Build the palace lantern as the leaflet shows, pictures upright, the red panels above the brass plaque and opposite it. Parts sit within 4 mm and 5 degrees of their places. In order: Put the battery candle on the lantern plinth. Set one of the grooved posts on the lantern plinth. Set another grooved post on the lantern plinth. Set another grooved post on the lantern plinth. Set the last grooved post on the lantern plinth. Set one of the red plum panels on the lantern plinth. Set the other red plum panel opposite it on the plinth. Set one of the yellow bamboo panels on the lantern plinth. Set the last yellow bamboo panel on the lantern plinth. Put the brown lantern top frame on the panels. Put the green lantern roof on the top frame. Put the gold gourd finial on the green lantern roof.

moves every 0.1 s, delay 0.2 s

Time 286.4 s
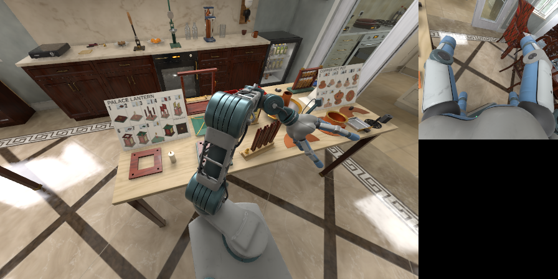C548 R606606336583545467452525416160t500407658i593500658m500593658r407500658e508558317

hold
R500498500
R500491500e500491500
R500483500e500482500
R500477500e500477500
R500473500e500477499
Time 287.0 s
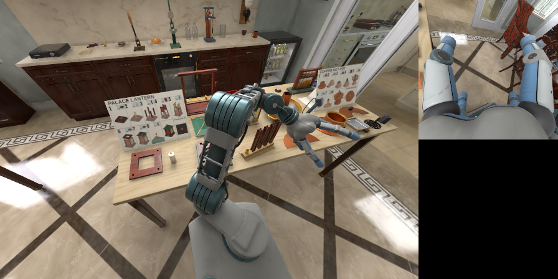C549 R606606336583545467452525416160t500407658i593500658m500593658r407500658e508557317

R500475500e500480499
R500482500e500483500
R500484500e500484501
R500482500e500482500
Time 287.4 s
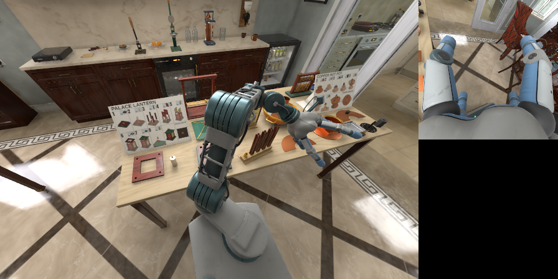C548 R606604336583545467452525416160t500407658i593500658m500593658r407500658e508557317

R501482500e500482500
R501485500e500481501
R500491500e501485501
hold
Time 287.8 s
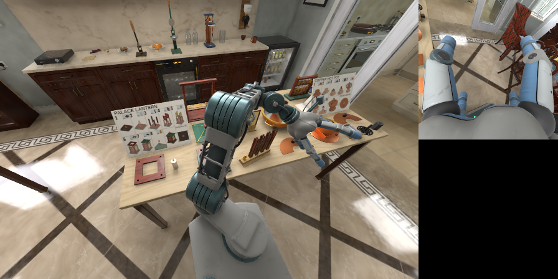C549 R606605336583545467452525416160t500407658i593500658m500593658r407500658e508558317

hold
hold
hold
R500500500
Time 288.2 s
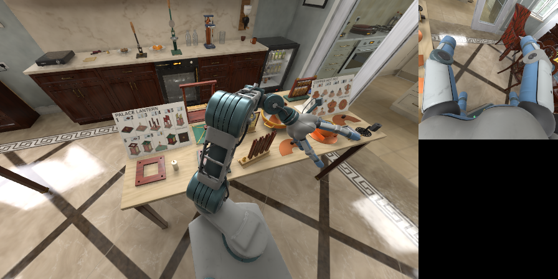C548 R606606336583545467452525416160t500407658i593500658m500593658r407500658e508557317

hold
R500500501499499501500
R501500503499499502500
R501501506498498503500
R501502508497497505500
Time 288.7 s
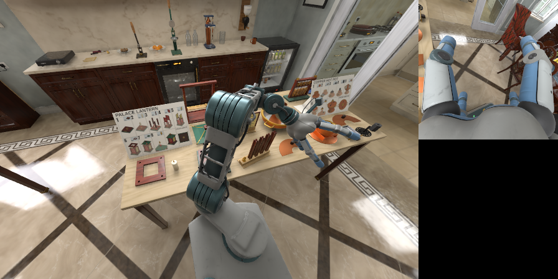C548 R606606336582546467453524415160t500407658i593500658m500593658r407500658e508557317

R501502510496496507500
R503502512495494508500e506496505
R503502514494493509500e508494505
R504503515493492510500e510495506
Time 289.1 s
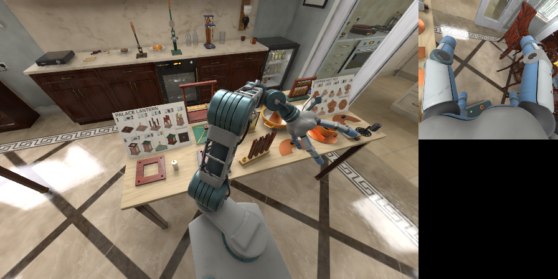C549 R606607341580552469457515411160t500407658i593500658m500593658r407500658e510557319

R505503517493490511500e511497505
R505502518492489512500e512497505
R505502519492487513500e514497504
R507502520491485514500e516496503
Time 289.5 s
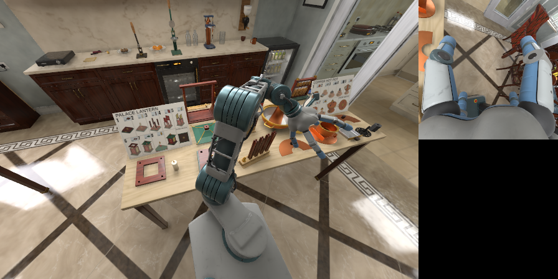C548 R608609348575561474468498405160t500407658i593500658m500593658r407500658e515555322

R508501519491483514500e518496501
R508500518491481515500e520496499
R508499517490479515500e522496497
R508498515490477515500e524496494
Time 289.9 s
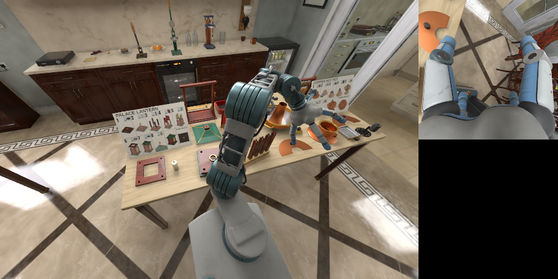C549 R611610356566573482495480402160t500407658i593500658m500593658r407500658e522554322

R508497513490474515500e526497491
R508495510491472514500e527498487
R507493507491470514500e528498484
R506492503491468513500e528497481
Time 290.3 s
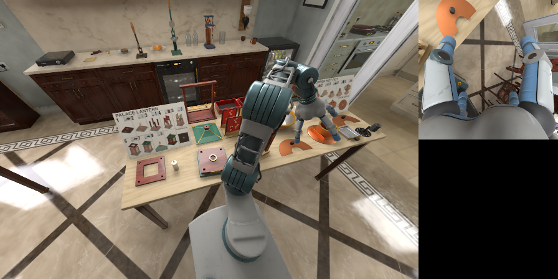C549 R613609362555583492536469412160t500407658i593500658m500593658r407500658e533553319

R501491502492465513500e527498477
R482489516492454513500e522499476
R438485547491431512500e509499481
R377479572489405510500e494499489
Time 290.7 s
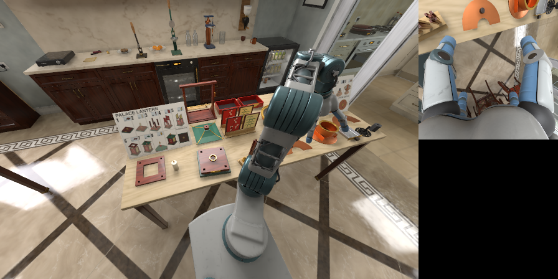C548 R611605366538592506581470450160t500407658i593500658m500593658r407500658e543552311

R330475565487388505500e484500495
R320475534488384499500e483500496
R348481505494397494500e493500494
R390490494501420492500e508500493
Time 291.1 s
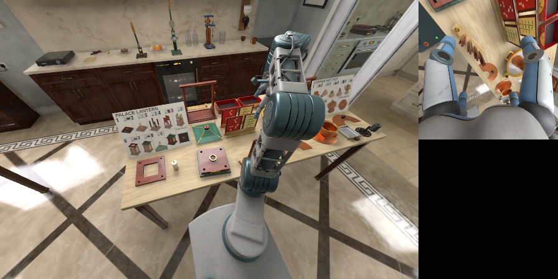C549 R559598389508597522568478570160t500407657i593500658m500593657r407500658e539552308

R419499496507439494500e520500496
R430504495509449497500e523500498
R431506489509453498500e523500498
R433507480509455499500e520499497
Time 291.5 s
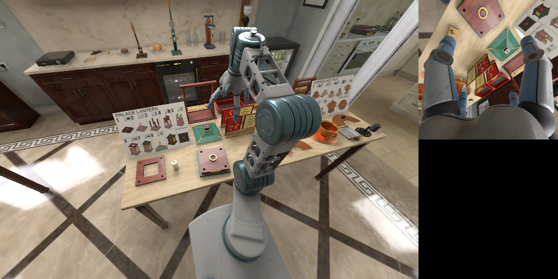C549 R515597389494597525463475590160t500407657i593500658m500593657r407500658e536552306

R435507473510456501500e517500497
R437507466509457502500e515500496
R441507460508458502500e513500498
R446506455508461503500e511500498
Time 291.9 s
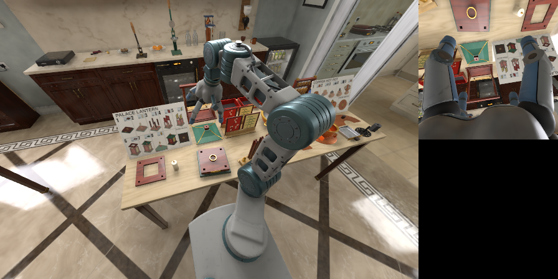C548 R484600378477593529413467537160t500407657i593500658m500593657r407500658e544552304

R452506453507464504500e510500498
R459506455505469504500e508500500
R467508464504477503500e504500502
R474510476503486503500e500500503
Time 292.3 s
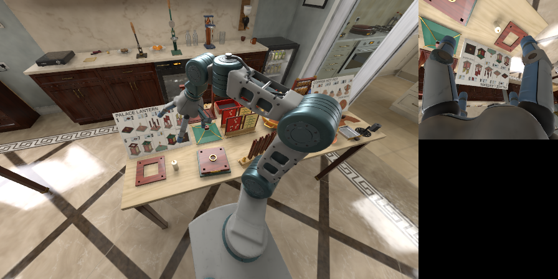C548 R464602359460589522408463485160t500407657i593500658m500593657r407500658e548552304

R480511488502494502500e497499504
R485511496502499501500
R489510500503501500500
R490510501503502500500
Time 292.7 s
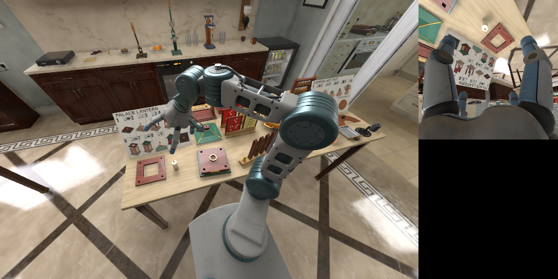C548 R455606352456588520412462472160t500407657i593500658m500593657r407500658e548552305

R492509501503502500500
R495507500502502500500
R496505500502501499500
R497504500502501499500
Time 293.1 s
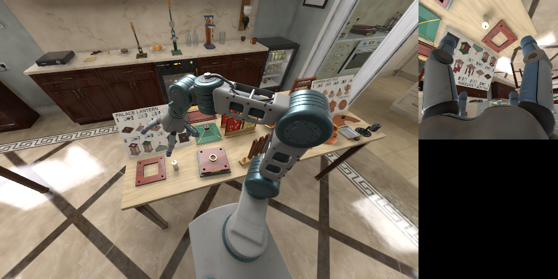C548 R451610353457587525411463473160t500407657i593500658m500593657r407500658e545552306

R498503500
hold
hold
hold
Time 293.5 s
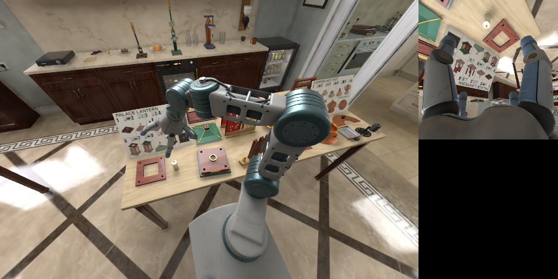C548 R450612353458587527410465473160t500407657i593500658m500593657r407500658e544552307

R499503501t500506500i494500500m500494500r506500500
R498506502t500512500i488500500m500488500r512500500
R498510502t500512500i488500500m500488500
R498513502t500511500i489500500m500489500r511500500
R498516503500501499500t500511500i489500500m500489500r511500500
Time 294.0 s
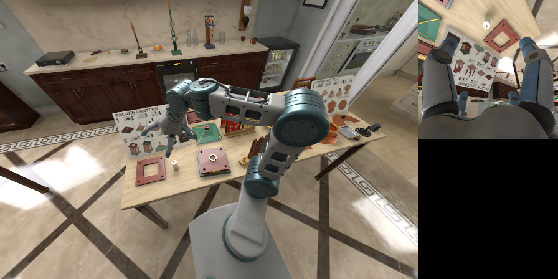C548 R450613353458587527410465473157t500412658i588500658m500588658r412500658e543552307

R498519503499501499500t500511500i489500500m500489500r511500500
R497522503t500511500i489500500m500489500r511500500
R498523503t500511500i489500500m500489500r511500500
R498526503499501499500t500511500i489500500m500489500r511500500
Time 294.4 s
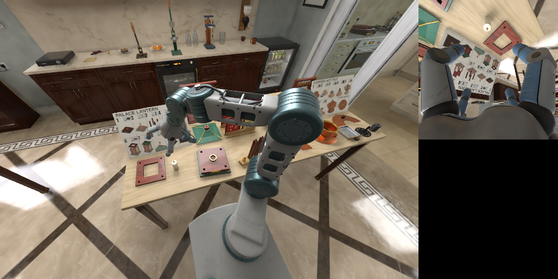C548 R449621354459587526410466474126t500429658i573500658m500573658r427500658e540552308

R497527503499501498500t500511500i489500500m500489500r511500500
R496529503t500511500i489500500m500489500r511500500
R497529504499501499500t500512500i489500500m500489500r511500500
R497529504499501499500t500512500i489500500m500489500r511500500
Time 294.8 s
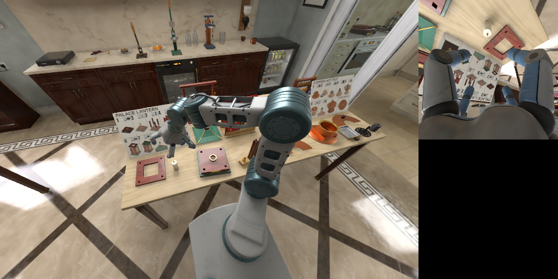C549 R448632356461588526409467476100t500442658i561500658m500561658r439500658e535552311

R497529504499501499500t500512500i488500500m500488500r512500500
R497528503499501499500t500513500i488500500m500488500r512500500
R498526503500501499500t500506499i487500499m500487499r513500499
R498524502500500499500t500506499i494500499m500494499r507500499
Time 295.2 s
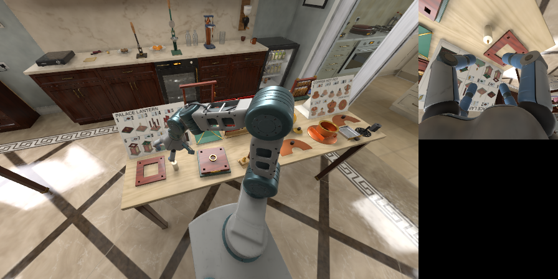C548 R447643357463589525408468477077t500454658i550500658m500550658r450500658e529553313

R498522502500500499500t500503500i494500500m500494500r506500500
R498519502t500503500i496500499m500496499r504500499
R498517502500501499500t500511496i482500494m500482494r518500494
R499514501t500504499i494500499m500494499r506500499
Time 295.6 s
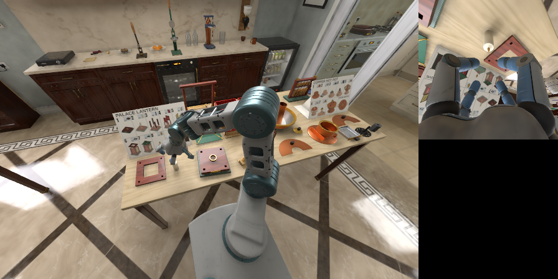C548 R445655358464590525407470478056t500464657i539500657m500539657r461500658e522556317

R499512501499500500500t500510497i485500495m500485495r515500495
R500510501t500494502i507500503m500507503r493500503
R501508501500500500500t500494502
hold
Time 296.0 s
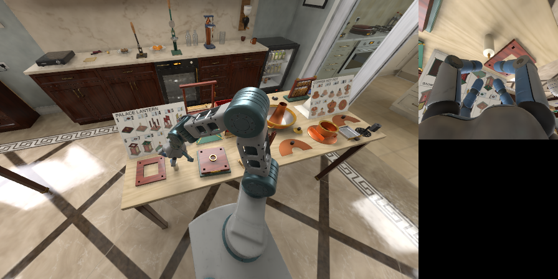C548 R445661359465591524407470479036t500472655i527500654m500527654r474500654e518557319

R500501499
hold
hold
hold
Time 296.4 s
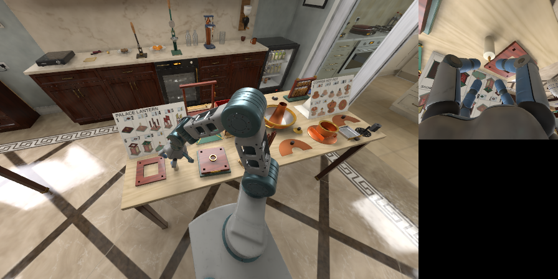C548 R445663359465591524407470479052t500465657i535500657m500535657r465500657e517557319

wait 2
R500507500
R499515499
R499523498
R499526499
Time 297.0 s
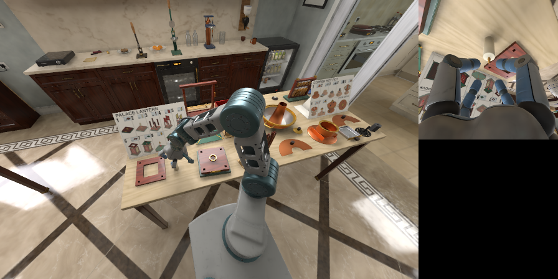C548 R445666359465591524407470479052t500465657i535500657m500535657r465500657e515558320

R500526499
R501524500e488511506
R501520500e490511505
R501515500e492508504
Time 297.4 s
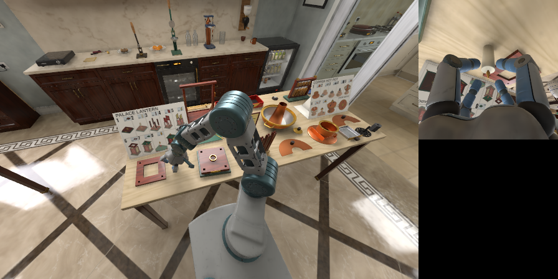C549 R445676359465591524407470479052t500464657i535500657m500535657r465500657e509562322

R499508499e497504501
Re499502500
hold
hold
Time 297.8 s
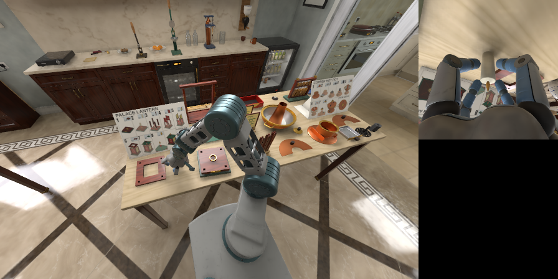C548 R445681358465591524407470479052t500464657i535500657m500535657r465500657e507565323

Rt500506500i494500500m500494500r506500500
Rt500512500i488500500m500488500r512500500
Rt500512500i488500500m500488500r512500500
Rt500512500i488500500m500488500r512500500
Rt500502499i498500499m500498499r502500499
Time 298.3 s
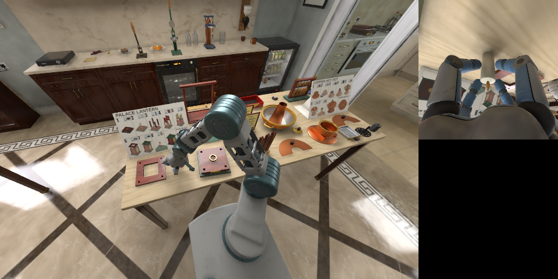C548 R445681358465591524407470479038t500472658i529500658m500529658r471500658e507565323

Rt500504498i494500497m500493497r506500497
Rt500507495i488500493m500488493r511500493
Rt500508496i487500494m500487494r512500494
hold
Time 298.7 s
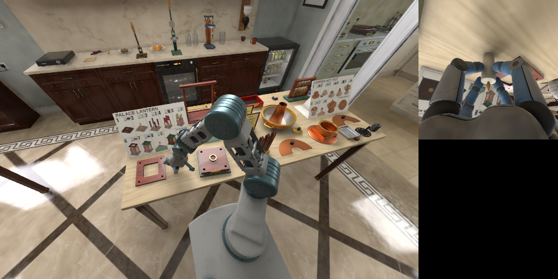C548 R445681358465591524407470479030t500476657i525500657m500525658r476500657e507565323

hold
R501490500
R502480501
R508473502499501500500
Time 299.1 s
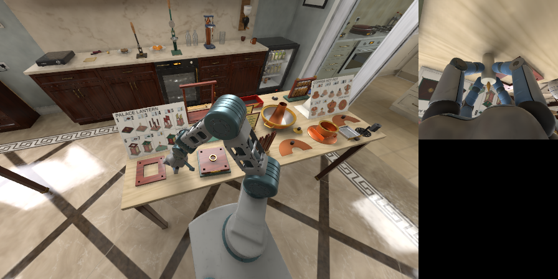C549 R445680358465591524407470479029t500476657i524500657m500524657r477500656e508564323

R516471503499501499500
R528474506499502498500
R539479508499502498500
R549486511498502498500
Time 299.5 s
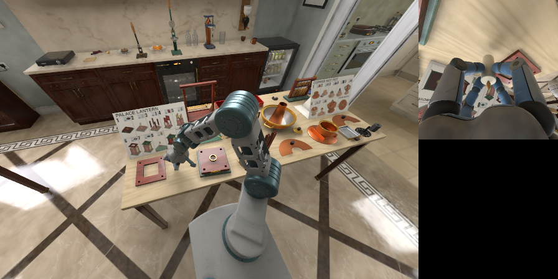C549 R448670359466591524407470480028t500477657i524500657m500523657r477500656e516560320

R554491512498503498500
R555496512498503498500
R554499511498502498500
R552500511498502498500
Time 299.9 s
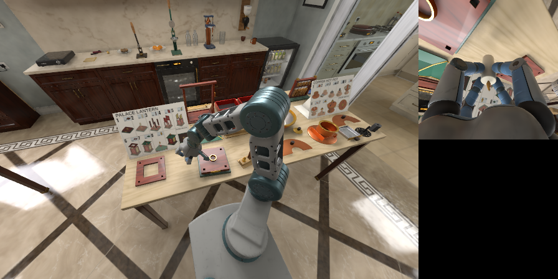C549 R470663364469592523405473484028t500477657i524500657m500523657r477500656e535555316

R550500511499503498500
R543501509499502498500
R535501507499501498500
R526503505499501499500
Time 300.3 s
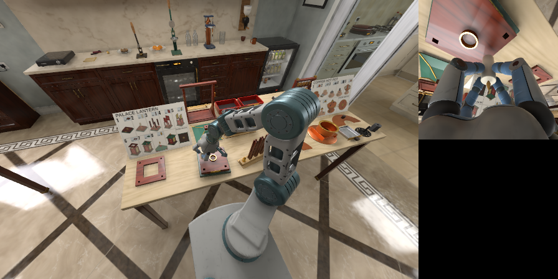C548 R492664368473594523404475488028t500477657i524500657m500523657r477500656e545554313

R518504504
R509503502500501499500
Rm501489495r509499496
hold
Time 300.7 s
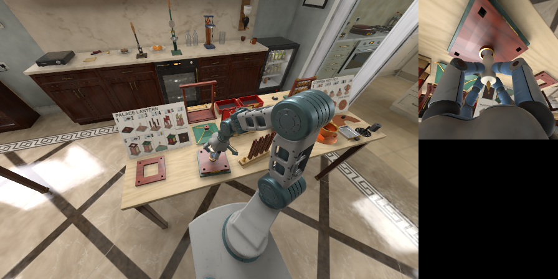C548 R502665370474594522404475489028t500477657i524500657m500523657r477500656e548554312

R500500500
hold
R500500500499500499500
R499500501
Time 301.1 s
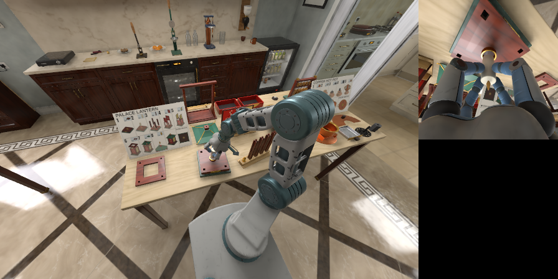C548 R503665370475594522403476490028t500477657i524500657m500523656r477500656e548554312

R498501501498500499500
R499501501498500498500
R499501501498500498500
R499501501499500498500i488499494m501489495r509499496
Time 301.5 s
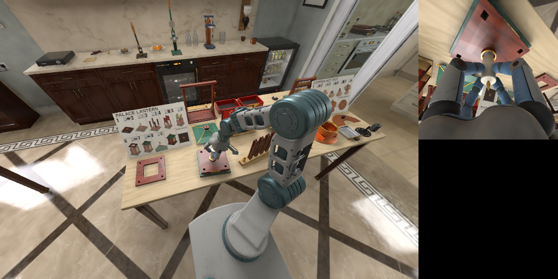C548 R502665371476595520403478490028t500477657i524500657m500523656r477500656e547554313

R499501500499500498500
R499501500498500498500
hold
R499501501499500499500
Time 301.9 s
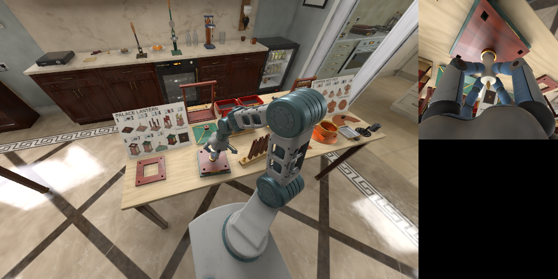C548 R502666371479596517402481491028t500477657i524500656m500523656r477500656e545555315

R499501501499500499500
R499503501499500499500
R500504500499500499500
R500505500i488499494m501490495r509499496
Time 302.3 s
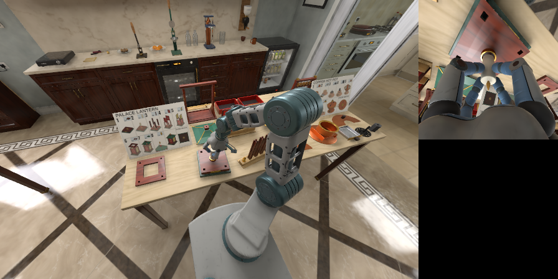C549 R502667371481597516402482491028t500477657i524500656m500523656r477500656e544555317

R500505500i488499494m501490495r509499496
R500505500i488499495m501490496r509499497
R500505500i488499495m501490496r509499497
R500506500i488499495m501490496r509499497
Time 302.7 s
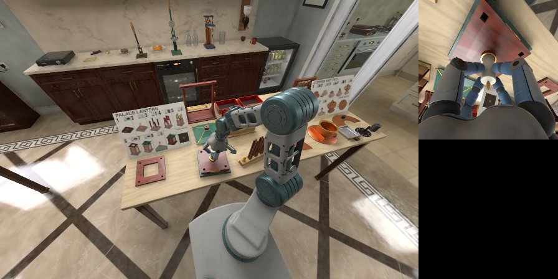C548 R502669371481597515402482491028t500477656i524500656m500523656r477500656e543555318

R500506499i488499495m501489495r509499496
R500505499i488499495m501489495r509499496
R500500500i488499495m501489495r509499496
Ri488499494m501490495r509499496
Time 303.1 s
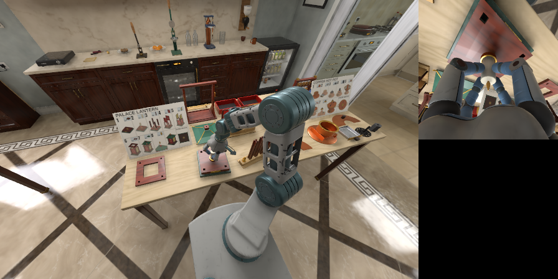C548 R502671371481597516402482491028t500477656i524500656m500523656r477500656e542556320

Ri488499494m501490495r509499496
Ri488499494m501490495r509498496
Ri488499495m501490496r509498496
Ri488498495m501490496r509498496
Ri489499495m501490496r508499496
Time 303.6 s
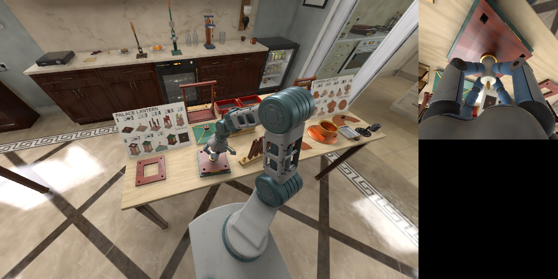C548 R502671371481597515402482491028t500477656i524500656m500523656r477500656e542556319

Rt500503499i495499498m501495499r504499499
Rt500499500i501500500m500501500r499500500
Rt500497500i502500500m500502500r498500500
Rt500496500i504500500m500504500r496500500
Rt500493500i506500500m500507500r493500500
Ri507500501r493500501
Rt500496501i505500501m500504501
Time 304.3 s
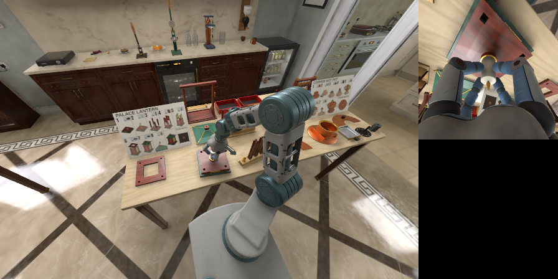C548 R502671371481597515402482491033t500474657i526500656m500526656r475500656e542556319

Rt500498501m500502501
hold
Rm500501500r499500500
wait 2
R500490500
R500479500
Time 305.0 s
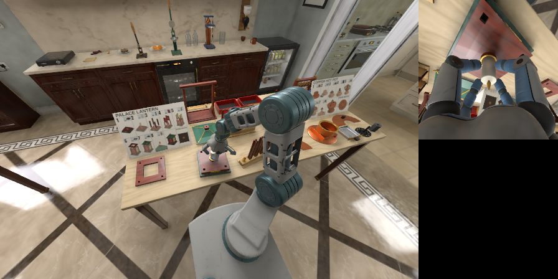C548 R502671371481597515402482491046t500468658i532500657m500532657r468500657e542556319

R500470499
R500467500
R500470501
R500476500
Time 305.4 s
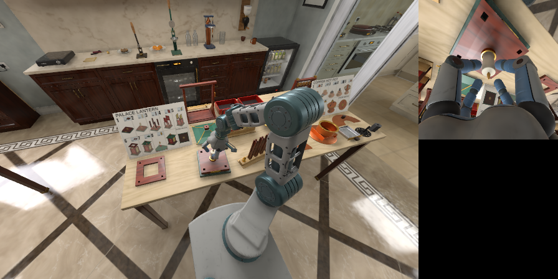C548 R502661371481597516402482491046t500468658i532500657m500532657r468500657e547553313

R500486500
hold
hold
hold
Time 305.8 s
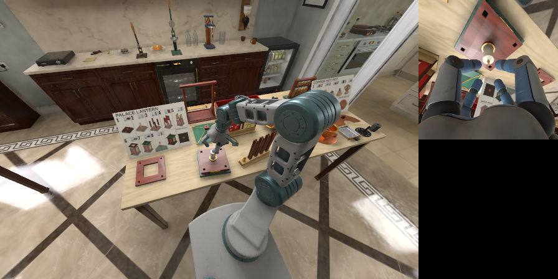C548 R502653371481597516402482491046t500468658i532500657m500532657r468500657e548553309

Rt500499500i501500500r499500500
Rt500491503i514500504m500509503r486500504
Rt500471506i537500506m500529506r458500504
Rt500453503i567500496m500546504r427500492
Rt500451498i571500484m500552498r423500479
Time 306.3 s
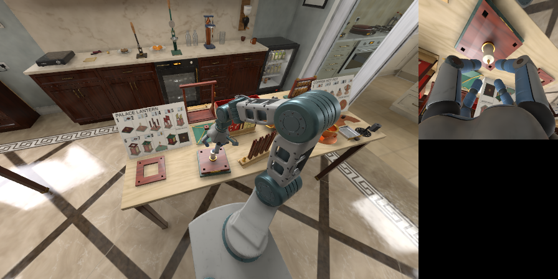C548 R502653371481597515402482491049t500466658i534500658m500533658r466500658e548553310

Rt500465494i554500481m500539495
hold
Ri514500490m500509497r488500491
Ri510500492r495500496
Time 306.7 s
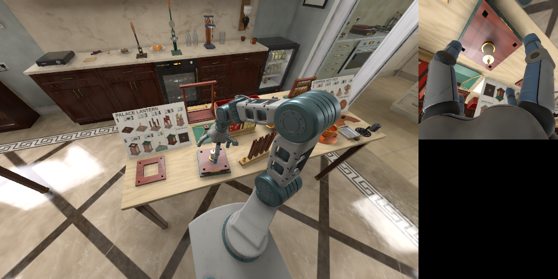C548 R502653371481597515402482491153t500413660i606500651m500585661r388500647e548553310

R500498500t500505500m500495499r497500497
R503492500t500512500i505500495m500488500
R507486500
R514482501t500511499m500489499
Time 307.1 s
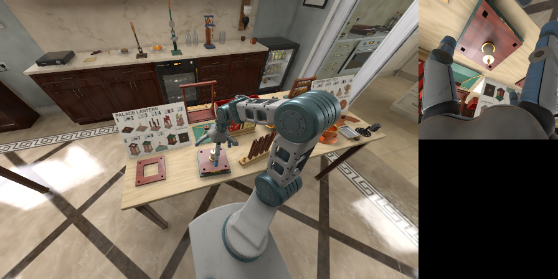C549 R502652371481597515402482491160t500410658i622500640m500591658r377500639e549553309

R521480501t500511499m500490499
R530480501t500511500m500489500
R538482502t500512500m500488500
R542483502500501499500t500513500m500488500
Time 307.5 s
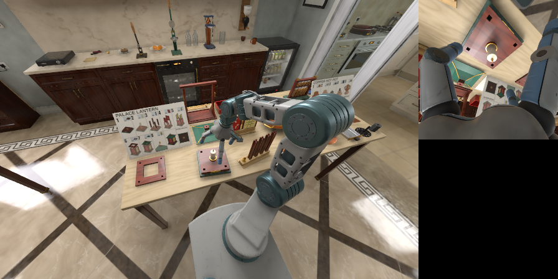C549 R507645371481597516402482491136t500423657i624500638m500578658r376500638e553552305

R543485502500503498500t500512500m500488500
R536489501499510495500t500512500m500488500
R527492501499516493500t500512500m500488500
R519494502500519491500t500512500m500488500
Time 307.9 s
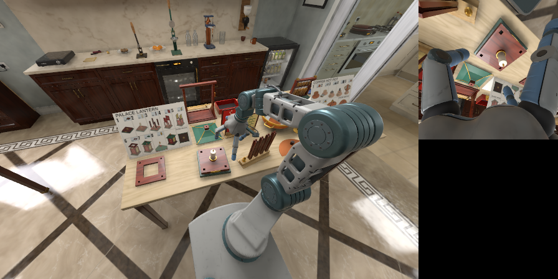C548 R527637372483597517401484495104t500440657i624500638m500563658r376500638e559552296

R517495501501519491500t500512500m500488500
R516496500502519491500t500512500m500488500
R515497501503519491500t500512500m500488500
R514497501504519491500t500512500m500488500
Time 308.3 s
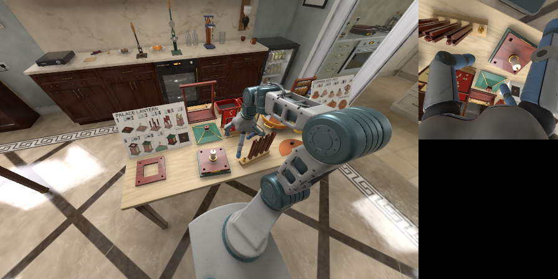C548 R536635373499598519402495521076t500454657i624500638m500550658r376500638e559552294

R515497501504520491500t500512500m500487500
R515498500505520491500t500510500m500487500
R514499500506519491500t500505500m500488500
R514499501507518491500t500503500m500494500
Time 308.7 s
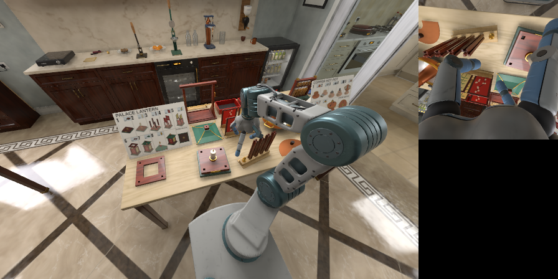C548 R543633373517596522412504548048t500469658i624500638m500536658r376500638e557552296

R515499501508518491500m500498499
R516500501508518492500t500506498i499500501m500494497r501500501
R516501501509517492500t500501500i500500499m500498500r500500501
R516503501509515493500
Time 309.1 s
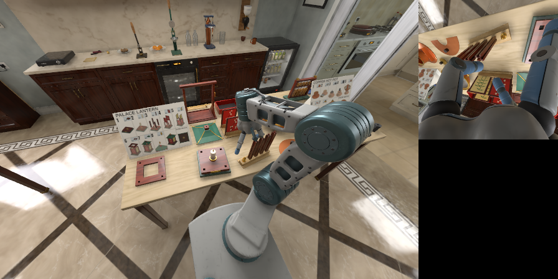C548 R550633373534591525429507570035t500474657i624500638m500528657r376500638e554552299

R514505501508513493500i501500499
R512508501508512494500
R508510501507510496500
R505511500504506497500
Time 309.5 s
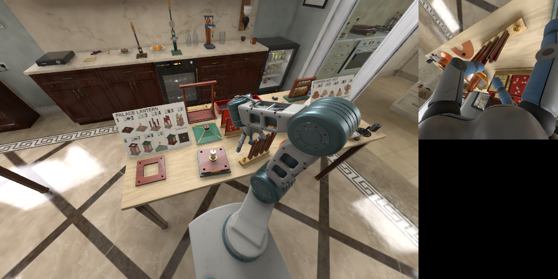C548 R557634374548584527447504584032t500475657i624500638m500526658r376500638e551552303

R502511499502503498500
R500507499
hold
R500500500500500500500
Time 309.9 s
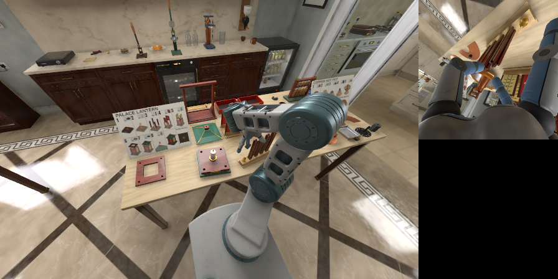C549 R559639374553580528454500589032t500474657i624500638m500526658r376500638e548552305

hold
hold
hold
hold
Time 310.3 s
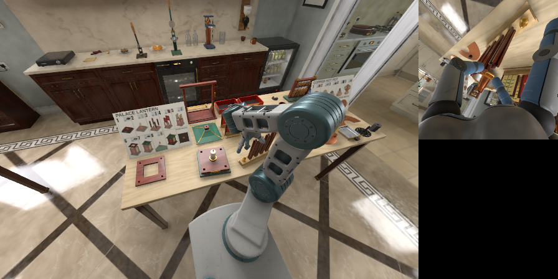C549 R559639374554580528454500589032t500474657i624500638m500526658r376500638e548552305

R500506500
R500512500
R500516500
R500518500e499502508
R500518500
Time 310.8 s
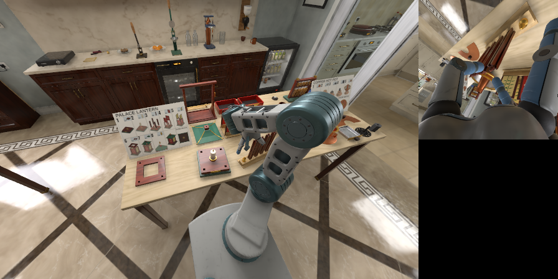C548 R559642374554580528454500589032t500474657i624500638m500526658r376500638e547552307

R501517499
R499514501
R499511500
R501506499
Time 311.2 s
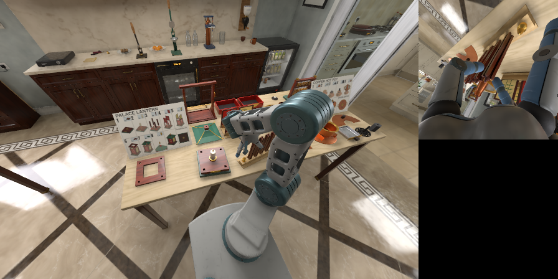C549 R559650374554580527454500589032t500474657i624500638m500526658r376500638e545553311

hold
hold
hold
Rt500506500m500494500
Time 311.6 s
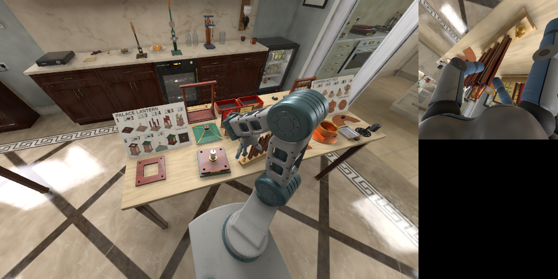C548 R559652374554580528454500589032t500474657i624500638m500526658r376500638e545553311

Rt500504500m500497499
Rt500505498i497500503m500492497r501500501
Rt500505500i499500500m500495500r500500499
hold
Rr499500499
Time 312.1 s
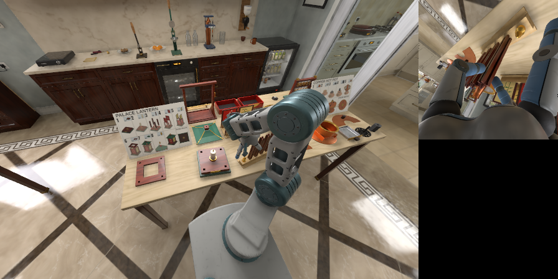C548 R559652374553580528454500589022t500479657i623500639m500520656r377500639e545553311

Rt500500499
Rt500503497i499500501m500493496r500500501
Rt500507496i495500504m500488493r506500505
Rt500509496i493500506m500486492r507500506
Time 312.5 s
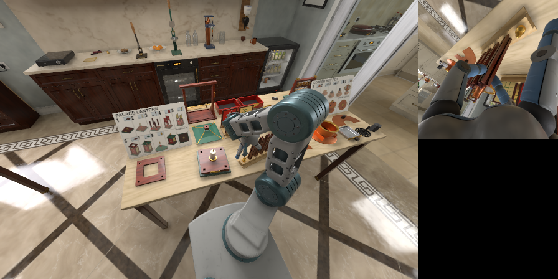C548 R559652374553580528454500589018t500482657i624500638m500519658r376500638e545553311

Ri493500506r507500506
Ri493500505r507500505
Ri493500505r507500505
Ri493500505r507500505
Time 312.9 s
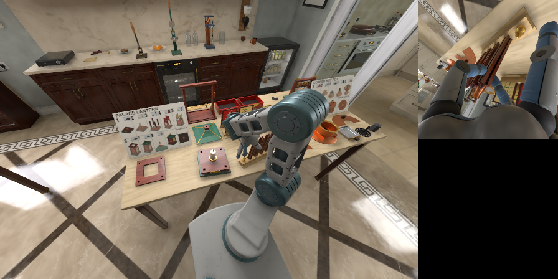C548 R559652374553580528454500589015t500483656i617500644m500517656r382500644e545553311

Ri493500505r507500505
R500498500i493500505r507500505
R500490500i493500504r507500504
R499480500r507500504
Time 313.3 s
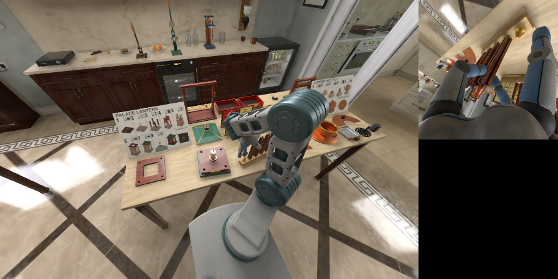C548 R559652374553580528454500589015t500483656i609500650m500517656r390500649e545553311

R499471501499497501500
R498464502499494502500i496500502r506500503
R493461507498491502500
R487462512497489502500i495500502
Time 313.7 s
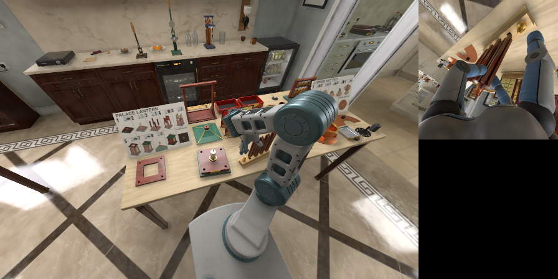C549 R559644374552580528452500588015t500483656i603500653m500517656r397500653e548552307

R479469520497487502500
R473478526497485502500
R467488532497483502500
R462496535498480503500
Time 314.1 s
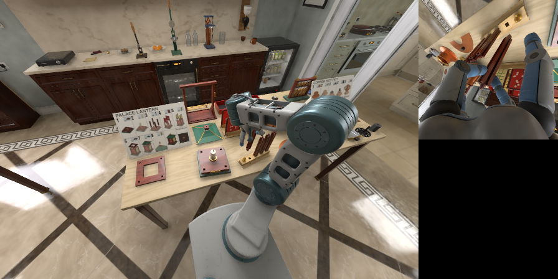C548 R552628380543584534437501577015t500483656i598500655m500517656r401500655e551552303

R459502533499478503500
R457504528500478502500
R453505520501478502500
R450506512502478502500
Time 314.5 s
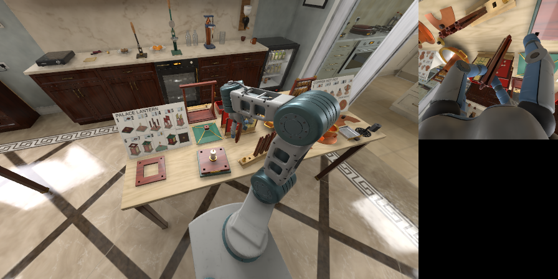C548 R535627394529587541417501556014t500483656i598500655m500517656r401500655e545552310

R449506501502477502500
R449506492503477501500
R449506482504478501500
R450507476504479501500
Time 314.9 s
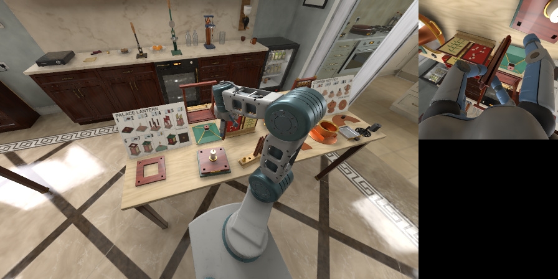C549 R514629398513586549404499526014t500483656i598500655m500517656r401500655e543552310

R453509475504481500500
R458512477505484499500
R465516481504487500500
R474518485503490500500
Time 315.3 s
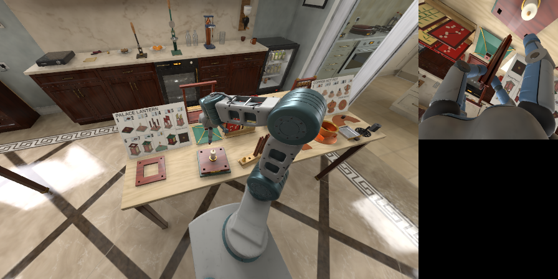C548 R493632389497582556400499497014t500483656i598500655m500517656r401500655e542552308

R485519491502494500500
R493517495501496500500
R498510498
hold
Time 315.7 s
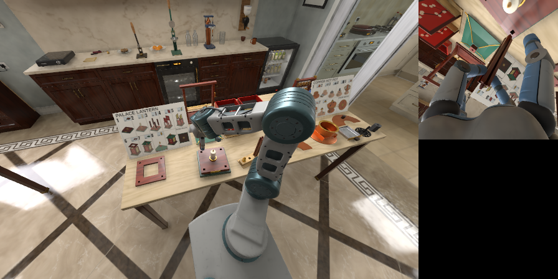C548 R483640384491580559401500485014t500483656i598500655m500517656r401500655e538552310

hold
hold
R500501500
R501503500
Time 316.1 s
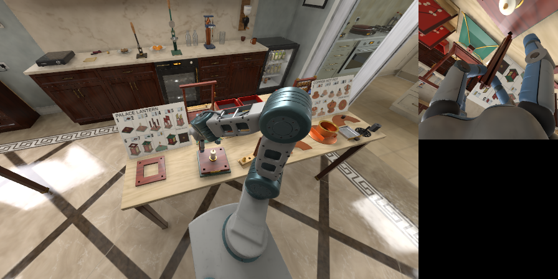C548 R483642383490580559401500483014t500483656i598500655m500517656r401500655e538552310

R502505500
R502505499
R501505499
R500505500
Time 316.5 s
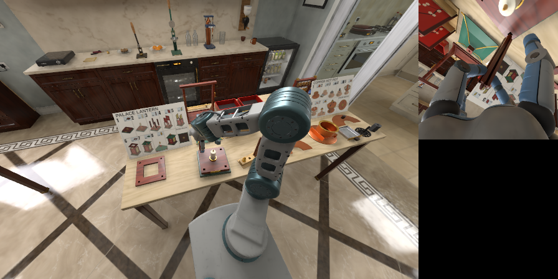C548 R484643384490580559401500483014t500483656i598500655m500517656r401500655e537552310

R500506500e498503501
R500506500e498503501
R500505500e499502501
R500505500e497501502
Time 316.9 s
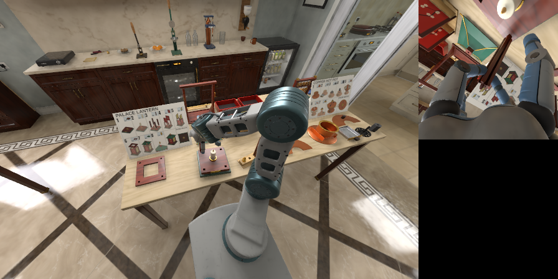C548 R484645383490580559401500483014t500483656i598500655m500517656r401500655e536553311

R500506500e497500502
R500506500e497500502
R500505500e497501502
R501505499e497501501
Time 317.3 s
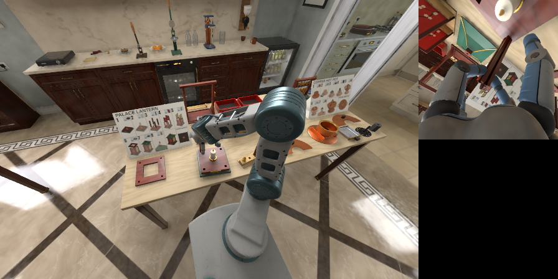C548 R484648383490580559401500483014t500483656i598500655m500517656r401500655e535553311

R500504499e497503500
R500500500
hold
hold
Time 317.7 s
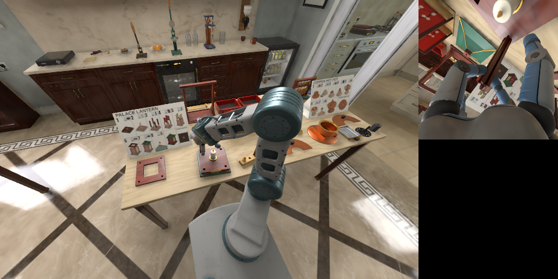C548 R484649383490580560401500484014t500483656i598500655m500516656r401500655e534554312

hold
hold
hold
Rt500507497i499500501m500489494r501500501
Rt500503499i499500500m500495498r501500500
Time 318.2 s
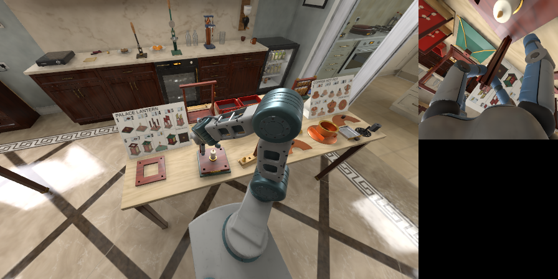C548 R484649383490580559401500483014t500483656i598500655m500516656r401500655e535554312

Rt500499500i500500499m500501500r499500500
Rt500497500i501500500m500503500r499500500
Rt500495500i501500500m500504500
Rm500504500
Rt500496500i506500497m500504500r495500497
Rt500497501i515500491m500504501r485500491
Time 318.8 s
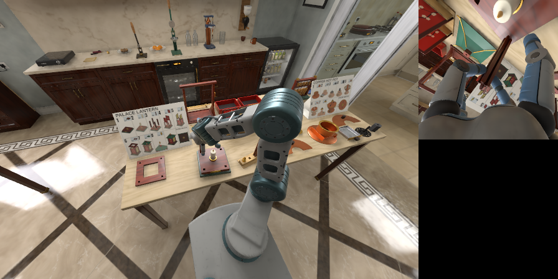C548 R484649383490580559401500483022t500479656i598500655m500520656r401500656e535554312

Ri517500489r485500490
Rt500498501i517500489m500502501r487500491
Ri513500490r492500494
Ri509500493m500501500r494500495
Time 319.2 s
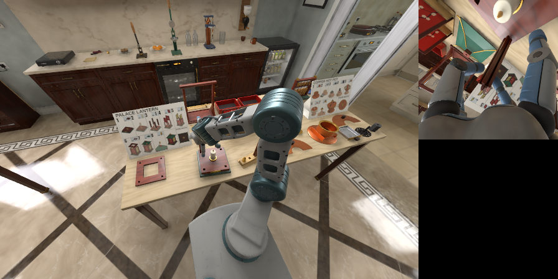C548 R484649383490580559401500483029t500476657i612500647m500524657r388500648e535554312

Ri505500495m500501500r494500495
Rt500499500m500502500r495500495
R500492500i502500498r495500495
R500482500m500501500
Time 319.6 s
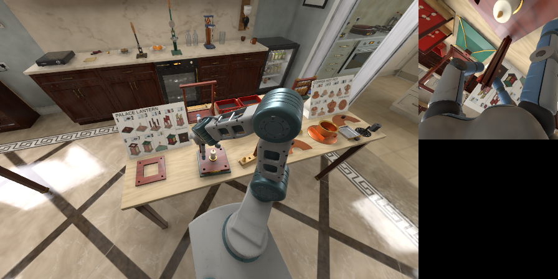C548 R484649383490580559401500483031t500475658i622500640m500525657r381500643e535554311

R500473500
R501468500
R505470499499502500500
R511475499498505500500
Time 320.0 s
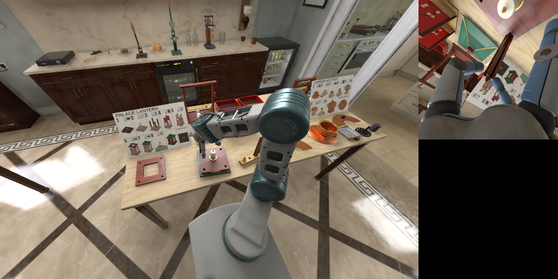C548 R484641383490580559401500483033t500474658i624500638m500526657r377500638e540552309

R521481500497509500500
R533485500496512501500
R544489498496516501500
R551492498495520500500
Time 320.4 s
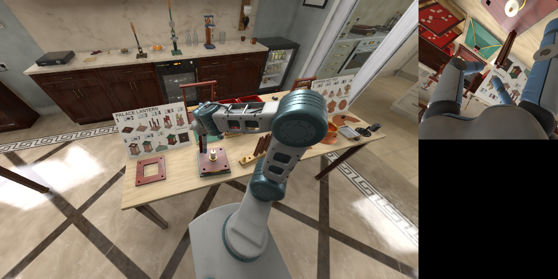C549 R491631383495582557400499493033t500474658i624500638m500526657r376500638e547552305

R551496498495523500500
R550499499496524500500
R550500498497524499500
R549500498498523498500
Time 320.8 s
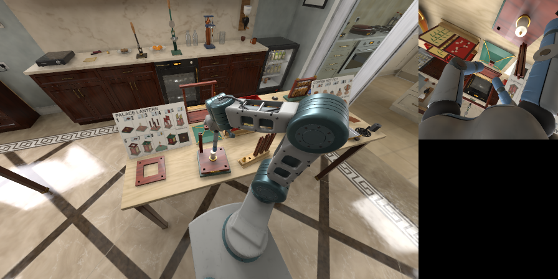C548 R512628382510586551403498522033t500474658i624500638m500526657r376500638e552552302

R547501498499523498500
R548502498500524497500
R549502498501524497500
R550503499502523496500
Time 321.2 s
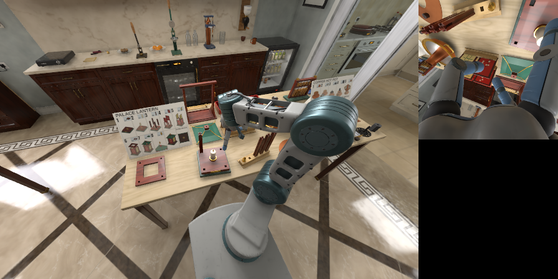C548 R533628381527586542416500554033t500474658i624500638m500526657r376500638e553552301

R551506498503522496500
R551509498504521496500
R544512498504517496500
R536515499503513496500
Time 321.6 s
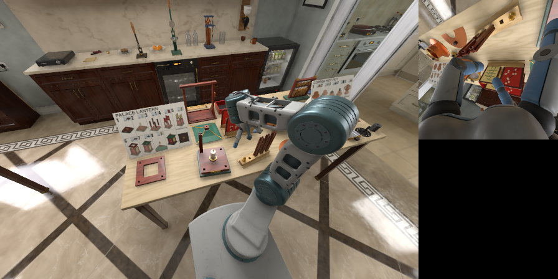C549 R555630380544584533438501579033t500474658i624500638m500526657r376500638e553552302

R523517499502508497500
R511518499502505499500
R503513499
hold
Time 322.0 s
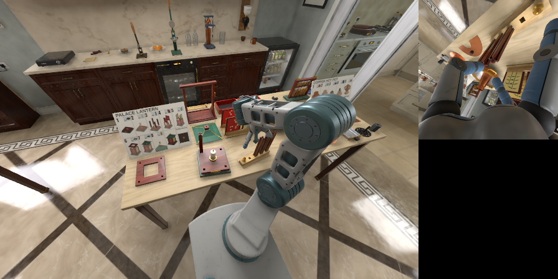C549 R569637379553580528453500588033t500474658i624500638m500526657r376500638e552552305

hold
hold
R500505501
R500511501
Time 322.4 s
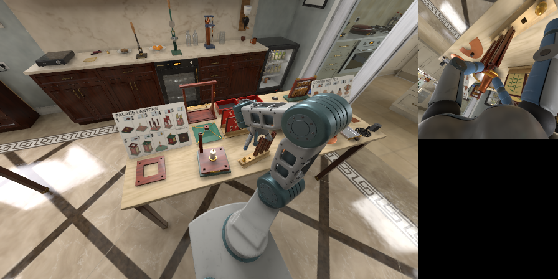C548 R569639379553580528454499589033t500474658i624500638m500526657r376500638e552552306

R500516500
R500518500500500499500
R500519500
R500517500
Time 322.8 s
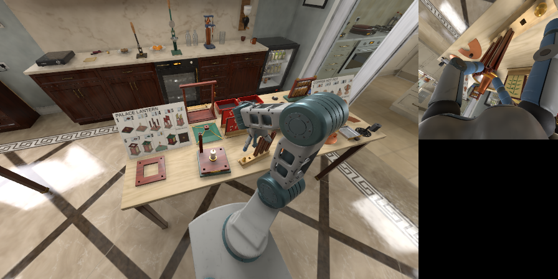C548 R569643379553580528454499589033t500474658i624500638m500526657r376500638e550553308

R500514500
R500510500
R499505500
R500502499
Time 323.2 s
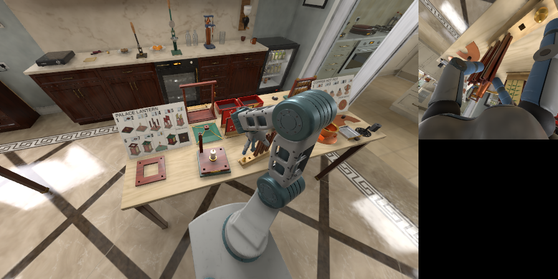C548 R569650379554580528454500589033t500474658i624500638m500526657r376500638e548554312

hold
hold
Rt500506500m500494500
Rt500512500m500488500
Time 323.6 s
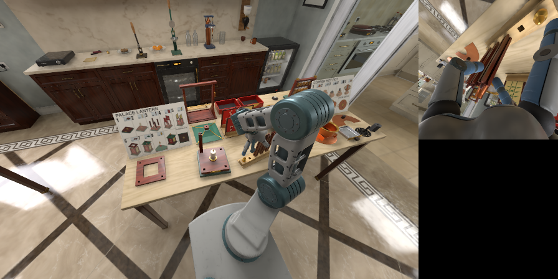C548 R569652379553580528454500589033t500474658i624500638m500526657r376500638e548554313

hold
Rt500503498i499500501m500495498r500500501
Rt500505496i495500505m500491495r502500502
Rt500509494i493500506m500485491r506500505
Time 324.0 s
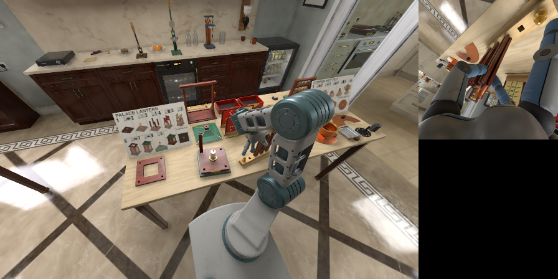C548 R569652379553580528454500589017t500483658i624500638m500518658r376500638e548554313

Rm500486493r507500506
Ri493500505r507500505
Ri493500505r507500505
Ri493500505r507500505
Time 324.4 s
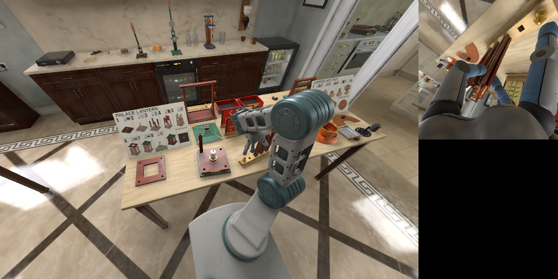C548 R569652379553580528454500589015t500483656i617500644m500517656r382500643e548554313

Ri493500505r507500505
R500498500i493500505r507500505
R500490500i493500504r507500504
R499481500i493500504r507500504
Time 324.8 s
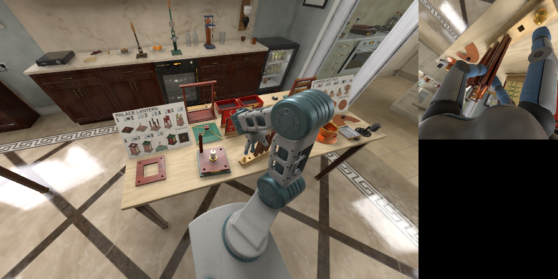C549 R569652379553580528454500589015t500483656i609500650m500517656r390500649e548554312

R497473501499496501500i494500503r508500504
R494470501498492502500i494500503
R487472502496488503500i494500503r506500503
R478477504496485503500
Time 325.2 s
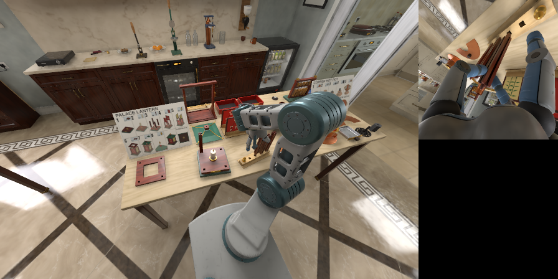C549 R568641379550581530448500586015t500483656i602500654m500517657r399500653e552552305

R471483505496482503500
R468488505497480503500
R468492505498479503500
R469495506498479503500
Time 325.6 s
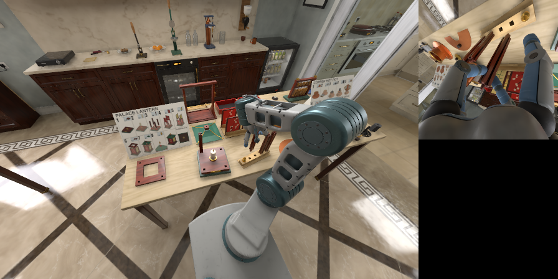C548 R558634381540584536431502572015t500483656i598500656m500517657r402500655e555552300

R469498506499479503500
R469499505500478502500
R470500504501478502500
R470500505502478502500
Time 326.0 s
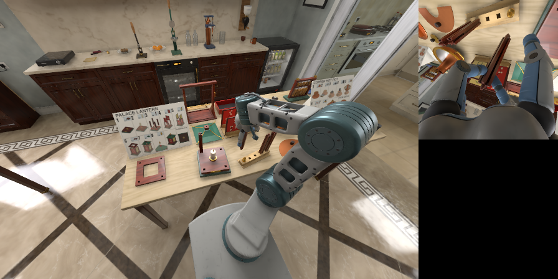C548 R543632384522586545410500544015t500483656i598500656m500517657r402500655e557552296

R470501505503479501500
R468503505503479500500
R467505505504480500500
R469507505505481500500
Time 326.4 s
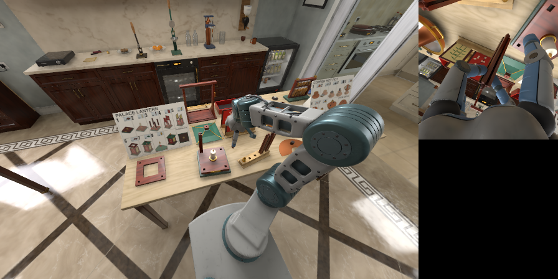C548 R529633386506585552401499514015t500483656i598500656m500517657r402500655e558552295

R473511504505484500500
R477514504504487500500
R485516503503490500500
R492515501503493500500
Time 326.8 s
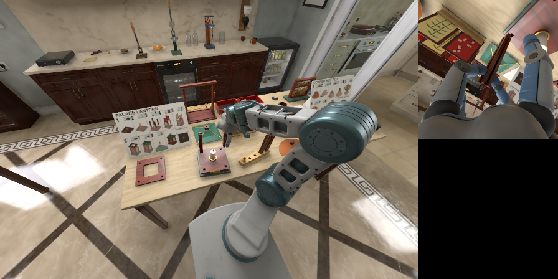C548 R517637388493581558401499489015t500483656i598500656m500517657r402500655e556552298

R498509500
hold
hold
hold
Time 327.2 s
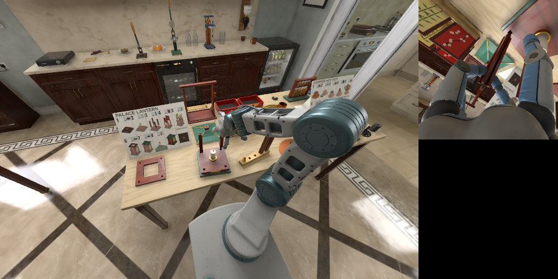C548 R514641389490580559401500483015t500483656i598500656m500517657r402500655e555552300

R501501499
R500504499500499500500
R500505499
R500505500
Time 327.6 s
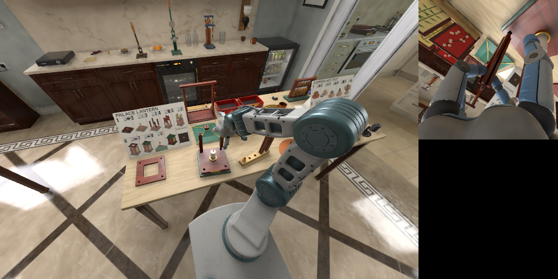C548 R514642389489580559401500483015t500483656i598500656m500517657r402500655e555552300

R500505500
R500506500
R500506500
R500506499
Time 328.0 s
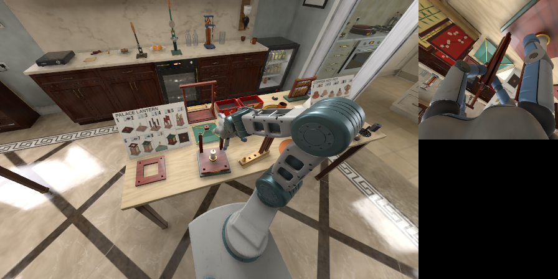C548 R515644389489580559402500482015t500483656i598500656m500517657r402500655e554552301

R500505499
R500505500t500507497m500486493
R500505500
R500506500
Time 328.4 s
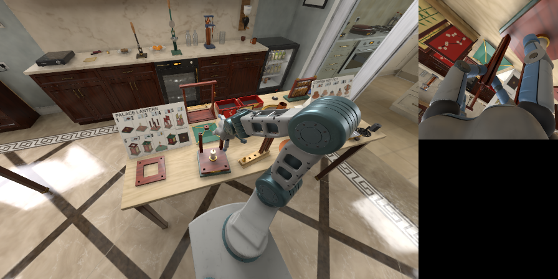C548 R515647388489580559402500483015t500483656i598500656m500517657r402500655e553552302

R500506500
R500506500e500503503
R500504500
R501499499
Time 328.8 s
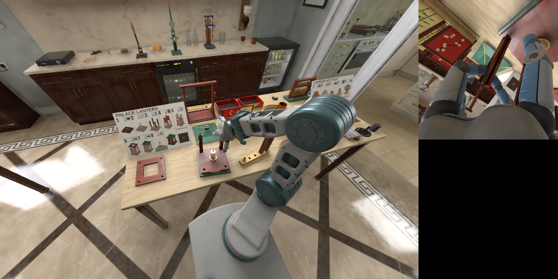C549 R515649389489580560402500483014t500483656i598500656m500516656r402500655e552552303

hold
hold
hold
hold
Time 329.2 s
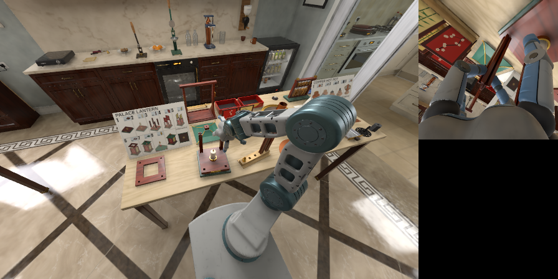C548 R515649389489580559402500482015t500483657i598500656m500516656r402500655e553552303

hold
Rt500507497m500489494
R500500499t500503499m500495498
Rt500499500m500501500
Rt500497500m500503500
Rt500495500m500505500
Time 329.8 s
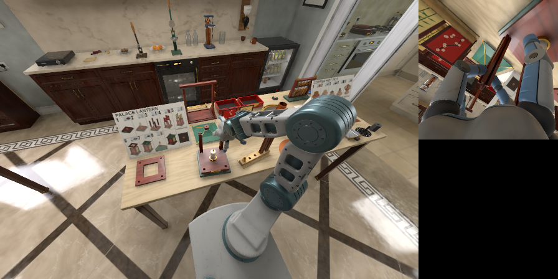C548 R515649388489580559402500482015t500483657i598500656m500517657r402500655e553552303

Rt500493500i511500494m500507500r489500494
Ri517500490r485500492
Ri518500489r481500488
Ri516500489m500502501r484500489
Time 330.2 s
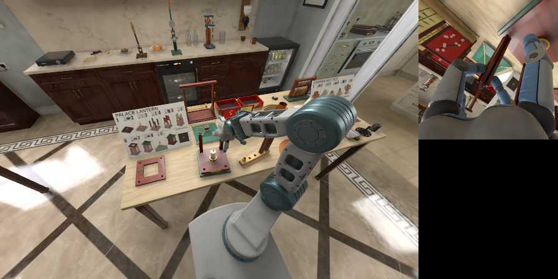C548 R515649388489580559402500482027t500477657i602500654m500522657r398500653e553552303

Ri512500491r488500491
Ri508500493r492500494
hold
Rr498500498
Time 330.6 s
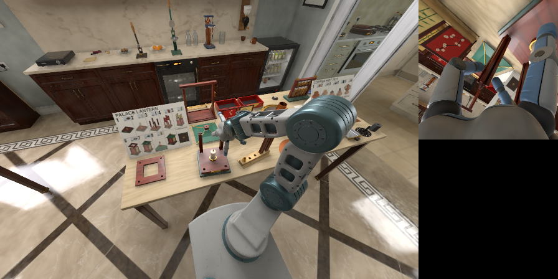C548 R515649388489580559402500482032t500474657i620500641m500525658r379500641e553552303

hold
R500492500i501500499
R500481500
R500469500500501500500
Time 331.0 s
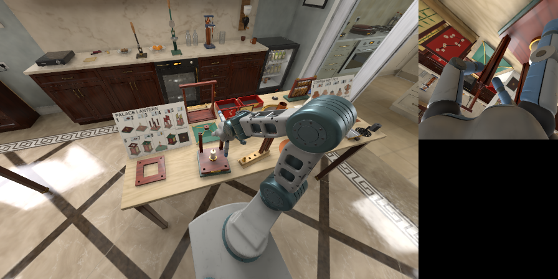C549 R515648388489580559402500483032t500474657i623500639m500526658r377500639e553552302

R500461500499502500500
R505460500497506501500
R513462500495511502500
R524469500494516502500
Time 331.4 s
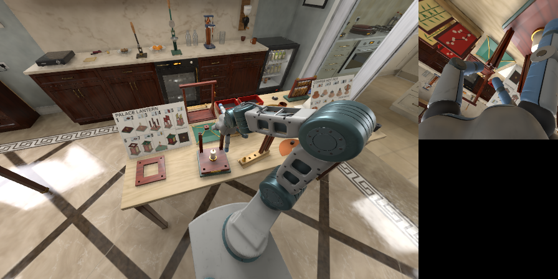C548 R516633388491581558401499487032t500474657i624500638m500526658r376500639e558552296

R533478499493518502500
R539487499493521502500
R543493499494523501500
R543499498495524500500
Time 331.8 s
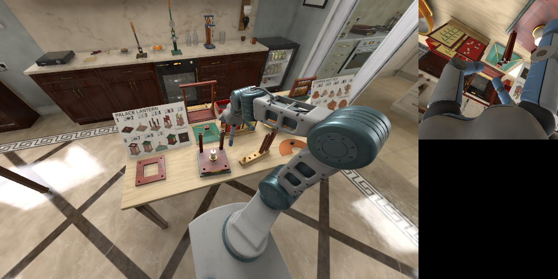C548 R528623387502586551401495512032t500474657i624500638m500526658r376500639e560552293

R542503498495524500500
R541505498496524500500
R540506498497524499500
R540507498498524498500
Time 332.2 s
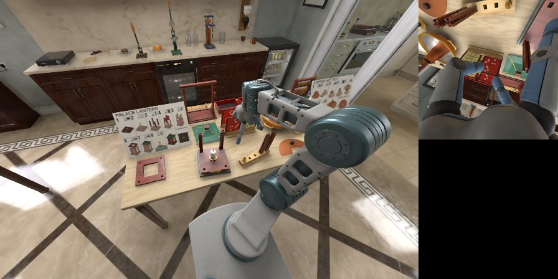C548 R547623386517589542411496546032t500474657i624500638m500526658r376500639e559552295

R541508499499524497500
R543511499500523497500
R542514498501522496500
R538518497502520496500
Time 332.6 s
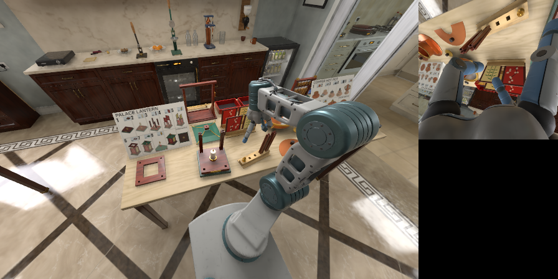C549 R565627385532589531432499573032t500474657i624500638m500526658r376500639e557552300

R532520498502516497500
R521521499501511498500
R510519499501506498500
R502513500
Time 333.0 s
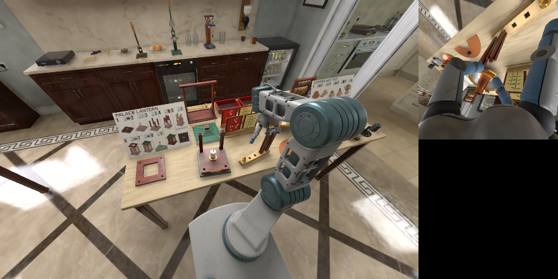C548 R579635384543587524452500588032t500474657i624500638m500526658r376500639e556553306

hold
R500500500500500500500
hold
R500500500
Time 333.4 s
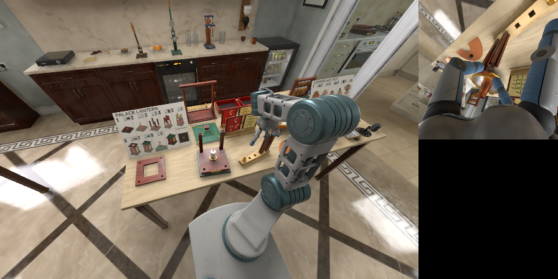C548 R579638384544587523454500589032t500474657i624500638m500526658r376500639e555553307

R500505500
R500510499
R500515500
R499518500
R500519500
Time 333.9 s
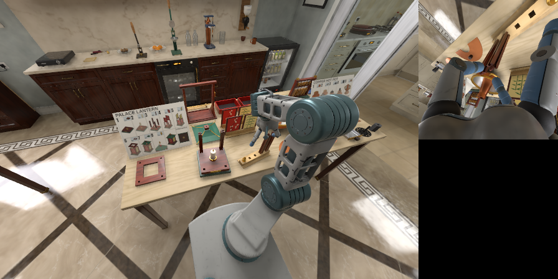C548 R579641384544587523454500589032t500474657i624500638m500526658r376500639e555553309

R500518500
R500514499
R500511499
R500506500
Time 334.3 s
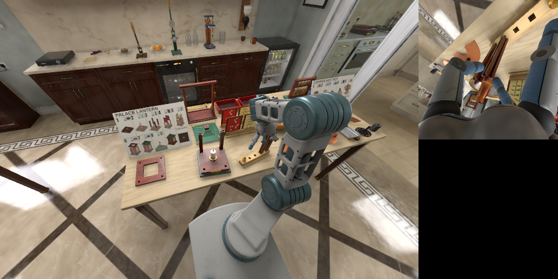C548 R579648384544587523454500589032t500474657i624500638m500526658r376500639e554554311

hold
hold
R500500500t500502501m500496500
Rt500511501m500488500
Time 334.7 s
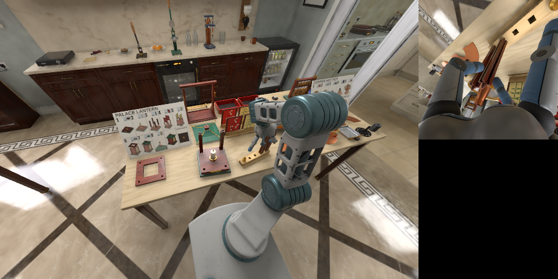C548 R579651384544587523454500589032t500474657i624500638m500525658r376500639e554554313

hold
Rt500503499m500496499
Rt500505497i498500501m500491496r501500501
Rt500508495i495500504m500486492r505500504
Rt500510495i493500506m500484492r507500506
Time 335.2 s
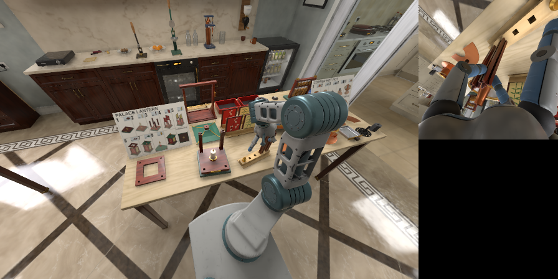C548 R579651384544587523454500589018t500481658i624500638m500518658r376500639e554554313

Rt500510495i493500505r507500506
Ri493500505r507500505
Rt500509496i493500505r507500505
Ri493500505r507500505
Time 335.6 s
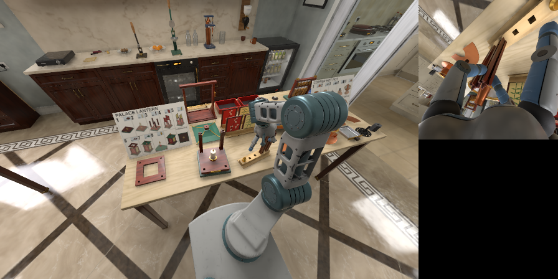C548 R579651384544587523454500589014t500483657i617500644m500516657r383500644e554554313

R500499500i493500505r507500505
R500491500i493500505r507500505
R500481500i493500504r507500504
R497474498500498500500i492500504r504500502
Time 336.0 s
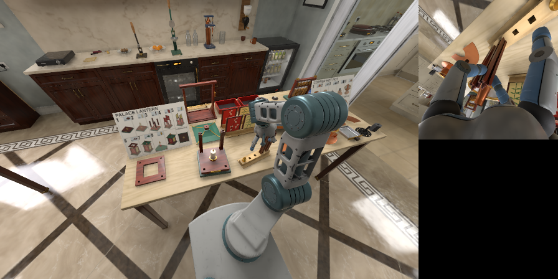C548 R579651384544587523454500589014t500483657i610500649m500516657r390500649e554554313

R492472497498494501500
R484472494497489502500i494500503m500485492r503500502
R475474491497484503500r504500502
R469477488497480503500
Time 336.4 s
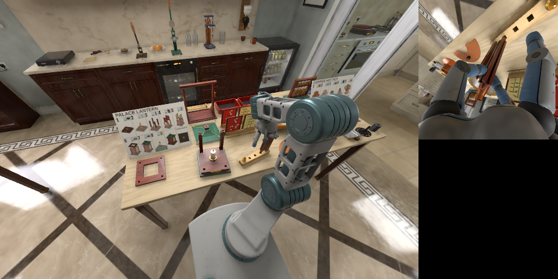C549 R577640383542587524448501586014t500483657i601500654m500516657r396500653e556552304

R467479487497478503500r501500500
R467481487497477503500r502500501
R466483488498476503500
R466485488499476502500r503500501
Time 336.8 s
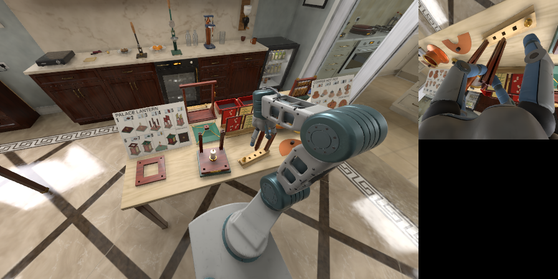C548 R564630378530590532425501567014t500483657i598500656m500516657r400500655e560552292

R467486487500476501500e516501482
R467487487501476501500
R467486486501476501500
R464486486502476501500
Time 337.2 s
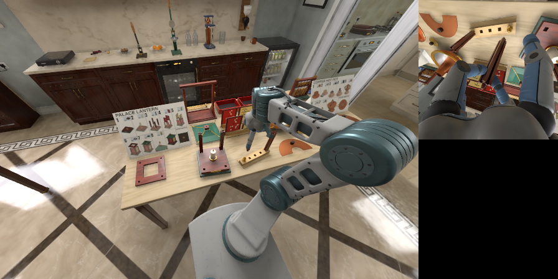C549 R549624373515591539407500537014t500483657i598500656m500516657r402500656e567553283

R462486486503476500500
R459484484504476500500
R454482483505478500500
R449483482504485500500e509500529
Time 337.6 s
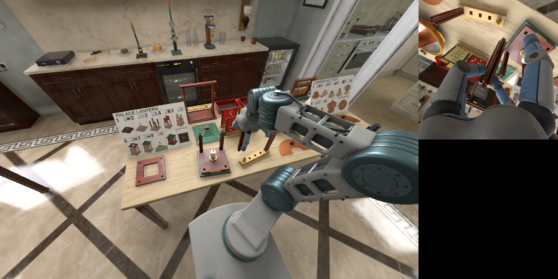C548 R533618367500589546400499502014t500483657i598500656m500516657r403500656e574556281

R446485481502493500500
R446492481
R448501482
R455514484
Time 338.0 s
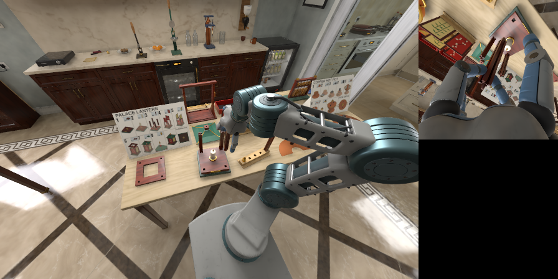C548 R512611360491586550401500483014t500483657i598500656m500516657r403500656e573555295

R462525486
R471536489
R478544492
R487544495
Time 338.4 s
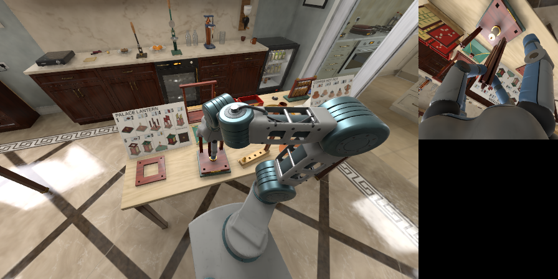C548 R493618353492586550401500484014t500483657i598500656m500516657r403500656e560553303

R494539497
R498531499
R500524499
R501515500
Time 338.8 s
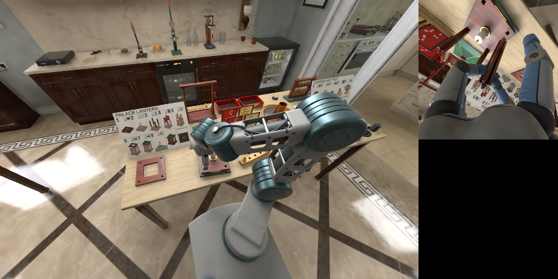C548 R488634351492586550401500484014t500483657i598500656m500516657r403500656e555552304

R501506500
hold
hold
R500500500
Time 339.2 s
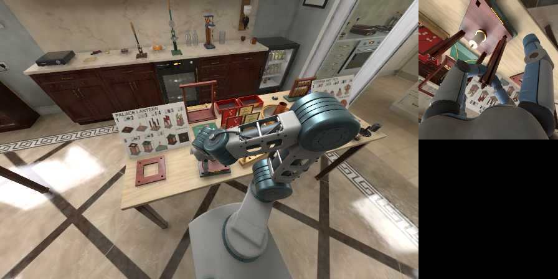C548 R488641351491586550401500483014t500483657i598500656m500516657r403500656e553552304

R500503500
R500505499500499500500
R500505499
R500505499
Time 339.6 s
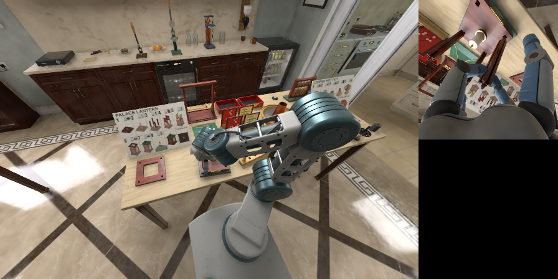C548 R488642351491587549401500483014t500483657i598500656m500516657r403500656e552552304

R500505500
R500505500
R500505500
R500506500
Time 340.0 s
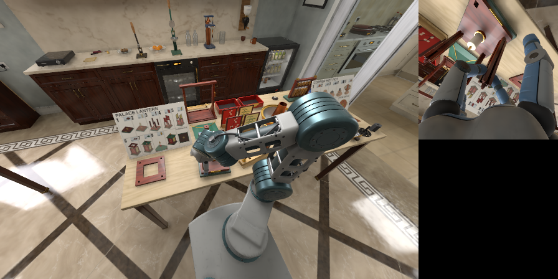C548 R488644351491586549402500483014t500483657i598500656m500516657r403500656e551552304

R500506500
R500505500
R500505500
R500505500
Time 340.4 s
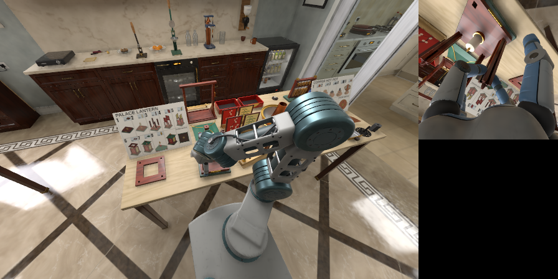C548 R488646351491587549402500483014t500483657i598500656m500516657r403500656e550552304

R500506500
R500505500
hold
R500500500
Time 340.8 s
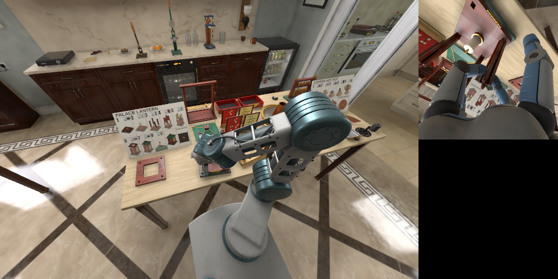C548 R488649351491586550402500483014t500483657i598500656m500516657r403500656e548552304

hold
R500500500
hold
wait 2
Rt500504498m500492496
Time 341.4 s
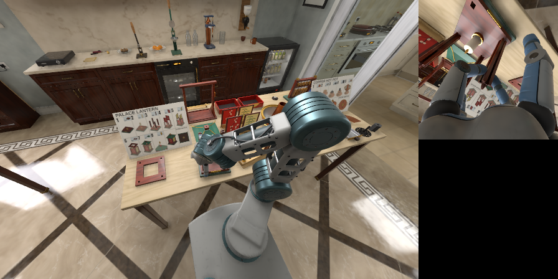C548 R488649351491586549402500483016t500481657i598500656m500517657r403500656e549552304

Rt500499500m500499500
Rt500498500m500502500
Rt500496500m500504500
Rt500493500i508500496m500508500r492500496
Rt500493500i517500490m500508500r483500490
Rt500496500i518500489m500506500r482500489
Ri516500489r483500488
Ri512500491r487500491
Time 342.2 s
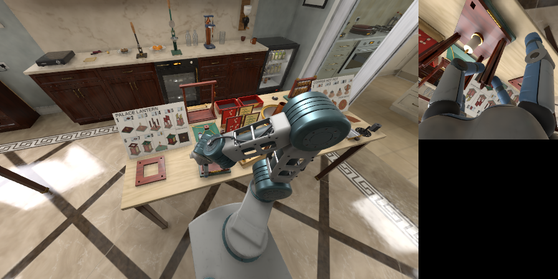C548 R488649351491587549402500483030t500474657i607500651m500524657r393500651e549552304

Ri509500493r491500493
Ri506500495
Rr498500498
Rr499500499
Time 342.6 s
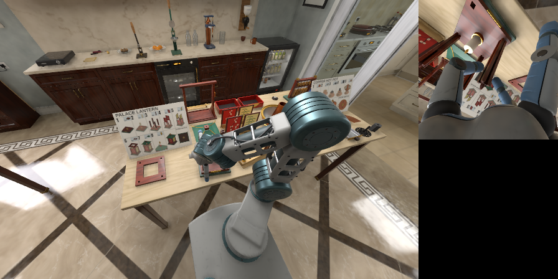C548 R488649351491587549402500483033t500474657i622500640m500526657r378500640e549552304

R501494500
R501484500
R500475500
R499469500
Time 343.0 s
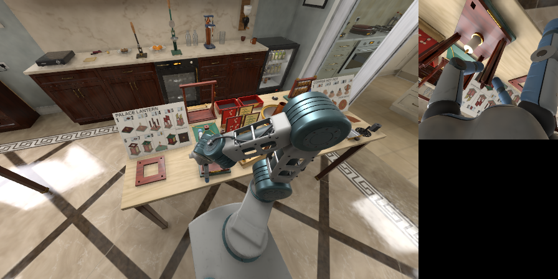C549 R488647351491587549402500482033t500474657i624500638m500526657r376500638e551552304

R503469501499502499500
R509474503499504500500
R519480508499506500500
R530485513498509500500
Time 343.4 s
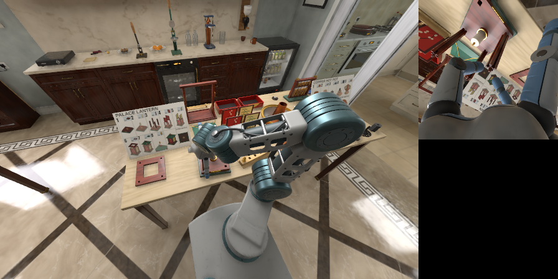C548 R489634351492587549401500484033t500474657i624500638m500526657r376500638e557552304

R540489516497513500500
R549492519496516500500
R554495521496518500500
R555497522497520500500
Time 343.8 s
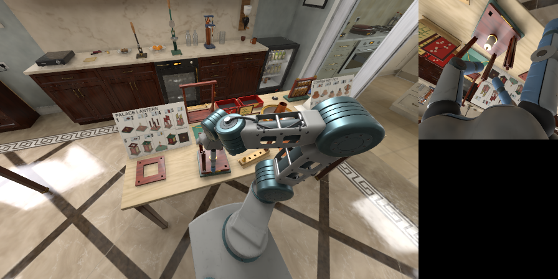C548 R503628357498589546400499499033t500474657i624500638m500526657r376500638e565553298

R555499522498522500500
R555500522498523499500
R555500522499523499500
R555501523500523498500
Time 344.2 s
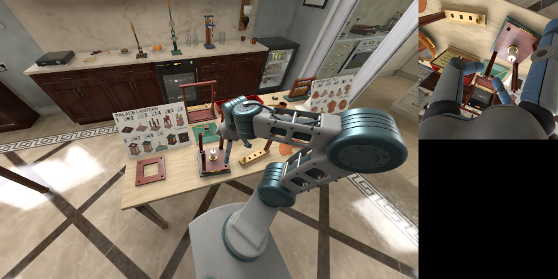C548 R527627366511591540404499529033t500474657i624500638m500526657r376500638e566553291

R556501522500523498500
R555501522501523497500
R555502522502523497500
R555503523503521496500
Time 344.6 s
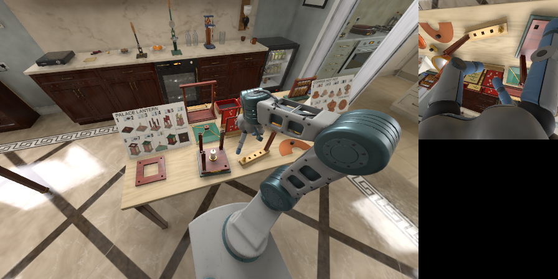C548 R551628375525591532419501559033t500474657i624500638m500526657r376500638e560552293

R554505522504519496500
R551508521504517496500
R544511518504514497500
R536515515503511497500
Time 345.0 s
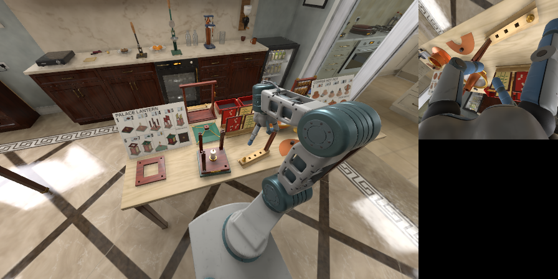C548 R575629384537589526440502580033t500474657i624500638m500526657r376500638e557552303

R524517510503507498500e504506517
R512518506502504498500e504505511
R504514502
R499507502501501499500
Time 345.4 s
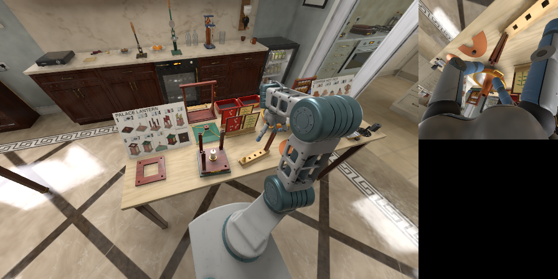C549 R589636389543587523453500588033t500474657i624500638m500526657r376500638e559554310

hold
hold
hold
R500505499
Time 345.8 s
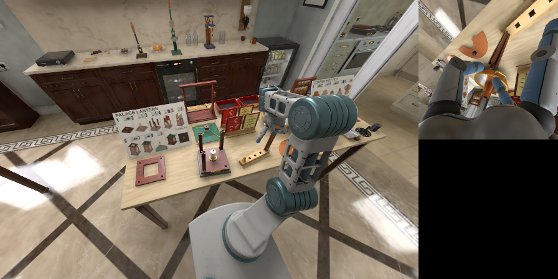C548 R589639390545586523454500589033t500474657i624500638m500526657r376500638e558555311

R500511499
R500516500
R499519500
R500519500
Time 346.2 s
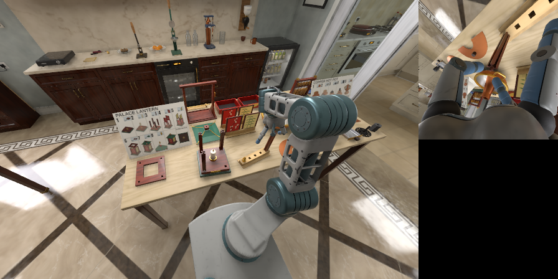C548 R589642389545586523454500589033t500474657i624500638m500526657r376500638e558555313

R500517500
R500513500
R500510499
R499506500
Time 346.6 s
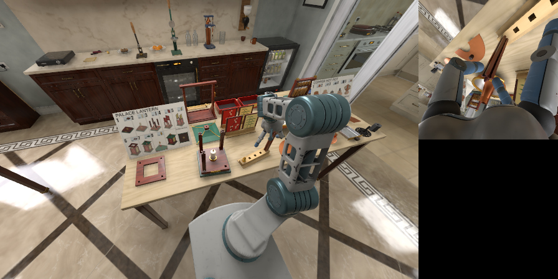C549 R589649389545586523454500589033t500474657i624500638m500526657r376500638e558557316

hold
hold
hold
Rt500505500m500495500
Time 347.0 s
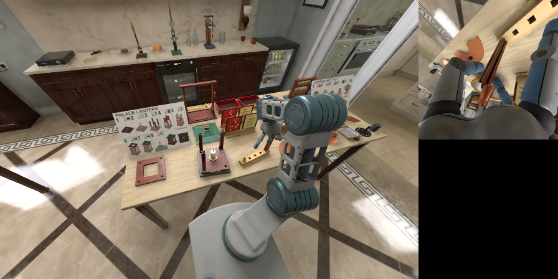C548 R589651389545586523454500589033t500474657i624500638m500526657r376500638e558557316

Rt500511500m500489500
Rt500511500m500489500
Rt500501500m500497499
Rt500504498i498500502m500492496r502500502
Rt500507495i494500505m500487492r505500505
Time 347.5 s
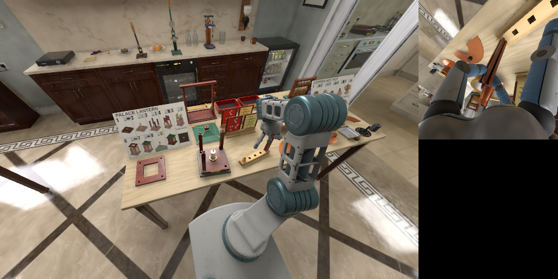C548 R589651389545586523454500589017t500483658i624500638m500518658r376500638e558557316

Rt500510495i493500506m500486493r507500506
Ri493500506r507500506
Ri493500505r507500506
Ri493500505r507500505
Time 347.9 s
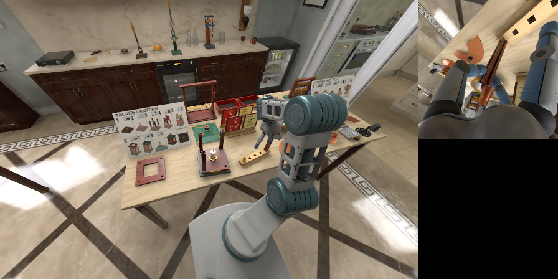C548 R589651389545586523454500589015t500483656i619500643m500517656r381500643e558557316

Ri493500505r506500505
R500498500i493500505r505500503
R500490500i493500505r505500503
R500480499500499501500
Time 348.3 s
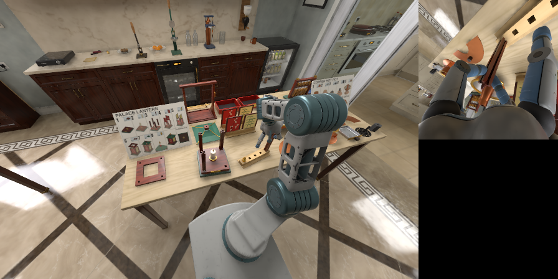C549 R589651389545586523454500589015t500483656i610500649m500517656r389500649e558557316

R499472496499496501500r505500503
R497467492498493501500i501500499r506500503
R491465484497489502500
R487464475497484503500r505500502
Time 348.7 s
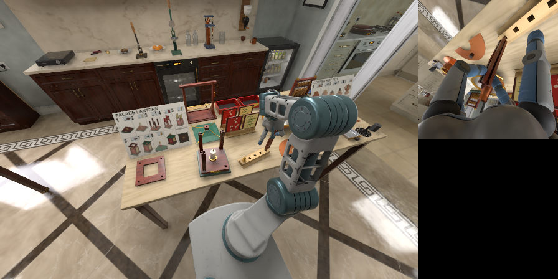C549 R588640388542587525449501586015t500483656i605500653m500517656r395500652e559554309

R484465467497480503500i498500501r505500502
R482468465497478503500i496500502r505500502
R481472465497477503500
R482474466497477503500i496500502r502500501
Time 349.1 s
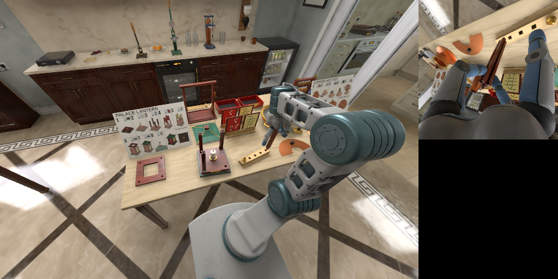C548 R581626376531590531428501569015t500483656i605500652m500517656r401500655e564552287

R481474467498477502500i496500502
R479474470500476502500
R476474473501476501500i496500502
R473473475501477501500
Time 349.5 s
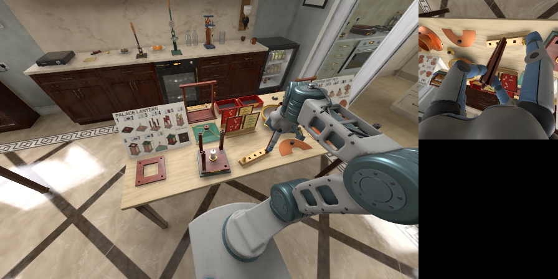C549 R573615362517591539409500540014t500483656i601500654m500517656r403500656e569555267

R469472480502477501500e520506480
R465470484503477500500
R460467488504477500500
R455467495504479500500
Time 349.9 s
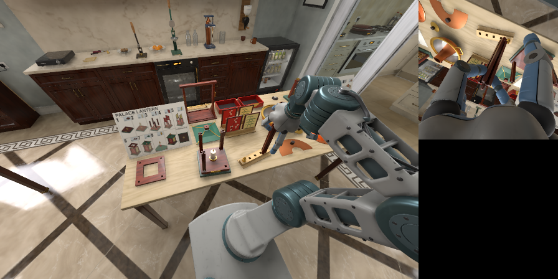C548 R560602354503589546400499508014t500483656i598500656m500517656r403500656e578558258

R454470501503485499500
R455475504502491500500
R458485506501495500500
R463497507
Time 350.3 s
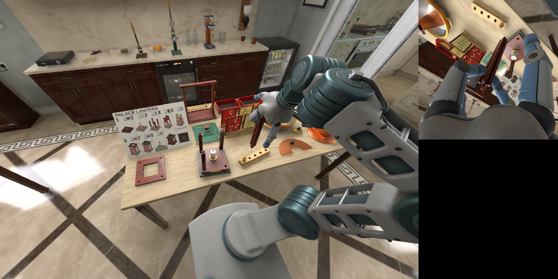C548 R542590353493587549401500485014t500483656i598500656m500517656r403500656e579554266

R468512506
R472525505
R478539504
R483548503
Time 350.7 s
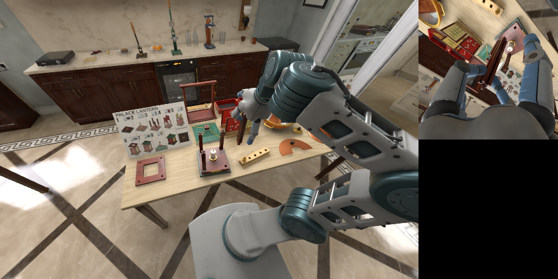C548 R528594356492587549401501483014t500483656i598500656m500517656r403500656e574552273

R488554502
R491556501
R494554500
R497550499
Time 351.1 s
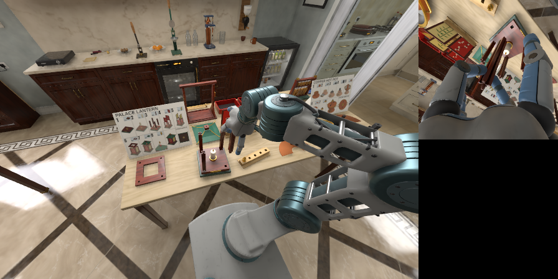C549 R522613357492587550401501483014t500483656i598500656m500517656r403500656e576553275

R499543499e490497502
R500536499
R500529499
R500524500
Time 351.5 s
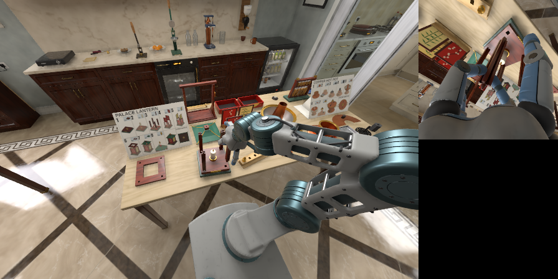C548 R520635357492586550401501483014t500483656i598500656m500517656r403500656e572552278

R500514500
hold
R501500499
hold
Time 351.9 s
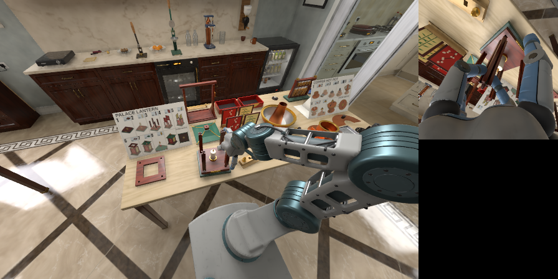C548 R520641357492586550401500483014t500483656i598500656m500517656r403500656e570552280

hold
R500502500
R499504500
R499506500500501500500
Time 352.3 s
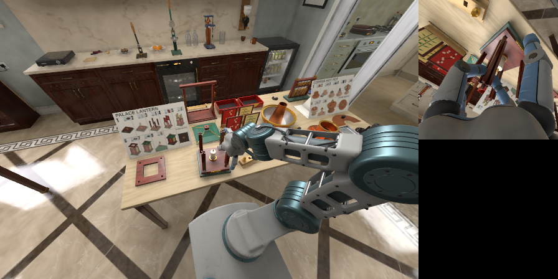C548 R520641357492587549401500483014t500483656i598500656m500517656r403500656e570552280

R500506500
R500505500
R500505500
R500506500
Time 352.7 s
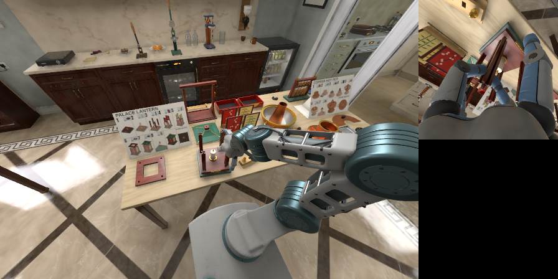C548 R520644357492587549401500484014t500483656i598500656m500517656r403500656e569552281

R500506500
R500505500
R500505500
R500505500
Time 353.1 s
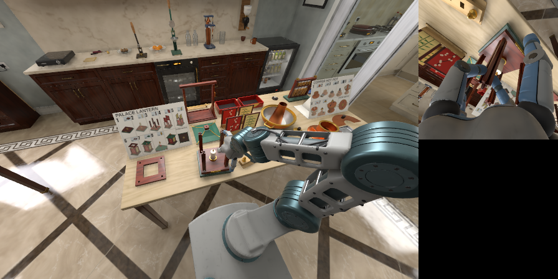C548 R520646357492587549401500484014t500483656i598500656m500517656r403500656e568552282

R500505500
R500505500
R500505500
R500504500
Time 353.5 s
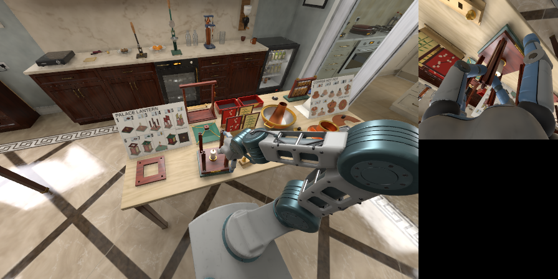C548 R520649357492587550401500484014t500483656i598500656m500517656r403500656e567552283

R500500500
hold
hold
hold
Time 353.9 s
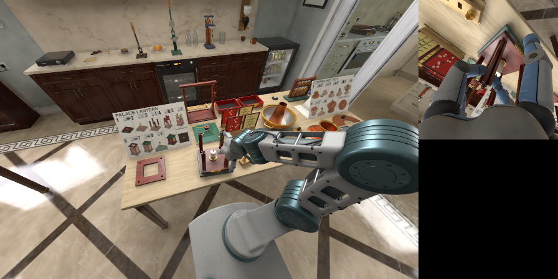C548 R520649357492586550401500484014t500483656i598500656m500517656r403500656e566552283

hold
R500500500
Rt500506497i499500500m500490495
Rt500502499m500496498
Rt500499500i501500500m500501500
Rt500497500i501500500m500503500
Rt500495500m500505500
Rt500494500i511500493m500507500r488500494
Rt500495501i518500489m500506501r482500490
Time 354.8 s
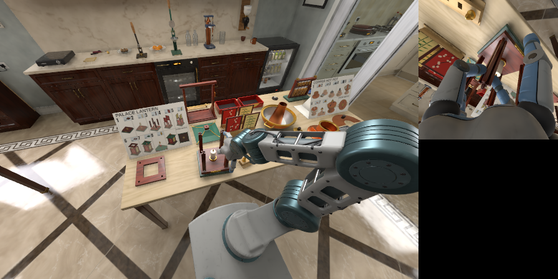C548 R520649357492587549401500484020t500480656i599500656m500519656r403500656e566552283

Ri518500488r485500491
Ri515500489r486500490
Ri509500492r488500491
Rt500499500i506500494r490500492
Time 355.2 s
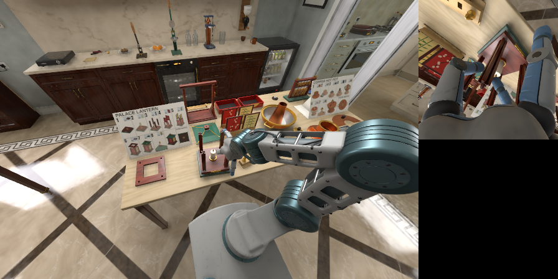C548 R520649357492587549401500484031t500475657i617500645m500525657r386500646e566552283

Ri504500496
hold
R500499500i502500498r499500499
R500492500
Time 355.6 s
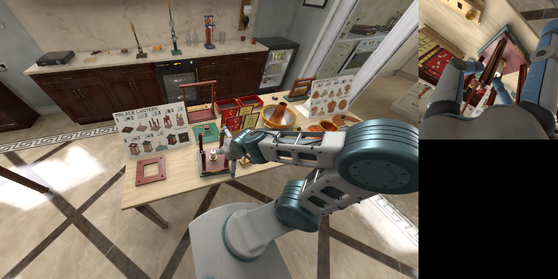C548 R520649357492587550401500484031t500475657i623500639m500525657r377500639e566552283

R500483500
R500474500
R500468500
R500465500
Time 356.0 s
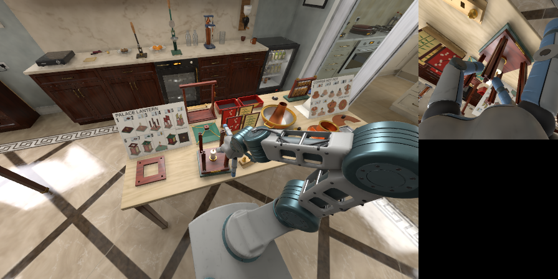C548 R520642357492586550401500484032t500474657i624500638m500525657r376500638e570552280

R500465500
R500470500
R499477500
R499487501
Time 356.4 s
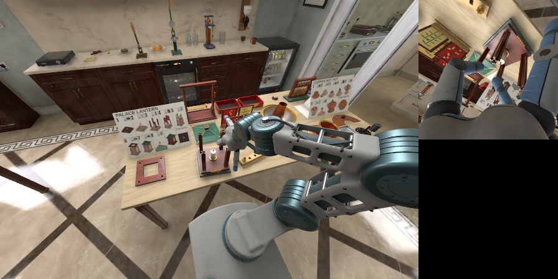C548 R520628357492586550401500484032t500474657i624500638m500525657r376500638e575553277

hold
hold
R500500500
hold
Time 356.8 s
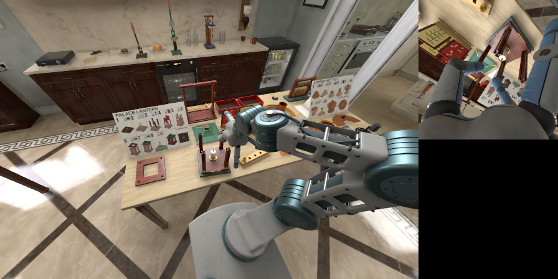C548 R520625357492587549401500484032t500474657i624500638m500525657r376500638e575553277

B502500492
B507500478
B513500462
B517499448
R501500501 B520499438
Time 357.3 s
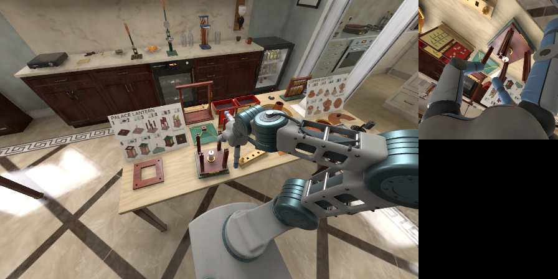C548 R520624357492586550401500484032t500474657i624500638m500525657r376500638e575553278

B522499433
R501500500 B522499433
B521499435
B519499443
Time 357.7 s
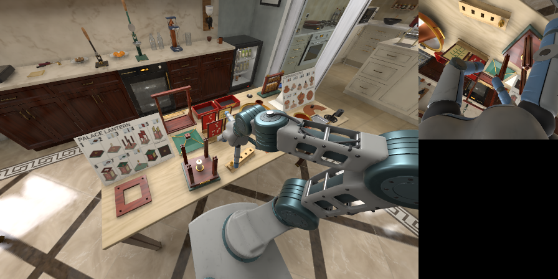C549 R521625357492587549401500484032t500474657i624500638m500525657r376500638e576553277

B515499455
R499500500 B510499469
B505500486
R499500499 B506500504
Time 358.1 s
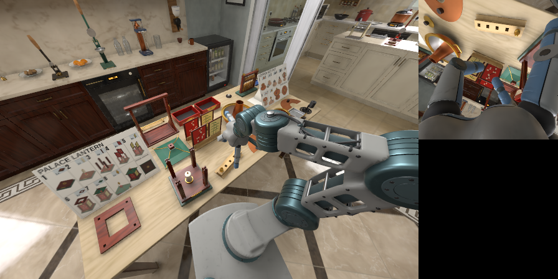C549 R521625357492587549401500484032t500474657i624500638m500525657r376500638e576553277

B515500524
B527501542
R498501503 B536502554
B539502557
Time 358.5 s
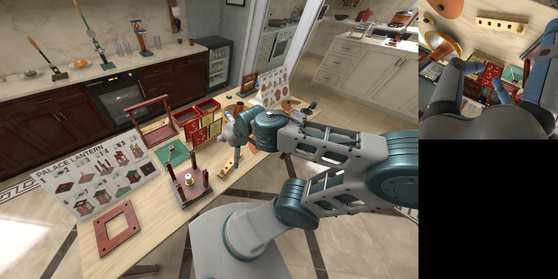C548 R520624357492586550401500484032t500474657i624500638m500525657r376500638e575553278

B536502552
B528501541
B517500524
hold
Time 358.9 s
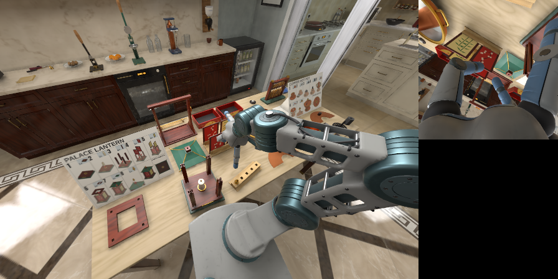C549 R520625356492587549401500484032t500474657i624500638m500525657r376500638e575553277

R502499498
hold
hold
hold
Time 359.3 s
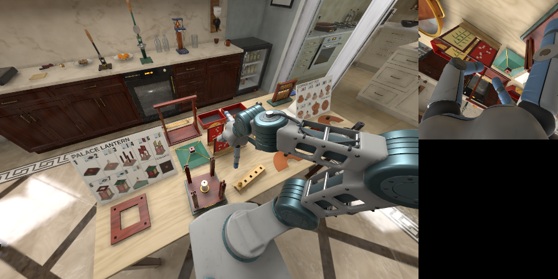C548 R520624357492586550401500484032t500474657i624500638m500525657r376500638e575553278

hold
hold
Rt500492503i496500503m500509503r503500502
Rt500471507i487500511m500530507r512500510
Rt500450504i477500516m500553504r523500515
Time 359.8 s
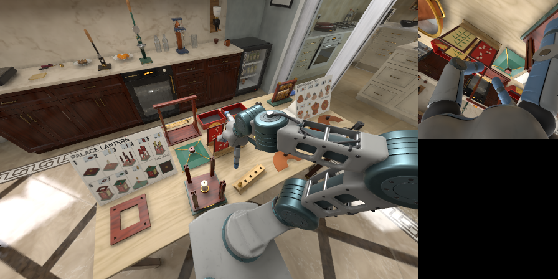C548 R520625357492587550401500484032t500474657i624500638m500525657r376500638e575553277

Rt500446498i473500516m500558498r526500516
Rt500458494m500545494r521500512
Ri488500506r512500506
hold
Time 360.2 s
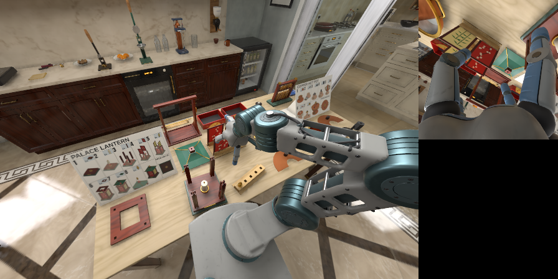C548 R520625357492587550401500484136t500422662i601500654m500577662r398500654e575553277

Ri498500501
Rt500504499i494500500m500496499r506500500
R500497501499501500500t500512500i488500500m500488500r512500500
R500493502498501501500i488500500
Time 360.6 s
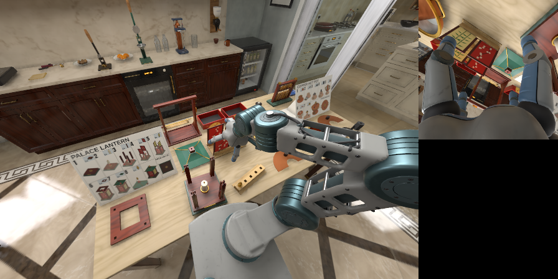C548 R520625357492587550401500484160t500407658i594500658m500593658r406500658e575553277

R499492504497501501500t500511500i489500500m500489500r511500500
R499493507497502502500t500511499i489500499m500490499r511500499
R498496510496503502500t500511500i489500500m500490500r511500500
R498499511496503502500t500511500i489500500m500490500r511500500
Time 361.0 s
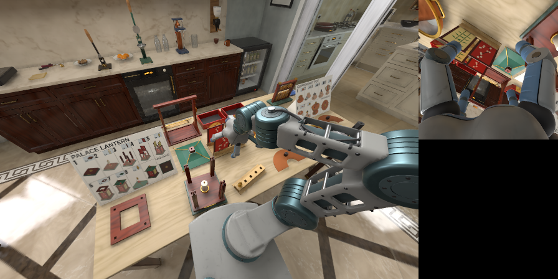C548 R520622358492588547401498485140t500421658i580500658m500580658r419500658e574553278

R497501512495503502500t500512500i488500500m500489500r512500500
R497503514495503502500t500511500i488500500m500489500r511500500
R498504515494504503500t500511500i489500500m500490500r511500500
R498505515493505503500t500512500i488500500m500489500r511500500
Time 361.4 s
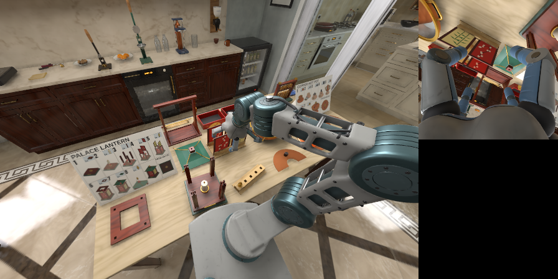C548 R519622362491591541401495490114t500435658i567500658m500568658r433500658e569552282

R498506516492505503500t500512500i488500500m500489500r512500500
R497508517492505503500t500512500i488500500m500489500r512500500
R497508517491506503500t500512500i488500500m500488500r512500500
R497509517490507504500t500513500i488500500m500488500r512500500
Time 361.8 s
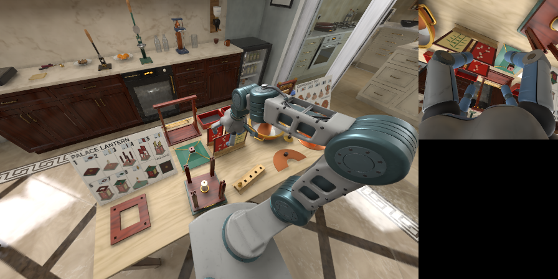C548 R518624368490594533400491497091t500448658i555500658m500557658r444500658e564552288

R496510518490507504500t500513500i488500500m500487500r513500500
R497510518490507503500t500513500i487500500m500487500r513500500
R497510517490507502500t500513500i487500500m500487500r513500500
R497512517490507502500t500506500i487500500m500486500r513500500
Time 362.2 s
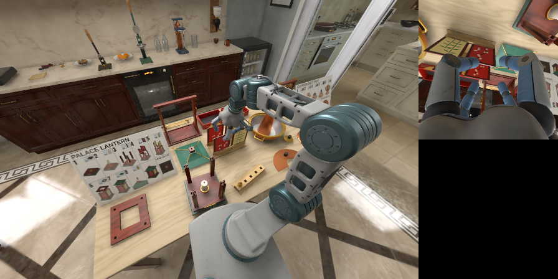C548 R517628375488597520401486509062t500463658i542500658m500544658r458500658e558553299

R497512516491506502500t500502499i498500499m500494499r502500499
R498512515492506502500t500505498i494500497m500493497r507500497
R498512513492505502500t500502500i496500500m500495500r504500500
R498513512493505501500t500503499i494500498m500494498r507500498
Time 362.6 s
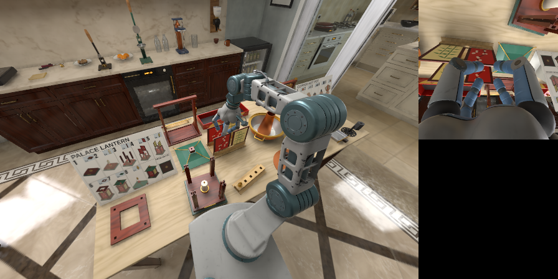C549 R515633382486599506403486522037t500473657i529500657m500529658r470500658e553557316

R498514510494504501500t500504498i490500497m500490497r510500497
R498513508495504501500t500500501i499500501m500499501r501500501
R499512505495503501500t500501500i499500500m500498500r501500500
R500511503496502500500t500504499i495500498m500495498r505500498
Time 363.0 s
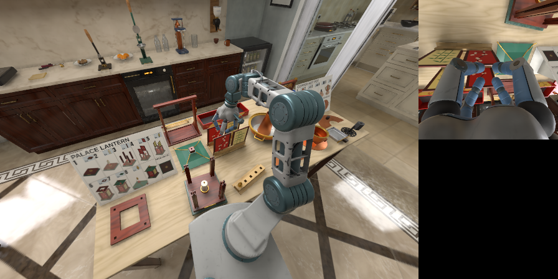C548 R514639387485599496405487530025t500478656i522500655m500522655r479500655e551560326

R500509501t500498500i502500501m500502501r498500501
R500507500t500497501i503500502
R500505500
hold
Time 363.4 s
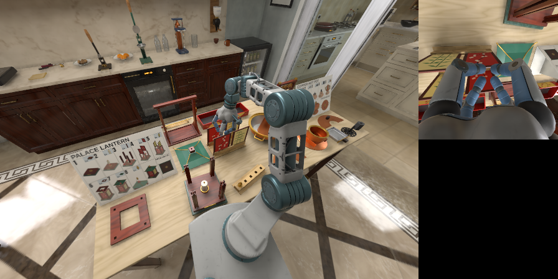C549 R514643388485599492406488533023t500478656i520500655m500520656r480500655e550562330

R500500500
hold
R500500500
R500508500
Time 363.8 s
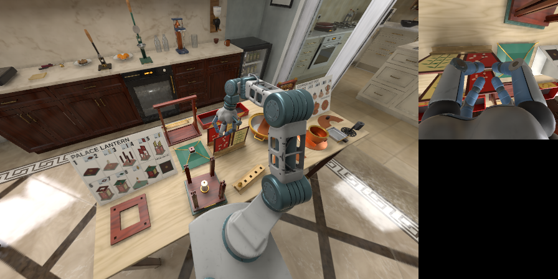C548 R514644388485599492406488533030t500475657i524500657m500524657r476500657e550562330

R500517500
R500526500500501500500
R500532500
R500534500e498510507
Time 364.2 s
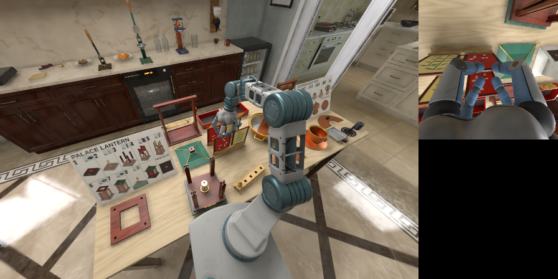C548 R514649388485599492406488533030t500475657i524500658m500524657r476500657e549563331

R500531500e498512508
R500525500
R500519500
R500510500
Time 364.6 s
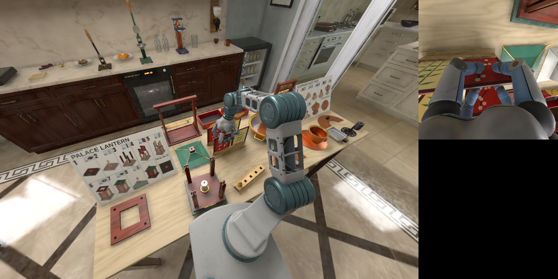C548 R514662388485598492407488533030t500475657i524500658m500524657r476500657e548568334

hold
R500500500
hold
Rt500504500i495500500m500496500r504500500
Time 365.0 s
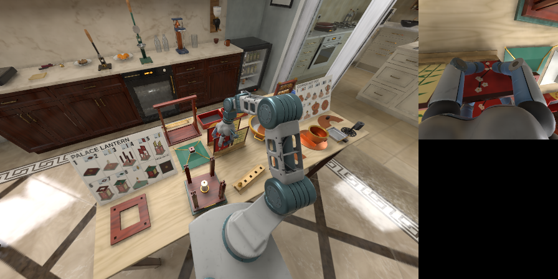C548 R514666388485599492407488533030t500475657i524500658m500524657r476500657e548568335

Rt500505500m500495500
Ri495500500r504500500
Rt500505500i495500500m500495500r504500500
Rt500505500i495500500m500495500r504500500
Rt500505500i495500500m500495500r504500500
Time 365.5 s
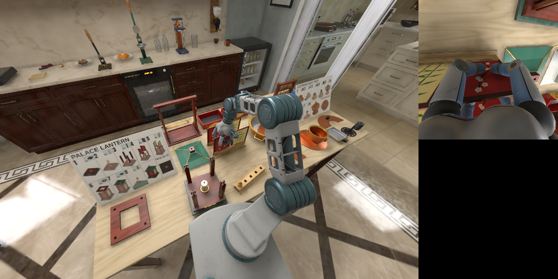C548 R514666388485599493407488533021t500480657i520500658m500520657r480500657e548568335

Rt500505500i495500500m500495500r504500500
Rt500505500i495500500m500495500r504500500
Rt500503500i494500500m500499500r504500500
Ri497500498m500497498r502500499
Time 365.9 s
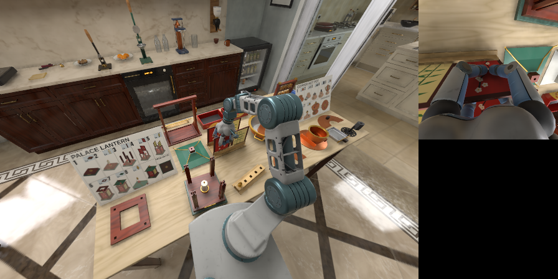C548 R514666388485599493407488533011t500486658i515500658m500515658r484500657e548568335

Rt500505497i492500495m500491495r507500496
Rt500509495i487500492m500485492r513500493
Rt500510494i484500491m500483491r515500492
Ri485500492
Rm500485492r513500493
hold
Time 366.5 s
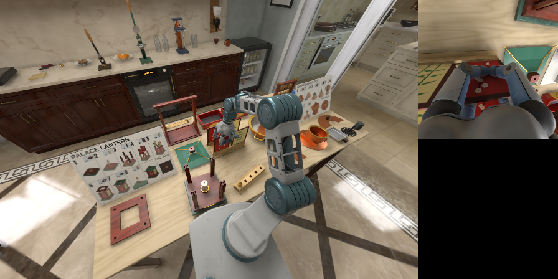C548 R514666388485599493407488533006t500488657i512500657m500513657r487500657e548568335

hold
R500489500
R500478500
R500467499
R499460499
R496453495500501500500
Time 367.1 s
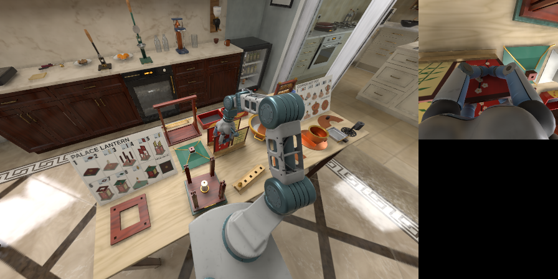C548 R514660388485599493407488534006t500488657i512500657m500513657r487500657e549566332

R493448490
R488448482499502500500
R485451475499502500500
R481456468499502500500
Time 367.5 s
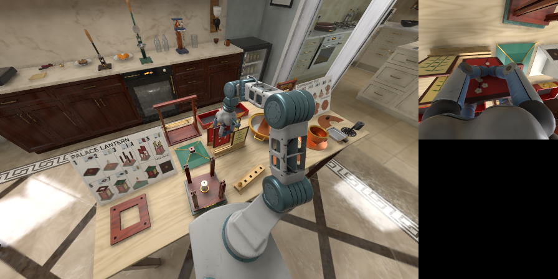C548 R512640385484599494407488535006t500488657i512500657m500513657r487500657e550559325

R477460463499502500500
R474467459499502500500
R472472456499502500500
R471476454499502500500
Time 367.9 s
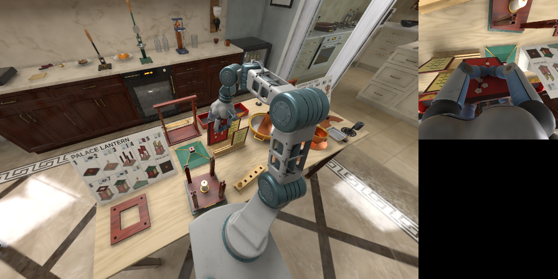C548 R504621371484599494408488538006t500488657i512500657m500513657r487500657e549554315

R471479454498502500500
R472484456498502501500
R475489460498502501500
R479495465
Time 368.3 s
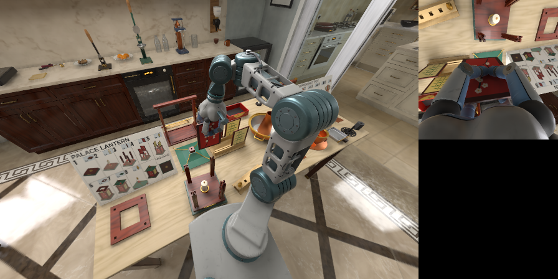C548 R492610352484599495410488541006t500488657i512500657m500513657r487500657e546552309

R482502472
R487509481499500500500
R494512489499501500500
R498509496
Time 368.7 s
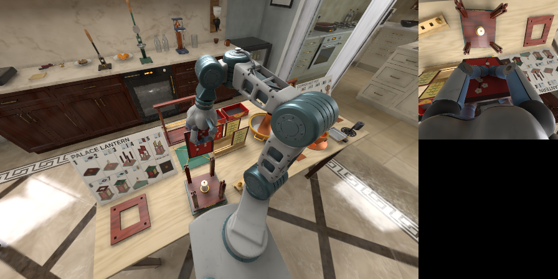C549 R483609339484599495410488543006t500488657i512500657m500513657r487500657e546552304

hold
hold
hold
R500500500
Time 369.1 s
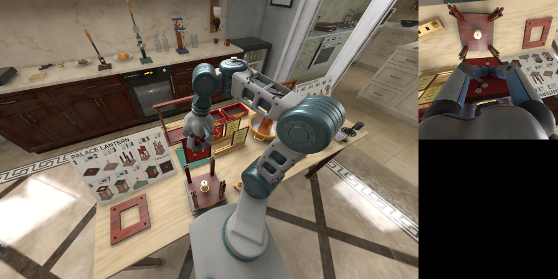C548 R482612337484598494411488544006t500488657i512500657m500513657r487500657e547552303

R501502500
R501504499e507500498
R501505499
R501505499
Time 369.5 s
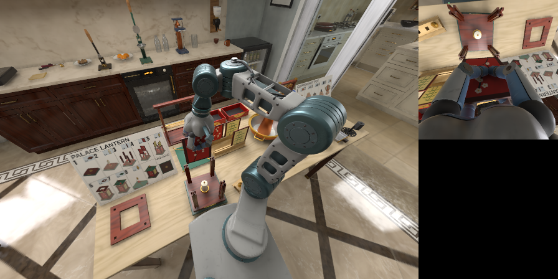C549 R483613337484598494411488544006t500488657i512500657m500513657r487500657e549552302

R500505500
R500505500
R500504500
R500505500501501500500
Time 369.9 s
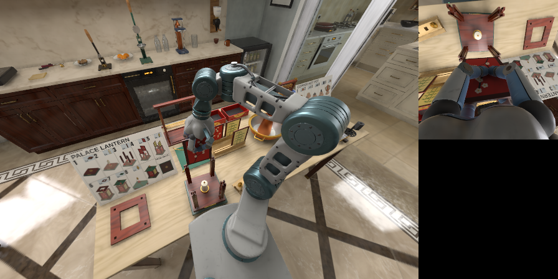C548 R483615337484598494411488543006t500488657i512500657m500513657r487500657e549552301

R500505500
R500505499500500500500
R500504500
R500504500
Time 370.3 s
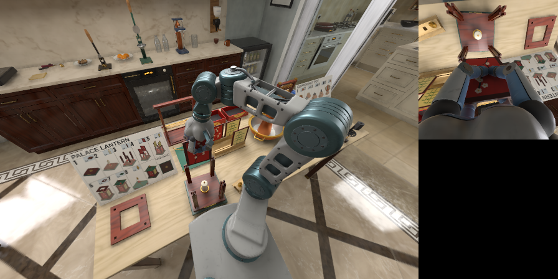C548 R483617337484598495411488544006t500488657i512500657m500513657r487500657e550552301

R500503500
hold
hold
Rt500508496i486501492r513501493
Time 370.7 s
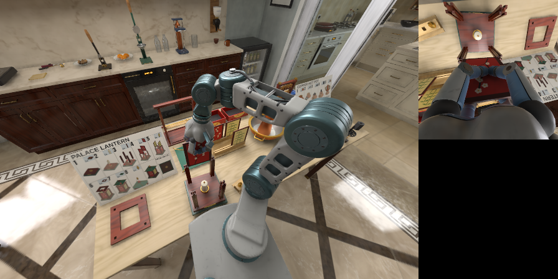C548 R483619337484598494411488544006t500488657i512500657m500513657r487500657e550552301

R500500500
R500506500
R500513500
R500518500
R500522500
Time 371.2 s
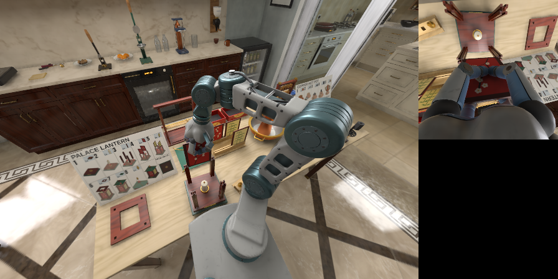C548 R483620337484598494411488544006t500488657i512500657m500513657r487500657e550552300

R500527499i486501492r513501493
R501530500i486501492r513501493
R501532500i486501492r513501493
R500532500i486501492r513501492
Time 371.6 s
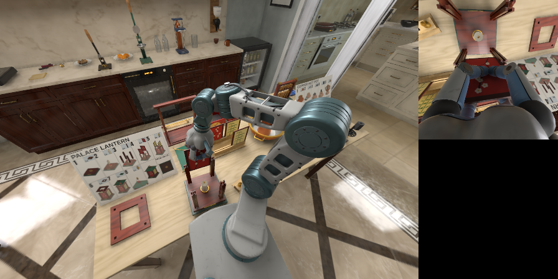C548 R483632337484598494411488544006t500488657i512500657m500513657r487500657e550553301

R500532500
R500532500i486501492r513501493
R500530499
R500526500
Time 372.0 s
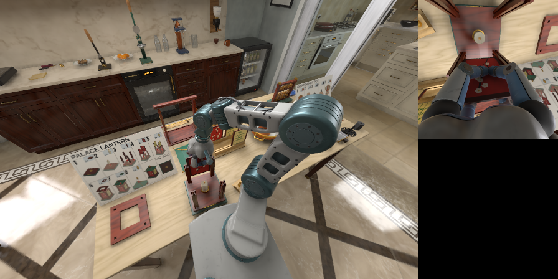C548 R483647337484599494411488544006t500488657i512500657m500513657r487500656e547552304

R500521500i486501492r513501493
R501517500
R501513500e497501508
R500509500
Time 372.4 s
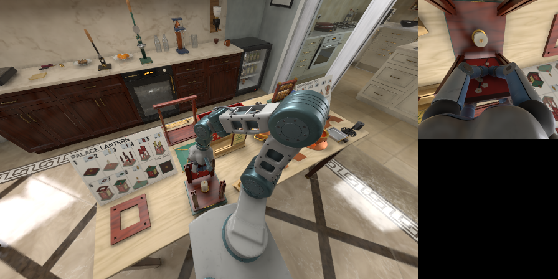C549 R483656337484598494411488544006t500488657i512500657m500513657r487500656e542552307

R501504499i486501492r513501493
R499501500i486501492r513501493
Ri486501492r513501493
Ri486501492r513501493
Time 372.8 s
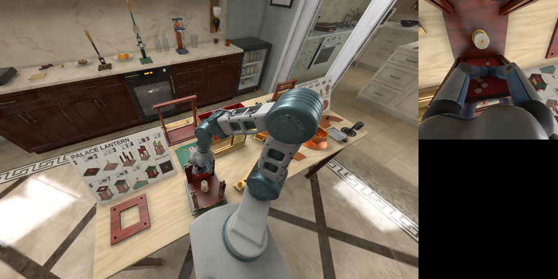C548 R483659337484599494411488544006t500488657i512500657m500513657r487500656e542552309

Rt500506497i489501494m500489494r510501495
Rt500502499i496500498m500496498r503500498
Rt500499500i501500500m500501500r499500500
Rt500497500i503500500m500503500r497500500
Rt500495500i505500500m500505500r495500500
Rt500489500i511500500m500510500r489500500
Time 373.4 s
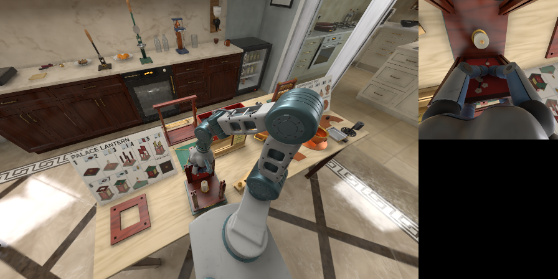C548 R483659337484598494411488544009t500486657i514500657m500515657r485500657e542552309

Rt500490500i512500500m500510500r489500501
Rt500494500i507500500m500506500r495500501
Ri502500500m500502500
Rm500499500
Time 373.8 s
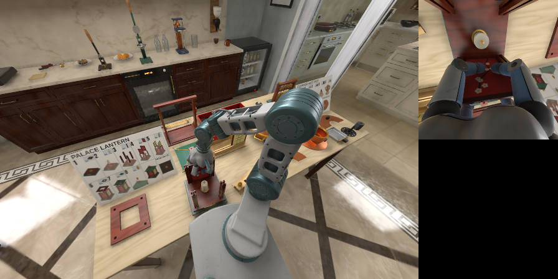C548 R483659337484598494411488544029t500476657i524500657m500524657r475500657e542552309

hold
hold
R500490500t500499500i501500500m500501500r499500500
R500479500
R501469500
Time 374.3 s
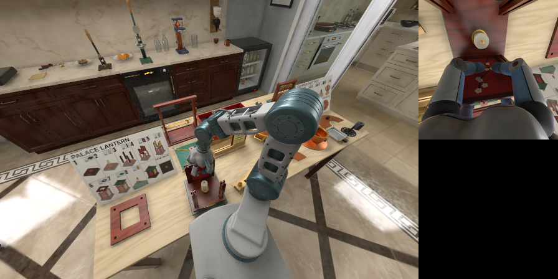C549 R483658337484599494411488544028t500476657i524500657m500523657r476500658e543552308

R500464500
R500462500
R500464500
R501470504
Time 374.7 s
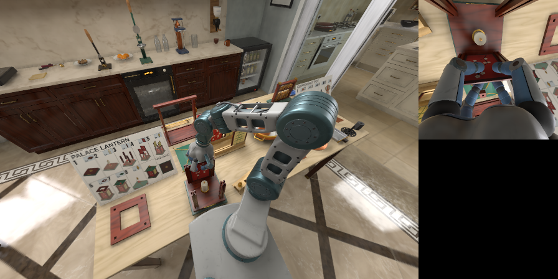C548 R483645337483598495411487544031t500475657i525500657m500525657r475500658e549552304

R503477510
R506483520500499499500
R509488530
R512493541500498500500
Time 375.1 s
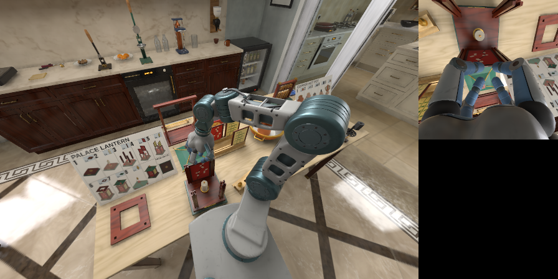C548 R484633340483598495411487544031t500475657i525500657m500525657r475500658e550552303

R514497548
R516500552500498500500
R516501554500497500500
R516503555500497500500
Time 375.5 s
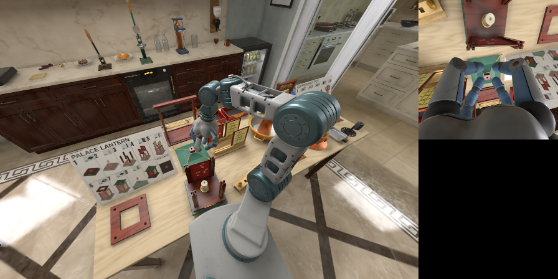C548 R489630358484598494410488541031t500475657i525500657m500525657r475500658e544552311

R516505555501498500500
R516507555501498500500
R516508554501497500500
R515511552
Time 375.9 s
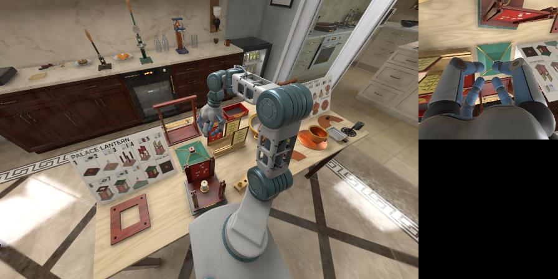C548 R496631381484598493408488538031t500475657i525500657m500525657r475500658e539556328

R513513547501498500500
R510515539e498521533
R507517530501499500500
R504518518
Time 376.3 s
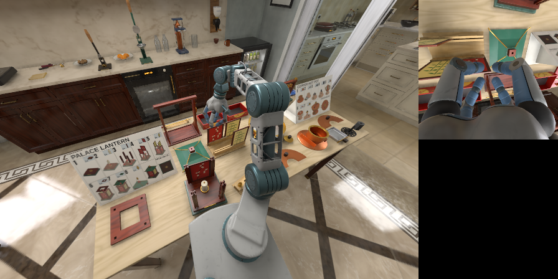C549 R503636402484598492407488534031t500475657i525500657m500525657r475500658e537565345

R501516508
R499509502
hold
hold
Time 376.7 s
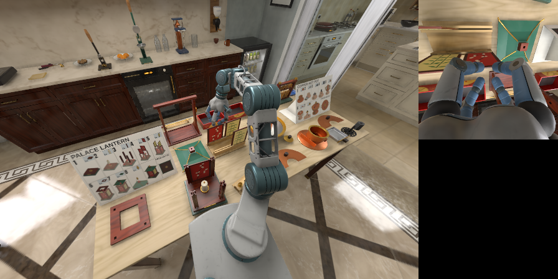C548 R505644409484598492407488534031t500475657i525500657m500525657r475500658e538568349

hold
R500500500
hold
R500505500
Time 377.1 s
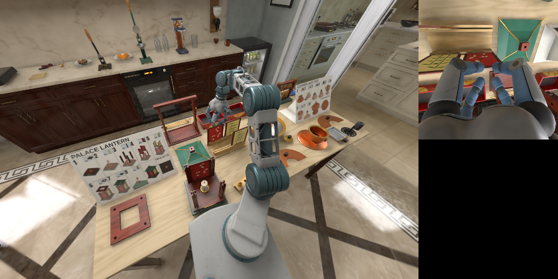C548 R504644409484598493407488534031t500475657i525500657m500525657r475500658e538568349

R500513500
R499523500
R500531500
R500534499
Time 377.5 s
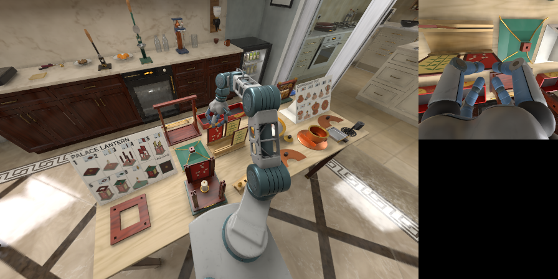C548 R504649409484598492407487534031t500475657i525500657m500525657r475500658e538569349

R500532499
R500527500
R500522500
R500514500
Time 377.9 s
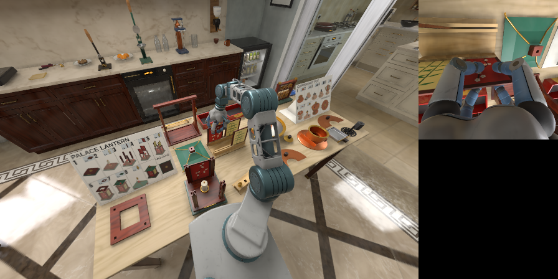C548 R504663409484598492407488534031t500475657i525500657m500525657r475500658e537573351

R500506500
hold
hold
Rt500504500i495500500m500495500r505500500
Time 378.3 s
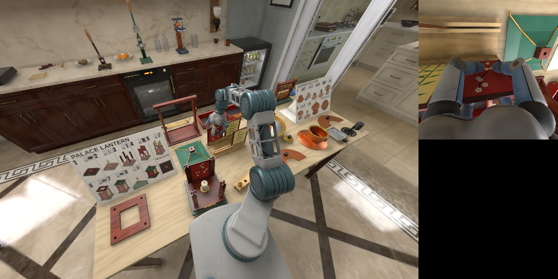C548 R504666409484598493407488534031t500475657i525500657m500525657r475500658e537574352

hold
Rr505500500
Rt500504500i495500500m500495500r505500500
Rt500504500i495500500m500495500r505500500
Rt500504500i495500500m500495500r505500500
Rt500504500i495500500m500495500r505500500
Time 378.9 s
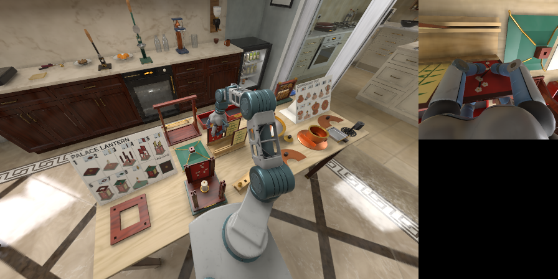C548 R504666409484598493407488534020t500480657i519500657m500519657r481500658e537574352

Rt500504500i495500500m500495500r505500500
Rt500504501i497500500m500495500r506500500
Ri500500499m500500499r501500500
Rt500503498i493500496m500494496r506500496
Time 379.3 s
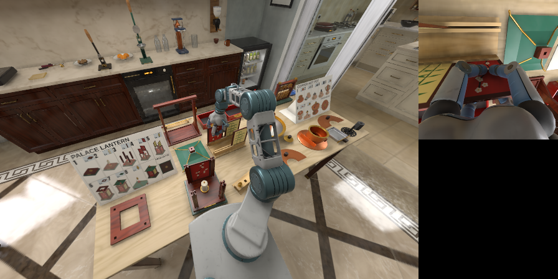C548 R504666409484598493407487534011t500485657i515500658m500514658r486500658e537574352

Rt500506495i487500493m500488493r512500493
Rt500509494i483500491m500483491r517500490
Rt500508495m500485492r515500491
Ri485500492
Rr514500492
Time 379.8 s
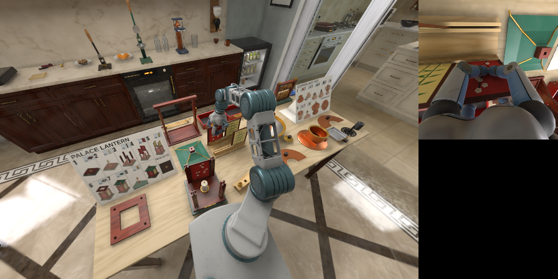C548 R504666409484598493407488534007t500487656i513500657m500512657r488500657e537574352

hold
R500498500
R500489500
R500478500
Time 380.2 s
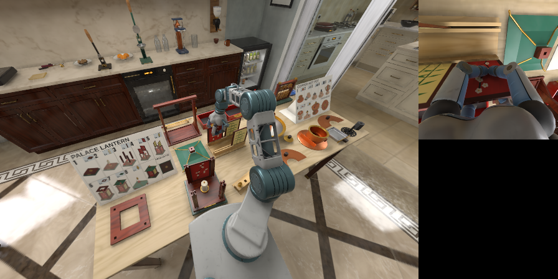C549 R504666409484598493407487534006t500487656i513500657m500512657r488500657e537574352

R500467499
R500458497501500500500
R499450491503500500500
R497446484505501501500e509478470
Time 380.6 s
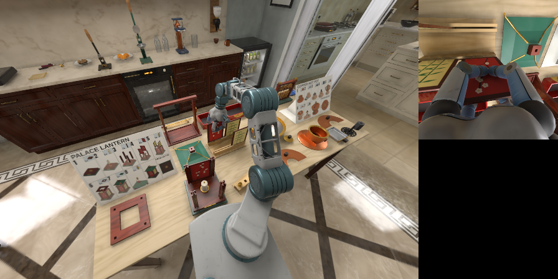C549 R504653408484599494407487534006t500487656i513500657m500512657r488500657e538569348

R495447474509502501500e513475456
R494451465511503502500e515472443
R493455457512502502500e517474435
R493460453513502502500
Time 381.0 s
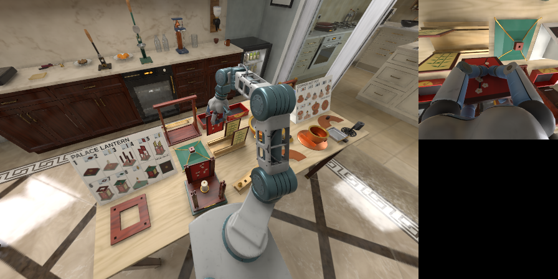C548 R502631398482598507408481534006t500487656i513500657m500512657r488500657e543559330

R496465450512503502500
R501469447509503502500
R506475446505502501500
R510481444502502501500
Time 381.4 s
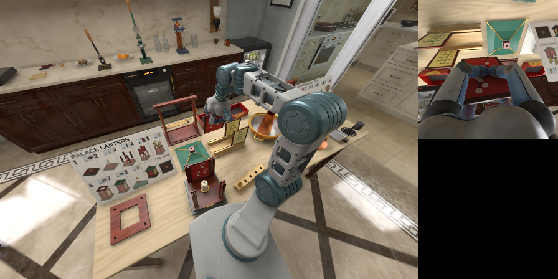C548 R501615378480595525410472534006t500487656i513500657m500512657r488500657e553552302

R509485443498502500500
R506489441494501499500
R498491441489501499500
R492492442487500498500e513504502
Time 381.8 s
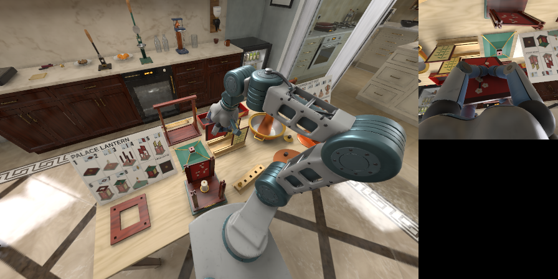C548 R504609354480595525411471536006t500487656i513500657m500512657r488500657e569555287

R488492449487500498500e501497500
R486493455488500498500
R486495455489500498500
R484500452489499498500
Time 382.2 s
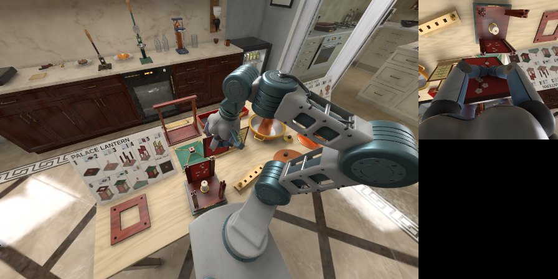C549 R501605332481598510411479541006t500487656i513500657m500512657r488500657e572556287

R484506452489499499500
R486512459491499500500
R489516469494499500500
R492518481496499500500
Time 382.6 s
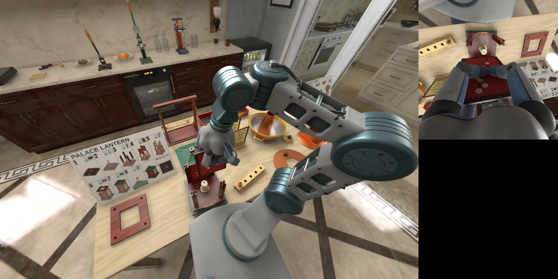C548 R495606312483599498411486543006t500487656i513500657m500512657r488500657e568552289

R496517491
R499510497499500500500
hold
hold
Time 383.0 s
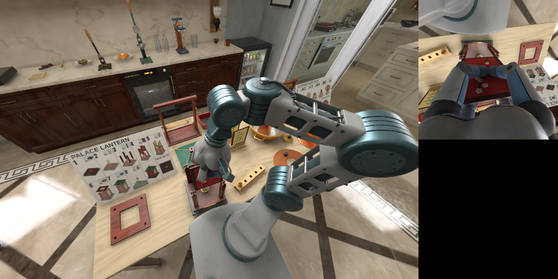C548 R493612306484599494411488543006t500487656i513500657m500512657r488500657e571553291

hold
R499500500
R498502501
R498504501
R499505501
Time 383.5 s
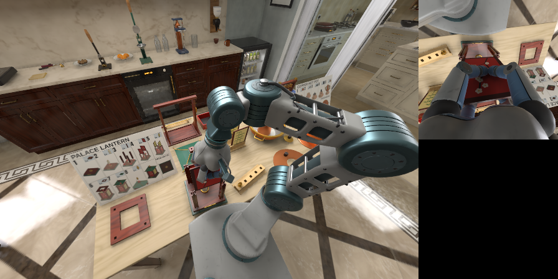C548 R493612307484598494411488543006t500487656i513500657m500512657r488500657e570553291

R500505500
R500505500
R500504500
R500505500
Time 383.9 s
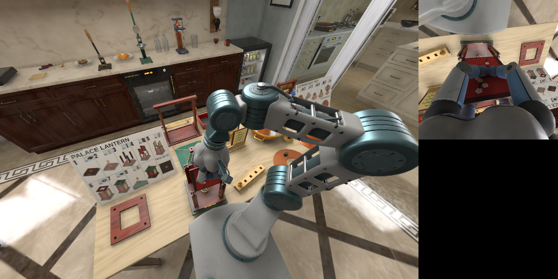C548 R493615307484598494411488543006t500487656i513500657m500512657r488500657e571553291

R500505500
R500505500
R500505500
R500505500
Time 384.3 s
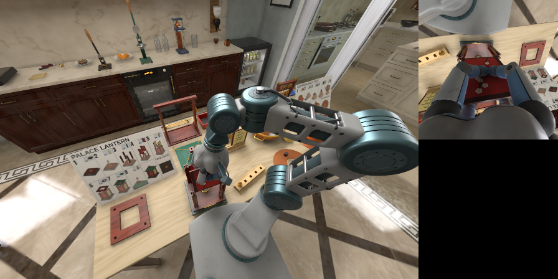C548 R493617307484598494411488543006t500487656i513500657m500512657r488500657e571554291

R500504500e500499497
R500502500
hold
hold
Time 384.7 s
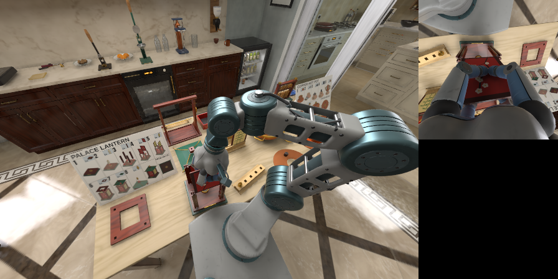C549 R493618307484599494411488543006t500487656i513500657m500512657r488500657e572553291

hold
R500506500
R500513500
R501519500
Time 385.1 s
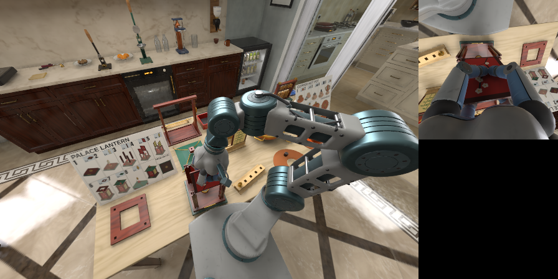C548 R493619307484598494411488543006t500487656i513500657m500512657r488500657e572553291

R501522500
R501527499501500501500
R500530499
R501532500
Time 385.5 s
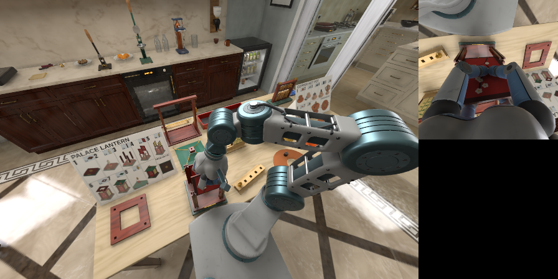C548 R493629307483598495411487543006t500487656i513500657m500512657r488500657e572553292

R501532500500500501500
R501532500
R501532500
R501530500
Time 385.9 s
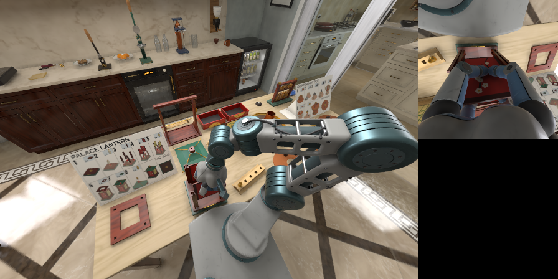C548 R493643307482598495411486543006t500487656i513500657m500512657r488500657e569553293

R501526500501500501500e488498501
R501521500e489498497
R501517499500500501500e489499496
R500513500
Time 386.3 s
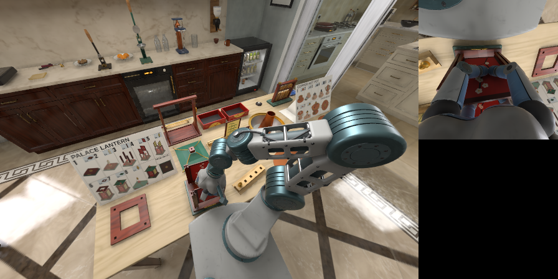C548 R493655307482598495411485543006t500487656i513500657m500512657r488500657e564552294

R500509500
hold
hold
R500500500t500506497m501486493
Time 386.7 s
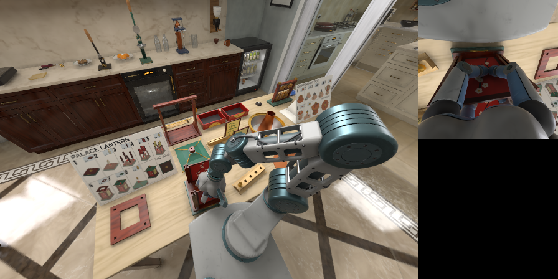C549 R493659307481598495411485543006t500487656i513500657m500512657r488500657e561552294

hold
Rt500505498i489500494m501490495r511500494
Rt500502499i496500498m500497498r504500498
Rt500499500i501500500m500501500r499500500
Rt500497500i503500500m500503500r497500500
Rt500495500i505500500m500505500r495500500
Rt500490501i510500500m500510500r489500500
Rt500490501i510500500m500511500r490500500
Rt500495501i506500500m500507500r493500500
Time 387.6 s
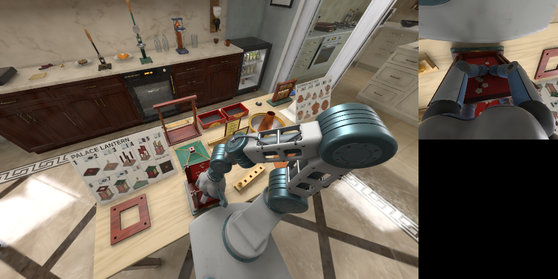C548 R493659307481598495411485543015t500483656i517500657m500516657r484500657e561552294

Ri502500500m500502500r498500500
hold
Rt500501500
hold
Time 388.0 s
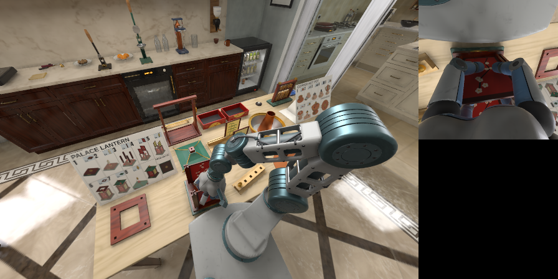C548 R493659307481598495411485543029t500476657i524500657m500524657r476500657e561552294

hold
R500490500t500499500i501500500m500501500r499500500
R500479500
R500470500
R500464500
R500462500
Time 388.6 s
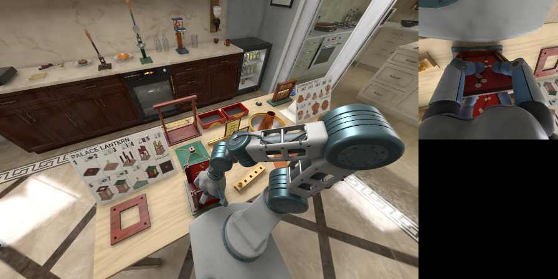C548 R493653307481598495411485543030t500475657i525500657m500524657r476500657e566552292

R500464501
R501470504
R504476508
R509482517500499499500
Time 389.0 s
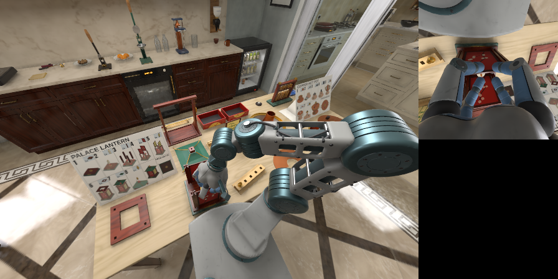C548 R494639307481598495411485543030t500475657i525500657m500524657r475500657e571553290

R514487527501499498500
R519491537501499498500
R523495543501499497500
R525498547501499497500
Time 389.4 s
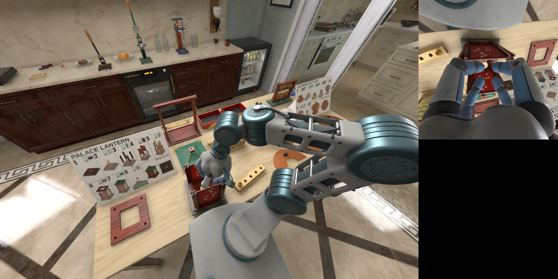C548 R498630316482598496410486542030t500475657i525500657m500524657r475500657e572553286

R526500550501499497500
R526502551501499497500
R526503551502499496500
R526503550502498496500
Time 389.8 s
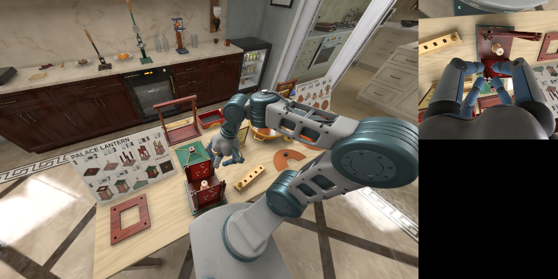C548 R509629336486599496409489540030t500475657i525500657m500524657r475500657e564552288

R526503550502498496500
R527503551502499496500
R526503551502499496500
R525504550503498496500
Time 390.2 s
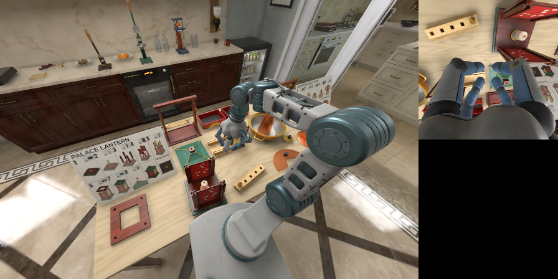C548 R519630355490599496408492537030t500475657i525500657m500524657r475500657e560552296

R525505550
R525505551502499497500e496512537
R525507551502499496500
R524510547502499496500
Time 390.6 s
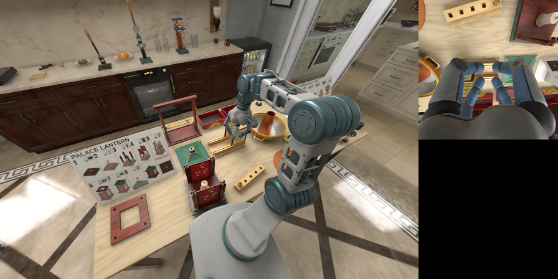C548 R532632378494600498406496535030t500475657i525500657m500524657r475500657e556556314

R521512543502499497500
R517515535502499498500
R513518527
R506518516
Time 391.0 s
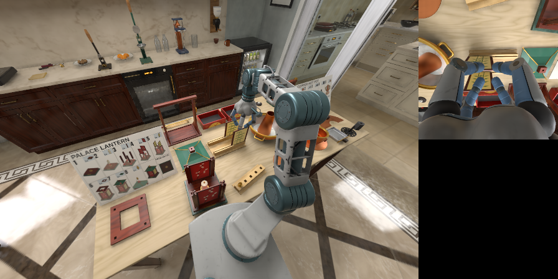C549 R543636397498600499406499533030t500475657i525500657m500524657r475500657e555562329

R502516508501499499500
R500510502
R499504500501500499500
hold
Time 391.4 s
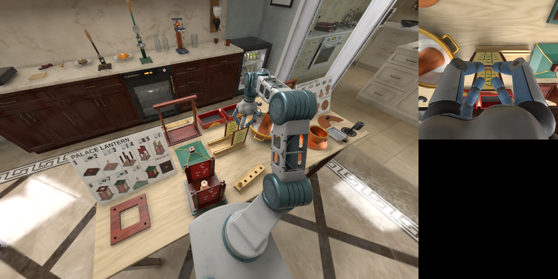C548 R546643403499600499405500532030t500475657i525500657m500524657r475500657e555564334

hold
R500511500
R500522500
R500533500
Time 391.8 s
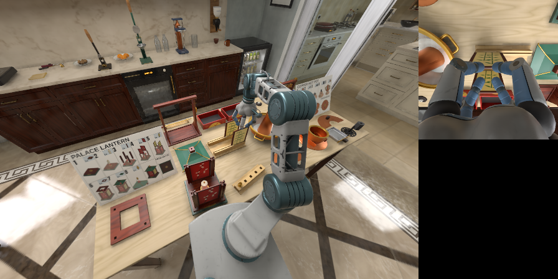C548 R545644404500600500405500532030t500475657i525500657m500524657r475500657e554565334

R500539500
R500541500
R499538500e501514509
R499530500
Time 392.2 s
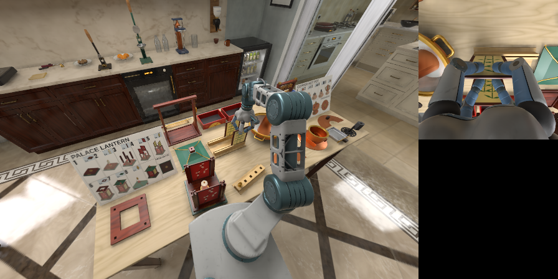C548 R545656404500600500405500533030t500475657i525500657m500524657r475500657e554567336

R501521499
R500512500
hold
hold
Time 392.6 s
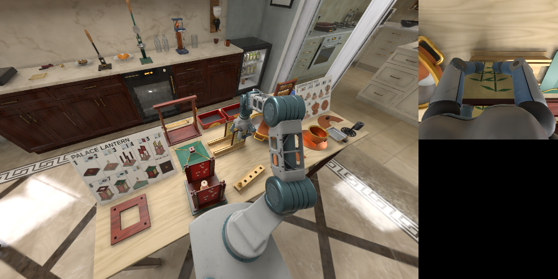C549 R545671403500600500405500533030t500475657i525500657m500524657r475500657e554572340

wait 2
Rt500505500i496500500m500496500r504500500
hold
Rt500505500i496500500r504500500
Rt500505500i496500500m500496500r504500500
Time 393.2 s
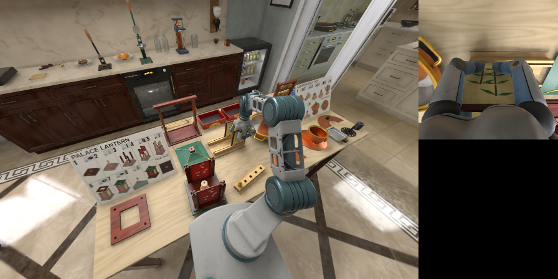C548 R545671404500600500405500533027t500477657i524500657m500523657r477500657e554572340

Rt500505500i496500500m500496500r504500500
Rt500505500i496500500m500496500r504500500
Rt500505500i496500500m500496500r504500500
Rt500505500i496500500m500496500r504500500
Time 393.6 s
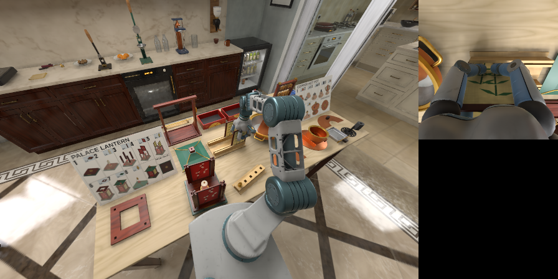C548 R545671404500600500405500533016t500484658i519500657m500519657r481500657e554572340

Rt500500499i496500500m500496500r504500500
Rt500499499i496500500m500495500r505500500
Ri495500500m500501500r499500500
Rt500504499i498500499m500497499r503500499
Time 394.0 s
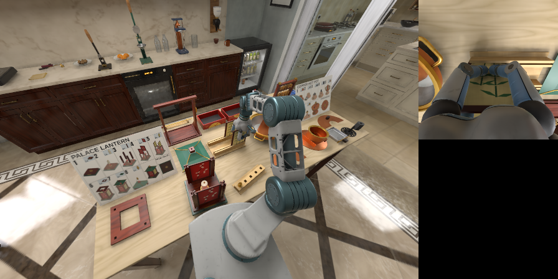C548 R545671404500600500405500533011t500486658i515500657m500515658r485500658e554572340

Rt500508497i492500495m500492495r508500495
Rt500511495i487500492m500485492r515500492
Rt500510495i486500492m500485492r515500492
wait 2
R500489500
R500477500
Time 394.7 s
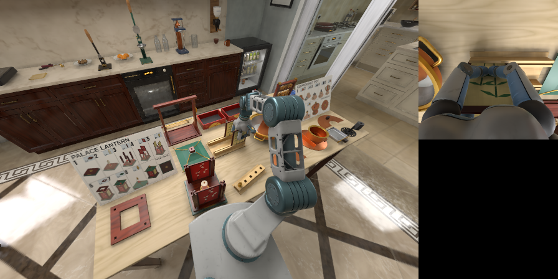C548 R545671404500600500405500533006t500488657i512500657m500513657r487500657e554572340

R500465499500499500500
R498458499500496500500
R493451497500492500500
R485448494499489500500
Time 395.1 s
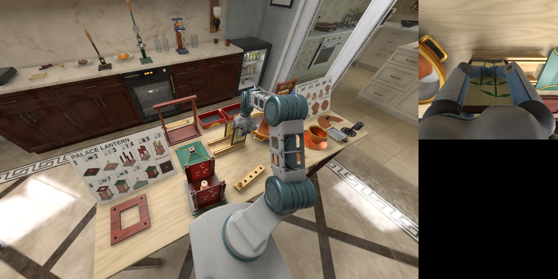C548 R545663403500600500405500532006t500488657i512500657m500513657r487500657e555569337

R475450489499486500500
R465455484499484500500
R457463480500482500500
R451471478500481500500
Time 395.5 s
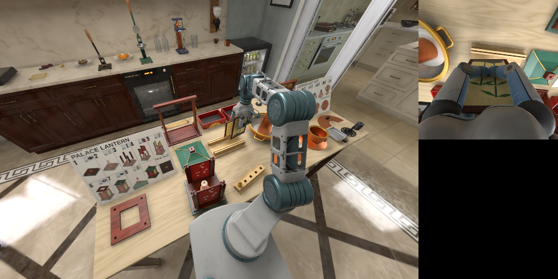C549 R537639400500600500401500514006t500488657i512500657m500513657r487500657e551561329

R448479476499480500500
R448484474499480499500e484498491
R449486471499480500500
R451486467499479500500
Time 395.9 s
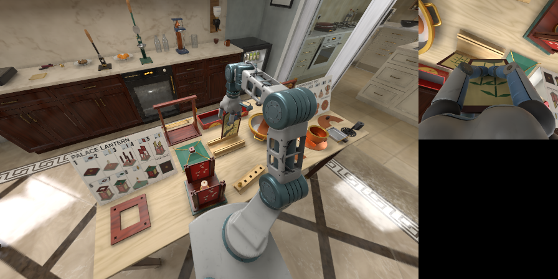C549 R517627390500600501401500486006t500488657i512500657m500513657r487500657e545558323

R454486463500479500500
R457486459500479500500
R464485454499479500500
R469485451499479500500
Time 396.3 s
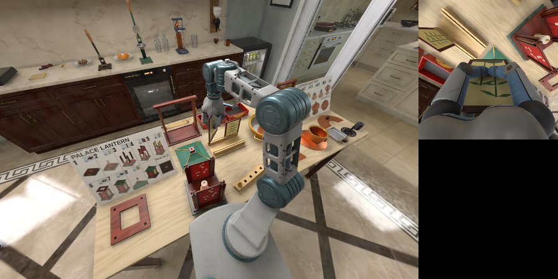C549 R497622376500600501410501457006t500488657i512500657m500513657r487500657e540556317

R474486448499480501500
R479486445499481500500
R484487444500481500500
R485489443500482500500
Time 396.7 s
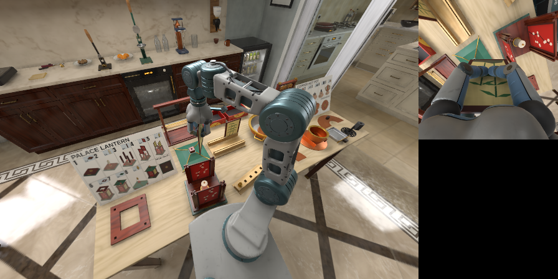C548 R484615354500600500427500432006t500488657i512500657m500513657r487500657e542553309

R487491444499484500500
R488494448499486500500
R490500457499489500500
R491506465499492500500
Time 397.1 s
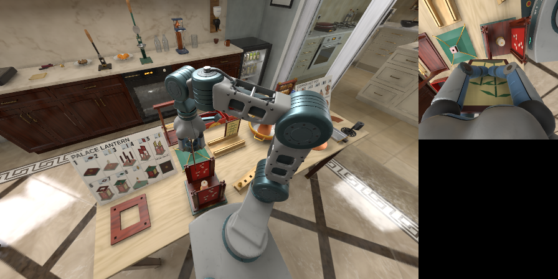C548 R478611330500600501446501416006t500488657i512500657m500513657r487500657e546552305

R494511478499495500500
R497514489500497500500
R499511496500498500500
hold
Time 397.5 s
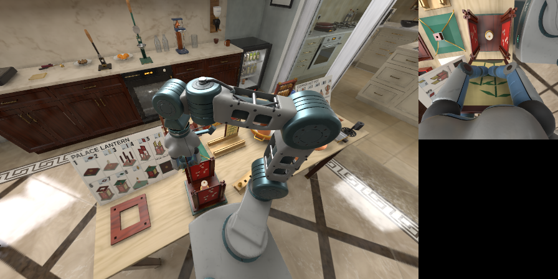C548 R475614318500600500456500410006t500488657i512500657m500513657r487500657e546552305

hold
hold
hold
hold
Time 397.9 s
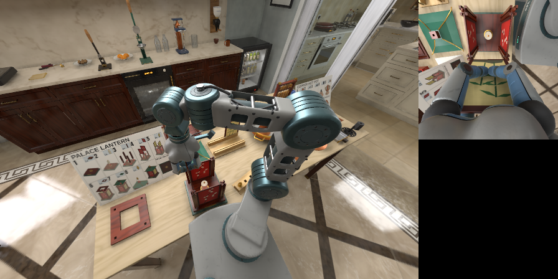C548 R475616317500600501457500410006t500488657i512500657m500513657r487500657e546552305

R499501501
R499504501
R499505501
R500505500
R500505500
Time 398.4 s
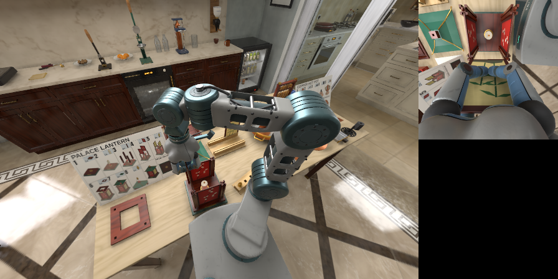C548 R474618317500600500457500410006t500488657i512500657m500513657r487500657e545552305

R500505500
R500505500t500508496i487499492r514499492
R500505500
R500505500
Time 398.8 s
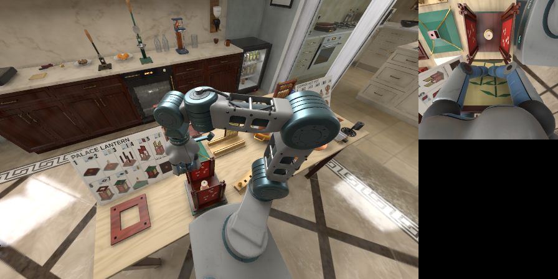C548 R474620317500600500457500410006t500488657i512500656m500513657r487500657e545552305

R500505500
R500505500
R500504500
R500503500
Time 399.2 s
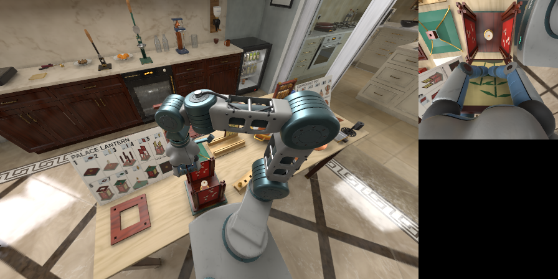C548 R474622317500600500457500410006t500488657i512500656m500513657r487500657e545552305

hold
hold
hold
R500506500i487499492r514499492e499502496
R500513500i487499492r514499492
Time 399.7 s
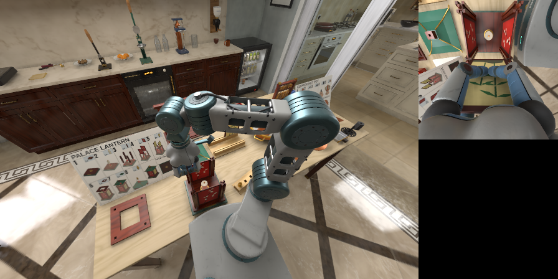C548 R474623317500600500457500410006t500488657i512500656m500513657r487500657e545552305

R501518500i487499492r514499492
R500522500i487499493r514499492
R500527500i487499493r514499492
R501530500i487499493r514499492
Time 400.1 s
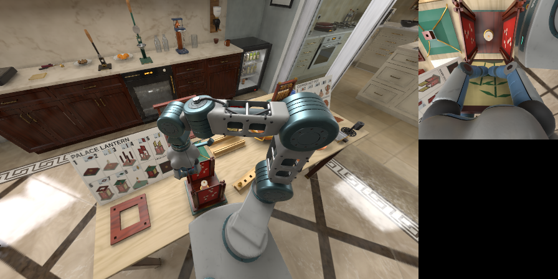C548 R474629317500600500457500410006t500488657i512500656m500513657r487500657e544552304

R500532500i487499493r514499492
R500533500i487499493r514499492
R500533500500500501500i487499493r514499492
R501532500i487499493r514499492
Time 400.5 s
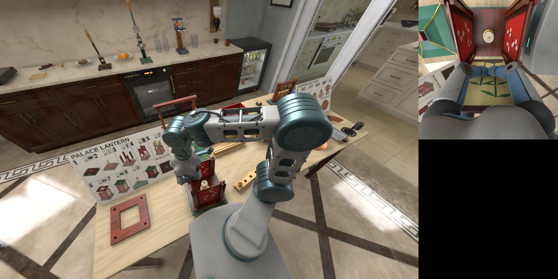C548 R474642317500600500457500410006t500488657i513500656m500513657r487500657e540553305

R501529500i487498493r514498492
R501526500i487498493r514498492
R500521500i487498493r514498492
R500518500i487498493r514498492
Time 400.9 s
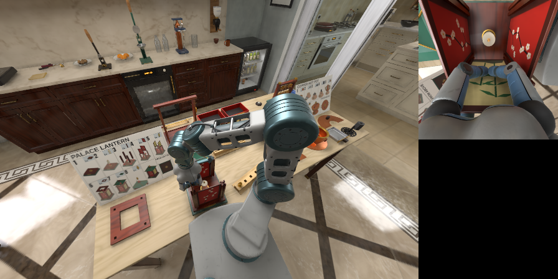C548 R474654317500600500457500410006t500488657i513500656m500513657r487500657e536554305

R500513500i487498493r514498492
R501509500i487498493r514498492
Ri487498493r514498492
R500501500i487498493r514498492
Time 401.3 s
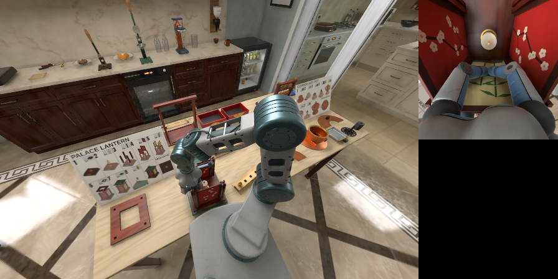C548 R474662317499600500457500410006t500488657i513500656m500513657r487500657e532555306

Ri487498493r514498492
Ri487498493r514498492
Rt500506498i490499495m500490495r510499495
Rt500502499i497500498m500496498r504500498
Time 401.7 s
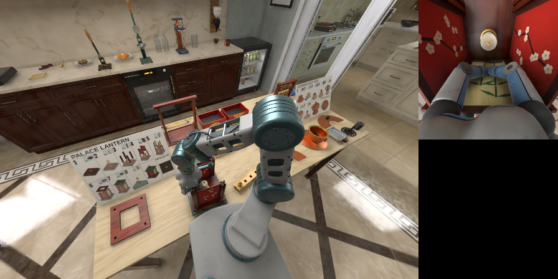C548 R474663317499600500457500410006t500488657i513500656m500513657r487500657e532555306

Rt500499500i501500500m500501500r499500500
Rt500497500i503500500m500503500r497500500
Rt500495500i505500500m500505500r495500500
Rt500490500i510500500m500510500r490500500
Rt500489500i511500501m500510500r490500500
Rt500494500i506500501m500506500r494500500
hold
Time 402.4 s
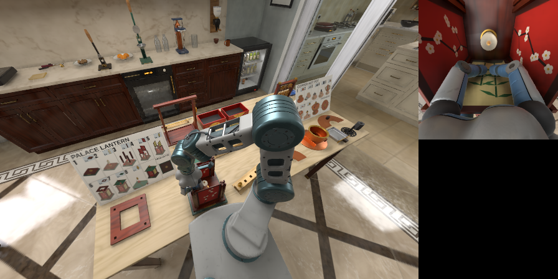C548 R474663317499600500457500410021t500480657i520500656m500520657r480500657e532555306

hold
hold
R500489500t500499500
R500477500i501500500
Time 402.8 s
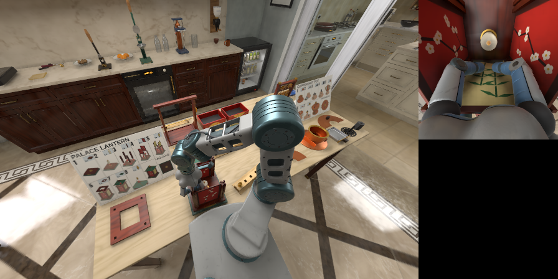C548 R474663317499600500457500410029t500476657i524500657m500524657r476500657e532555306

R500466500
R500461500
R500458500
R501458500e515498495
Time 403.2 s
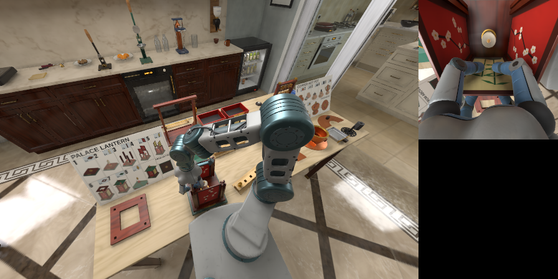C548 R474652317499600500457500410030t500475657i525500657m500524657r476500657e539553305

R501463502500502499500
R504470506500503499500
R508478515501505498500
R515483525501508497500
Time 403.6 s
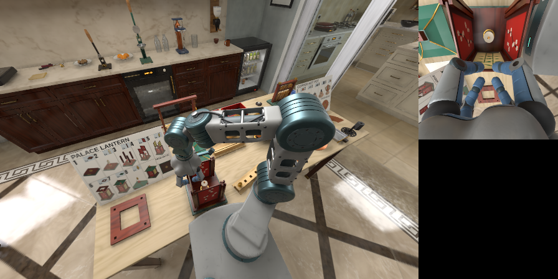C548 R475636318499600501455500411030t500475657i525500657m500524657r476500657e544552304

R521487536502511496500
R526491544503514495500
R529494548504516495500
R530497550504518494500
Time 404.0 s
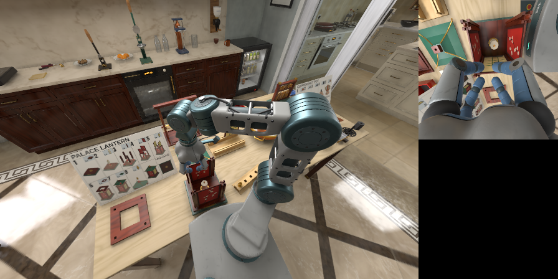C548 R481629328502600502446503416030t500475657i525500657m500524657r476500657e546552304

R530499552505520494500
R530500552507520494500
R531501552508521493500
R531502552508522493500
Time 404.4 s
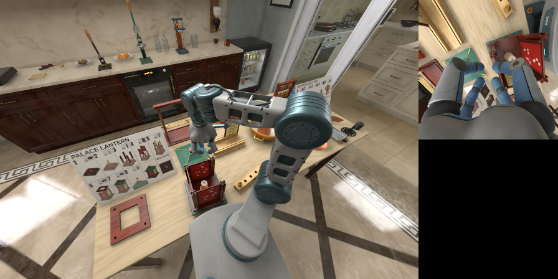C548 R493627349510599505427511433030t500475657i525500657m500524657r476500657e544552306

R530502552509522494500
R531501552510521494500
R531501552511521494500
R530502553511521494500
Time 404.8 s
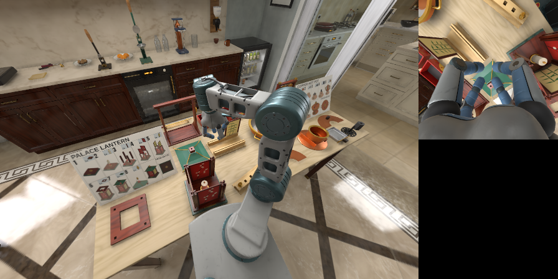C549 R508627373522597510410524464030t500475657i525500657m500524657r476500657e534554316

R531502553511521494500
R531502552511520495500
R531504552511518495500e486518536
R531507552511517496500
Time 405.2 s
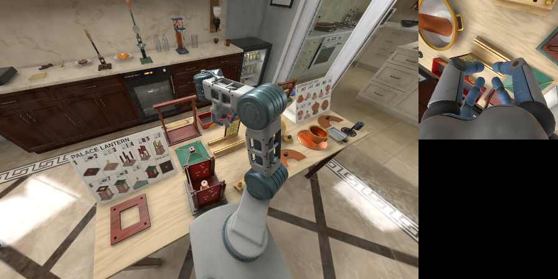C548 R522627396532593515406533497030t500475657i525500657m500524657r476500657e526559330

R530513550511515496500
R526519545510513497500
R519524535508511498500
R514527524507508498500
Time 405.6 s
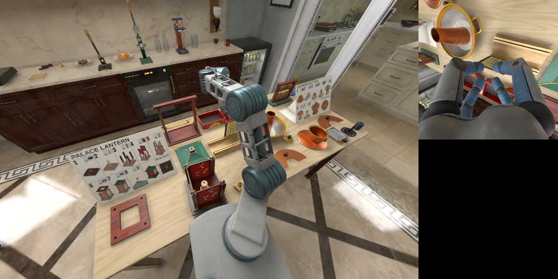C549 R534632417541589519410536524030t500475657i525500657m500524657r476500657e523567345

R508526513505505498500
R503521505503502499500
R500512502502501500500
R499504501
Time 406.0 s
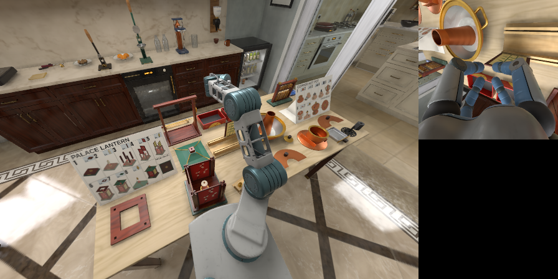C548 R540642425545587521414536536030t500475657i525500657m500524657r476500657e523573350

hold
hold
R500506500
R500513500
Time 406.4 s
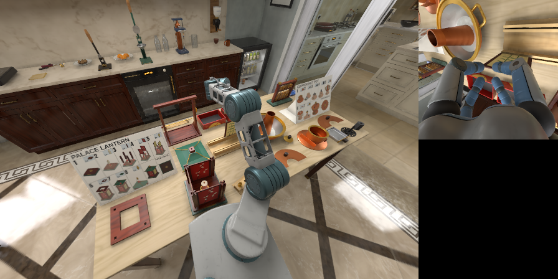C548 R540644426545587521414535537030t500475657i525500657m500524657r476500657e524573349

R500519500e503509502
R500521500
R500520500
R500519500
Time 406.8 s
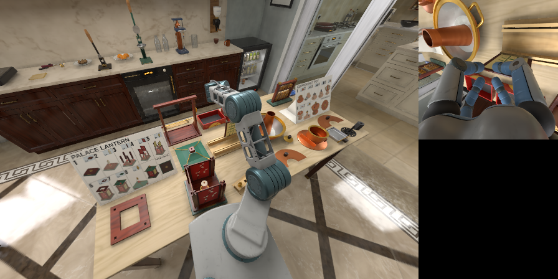C548 R540649426545587521414535537030t500475657i525500657m500524657r476500657e525575350

R500516499
R500512500
R500506500
hold
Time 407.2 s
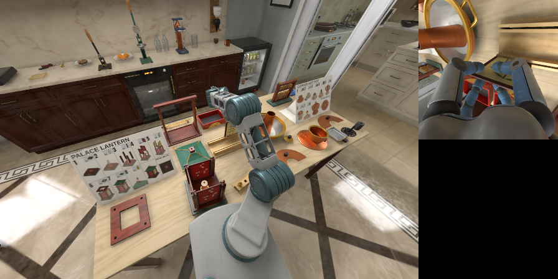C549 R540658426545587522414535537030t500475657i525500657m500524657r476500657e525578351

hold
R500500500
Rt500504500i495500500m500496500r504500500
hold
Ri495500500
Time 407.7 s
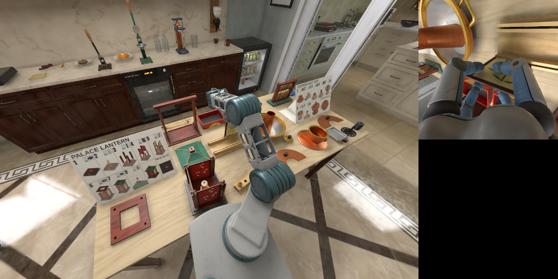C549 R540659426545587522414535537029t500476657i524500657m500524657r476500657e526579351

Rt500504500i495500500m500496500r504500500
Rt500504500i495500500m500496500r504500500
Rt500504500i495500500
Rt500504500i495500500m500496500r504500500
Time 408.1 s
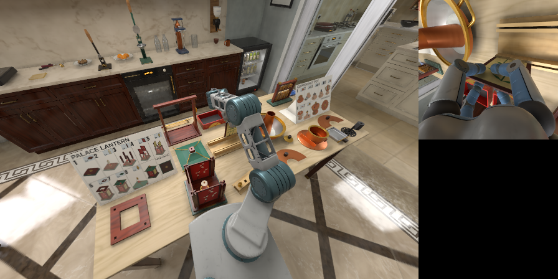C548 R540659426545587522414535537019t500481657i518500658m500519657r481500657e525579351

Rt500504500i495500500m500496500r504500500
Rt500504500i495500500m500496500r504500500
Rt500504500i500500499m500496500r504500500
Rt500501500i498500499m500499500r501500500
Rt500503498i492500496m500494497r506500497
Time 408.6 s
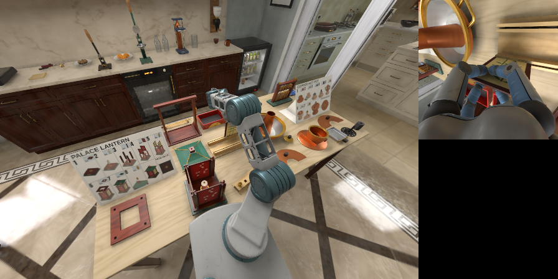C548 R540659426545587522414535537010t500486658i514500658m500515658r485500658e525579351

Rt500506496i486500493m500488493r511500493
Rt500509495i483500491m500485491r515500491
hold
Rr513500493
Rm500487493
hold
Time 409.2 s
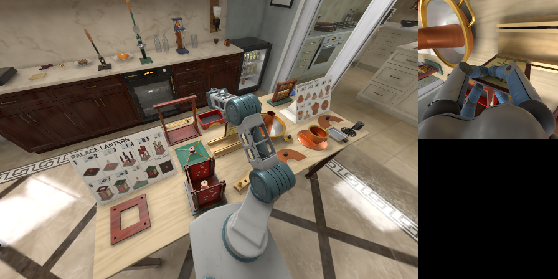C548 R540659426545587522414535537007t500488656i512500657m500513656r487500656e525579351

hold
R500492500
R500483500
R500475500
R499470500
R500468500
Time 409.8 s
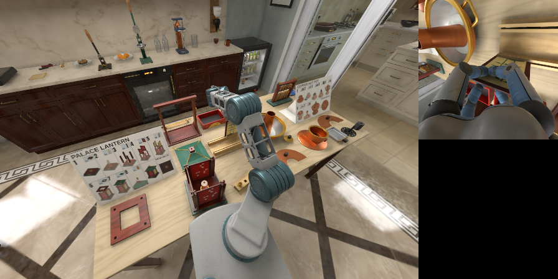C548 R540653426545587522414535537007t500488656i512500657m500513656r487500656e525576350

R500469500
R500474500
R499480500
R499489500
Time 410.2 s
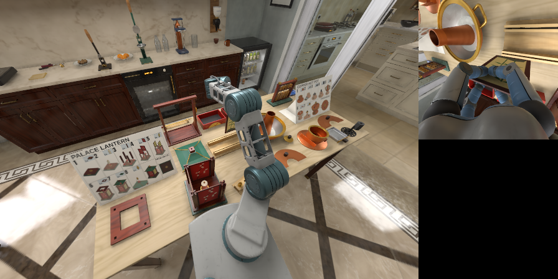C548 R540641426544587522414535537007t500488656i512500657m500513656r487500656e524573349

R500496500
hold
hold
hold
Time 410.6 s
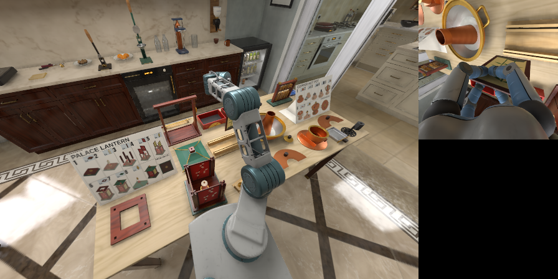C549 R540637426545587522414535537007t500488656i512500657m500513656r487500656e522571349

B494500498
B483500496
B470500491
B459501484
B451502480
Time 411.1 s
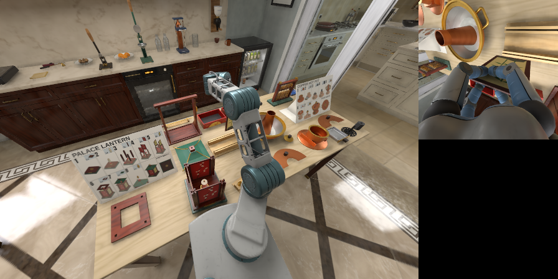C549 R540637425545587521414535537007t500488656i512500657m500513656r487500656e523571347

B444502481
B439502483
B437502483
B438502483
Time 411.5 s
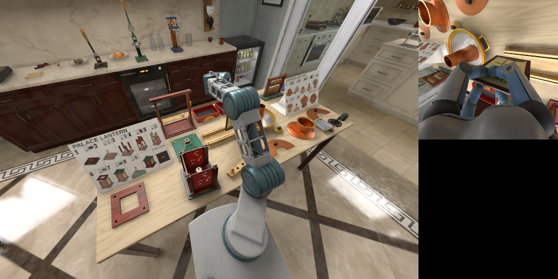C549 R540637426545587521414535537007t500488656i512500657m500513656r487500656e524571346

B441502485
B446502487
B454502489
B464502493
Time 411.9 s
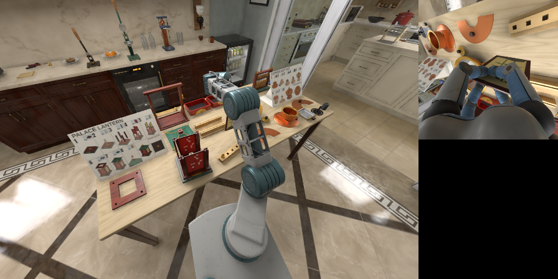C548 R540637426545587522414535537007t500488656i512500657m500513656r487500656e522571349

B475502497
B487501501
B498501507
B506502518
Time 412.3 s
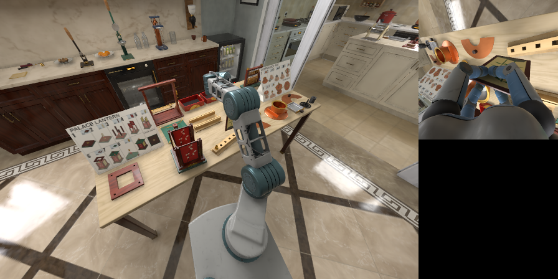C548 R540637426545587522414535537007t500488656i512500657m500513656r487500656e522571350

B512502532
R498500500 B517502544
R498500500 B521502553
B523503560
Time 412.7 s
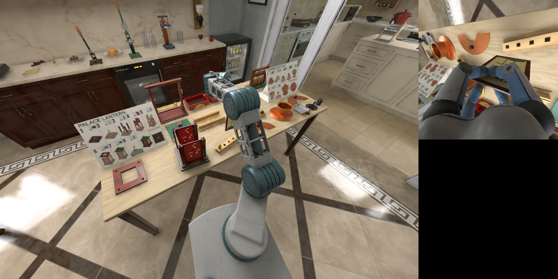C548 R540637426545587522414535537007t500488656i512500657m500513656r487500656e520571350

R499500500 B524503565
B525503564
Rm501486492 B524502560
B521502553
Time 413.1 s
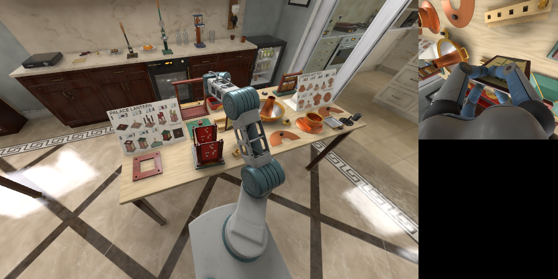C548 R539637426545587522414535537007t500488656i512500657m500513656r487500656e519571351

B517502545
Rm501486493 B512502533
R501499500m501486493 B507501519
R503499499m501486492
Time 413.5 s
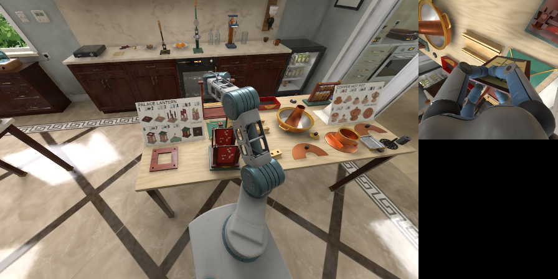C549 R539637426545587522414535537007t500488656i512500657m500513656r487500656e521571350

Rm501486492
Rm501486492
Rm501486492
Rm501486492
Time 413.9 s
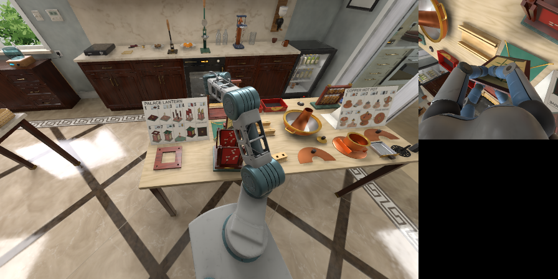C548 R540637426545587522414535537006t500488656i512500657m500513657r487500656e522571349

Rm501486492
Rm501486492
Ri485500492m501486492
Rm501486492
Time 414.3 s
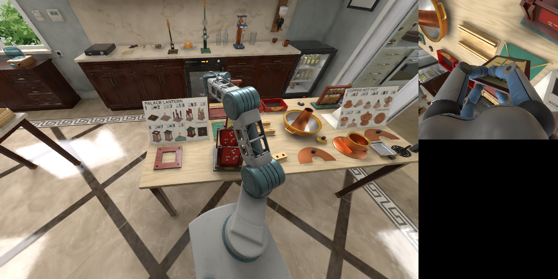C548 R540637426545587522414535537006t500488656i512500657m500513657r487500656e522571349

Rm501486492
R500499500m501486492 B500500500
R500491500500498500500m501486492
R500481499499495501500m502486492r512500494
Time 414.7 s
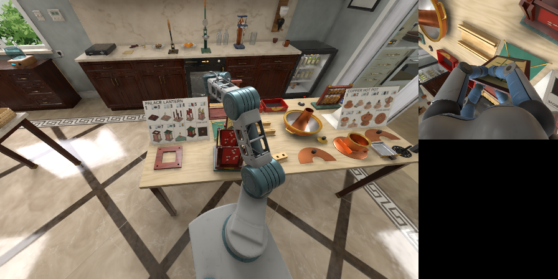C549 R540637426545587522414535537006t500488656i512500657m500513657r487500656e522571349

R500470498498491502500m502486492
R501462497498488502500m502486492
R501456494498484503500m502486492
R501451491497480503500m502486492
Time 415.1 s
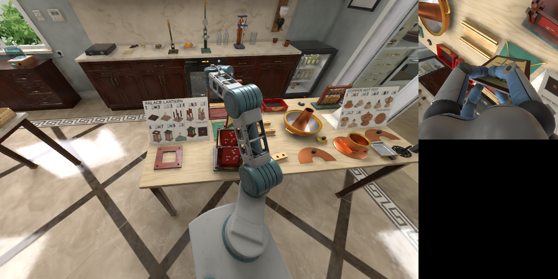C549 R540625425540588525410534526006t500488656i512500657m500513657r487500656e523566346

R502451486498478502500m502486492
R502454481498477502500m502486492
R503460473499477501500m502486492
R503467467500477501500m502486492
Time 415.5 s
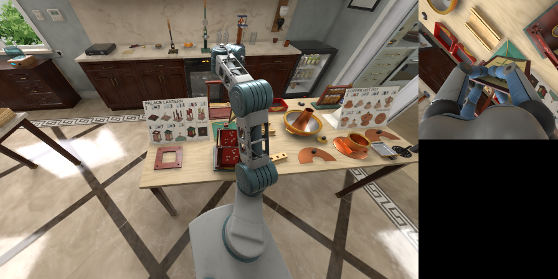C549 R540605419527590533405531495006t500488656i512500657m500513657r487500656e527558336

R505479459501477501500m502486492e544487445
R505489453501477501500m502486492e553490436
R506498449502478500500m502486492
R503504448503479500500m502486492
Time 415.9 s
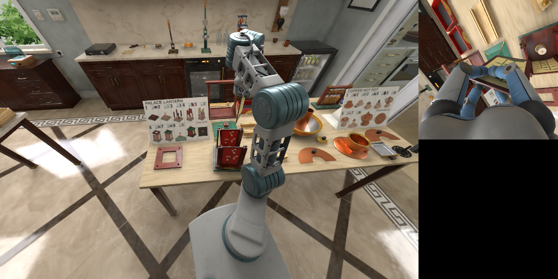C549 R541595403514590542412531464006t500488656i512500657m500513657r487500656e543552313

R502510455502482501500m502486492
R503515464502486501500m502486492
R501518477501490501500m502486492
R499518488500494501500m502486492
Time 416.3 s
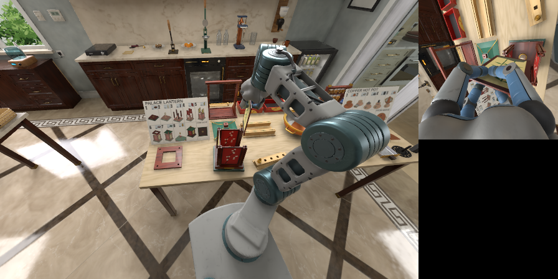C548 R542598387504588547423533445006t500488656i512500657m500513657r487500656e557553292

R499512495500497500500m502486492
R500505499m502486492
Rm502486492
Rm502486492
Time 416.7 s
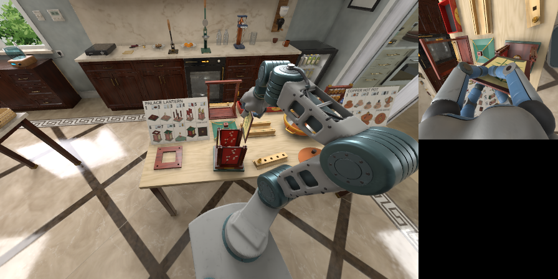C549 R542604381501587549428535440006t500488656i512500657m500513657r487500656e563554282

R500500500m502486492
Rm502486492
R500501500m502486492
R501503500m502486492
R502504500500499500500m502486492
R501504500m502486492
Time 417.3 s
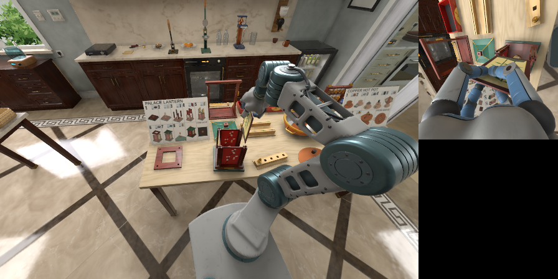C548 R542604382501587549428534440006t500488656i512500657m500513657r487500656e563554282

R500505500m502486492
R499505500m502486492
R500505500m502486492
R500505500m502486491
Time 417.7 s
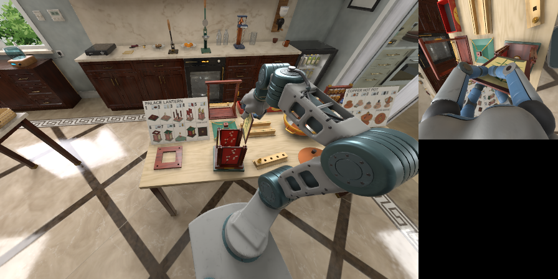C548 R543606382500587549429534439006t500488656i512500657m500513657r487500656e563554282

R500505500m502486491
R500505500m502486492
R500505500m502486492
R500505500m502486492
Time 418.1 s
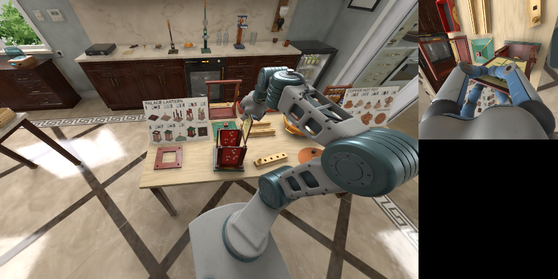C548 R543608382500587549429534439006t500488656i512500657m500513656r487500656e563554282

R500504500m502486492
Rm502486492
Rm502486492
Rm502486492
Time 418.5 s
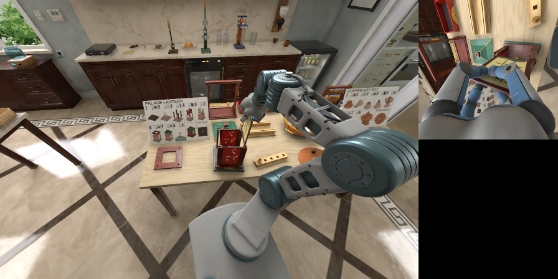C548 R543611382500587549429534439006t500488656i512500657m500513656r487500656e563554282

Rm502486492
R500502500m502486492
R500508500m502486492
R500514500m502486492
R500520499m502486492
R499524500m502486492
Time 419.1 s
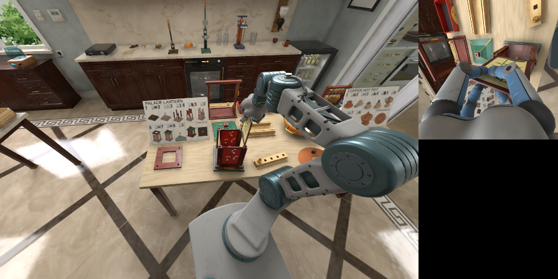C548 R543613382500587549429534439006t500488656i512500657m500513656r487500656e563554282

R499528500m502486492
R500531500m502486492
R500532499m502486492
R500533499m502486492
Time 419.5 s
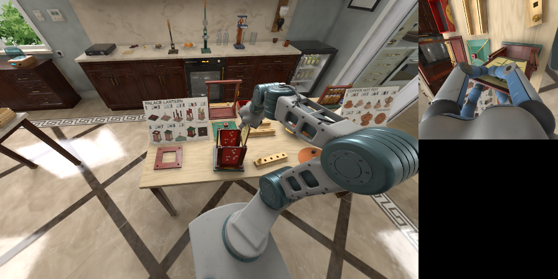C549 R542624382500587549429534439006t500488656i512500657m500513656r487500656e563554283

R499533500m502486492
R500531500m502486492
R499528499m502486492e499497515
R499525499m502486492e501497516
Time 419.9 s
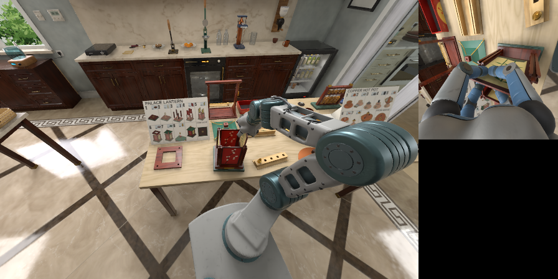C548 R542638382500587549429534439006t500488656i512500657m500513656r487500656e561553288

R500521499500500499500m502486492e499499514
R500516500t501507496m502486492e498500510
R500512500t501507496m502486492e499500507
R501507500t501507496m502486492
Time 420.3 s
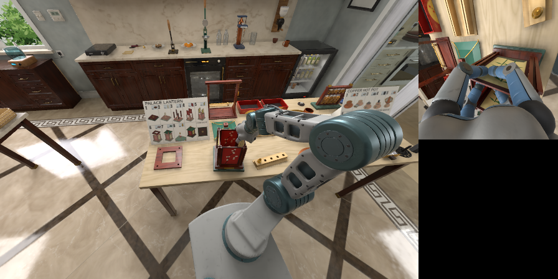C548 R542648382501587548429535439006t500488656i512500657m500513656r487500656e560552294

R500503500m502486493
Rm502486493
Rm502486493
Rm503486492
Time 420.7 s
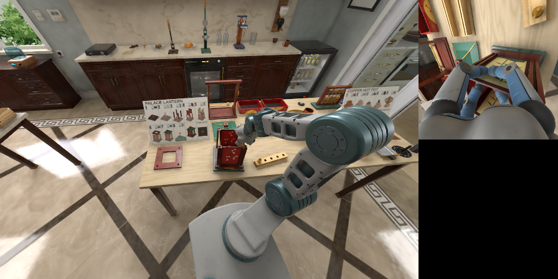C549 R542651382501587549429535439007t500488656i512500657m500513656r487500656e560552295

Rt500504498i491500495m502491495r507500496
Rt500501499i498500499m500499499r501500499
Rt500498500i502500500m500502500r498500500
Rt500496500i504500500m500504500r496500500
Rt500492500i510500500m500508500r492500500
Rt500490501i511500500m500509500r491500500
Rt500493501r493500501
Rt500497501i504500500m500503501r497500501
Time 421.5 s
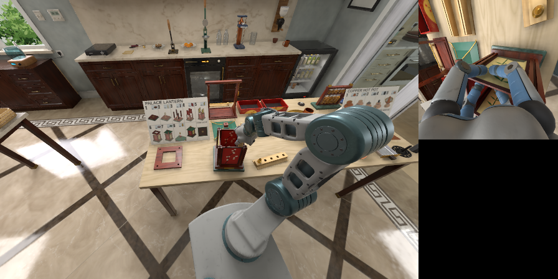C548 R542651382501587549429535439018t500482656i518500657m500519657r481500657e560552295

hold
Ri499500500
hold
hold
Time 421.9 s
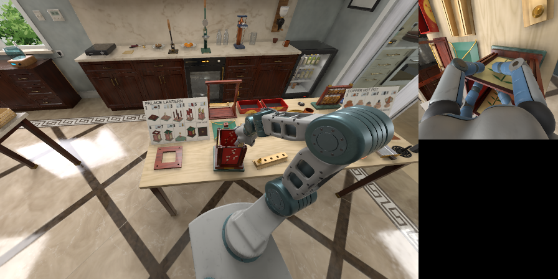C548 R542651382501587549429535439028t500477657i524500657m500523658r477500658e560552295

R500492500
R500483500
R500475500
R500471500
R500469500
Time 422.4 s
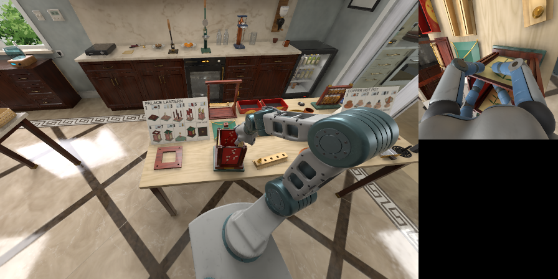C548 R542647382501587549429535439028t500477657i523500657m500523658r477500658e561552293

R500469500
R500473500
R500479501
R500489501
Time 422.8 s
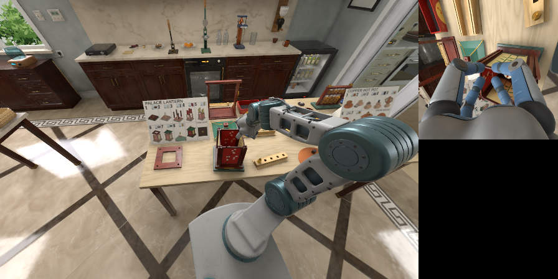C548 R542633382501587549429535439028t500477657i523500657m500523658r477500658e564552286

hold
R500500500
hold
Rt500499500i501500500m500501500r499500500
Rt500485504i515500504m500515504r485500504
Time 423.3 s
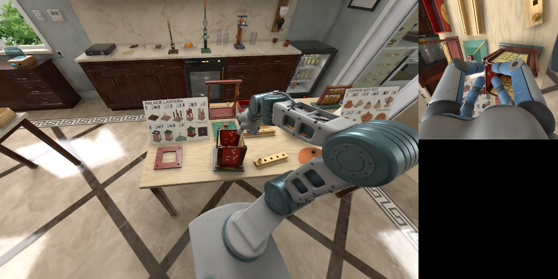C548 R542629382501587549429535439028t500477657i523500657m500523658r477500658e564552285

Rt500452505i548500505m500548505r452500505
Rt500424494i579500493m500576494r424500494
Rt500427485i583500480m500581481r419500481
Rt500445477i560500476m500561476r439500476
Rt500471483m500534481
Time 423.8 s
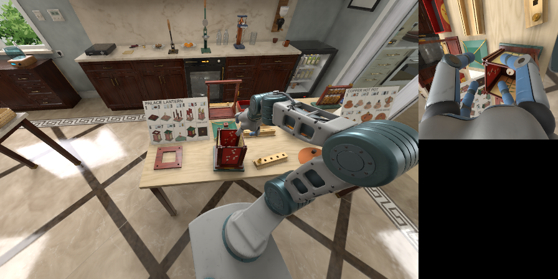C548 R542629382501587549429535439137t500419660i576500662m500575662r425500662e564552285

hold
hold
R498490499t500506503i494500503m500495502r505500502
R495480497t500513508i487500508m500487508r513500508
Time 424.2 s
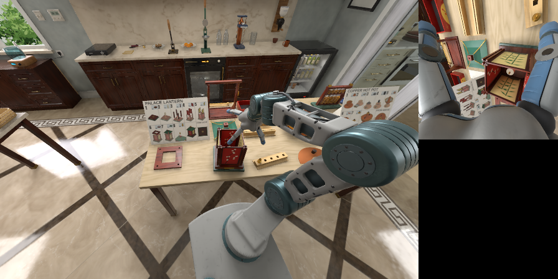C548 R542629382501587549429535439160t500379640i620500640m500621640r379500640e564552285

R488478494i487500509
R481482491t500511508i489500508m500489508r512500508
R471491486i494500504m500493505
R462500481t500503502m500495503r504500503
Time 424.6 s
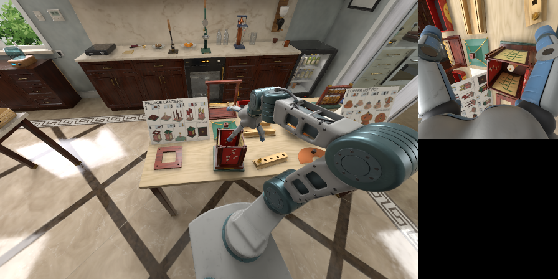C548 R539622380501587549429535439160t500390647i609500647m500610647r390500647e566553283

R455510478t500502501i498500501r502500501
R452517477
R451522477
R451524478e478495528
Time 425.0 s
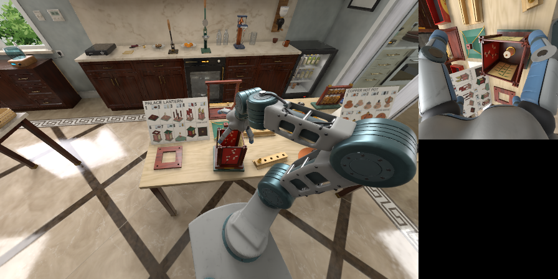C548 R522623372501587549429535439160t500395651i605500650m500604651r395500651e568554291

R450526481e467494525
R450527484e459495522
R448527489498502502500
R448527494496504503500
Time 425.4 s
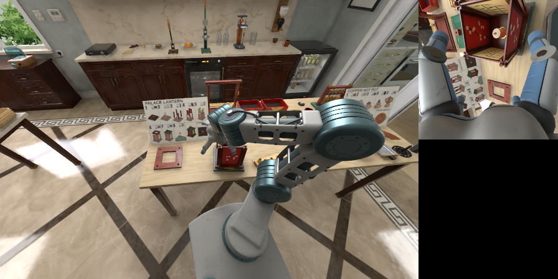C548 R501633363502587549429535439160t500396651i604500651m500604651r396500651e554552303

R448527499493507505500
R448527504490510506500
R449527510489513507500
R450526515488515507500
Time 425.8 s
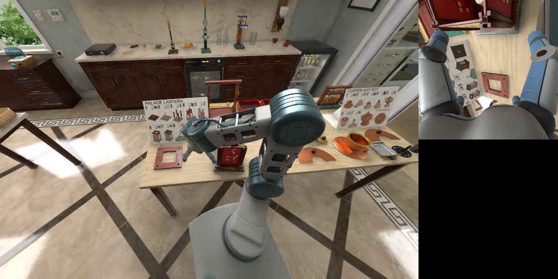C548 R479645361502591542422528444160t500396651i604500651m500604651r396500651e531553310

R450525520488515507500
R451525523487516506500
R452526525487516505500
R454527525488516505500
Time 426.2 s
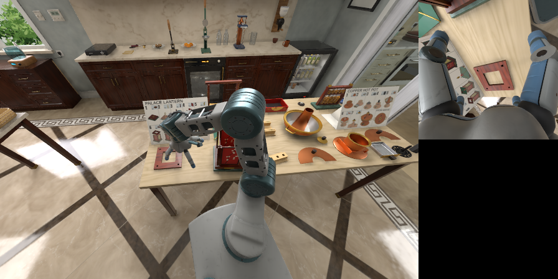C548 R457657366502597526410512459160t500396651i604500651m500604651r396500651e508560322

R457528524489515504500
R461529522490513503500
R468529518493510503500e471534527
R477527514495508502500
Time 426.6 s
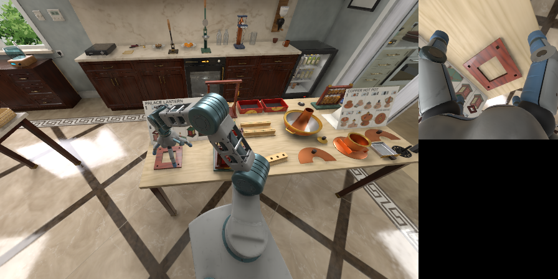C548 R438669375502600508402503480160t500396651i604500651m500604651r396500651e489573336

R488523509497505502500
R494519505498503502500
R498510503
R500502502
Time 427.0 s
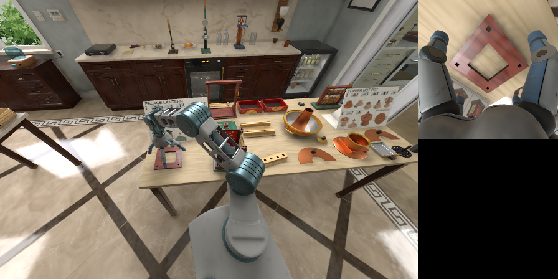C549 R430680379501600500400501490160t500396651i604500651m500604651r396500651e482583342

hold
hold
R501505500
R501510500
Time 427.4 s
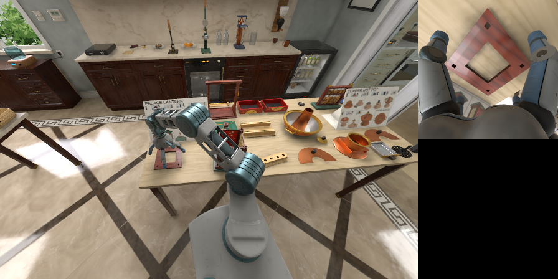C548 R429682380500600500400500491160t500396651i604500651m500604651r396500651e482584343

R501515500
R500516500
R500516500
R500514500
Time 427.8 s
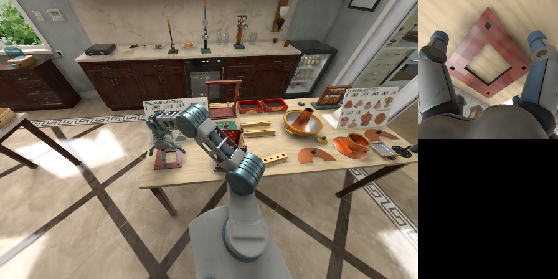C548 R429686380500600500400500491160t500396651i604500651m500604651r396500651e481586344

R500512500
R500509500
R500505501
hold
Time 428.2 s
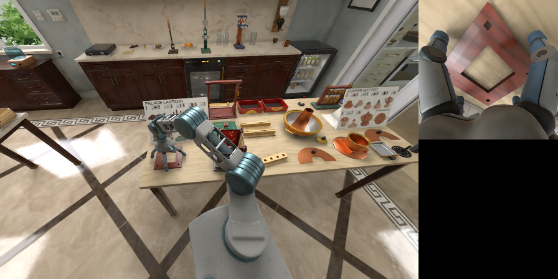C548 R429692380500600500400500491160t500396651i604500651m500604651r396500651e480588344

hold
hold
Rt500512507i489500507m500490507r510500507
hold
Rt500512505i489500506m500489506r511500506
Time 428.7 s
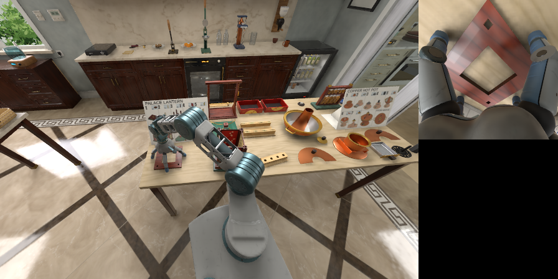C548 R429693380500600500400500491160t500396651i604500651m500604651r396500651e479589345

Rt500512501i488500502m500486502r514500502
Rt500505502i492500503m500490503r509500503
Rt500515505i474500507m500473507r525500507
Rt500527508i457500509m500455509r543500509
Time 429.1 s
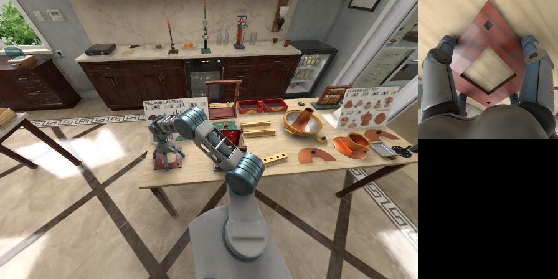C548 R429693380500600500400500491160t500408656i594500656m500594656r407500656e479589345

Rt500531507i452500508m500451508r548500508
hold
hold
R500500500
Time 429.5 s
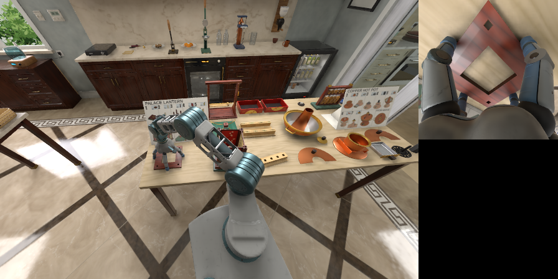C548 R429693380500600500400500491160t500409657i592500657m500592657r408500658e479589345

R500497500
R500489500
R500479500
R501469500
R502461499
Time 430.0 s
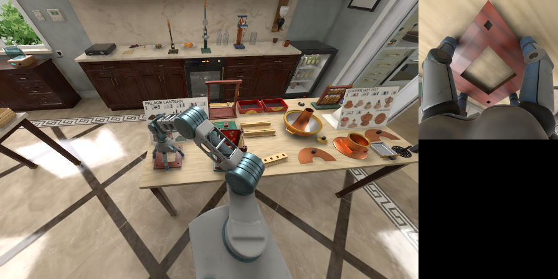C549 R429688380500600500400500491160t500409657i592500657m500592657r408500658e480587344

R503453500
R505447500500501500500
R508444500
R512443500499501499500
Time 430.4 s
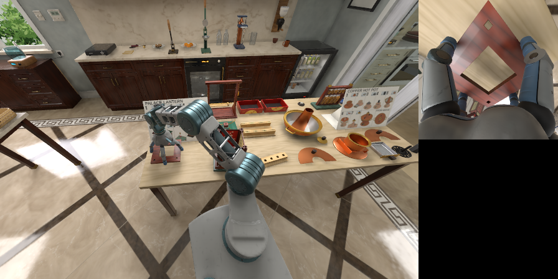C549 R431669380499600500400499492160t500409657i592500657m500592657r408500658e486577341

R517443500499502499500e520482492
R521445500e523483491
R528449499500501500500e527482490
R535453499500501500500
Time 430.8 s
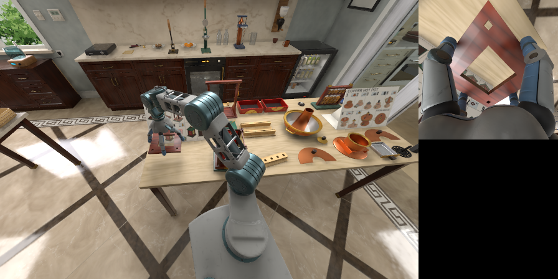C549 R437645380500600500400500494160t500409657i592500657m500592657r408500658e494568336

R543462499
R549470499499502499500
R554481499t500530507m501452507r546499507
R557490499500502499500m501452507
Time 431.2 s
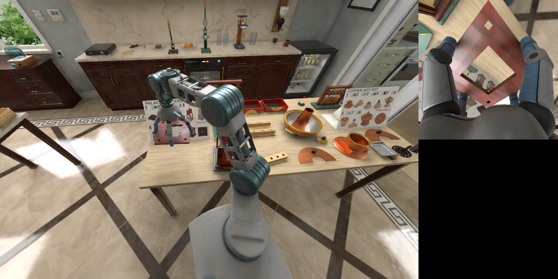C548 R455629379499600500400499496160t500409657i592500657m500592657r408500658e509560331

R559496498i453499507m501452507
R559498498499501500500i453499507m501451507
R559499499499501500500i453499507m501451507
R559499499500502500500i453499507m502451507r546499506
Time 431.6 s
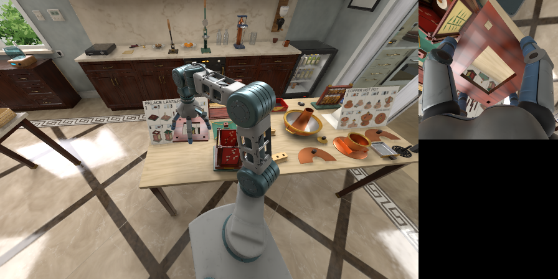C548 R476626379500600501400500497160t500409658i592500657m500593657r408500658e523556326

R558500498i453499507m502451507
R558502498499501499500i453499507m502451507
R556505499499501499500i453499507m502451507r546499507
R552507499500502499500i453499507m502451507r546499507
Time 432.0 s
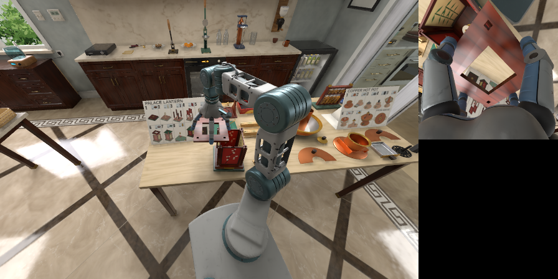C548 R504627378499600500400499499160t500409658i592500657m500593657r408500658e541553316

R544510499i453499507m502451507r546499507
R534513499i453499507m502451507r546499507
R521515499i453499507m502451507r546499507
R511514500i453499507m502451507r546499507
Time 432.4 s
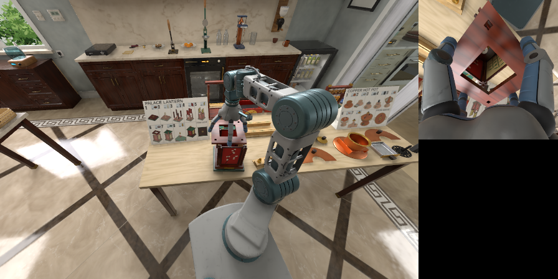C548 R522631378500600500400500501160t500409658i592500657m500593657r408500658e548553312

R504509500i453499507m502451507r546499507
Ri453499507m502451507r546499507
Ri453499507m502451507r546499507
Ri453499507m502451507r546499507
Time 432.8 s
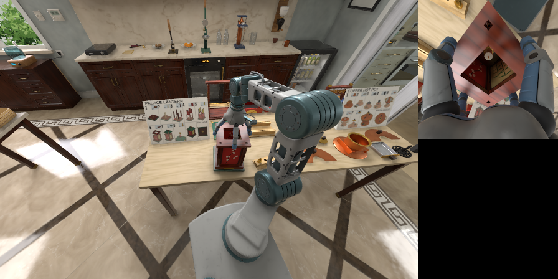C549 R526636377500600500400500501160t500409658i592500657m500593657r408500658e550553311

Ri453499507m502451507r546499507
R500501500i453499507m502451507r546499507
R500503500i453499507m502451507r546499507e504501502
R500505500500501500500i453499507m502451507r546499507
R500504500i453499507m502451507r546499507
R499504500i453499507m502451507r545499507
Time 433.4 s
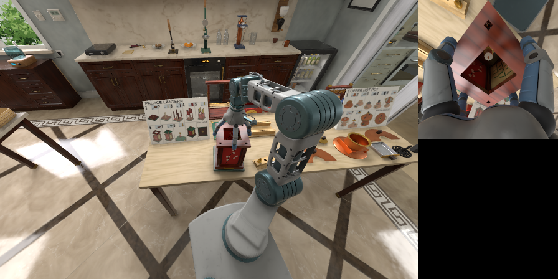C549 R526637377500600500400500501160t500409658i592500657m500593657r408500658e551553312

R500504500i453499507m503451507r545499507
R501504500i453499507m503451507r545499507
R500504500i453499507m503451507r545499507
R500505500i453499507m503451507r545499507
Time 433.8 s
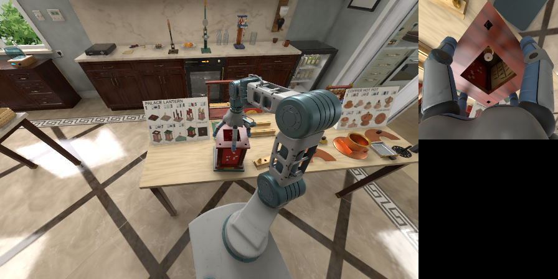C548 R526639378500600500400500502160t500409658i592500657m500593657r408500658e551554313

R500504500i453499507m503451507r545499507
R500499500i453499507m503451507r545499507
R500499500i453499507m503451507r545499507
Ri453499507m503451507r545499507
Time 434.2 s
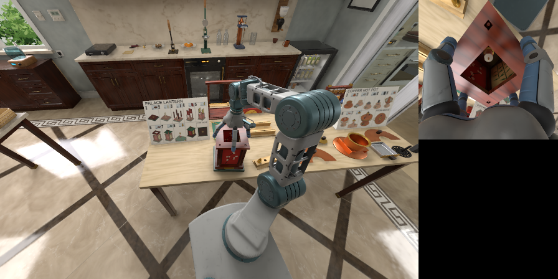C548 R526640378500600500400500502160t500409658i592500657m500593657r408500658e550554313

Ri453499507m503451507r545499507
Ri453499507m503451507r545499507
Ri453499507m503451507r545499507
R500500500t501528506i458499507m503456507r541499507
Rt500512504i482500505m501481506r518500505
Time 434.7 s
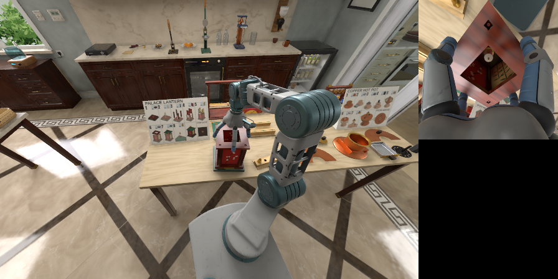C548 R526640378500600500400500502160t500407657i594500657m500594657r407500657e551554313

Rt500499500i501500500m500501500r499500500
Rt500497499i503500499m500503499r497500499
Rt500496498i504500498m500504498r496500498
Rt500490495i509500495m500509495r491500494
Rt500491495m500508495r491500494
Rt500494497i506500497m500505497r494500497
Ri502500499r498500499
hold
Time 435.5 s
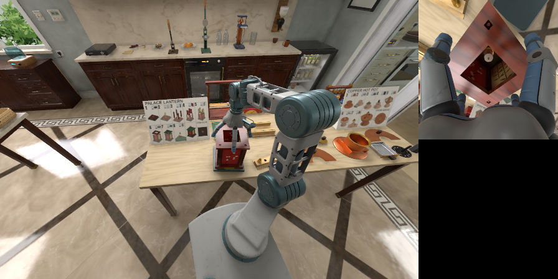C548 R526640378500600500400500502160t500398653i602500653m500602653r398500652e550554313

hold
hold
R500494500
R500487500
R500481499
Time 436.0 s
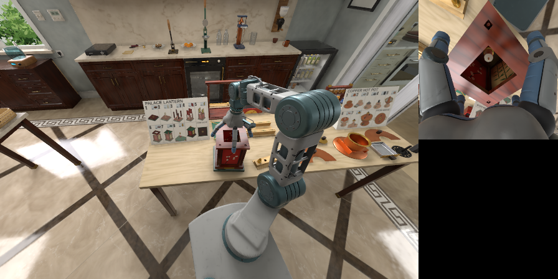C549 R526639378500600500400500502160t500397652i603500652m500603652r398500652e551553313

R500480500
R500481500
R500484500
R500491500
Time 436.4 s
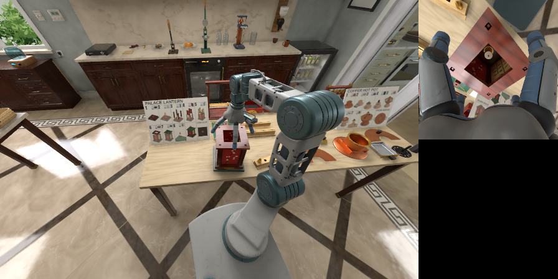C549 R526631378500600500400500502160t500397652i603500652m500603652r398500652e551553311

hold
hold
hold
hold
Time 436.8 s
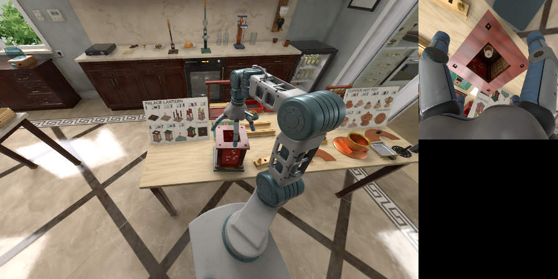C548 R526629378500600500400500502160t500397652i603500652m500603652r398500652e551553311

Rt500502501i503500498m500498501r496500498
Rt500504502i510500494m500496502r489500494
Rt500507504i517500489m500493504r487500492
Rt500508504m500492504r485500490
hold
Ri506500495m500496502r493500495
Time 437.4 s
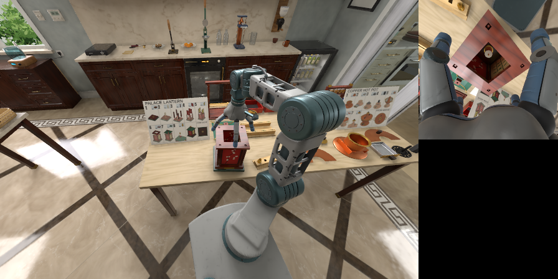C548 R526629378500600500400500502160t500402655i614500646m500598655r388500647e551553311

Ri505500496r496500497
Rr496500497
R500498500t500506500m500493500r497500497
R503491503t500513500m500487500
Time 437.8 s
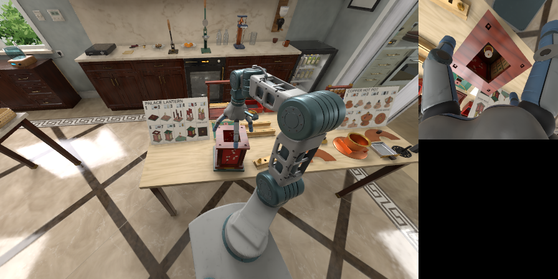C548 R526629378500600500400500502160t500407657i623500639m500593657r379500640e551553311

R507483507501499501500t500512500
R514481516502499501500t500512500m500488500
R522484525503499500500t500512500m500488500r499500500
R529490534504499500500t500512500m500488500
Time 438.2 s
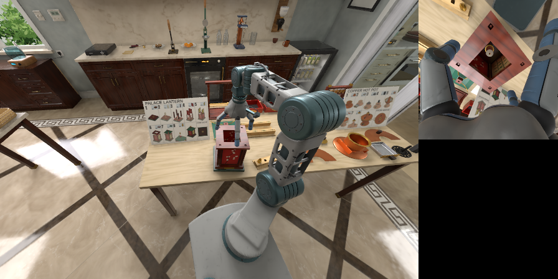C548 R528624380499600501400499501144t500419657i624500638m500582657r377500638e551553311

R534495540505499500500t500512500m500488500
R533498545506499500500t500512500m500488500
R527500549506498500500t500512500m500488500
R514501551506498500500t500512500m500488500
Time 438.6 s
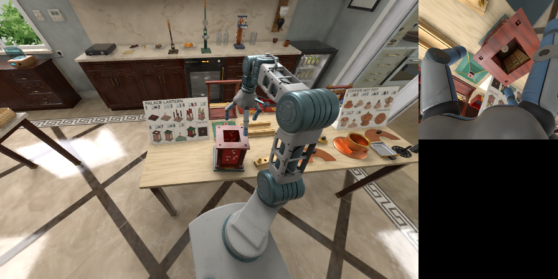C548 R541620395499600507400499499116t500433657i624500638m500568658r376500638e553555321

R501501552507499500500t500512500m500488500
R486500550507499500500t500512500m500488500
R475501548507498500500t500512500m500488500
R470507542507498500500t500512500m500488500
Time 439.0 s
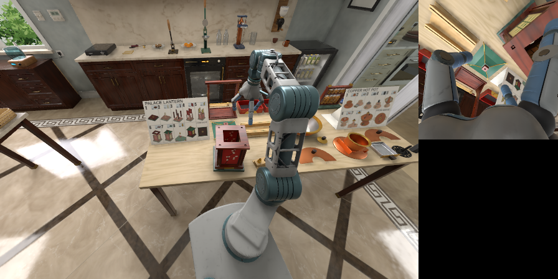C549 R545620416498599515400498497088t500448658i624500638m500555658r376500638e550562337

R470515535507499500500t500512500m500488500
R474528529507499500500t500505500m500488500e487512514
R478540524507498500500t500505500m500495500e492512510
R483550518507498500500t500501500e495510506
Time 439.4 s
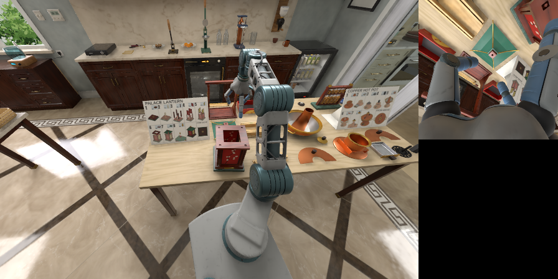C548 R534624433497597523400498494060t500463658i624500638m500541658r376500638e543568348

R487555513507499500500t500507498i498500501m500493497r501500501e497509504
R490556508507499500500t500501500i500500499m500499500r501500500e499510503
R494554504506499500500t500505499i498500502m500491498r501500501
R496547501504499500500t500508497i497500503m500487496r505500504
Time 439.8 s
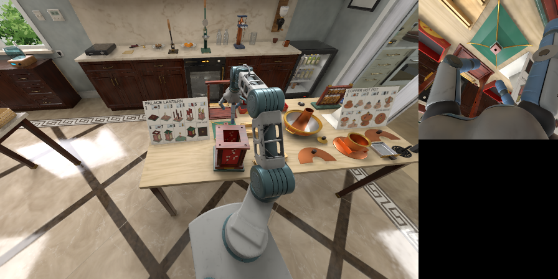C548 R528646441497595531400499492049t500467657i623500639m500535657r376500638e542573351

R497539500503499500500t500498501i501500500m500501501r499500499
R497530500503499500500
R499523500t500493502
R500513499
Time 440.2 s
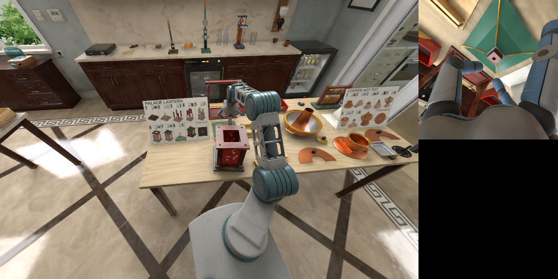C549 R527664442496593536400500491039t500470656i622500640m500528655r378500640e542577353

hold
hold
R499500500
R499501500
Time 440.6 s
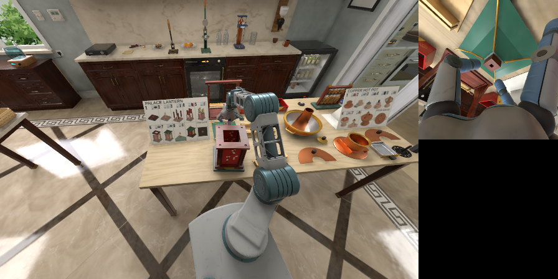C549 R527669442496593537400500490050t500465657i624500638m500534658r376500638e542578353

R500505500
R500509500
R500513500
R499514500
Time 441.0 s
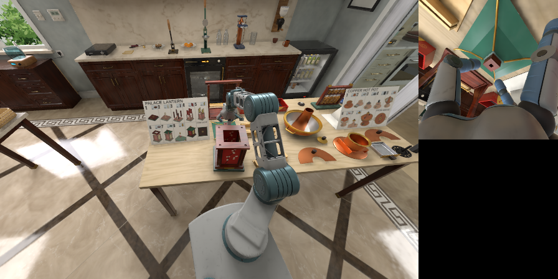C548 R527670442496593537400500490050t500465657i624500638m500534658r376500638e541579354

R500514500
R500513499
R500511500
R500508500
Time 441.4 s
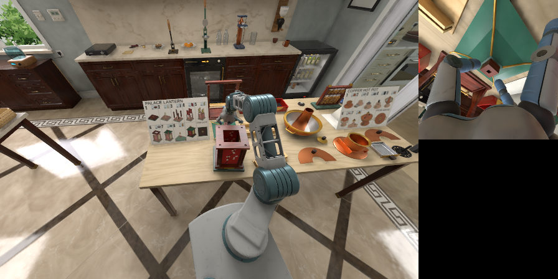C548 R526675442496593537400500490050t500465657i624500638m500534658r376500638e541581355

hold
hold
hold
Rt500511500m500488500
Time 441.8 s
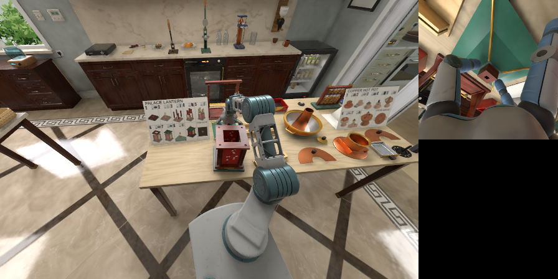C548 R526679442496593537400500490050t500465657i624500638m500534658r376500638e541582356

hold
Rt500512500m500487500
Rt500502499m500496498
Rt500508496i498500502m500488494r503500503
Rt500514492i495500505m500477487r506500505
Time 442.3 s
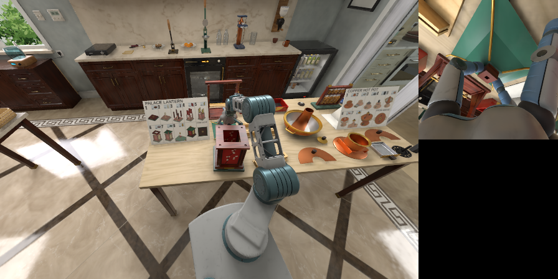C548 R527679442496593537400500490029t500476658i624500638m500524658r376500638e541582356

Rt500519491i493500506m500472484r507500506
Ri493500506r507500505
Ri493500506r507500505
Ri493500505r507500505
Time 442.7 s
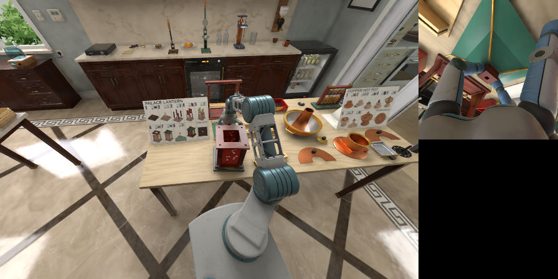C549 R526679442496593537400500490026t500477656i620500642m500522656r380500642e541582356

Ri494500505r507500505
Ri495500503r507500505
Ri494500504r507500505
Ri496500502r507500504
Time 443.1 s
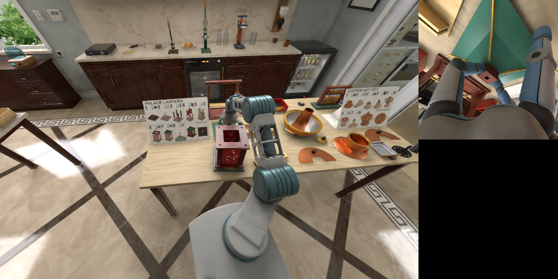C549 R526679442496593537400500490026t500477656i611500648m500522656r389500648e541582356

Ri495500503r508500504
hold
Ri495500503r506500503
hold
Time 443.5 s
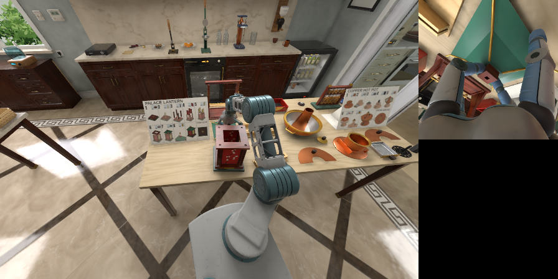C549 R526679442496593537400500490026t500477656i606500652m500522656r398500653e541582356

hold
R500497499
R500494499
R500487500
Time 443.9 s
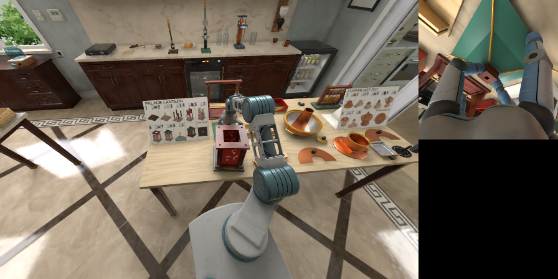C549 R526679442496593537400500490026t500477656i602500654m500522656r402500655e541582356

R500480500
R500469500
R501462499
R501454498500501500500
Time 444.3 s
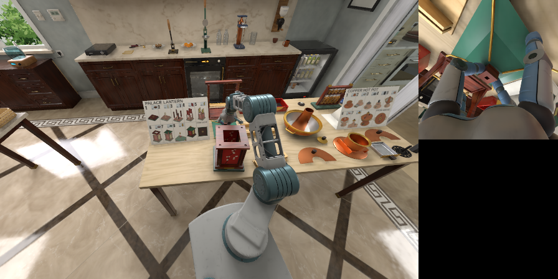C549 R526673442496593537400500490026t500477656i602500654m500522656r402500656e541578354

R502449498
R503444497500501500500e504485485
R504443495500501500500
R506442493500502500500
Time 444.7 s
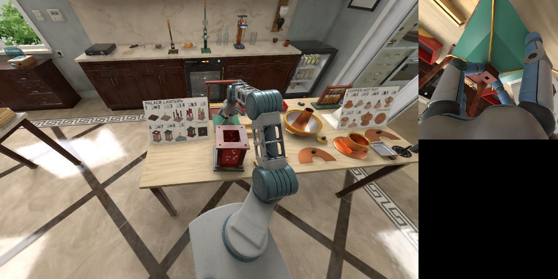C549 R527653441497593537400500491026t500477656i602500654m500522656r402500656e542571348

R507443491
R509445488499501500500
R514449484499501500500
R518458479500502500500
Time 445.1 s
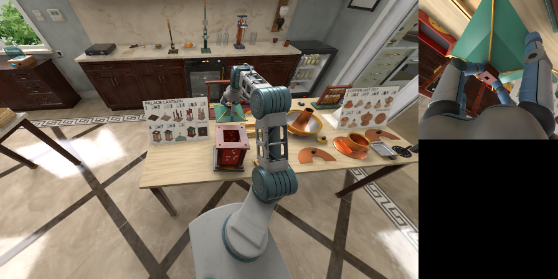C549 R530629438497593538400500493026t500477656i602500654m500522656r402500656e544565341

R521468475
R524480470499501500500
R526490465499501500500
R523497458499502500500
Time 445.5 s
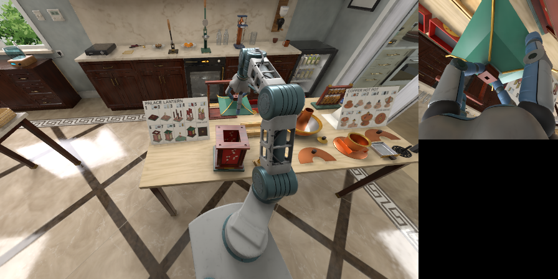C549 R538613429498592538400500495026t500477656i602500654m500522656r402500656e549559331

R517498452e519488454
R506499450500501500500
R495499450500501500500
R480500452499501500500
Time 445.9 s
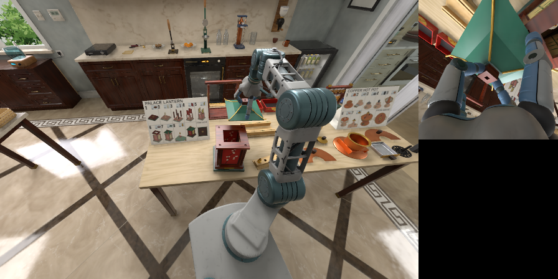C549 R546612410499593538400500498026t500477656i602500654m500522656r402500656e556554311

R470500454
R466502457499501500500
R467505461499502500500
R472511469
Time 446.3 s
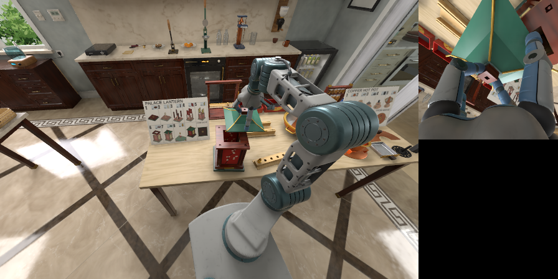C548 R537612390499592539400500499026t500477656i602500654m500522656r402500656e558552295

R478515477
R486517486
R493516493
R498509497
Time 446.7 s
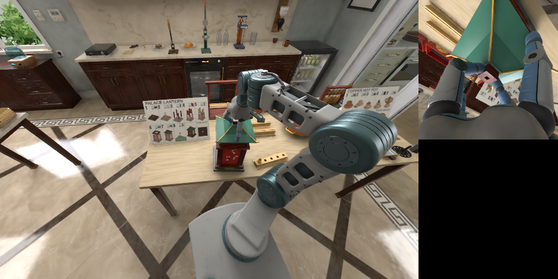C548 R527617378500592538400500501026t500477656i602500654m500522656r402500656e561553291

hold
R500499500
hold
hold
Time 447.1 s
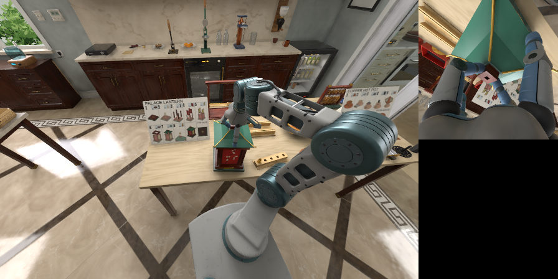C548 R526621377500593538400500501026t500477656i602500654m500522656r402500656e561553291

hold
R500500499
R500502499
R499504500
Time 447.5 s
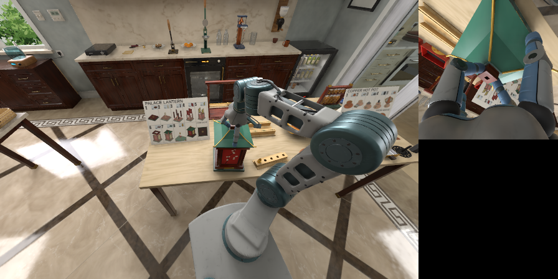C548 R526621377500593538400500501026t500477656i602500654m500522656r402500656e561553291

R499505500
R500505500
R500504499
R500504499
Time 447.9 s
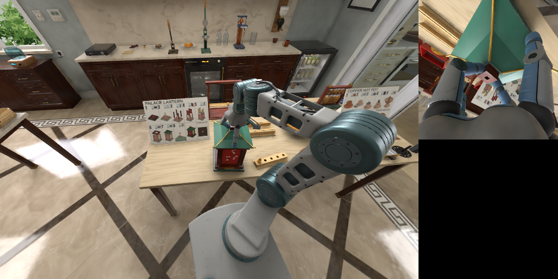C549 R526623377500593537400500501026t500477656i602500654m500522656r402500656e561553291

R500504500
R500504500
R500504500
R500503500
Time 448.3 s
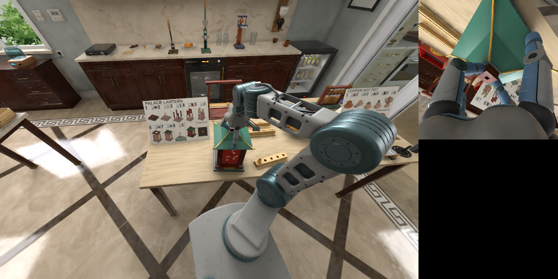C549 R526625377500593538400500501026t500477656i602500654m500522656r402500656e561552292

hold
R500499500
hold
hold
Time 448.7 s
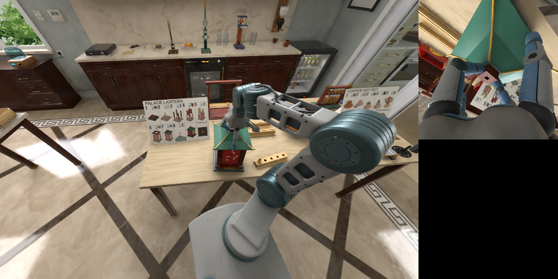C548 R526626377500593538400500501026t500477656i602500654m500522656r402500656e561553292

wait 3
R500500500t500510495m500483492
Rt500502499m500497499
Rt500498500m500502500
R500500500499500499500t500496500m500504500
Rt500493500i504500498m500507500r495500498
Rt500492501i512500492m500508500r486500492
Rt500495501i517500489r485500491
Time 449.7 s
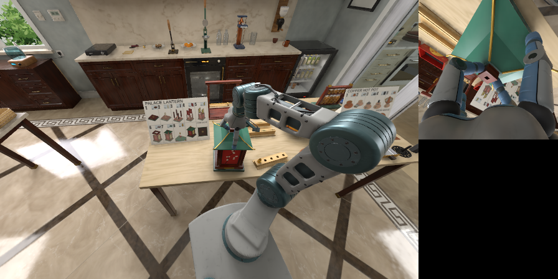C548 R526626377501593537400500500032t500474656i602500654m500525657r402500656e560552292

Ri515500489r485500491
Ri511500491r487500491
Ri507500494r489500491
Ri505500496r492500493
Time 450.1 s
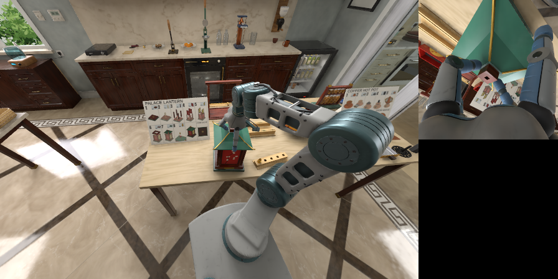C548 R526626377501593537400501501045t500468657i618500644m500532657r386500646e560552292

hold
Ri502500498
hold
hold
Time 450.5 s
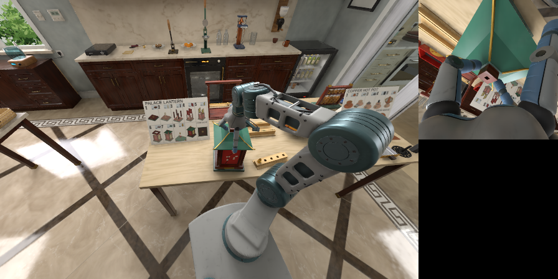C548 R526626377501593537400501501046t500468657i623500639m500533657r377500639e560552292

R500501500
hold
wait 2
R500490500
R500480500
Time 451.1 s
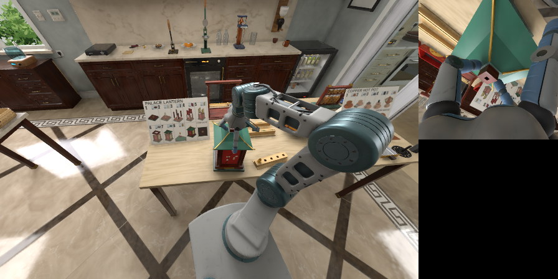C548 R526626377501593537400501501046t500468657i624500638m500533657r377500639e560552292

R500477499
R500479500
R499486500
hold
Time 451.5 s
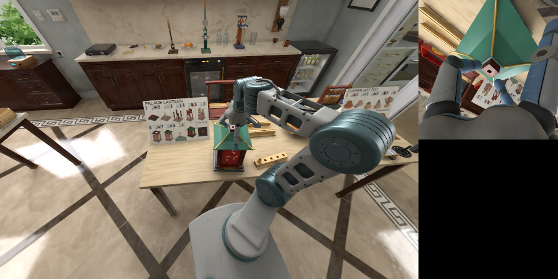C548 R526618377501593537400500500046t500468657i624500638m500533657r377500638e561553292

hold
hold
R506491500t500504500m500496500
R513483499
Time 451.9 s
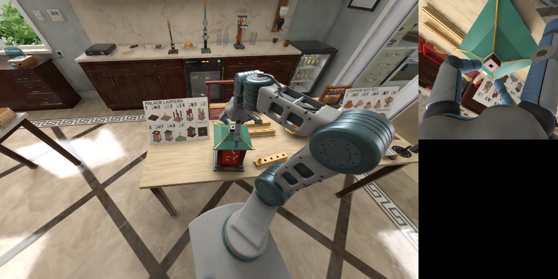C548 R526616377501593537400500501046t500468657i624500638m500533657r377500638e561553292

R524480497t500504500
R535481496t500504500m500496500
R546483494500499500500t500504500m500496500
R553486493
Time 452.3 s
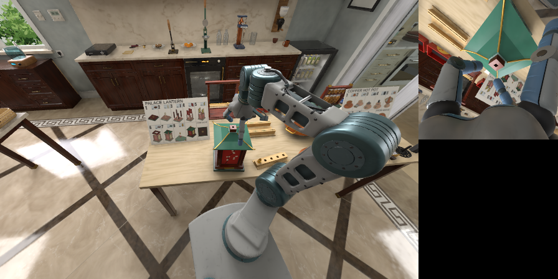C549 R533609376501593537400500500038t500472657i624500638m500529657r377500638e563553287

R558489493500499500500t500502499m500497499
R558491493t500508496i498500502m500488495r504500504
R556498492500499500500t500502499i499500500m500497499r499500500
R552506492500498500500t500506498i498500502m500490496r504500503
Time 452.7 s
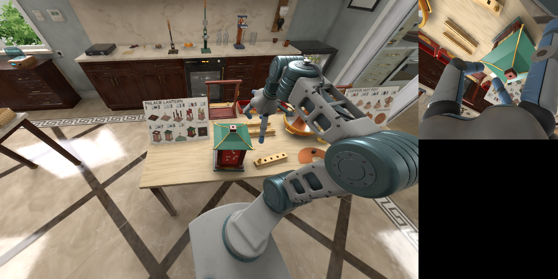C548 R553604374500593537400500499031t500476657i624500638m500526657r376500638e564553279

R543518493t500509497i495500504m500487494r505500504
R533530493500499501500t500495502i501500499m500506503r498500498
R523542494t500493503m500509504
R515551494500499500500m500512506
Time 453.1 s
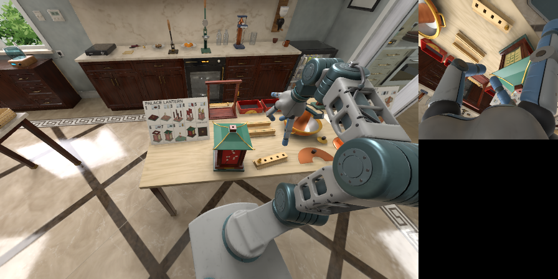C548 R576608370499593536400500496009t500485653i621500641m500513652r381500642e565552275

R507557495e506499502
R500559496500499499500e507499507
R494559496500498499500
R490559497
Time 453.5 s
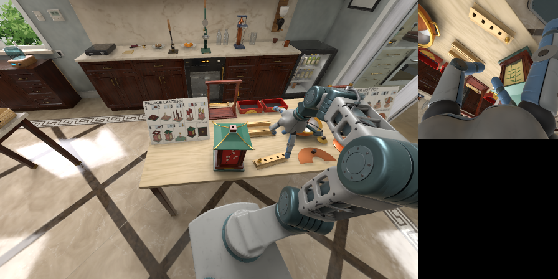C548 R581631368498593536400499495029t500476657i624500639m500524657r376500638e567552277

R488557498500499500500
R488553498500499500500
R488545498
R489536498500499499500e504506523
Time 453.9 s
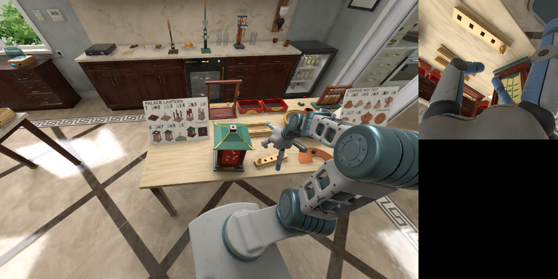C548 R578655367497593536400499493030t500476657i624500638m500524658r376500638e569552288

R492529499e505507519
R495523499e503507517
R497514500e502506509
Re500502502
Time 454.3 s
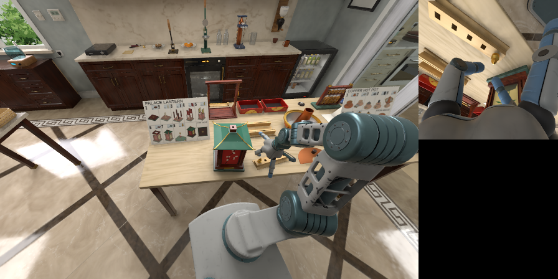C548 R574670366497593536400500492030t500476657i624500638m500524658r376500638e571555297

hold
hold
R499500500
hold
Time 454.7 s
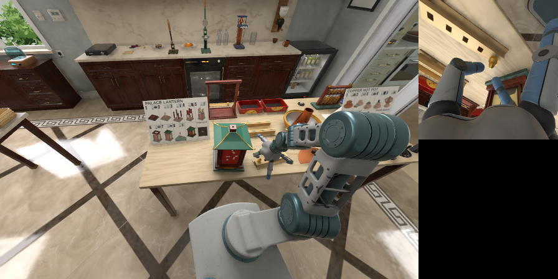C549 R573672366497593536400500492030t500476657i624500638m500524658r376500638e571555297

hold
hold
R500505500
R500510500
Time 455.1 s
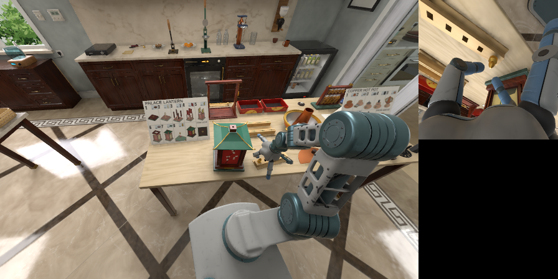C549 R573672366497593536400500492030t500476657i624500638m500524658r376500638e571555297

R500514500
R500514500
R500514500e502506511
R500513500e503508507
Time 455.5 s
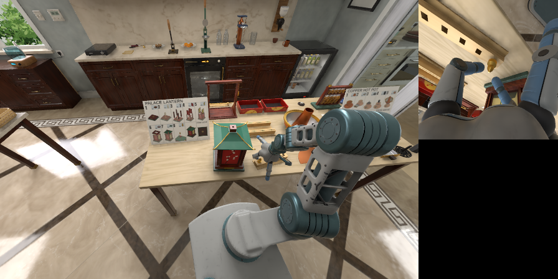C548 R573676366497593535400500492030t500476657i624500638m500524658r376500638e571556301

R500511500
R500509500
hold
R500501500
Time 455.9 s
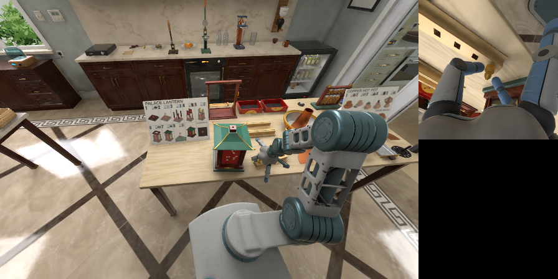C548 R573683366497593536400500492030t500476657i624500638m500524658r376500638e572560305

hold
hold
Rt500505500m500494500
Rt500511500m500488500
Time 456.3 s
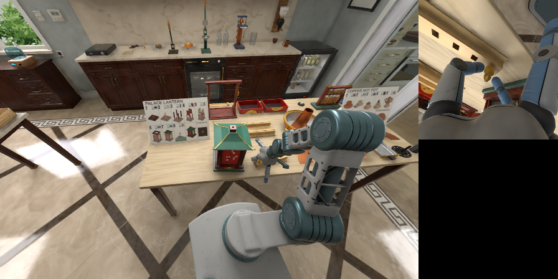C549 R573683366497593536400500492030t500476657i624500638m500524658r376500638e572560305

Rt500507500m500493500
Rt500504498i499500501m500494497r502500502
Rt500504497i495500504m500492495r506500505
Rt500505498i494500505m500491496r507500506
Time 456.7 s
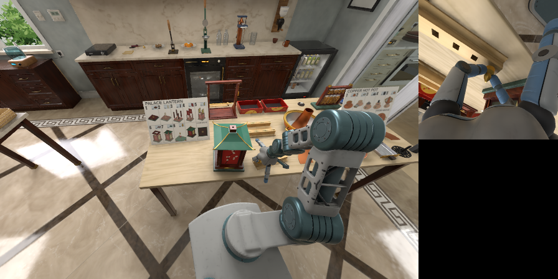C548 R573683366497593536400500492016t500483658i624500638m500518658r376500638e572560306

Ri494500505r507500506
Rt500505498i493500505m500492497r507500505
Rt500503499i493500505m500495498r507500505
Ri493500505r507500505
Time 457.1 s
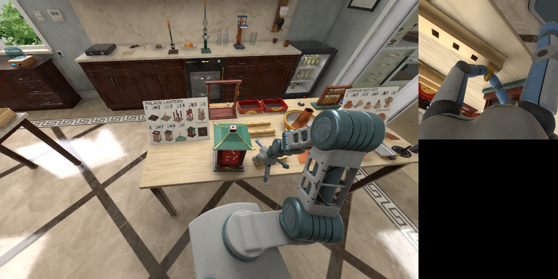C548 R573683366497593536400500492012t500484657i617500644m500515657r384500645e572560305

Ri493500505r507500505
R500499500i494500504r507500504
R500490500i494500504r504500503
R500478500
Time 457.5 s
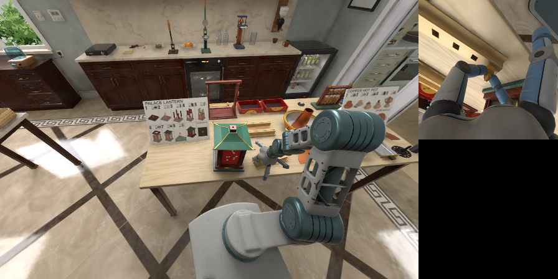C548 R573683366497593536400500492012t500484657i609500649m500515657r392500650e572560305

R502466501500501500500i497500502r502500501
R504459501500502500500t500504498i498500501m500494497r500500499
R505451502500503500500t500505498i497500502m500492497
R505444502500504500500t500506497i496500502m500491496r504500502
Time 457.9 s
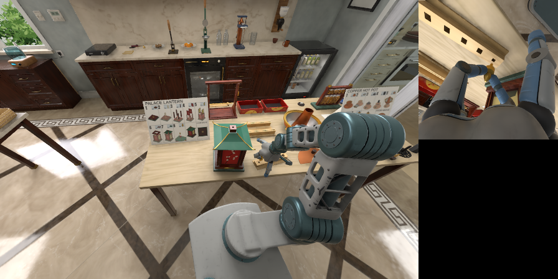C549 R574670366497593536400500493012t500484657i605500652m500515657r395500652e571555295

R504440502499505500500t500507497i496500502m500489495r506500504
R501439502499506500500t500508496m500488494r506500503
R497439503499506500500t500509496i497500502m500487493r505500503
R493440504500506500500i497500501r503500501
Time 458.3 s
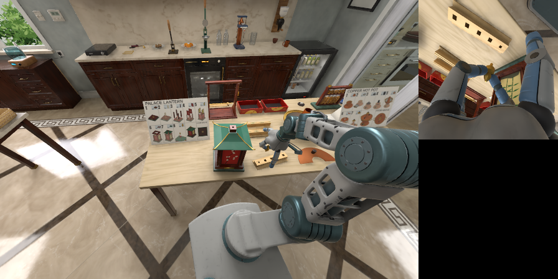C548 R576645367500593536400500500011t500485657i601500654m500515657r399500654e569552279

R487442506500506500500i497500501m500486493r502500501
R480446507499506500500i499500500
R470455508499505500500i499500500
R462466509500505500500
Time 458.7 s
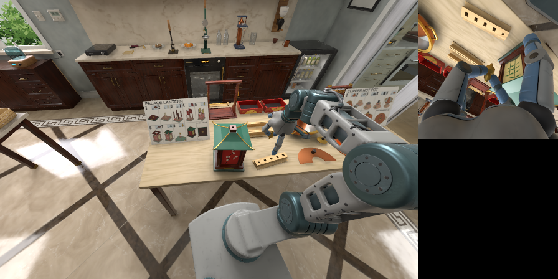C548 R570621369503593536400500509010t500485657i598500656m500515657r402500656e567552274

R453479509500505500500
R446490510500505500500
R443497511500505500500
R444500510500504500500
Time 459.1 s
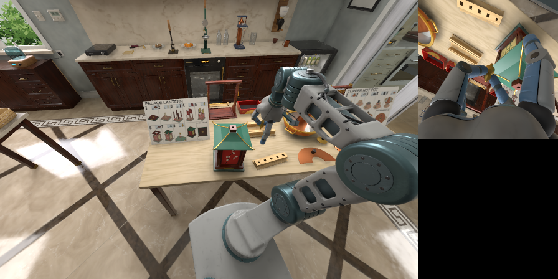C548 R552611372506593536401500516010t500485657i597500656m500515657r402500656e567552281

R450501508500503500500
R459501507500503500500
R470503505
R479504504
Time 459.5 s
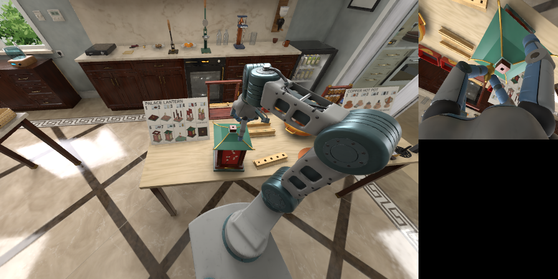C549 R533611375507593535402500521010t500485657i597500656m500515657r402500656e563552291

R490503502500500500500
R497501500
hold
hold
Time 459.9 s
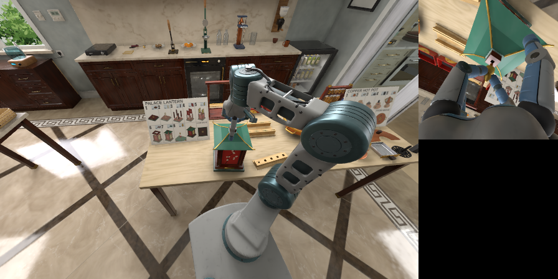C549 R526612377508593535403500522010t500485657i597500656m500515657r402500656e558552297

R500500500
R500502500
R500504500500500501500
R500505500
R501505500
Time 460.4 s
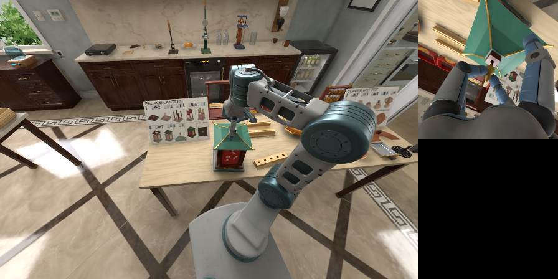C548 R525613377508593535403500522010t500485657i597500656m500515657r402500656e558552297

R501505500
R500505500
R500505500
R500505500t500507496m500489494r501500500
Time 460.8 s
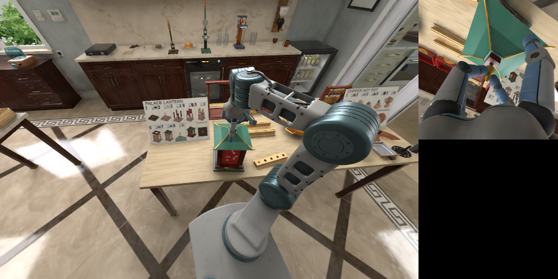C548 R526615377507593535403499522010t500485657i597500656m500515657r402500656e559552296

R500505500t500504498m500493497
R500505500t500503499i503500499m500495498r498500499
R500505500i504500498r495500498
R500505500i505500498m500494497r494500497
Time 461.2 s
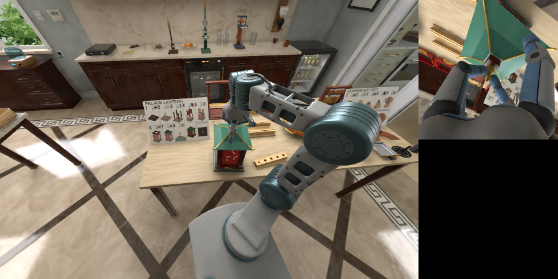C548 R526617377507593535403499522011t500485657i597500656m500515657r403500656e559552296

R500500500t500504498i504500498m500493497
R500499500i501500499m500493496r499500499
Ri499500501r501500501
Ri498500501r502500501
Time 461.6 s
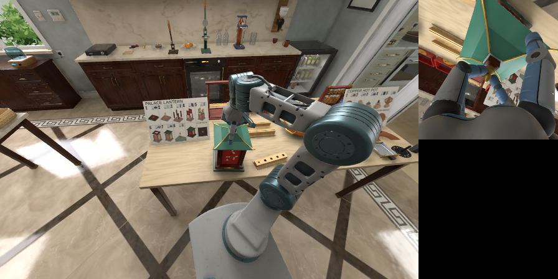C548 R526618377507593535403499522011t500485657i602500653m500515657r398500653e559552296

Rr502500501
hold
Rm500495498
Rt500501499m500498499r499500500
Rt500499500i501500500m500501500
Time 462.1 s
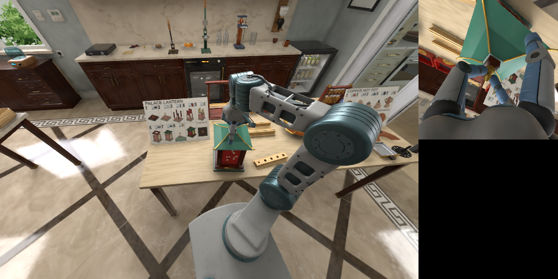C548 R526618377507593535403499522011t500485657i600500654m500515657r400500654e559552296

Rt500496500m500503500
Rt500495500m500505500
Rt500491500i511500493m500509500r489500493
Rt500494500i514500491m500507500r486500491
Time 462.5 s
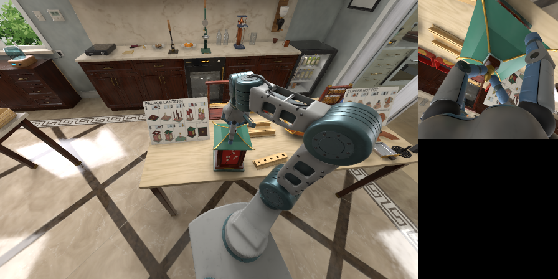C548 R526618377507593535403499522016t500483657i601500654m500517657r399500654e559552296

Rt500496501i514500491r486500491
Ri514500490r487500490
Ri510500492r490500492
Ri508500493r492500493
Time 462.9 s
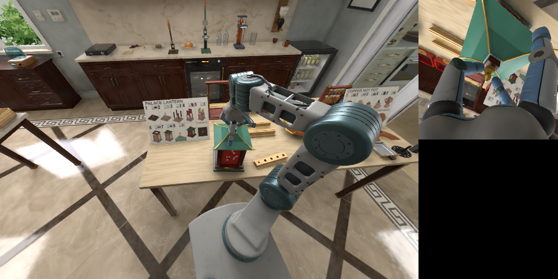C548 R526618377507593535403499522030t500476657i614500646m500524657r386500646e559552296

hold
hold
R500490500
R500479499
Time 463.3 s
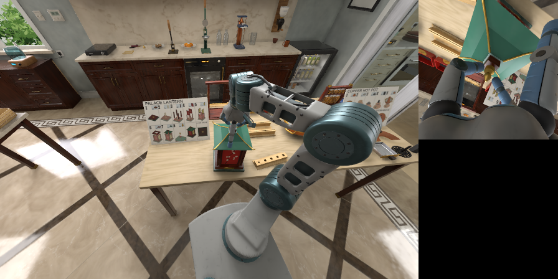C548 R526618377507593535403499522030t500475658i623500639m500525657r377500639e559552296

R502470496501499503500
R506467492502499506500
R513470484502499509500
R519477477502498511500
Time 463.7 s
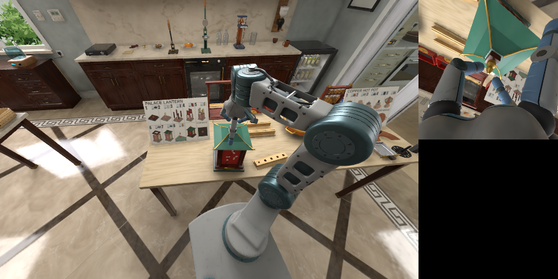C549 R526610376505593536402497522030t500475658i624500638m500525657r376500638e560552295

R522486473502498511500
R522493471502498510500
R521498470502498510500
R521500469502498511500
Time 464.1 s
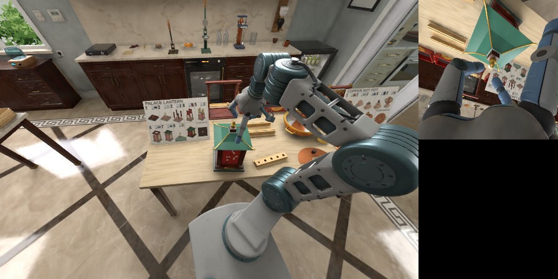C548 R533600366489591539404481519030t500475658i624500638m500525657r376500638e570555275

R520501468502498511500
R516503473501498508500
R511504481500498506500
R506504491
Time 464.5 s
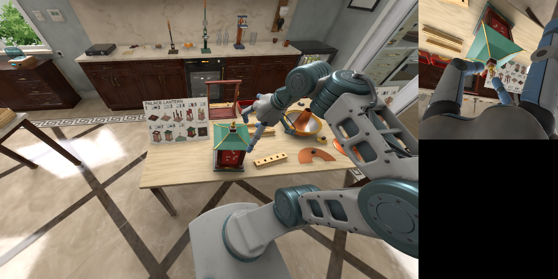C548 R542599354477587543407468516030t500475658i624500638m500525657r376500638e567555257

R502502497
hold
hold
hold
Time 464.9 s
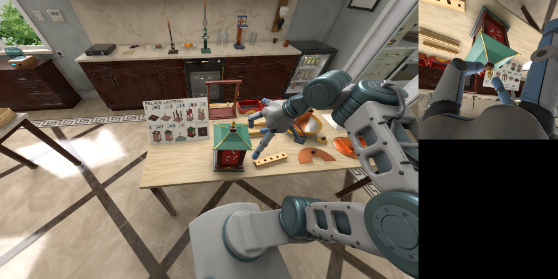C548 R544600350473586542408464514030t500475658i624500638m500525657r376500638e566555255

hold
hold
hold
hold
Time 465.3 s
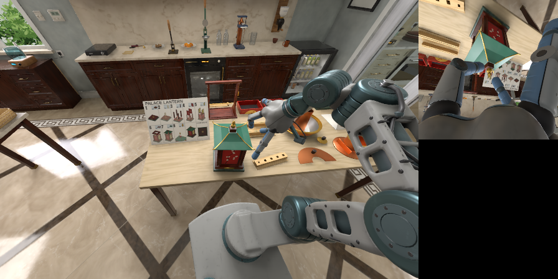C548 R544600350473587542408464514030t500475658i624500638m500525657r376500638e566555255

hold
hold
hold
hold
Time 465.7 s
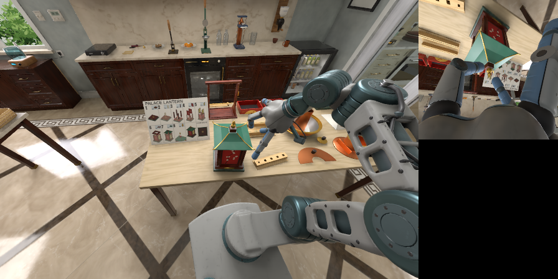C548 R544600350473587542408464514030t500475658i624500638m500525657r376500638e566555255

done
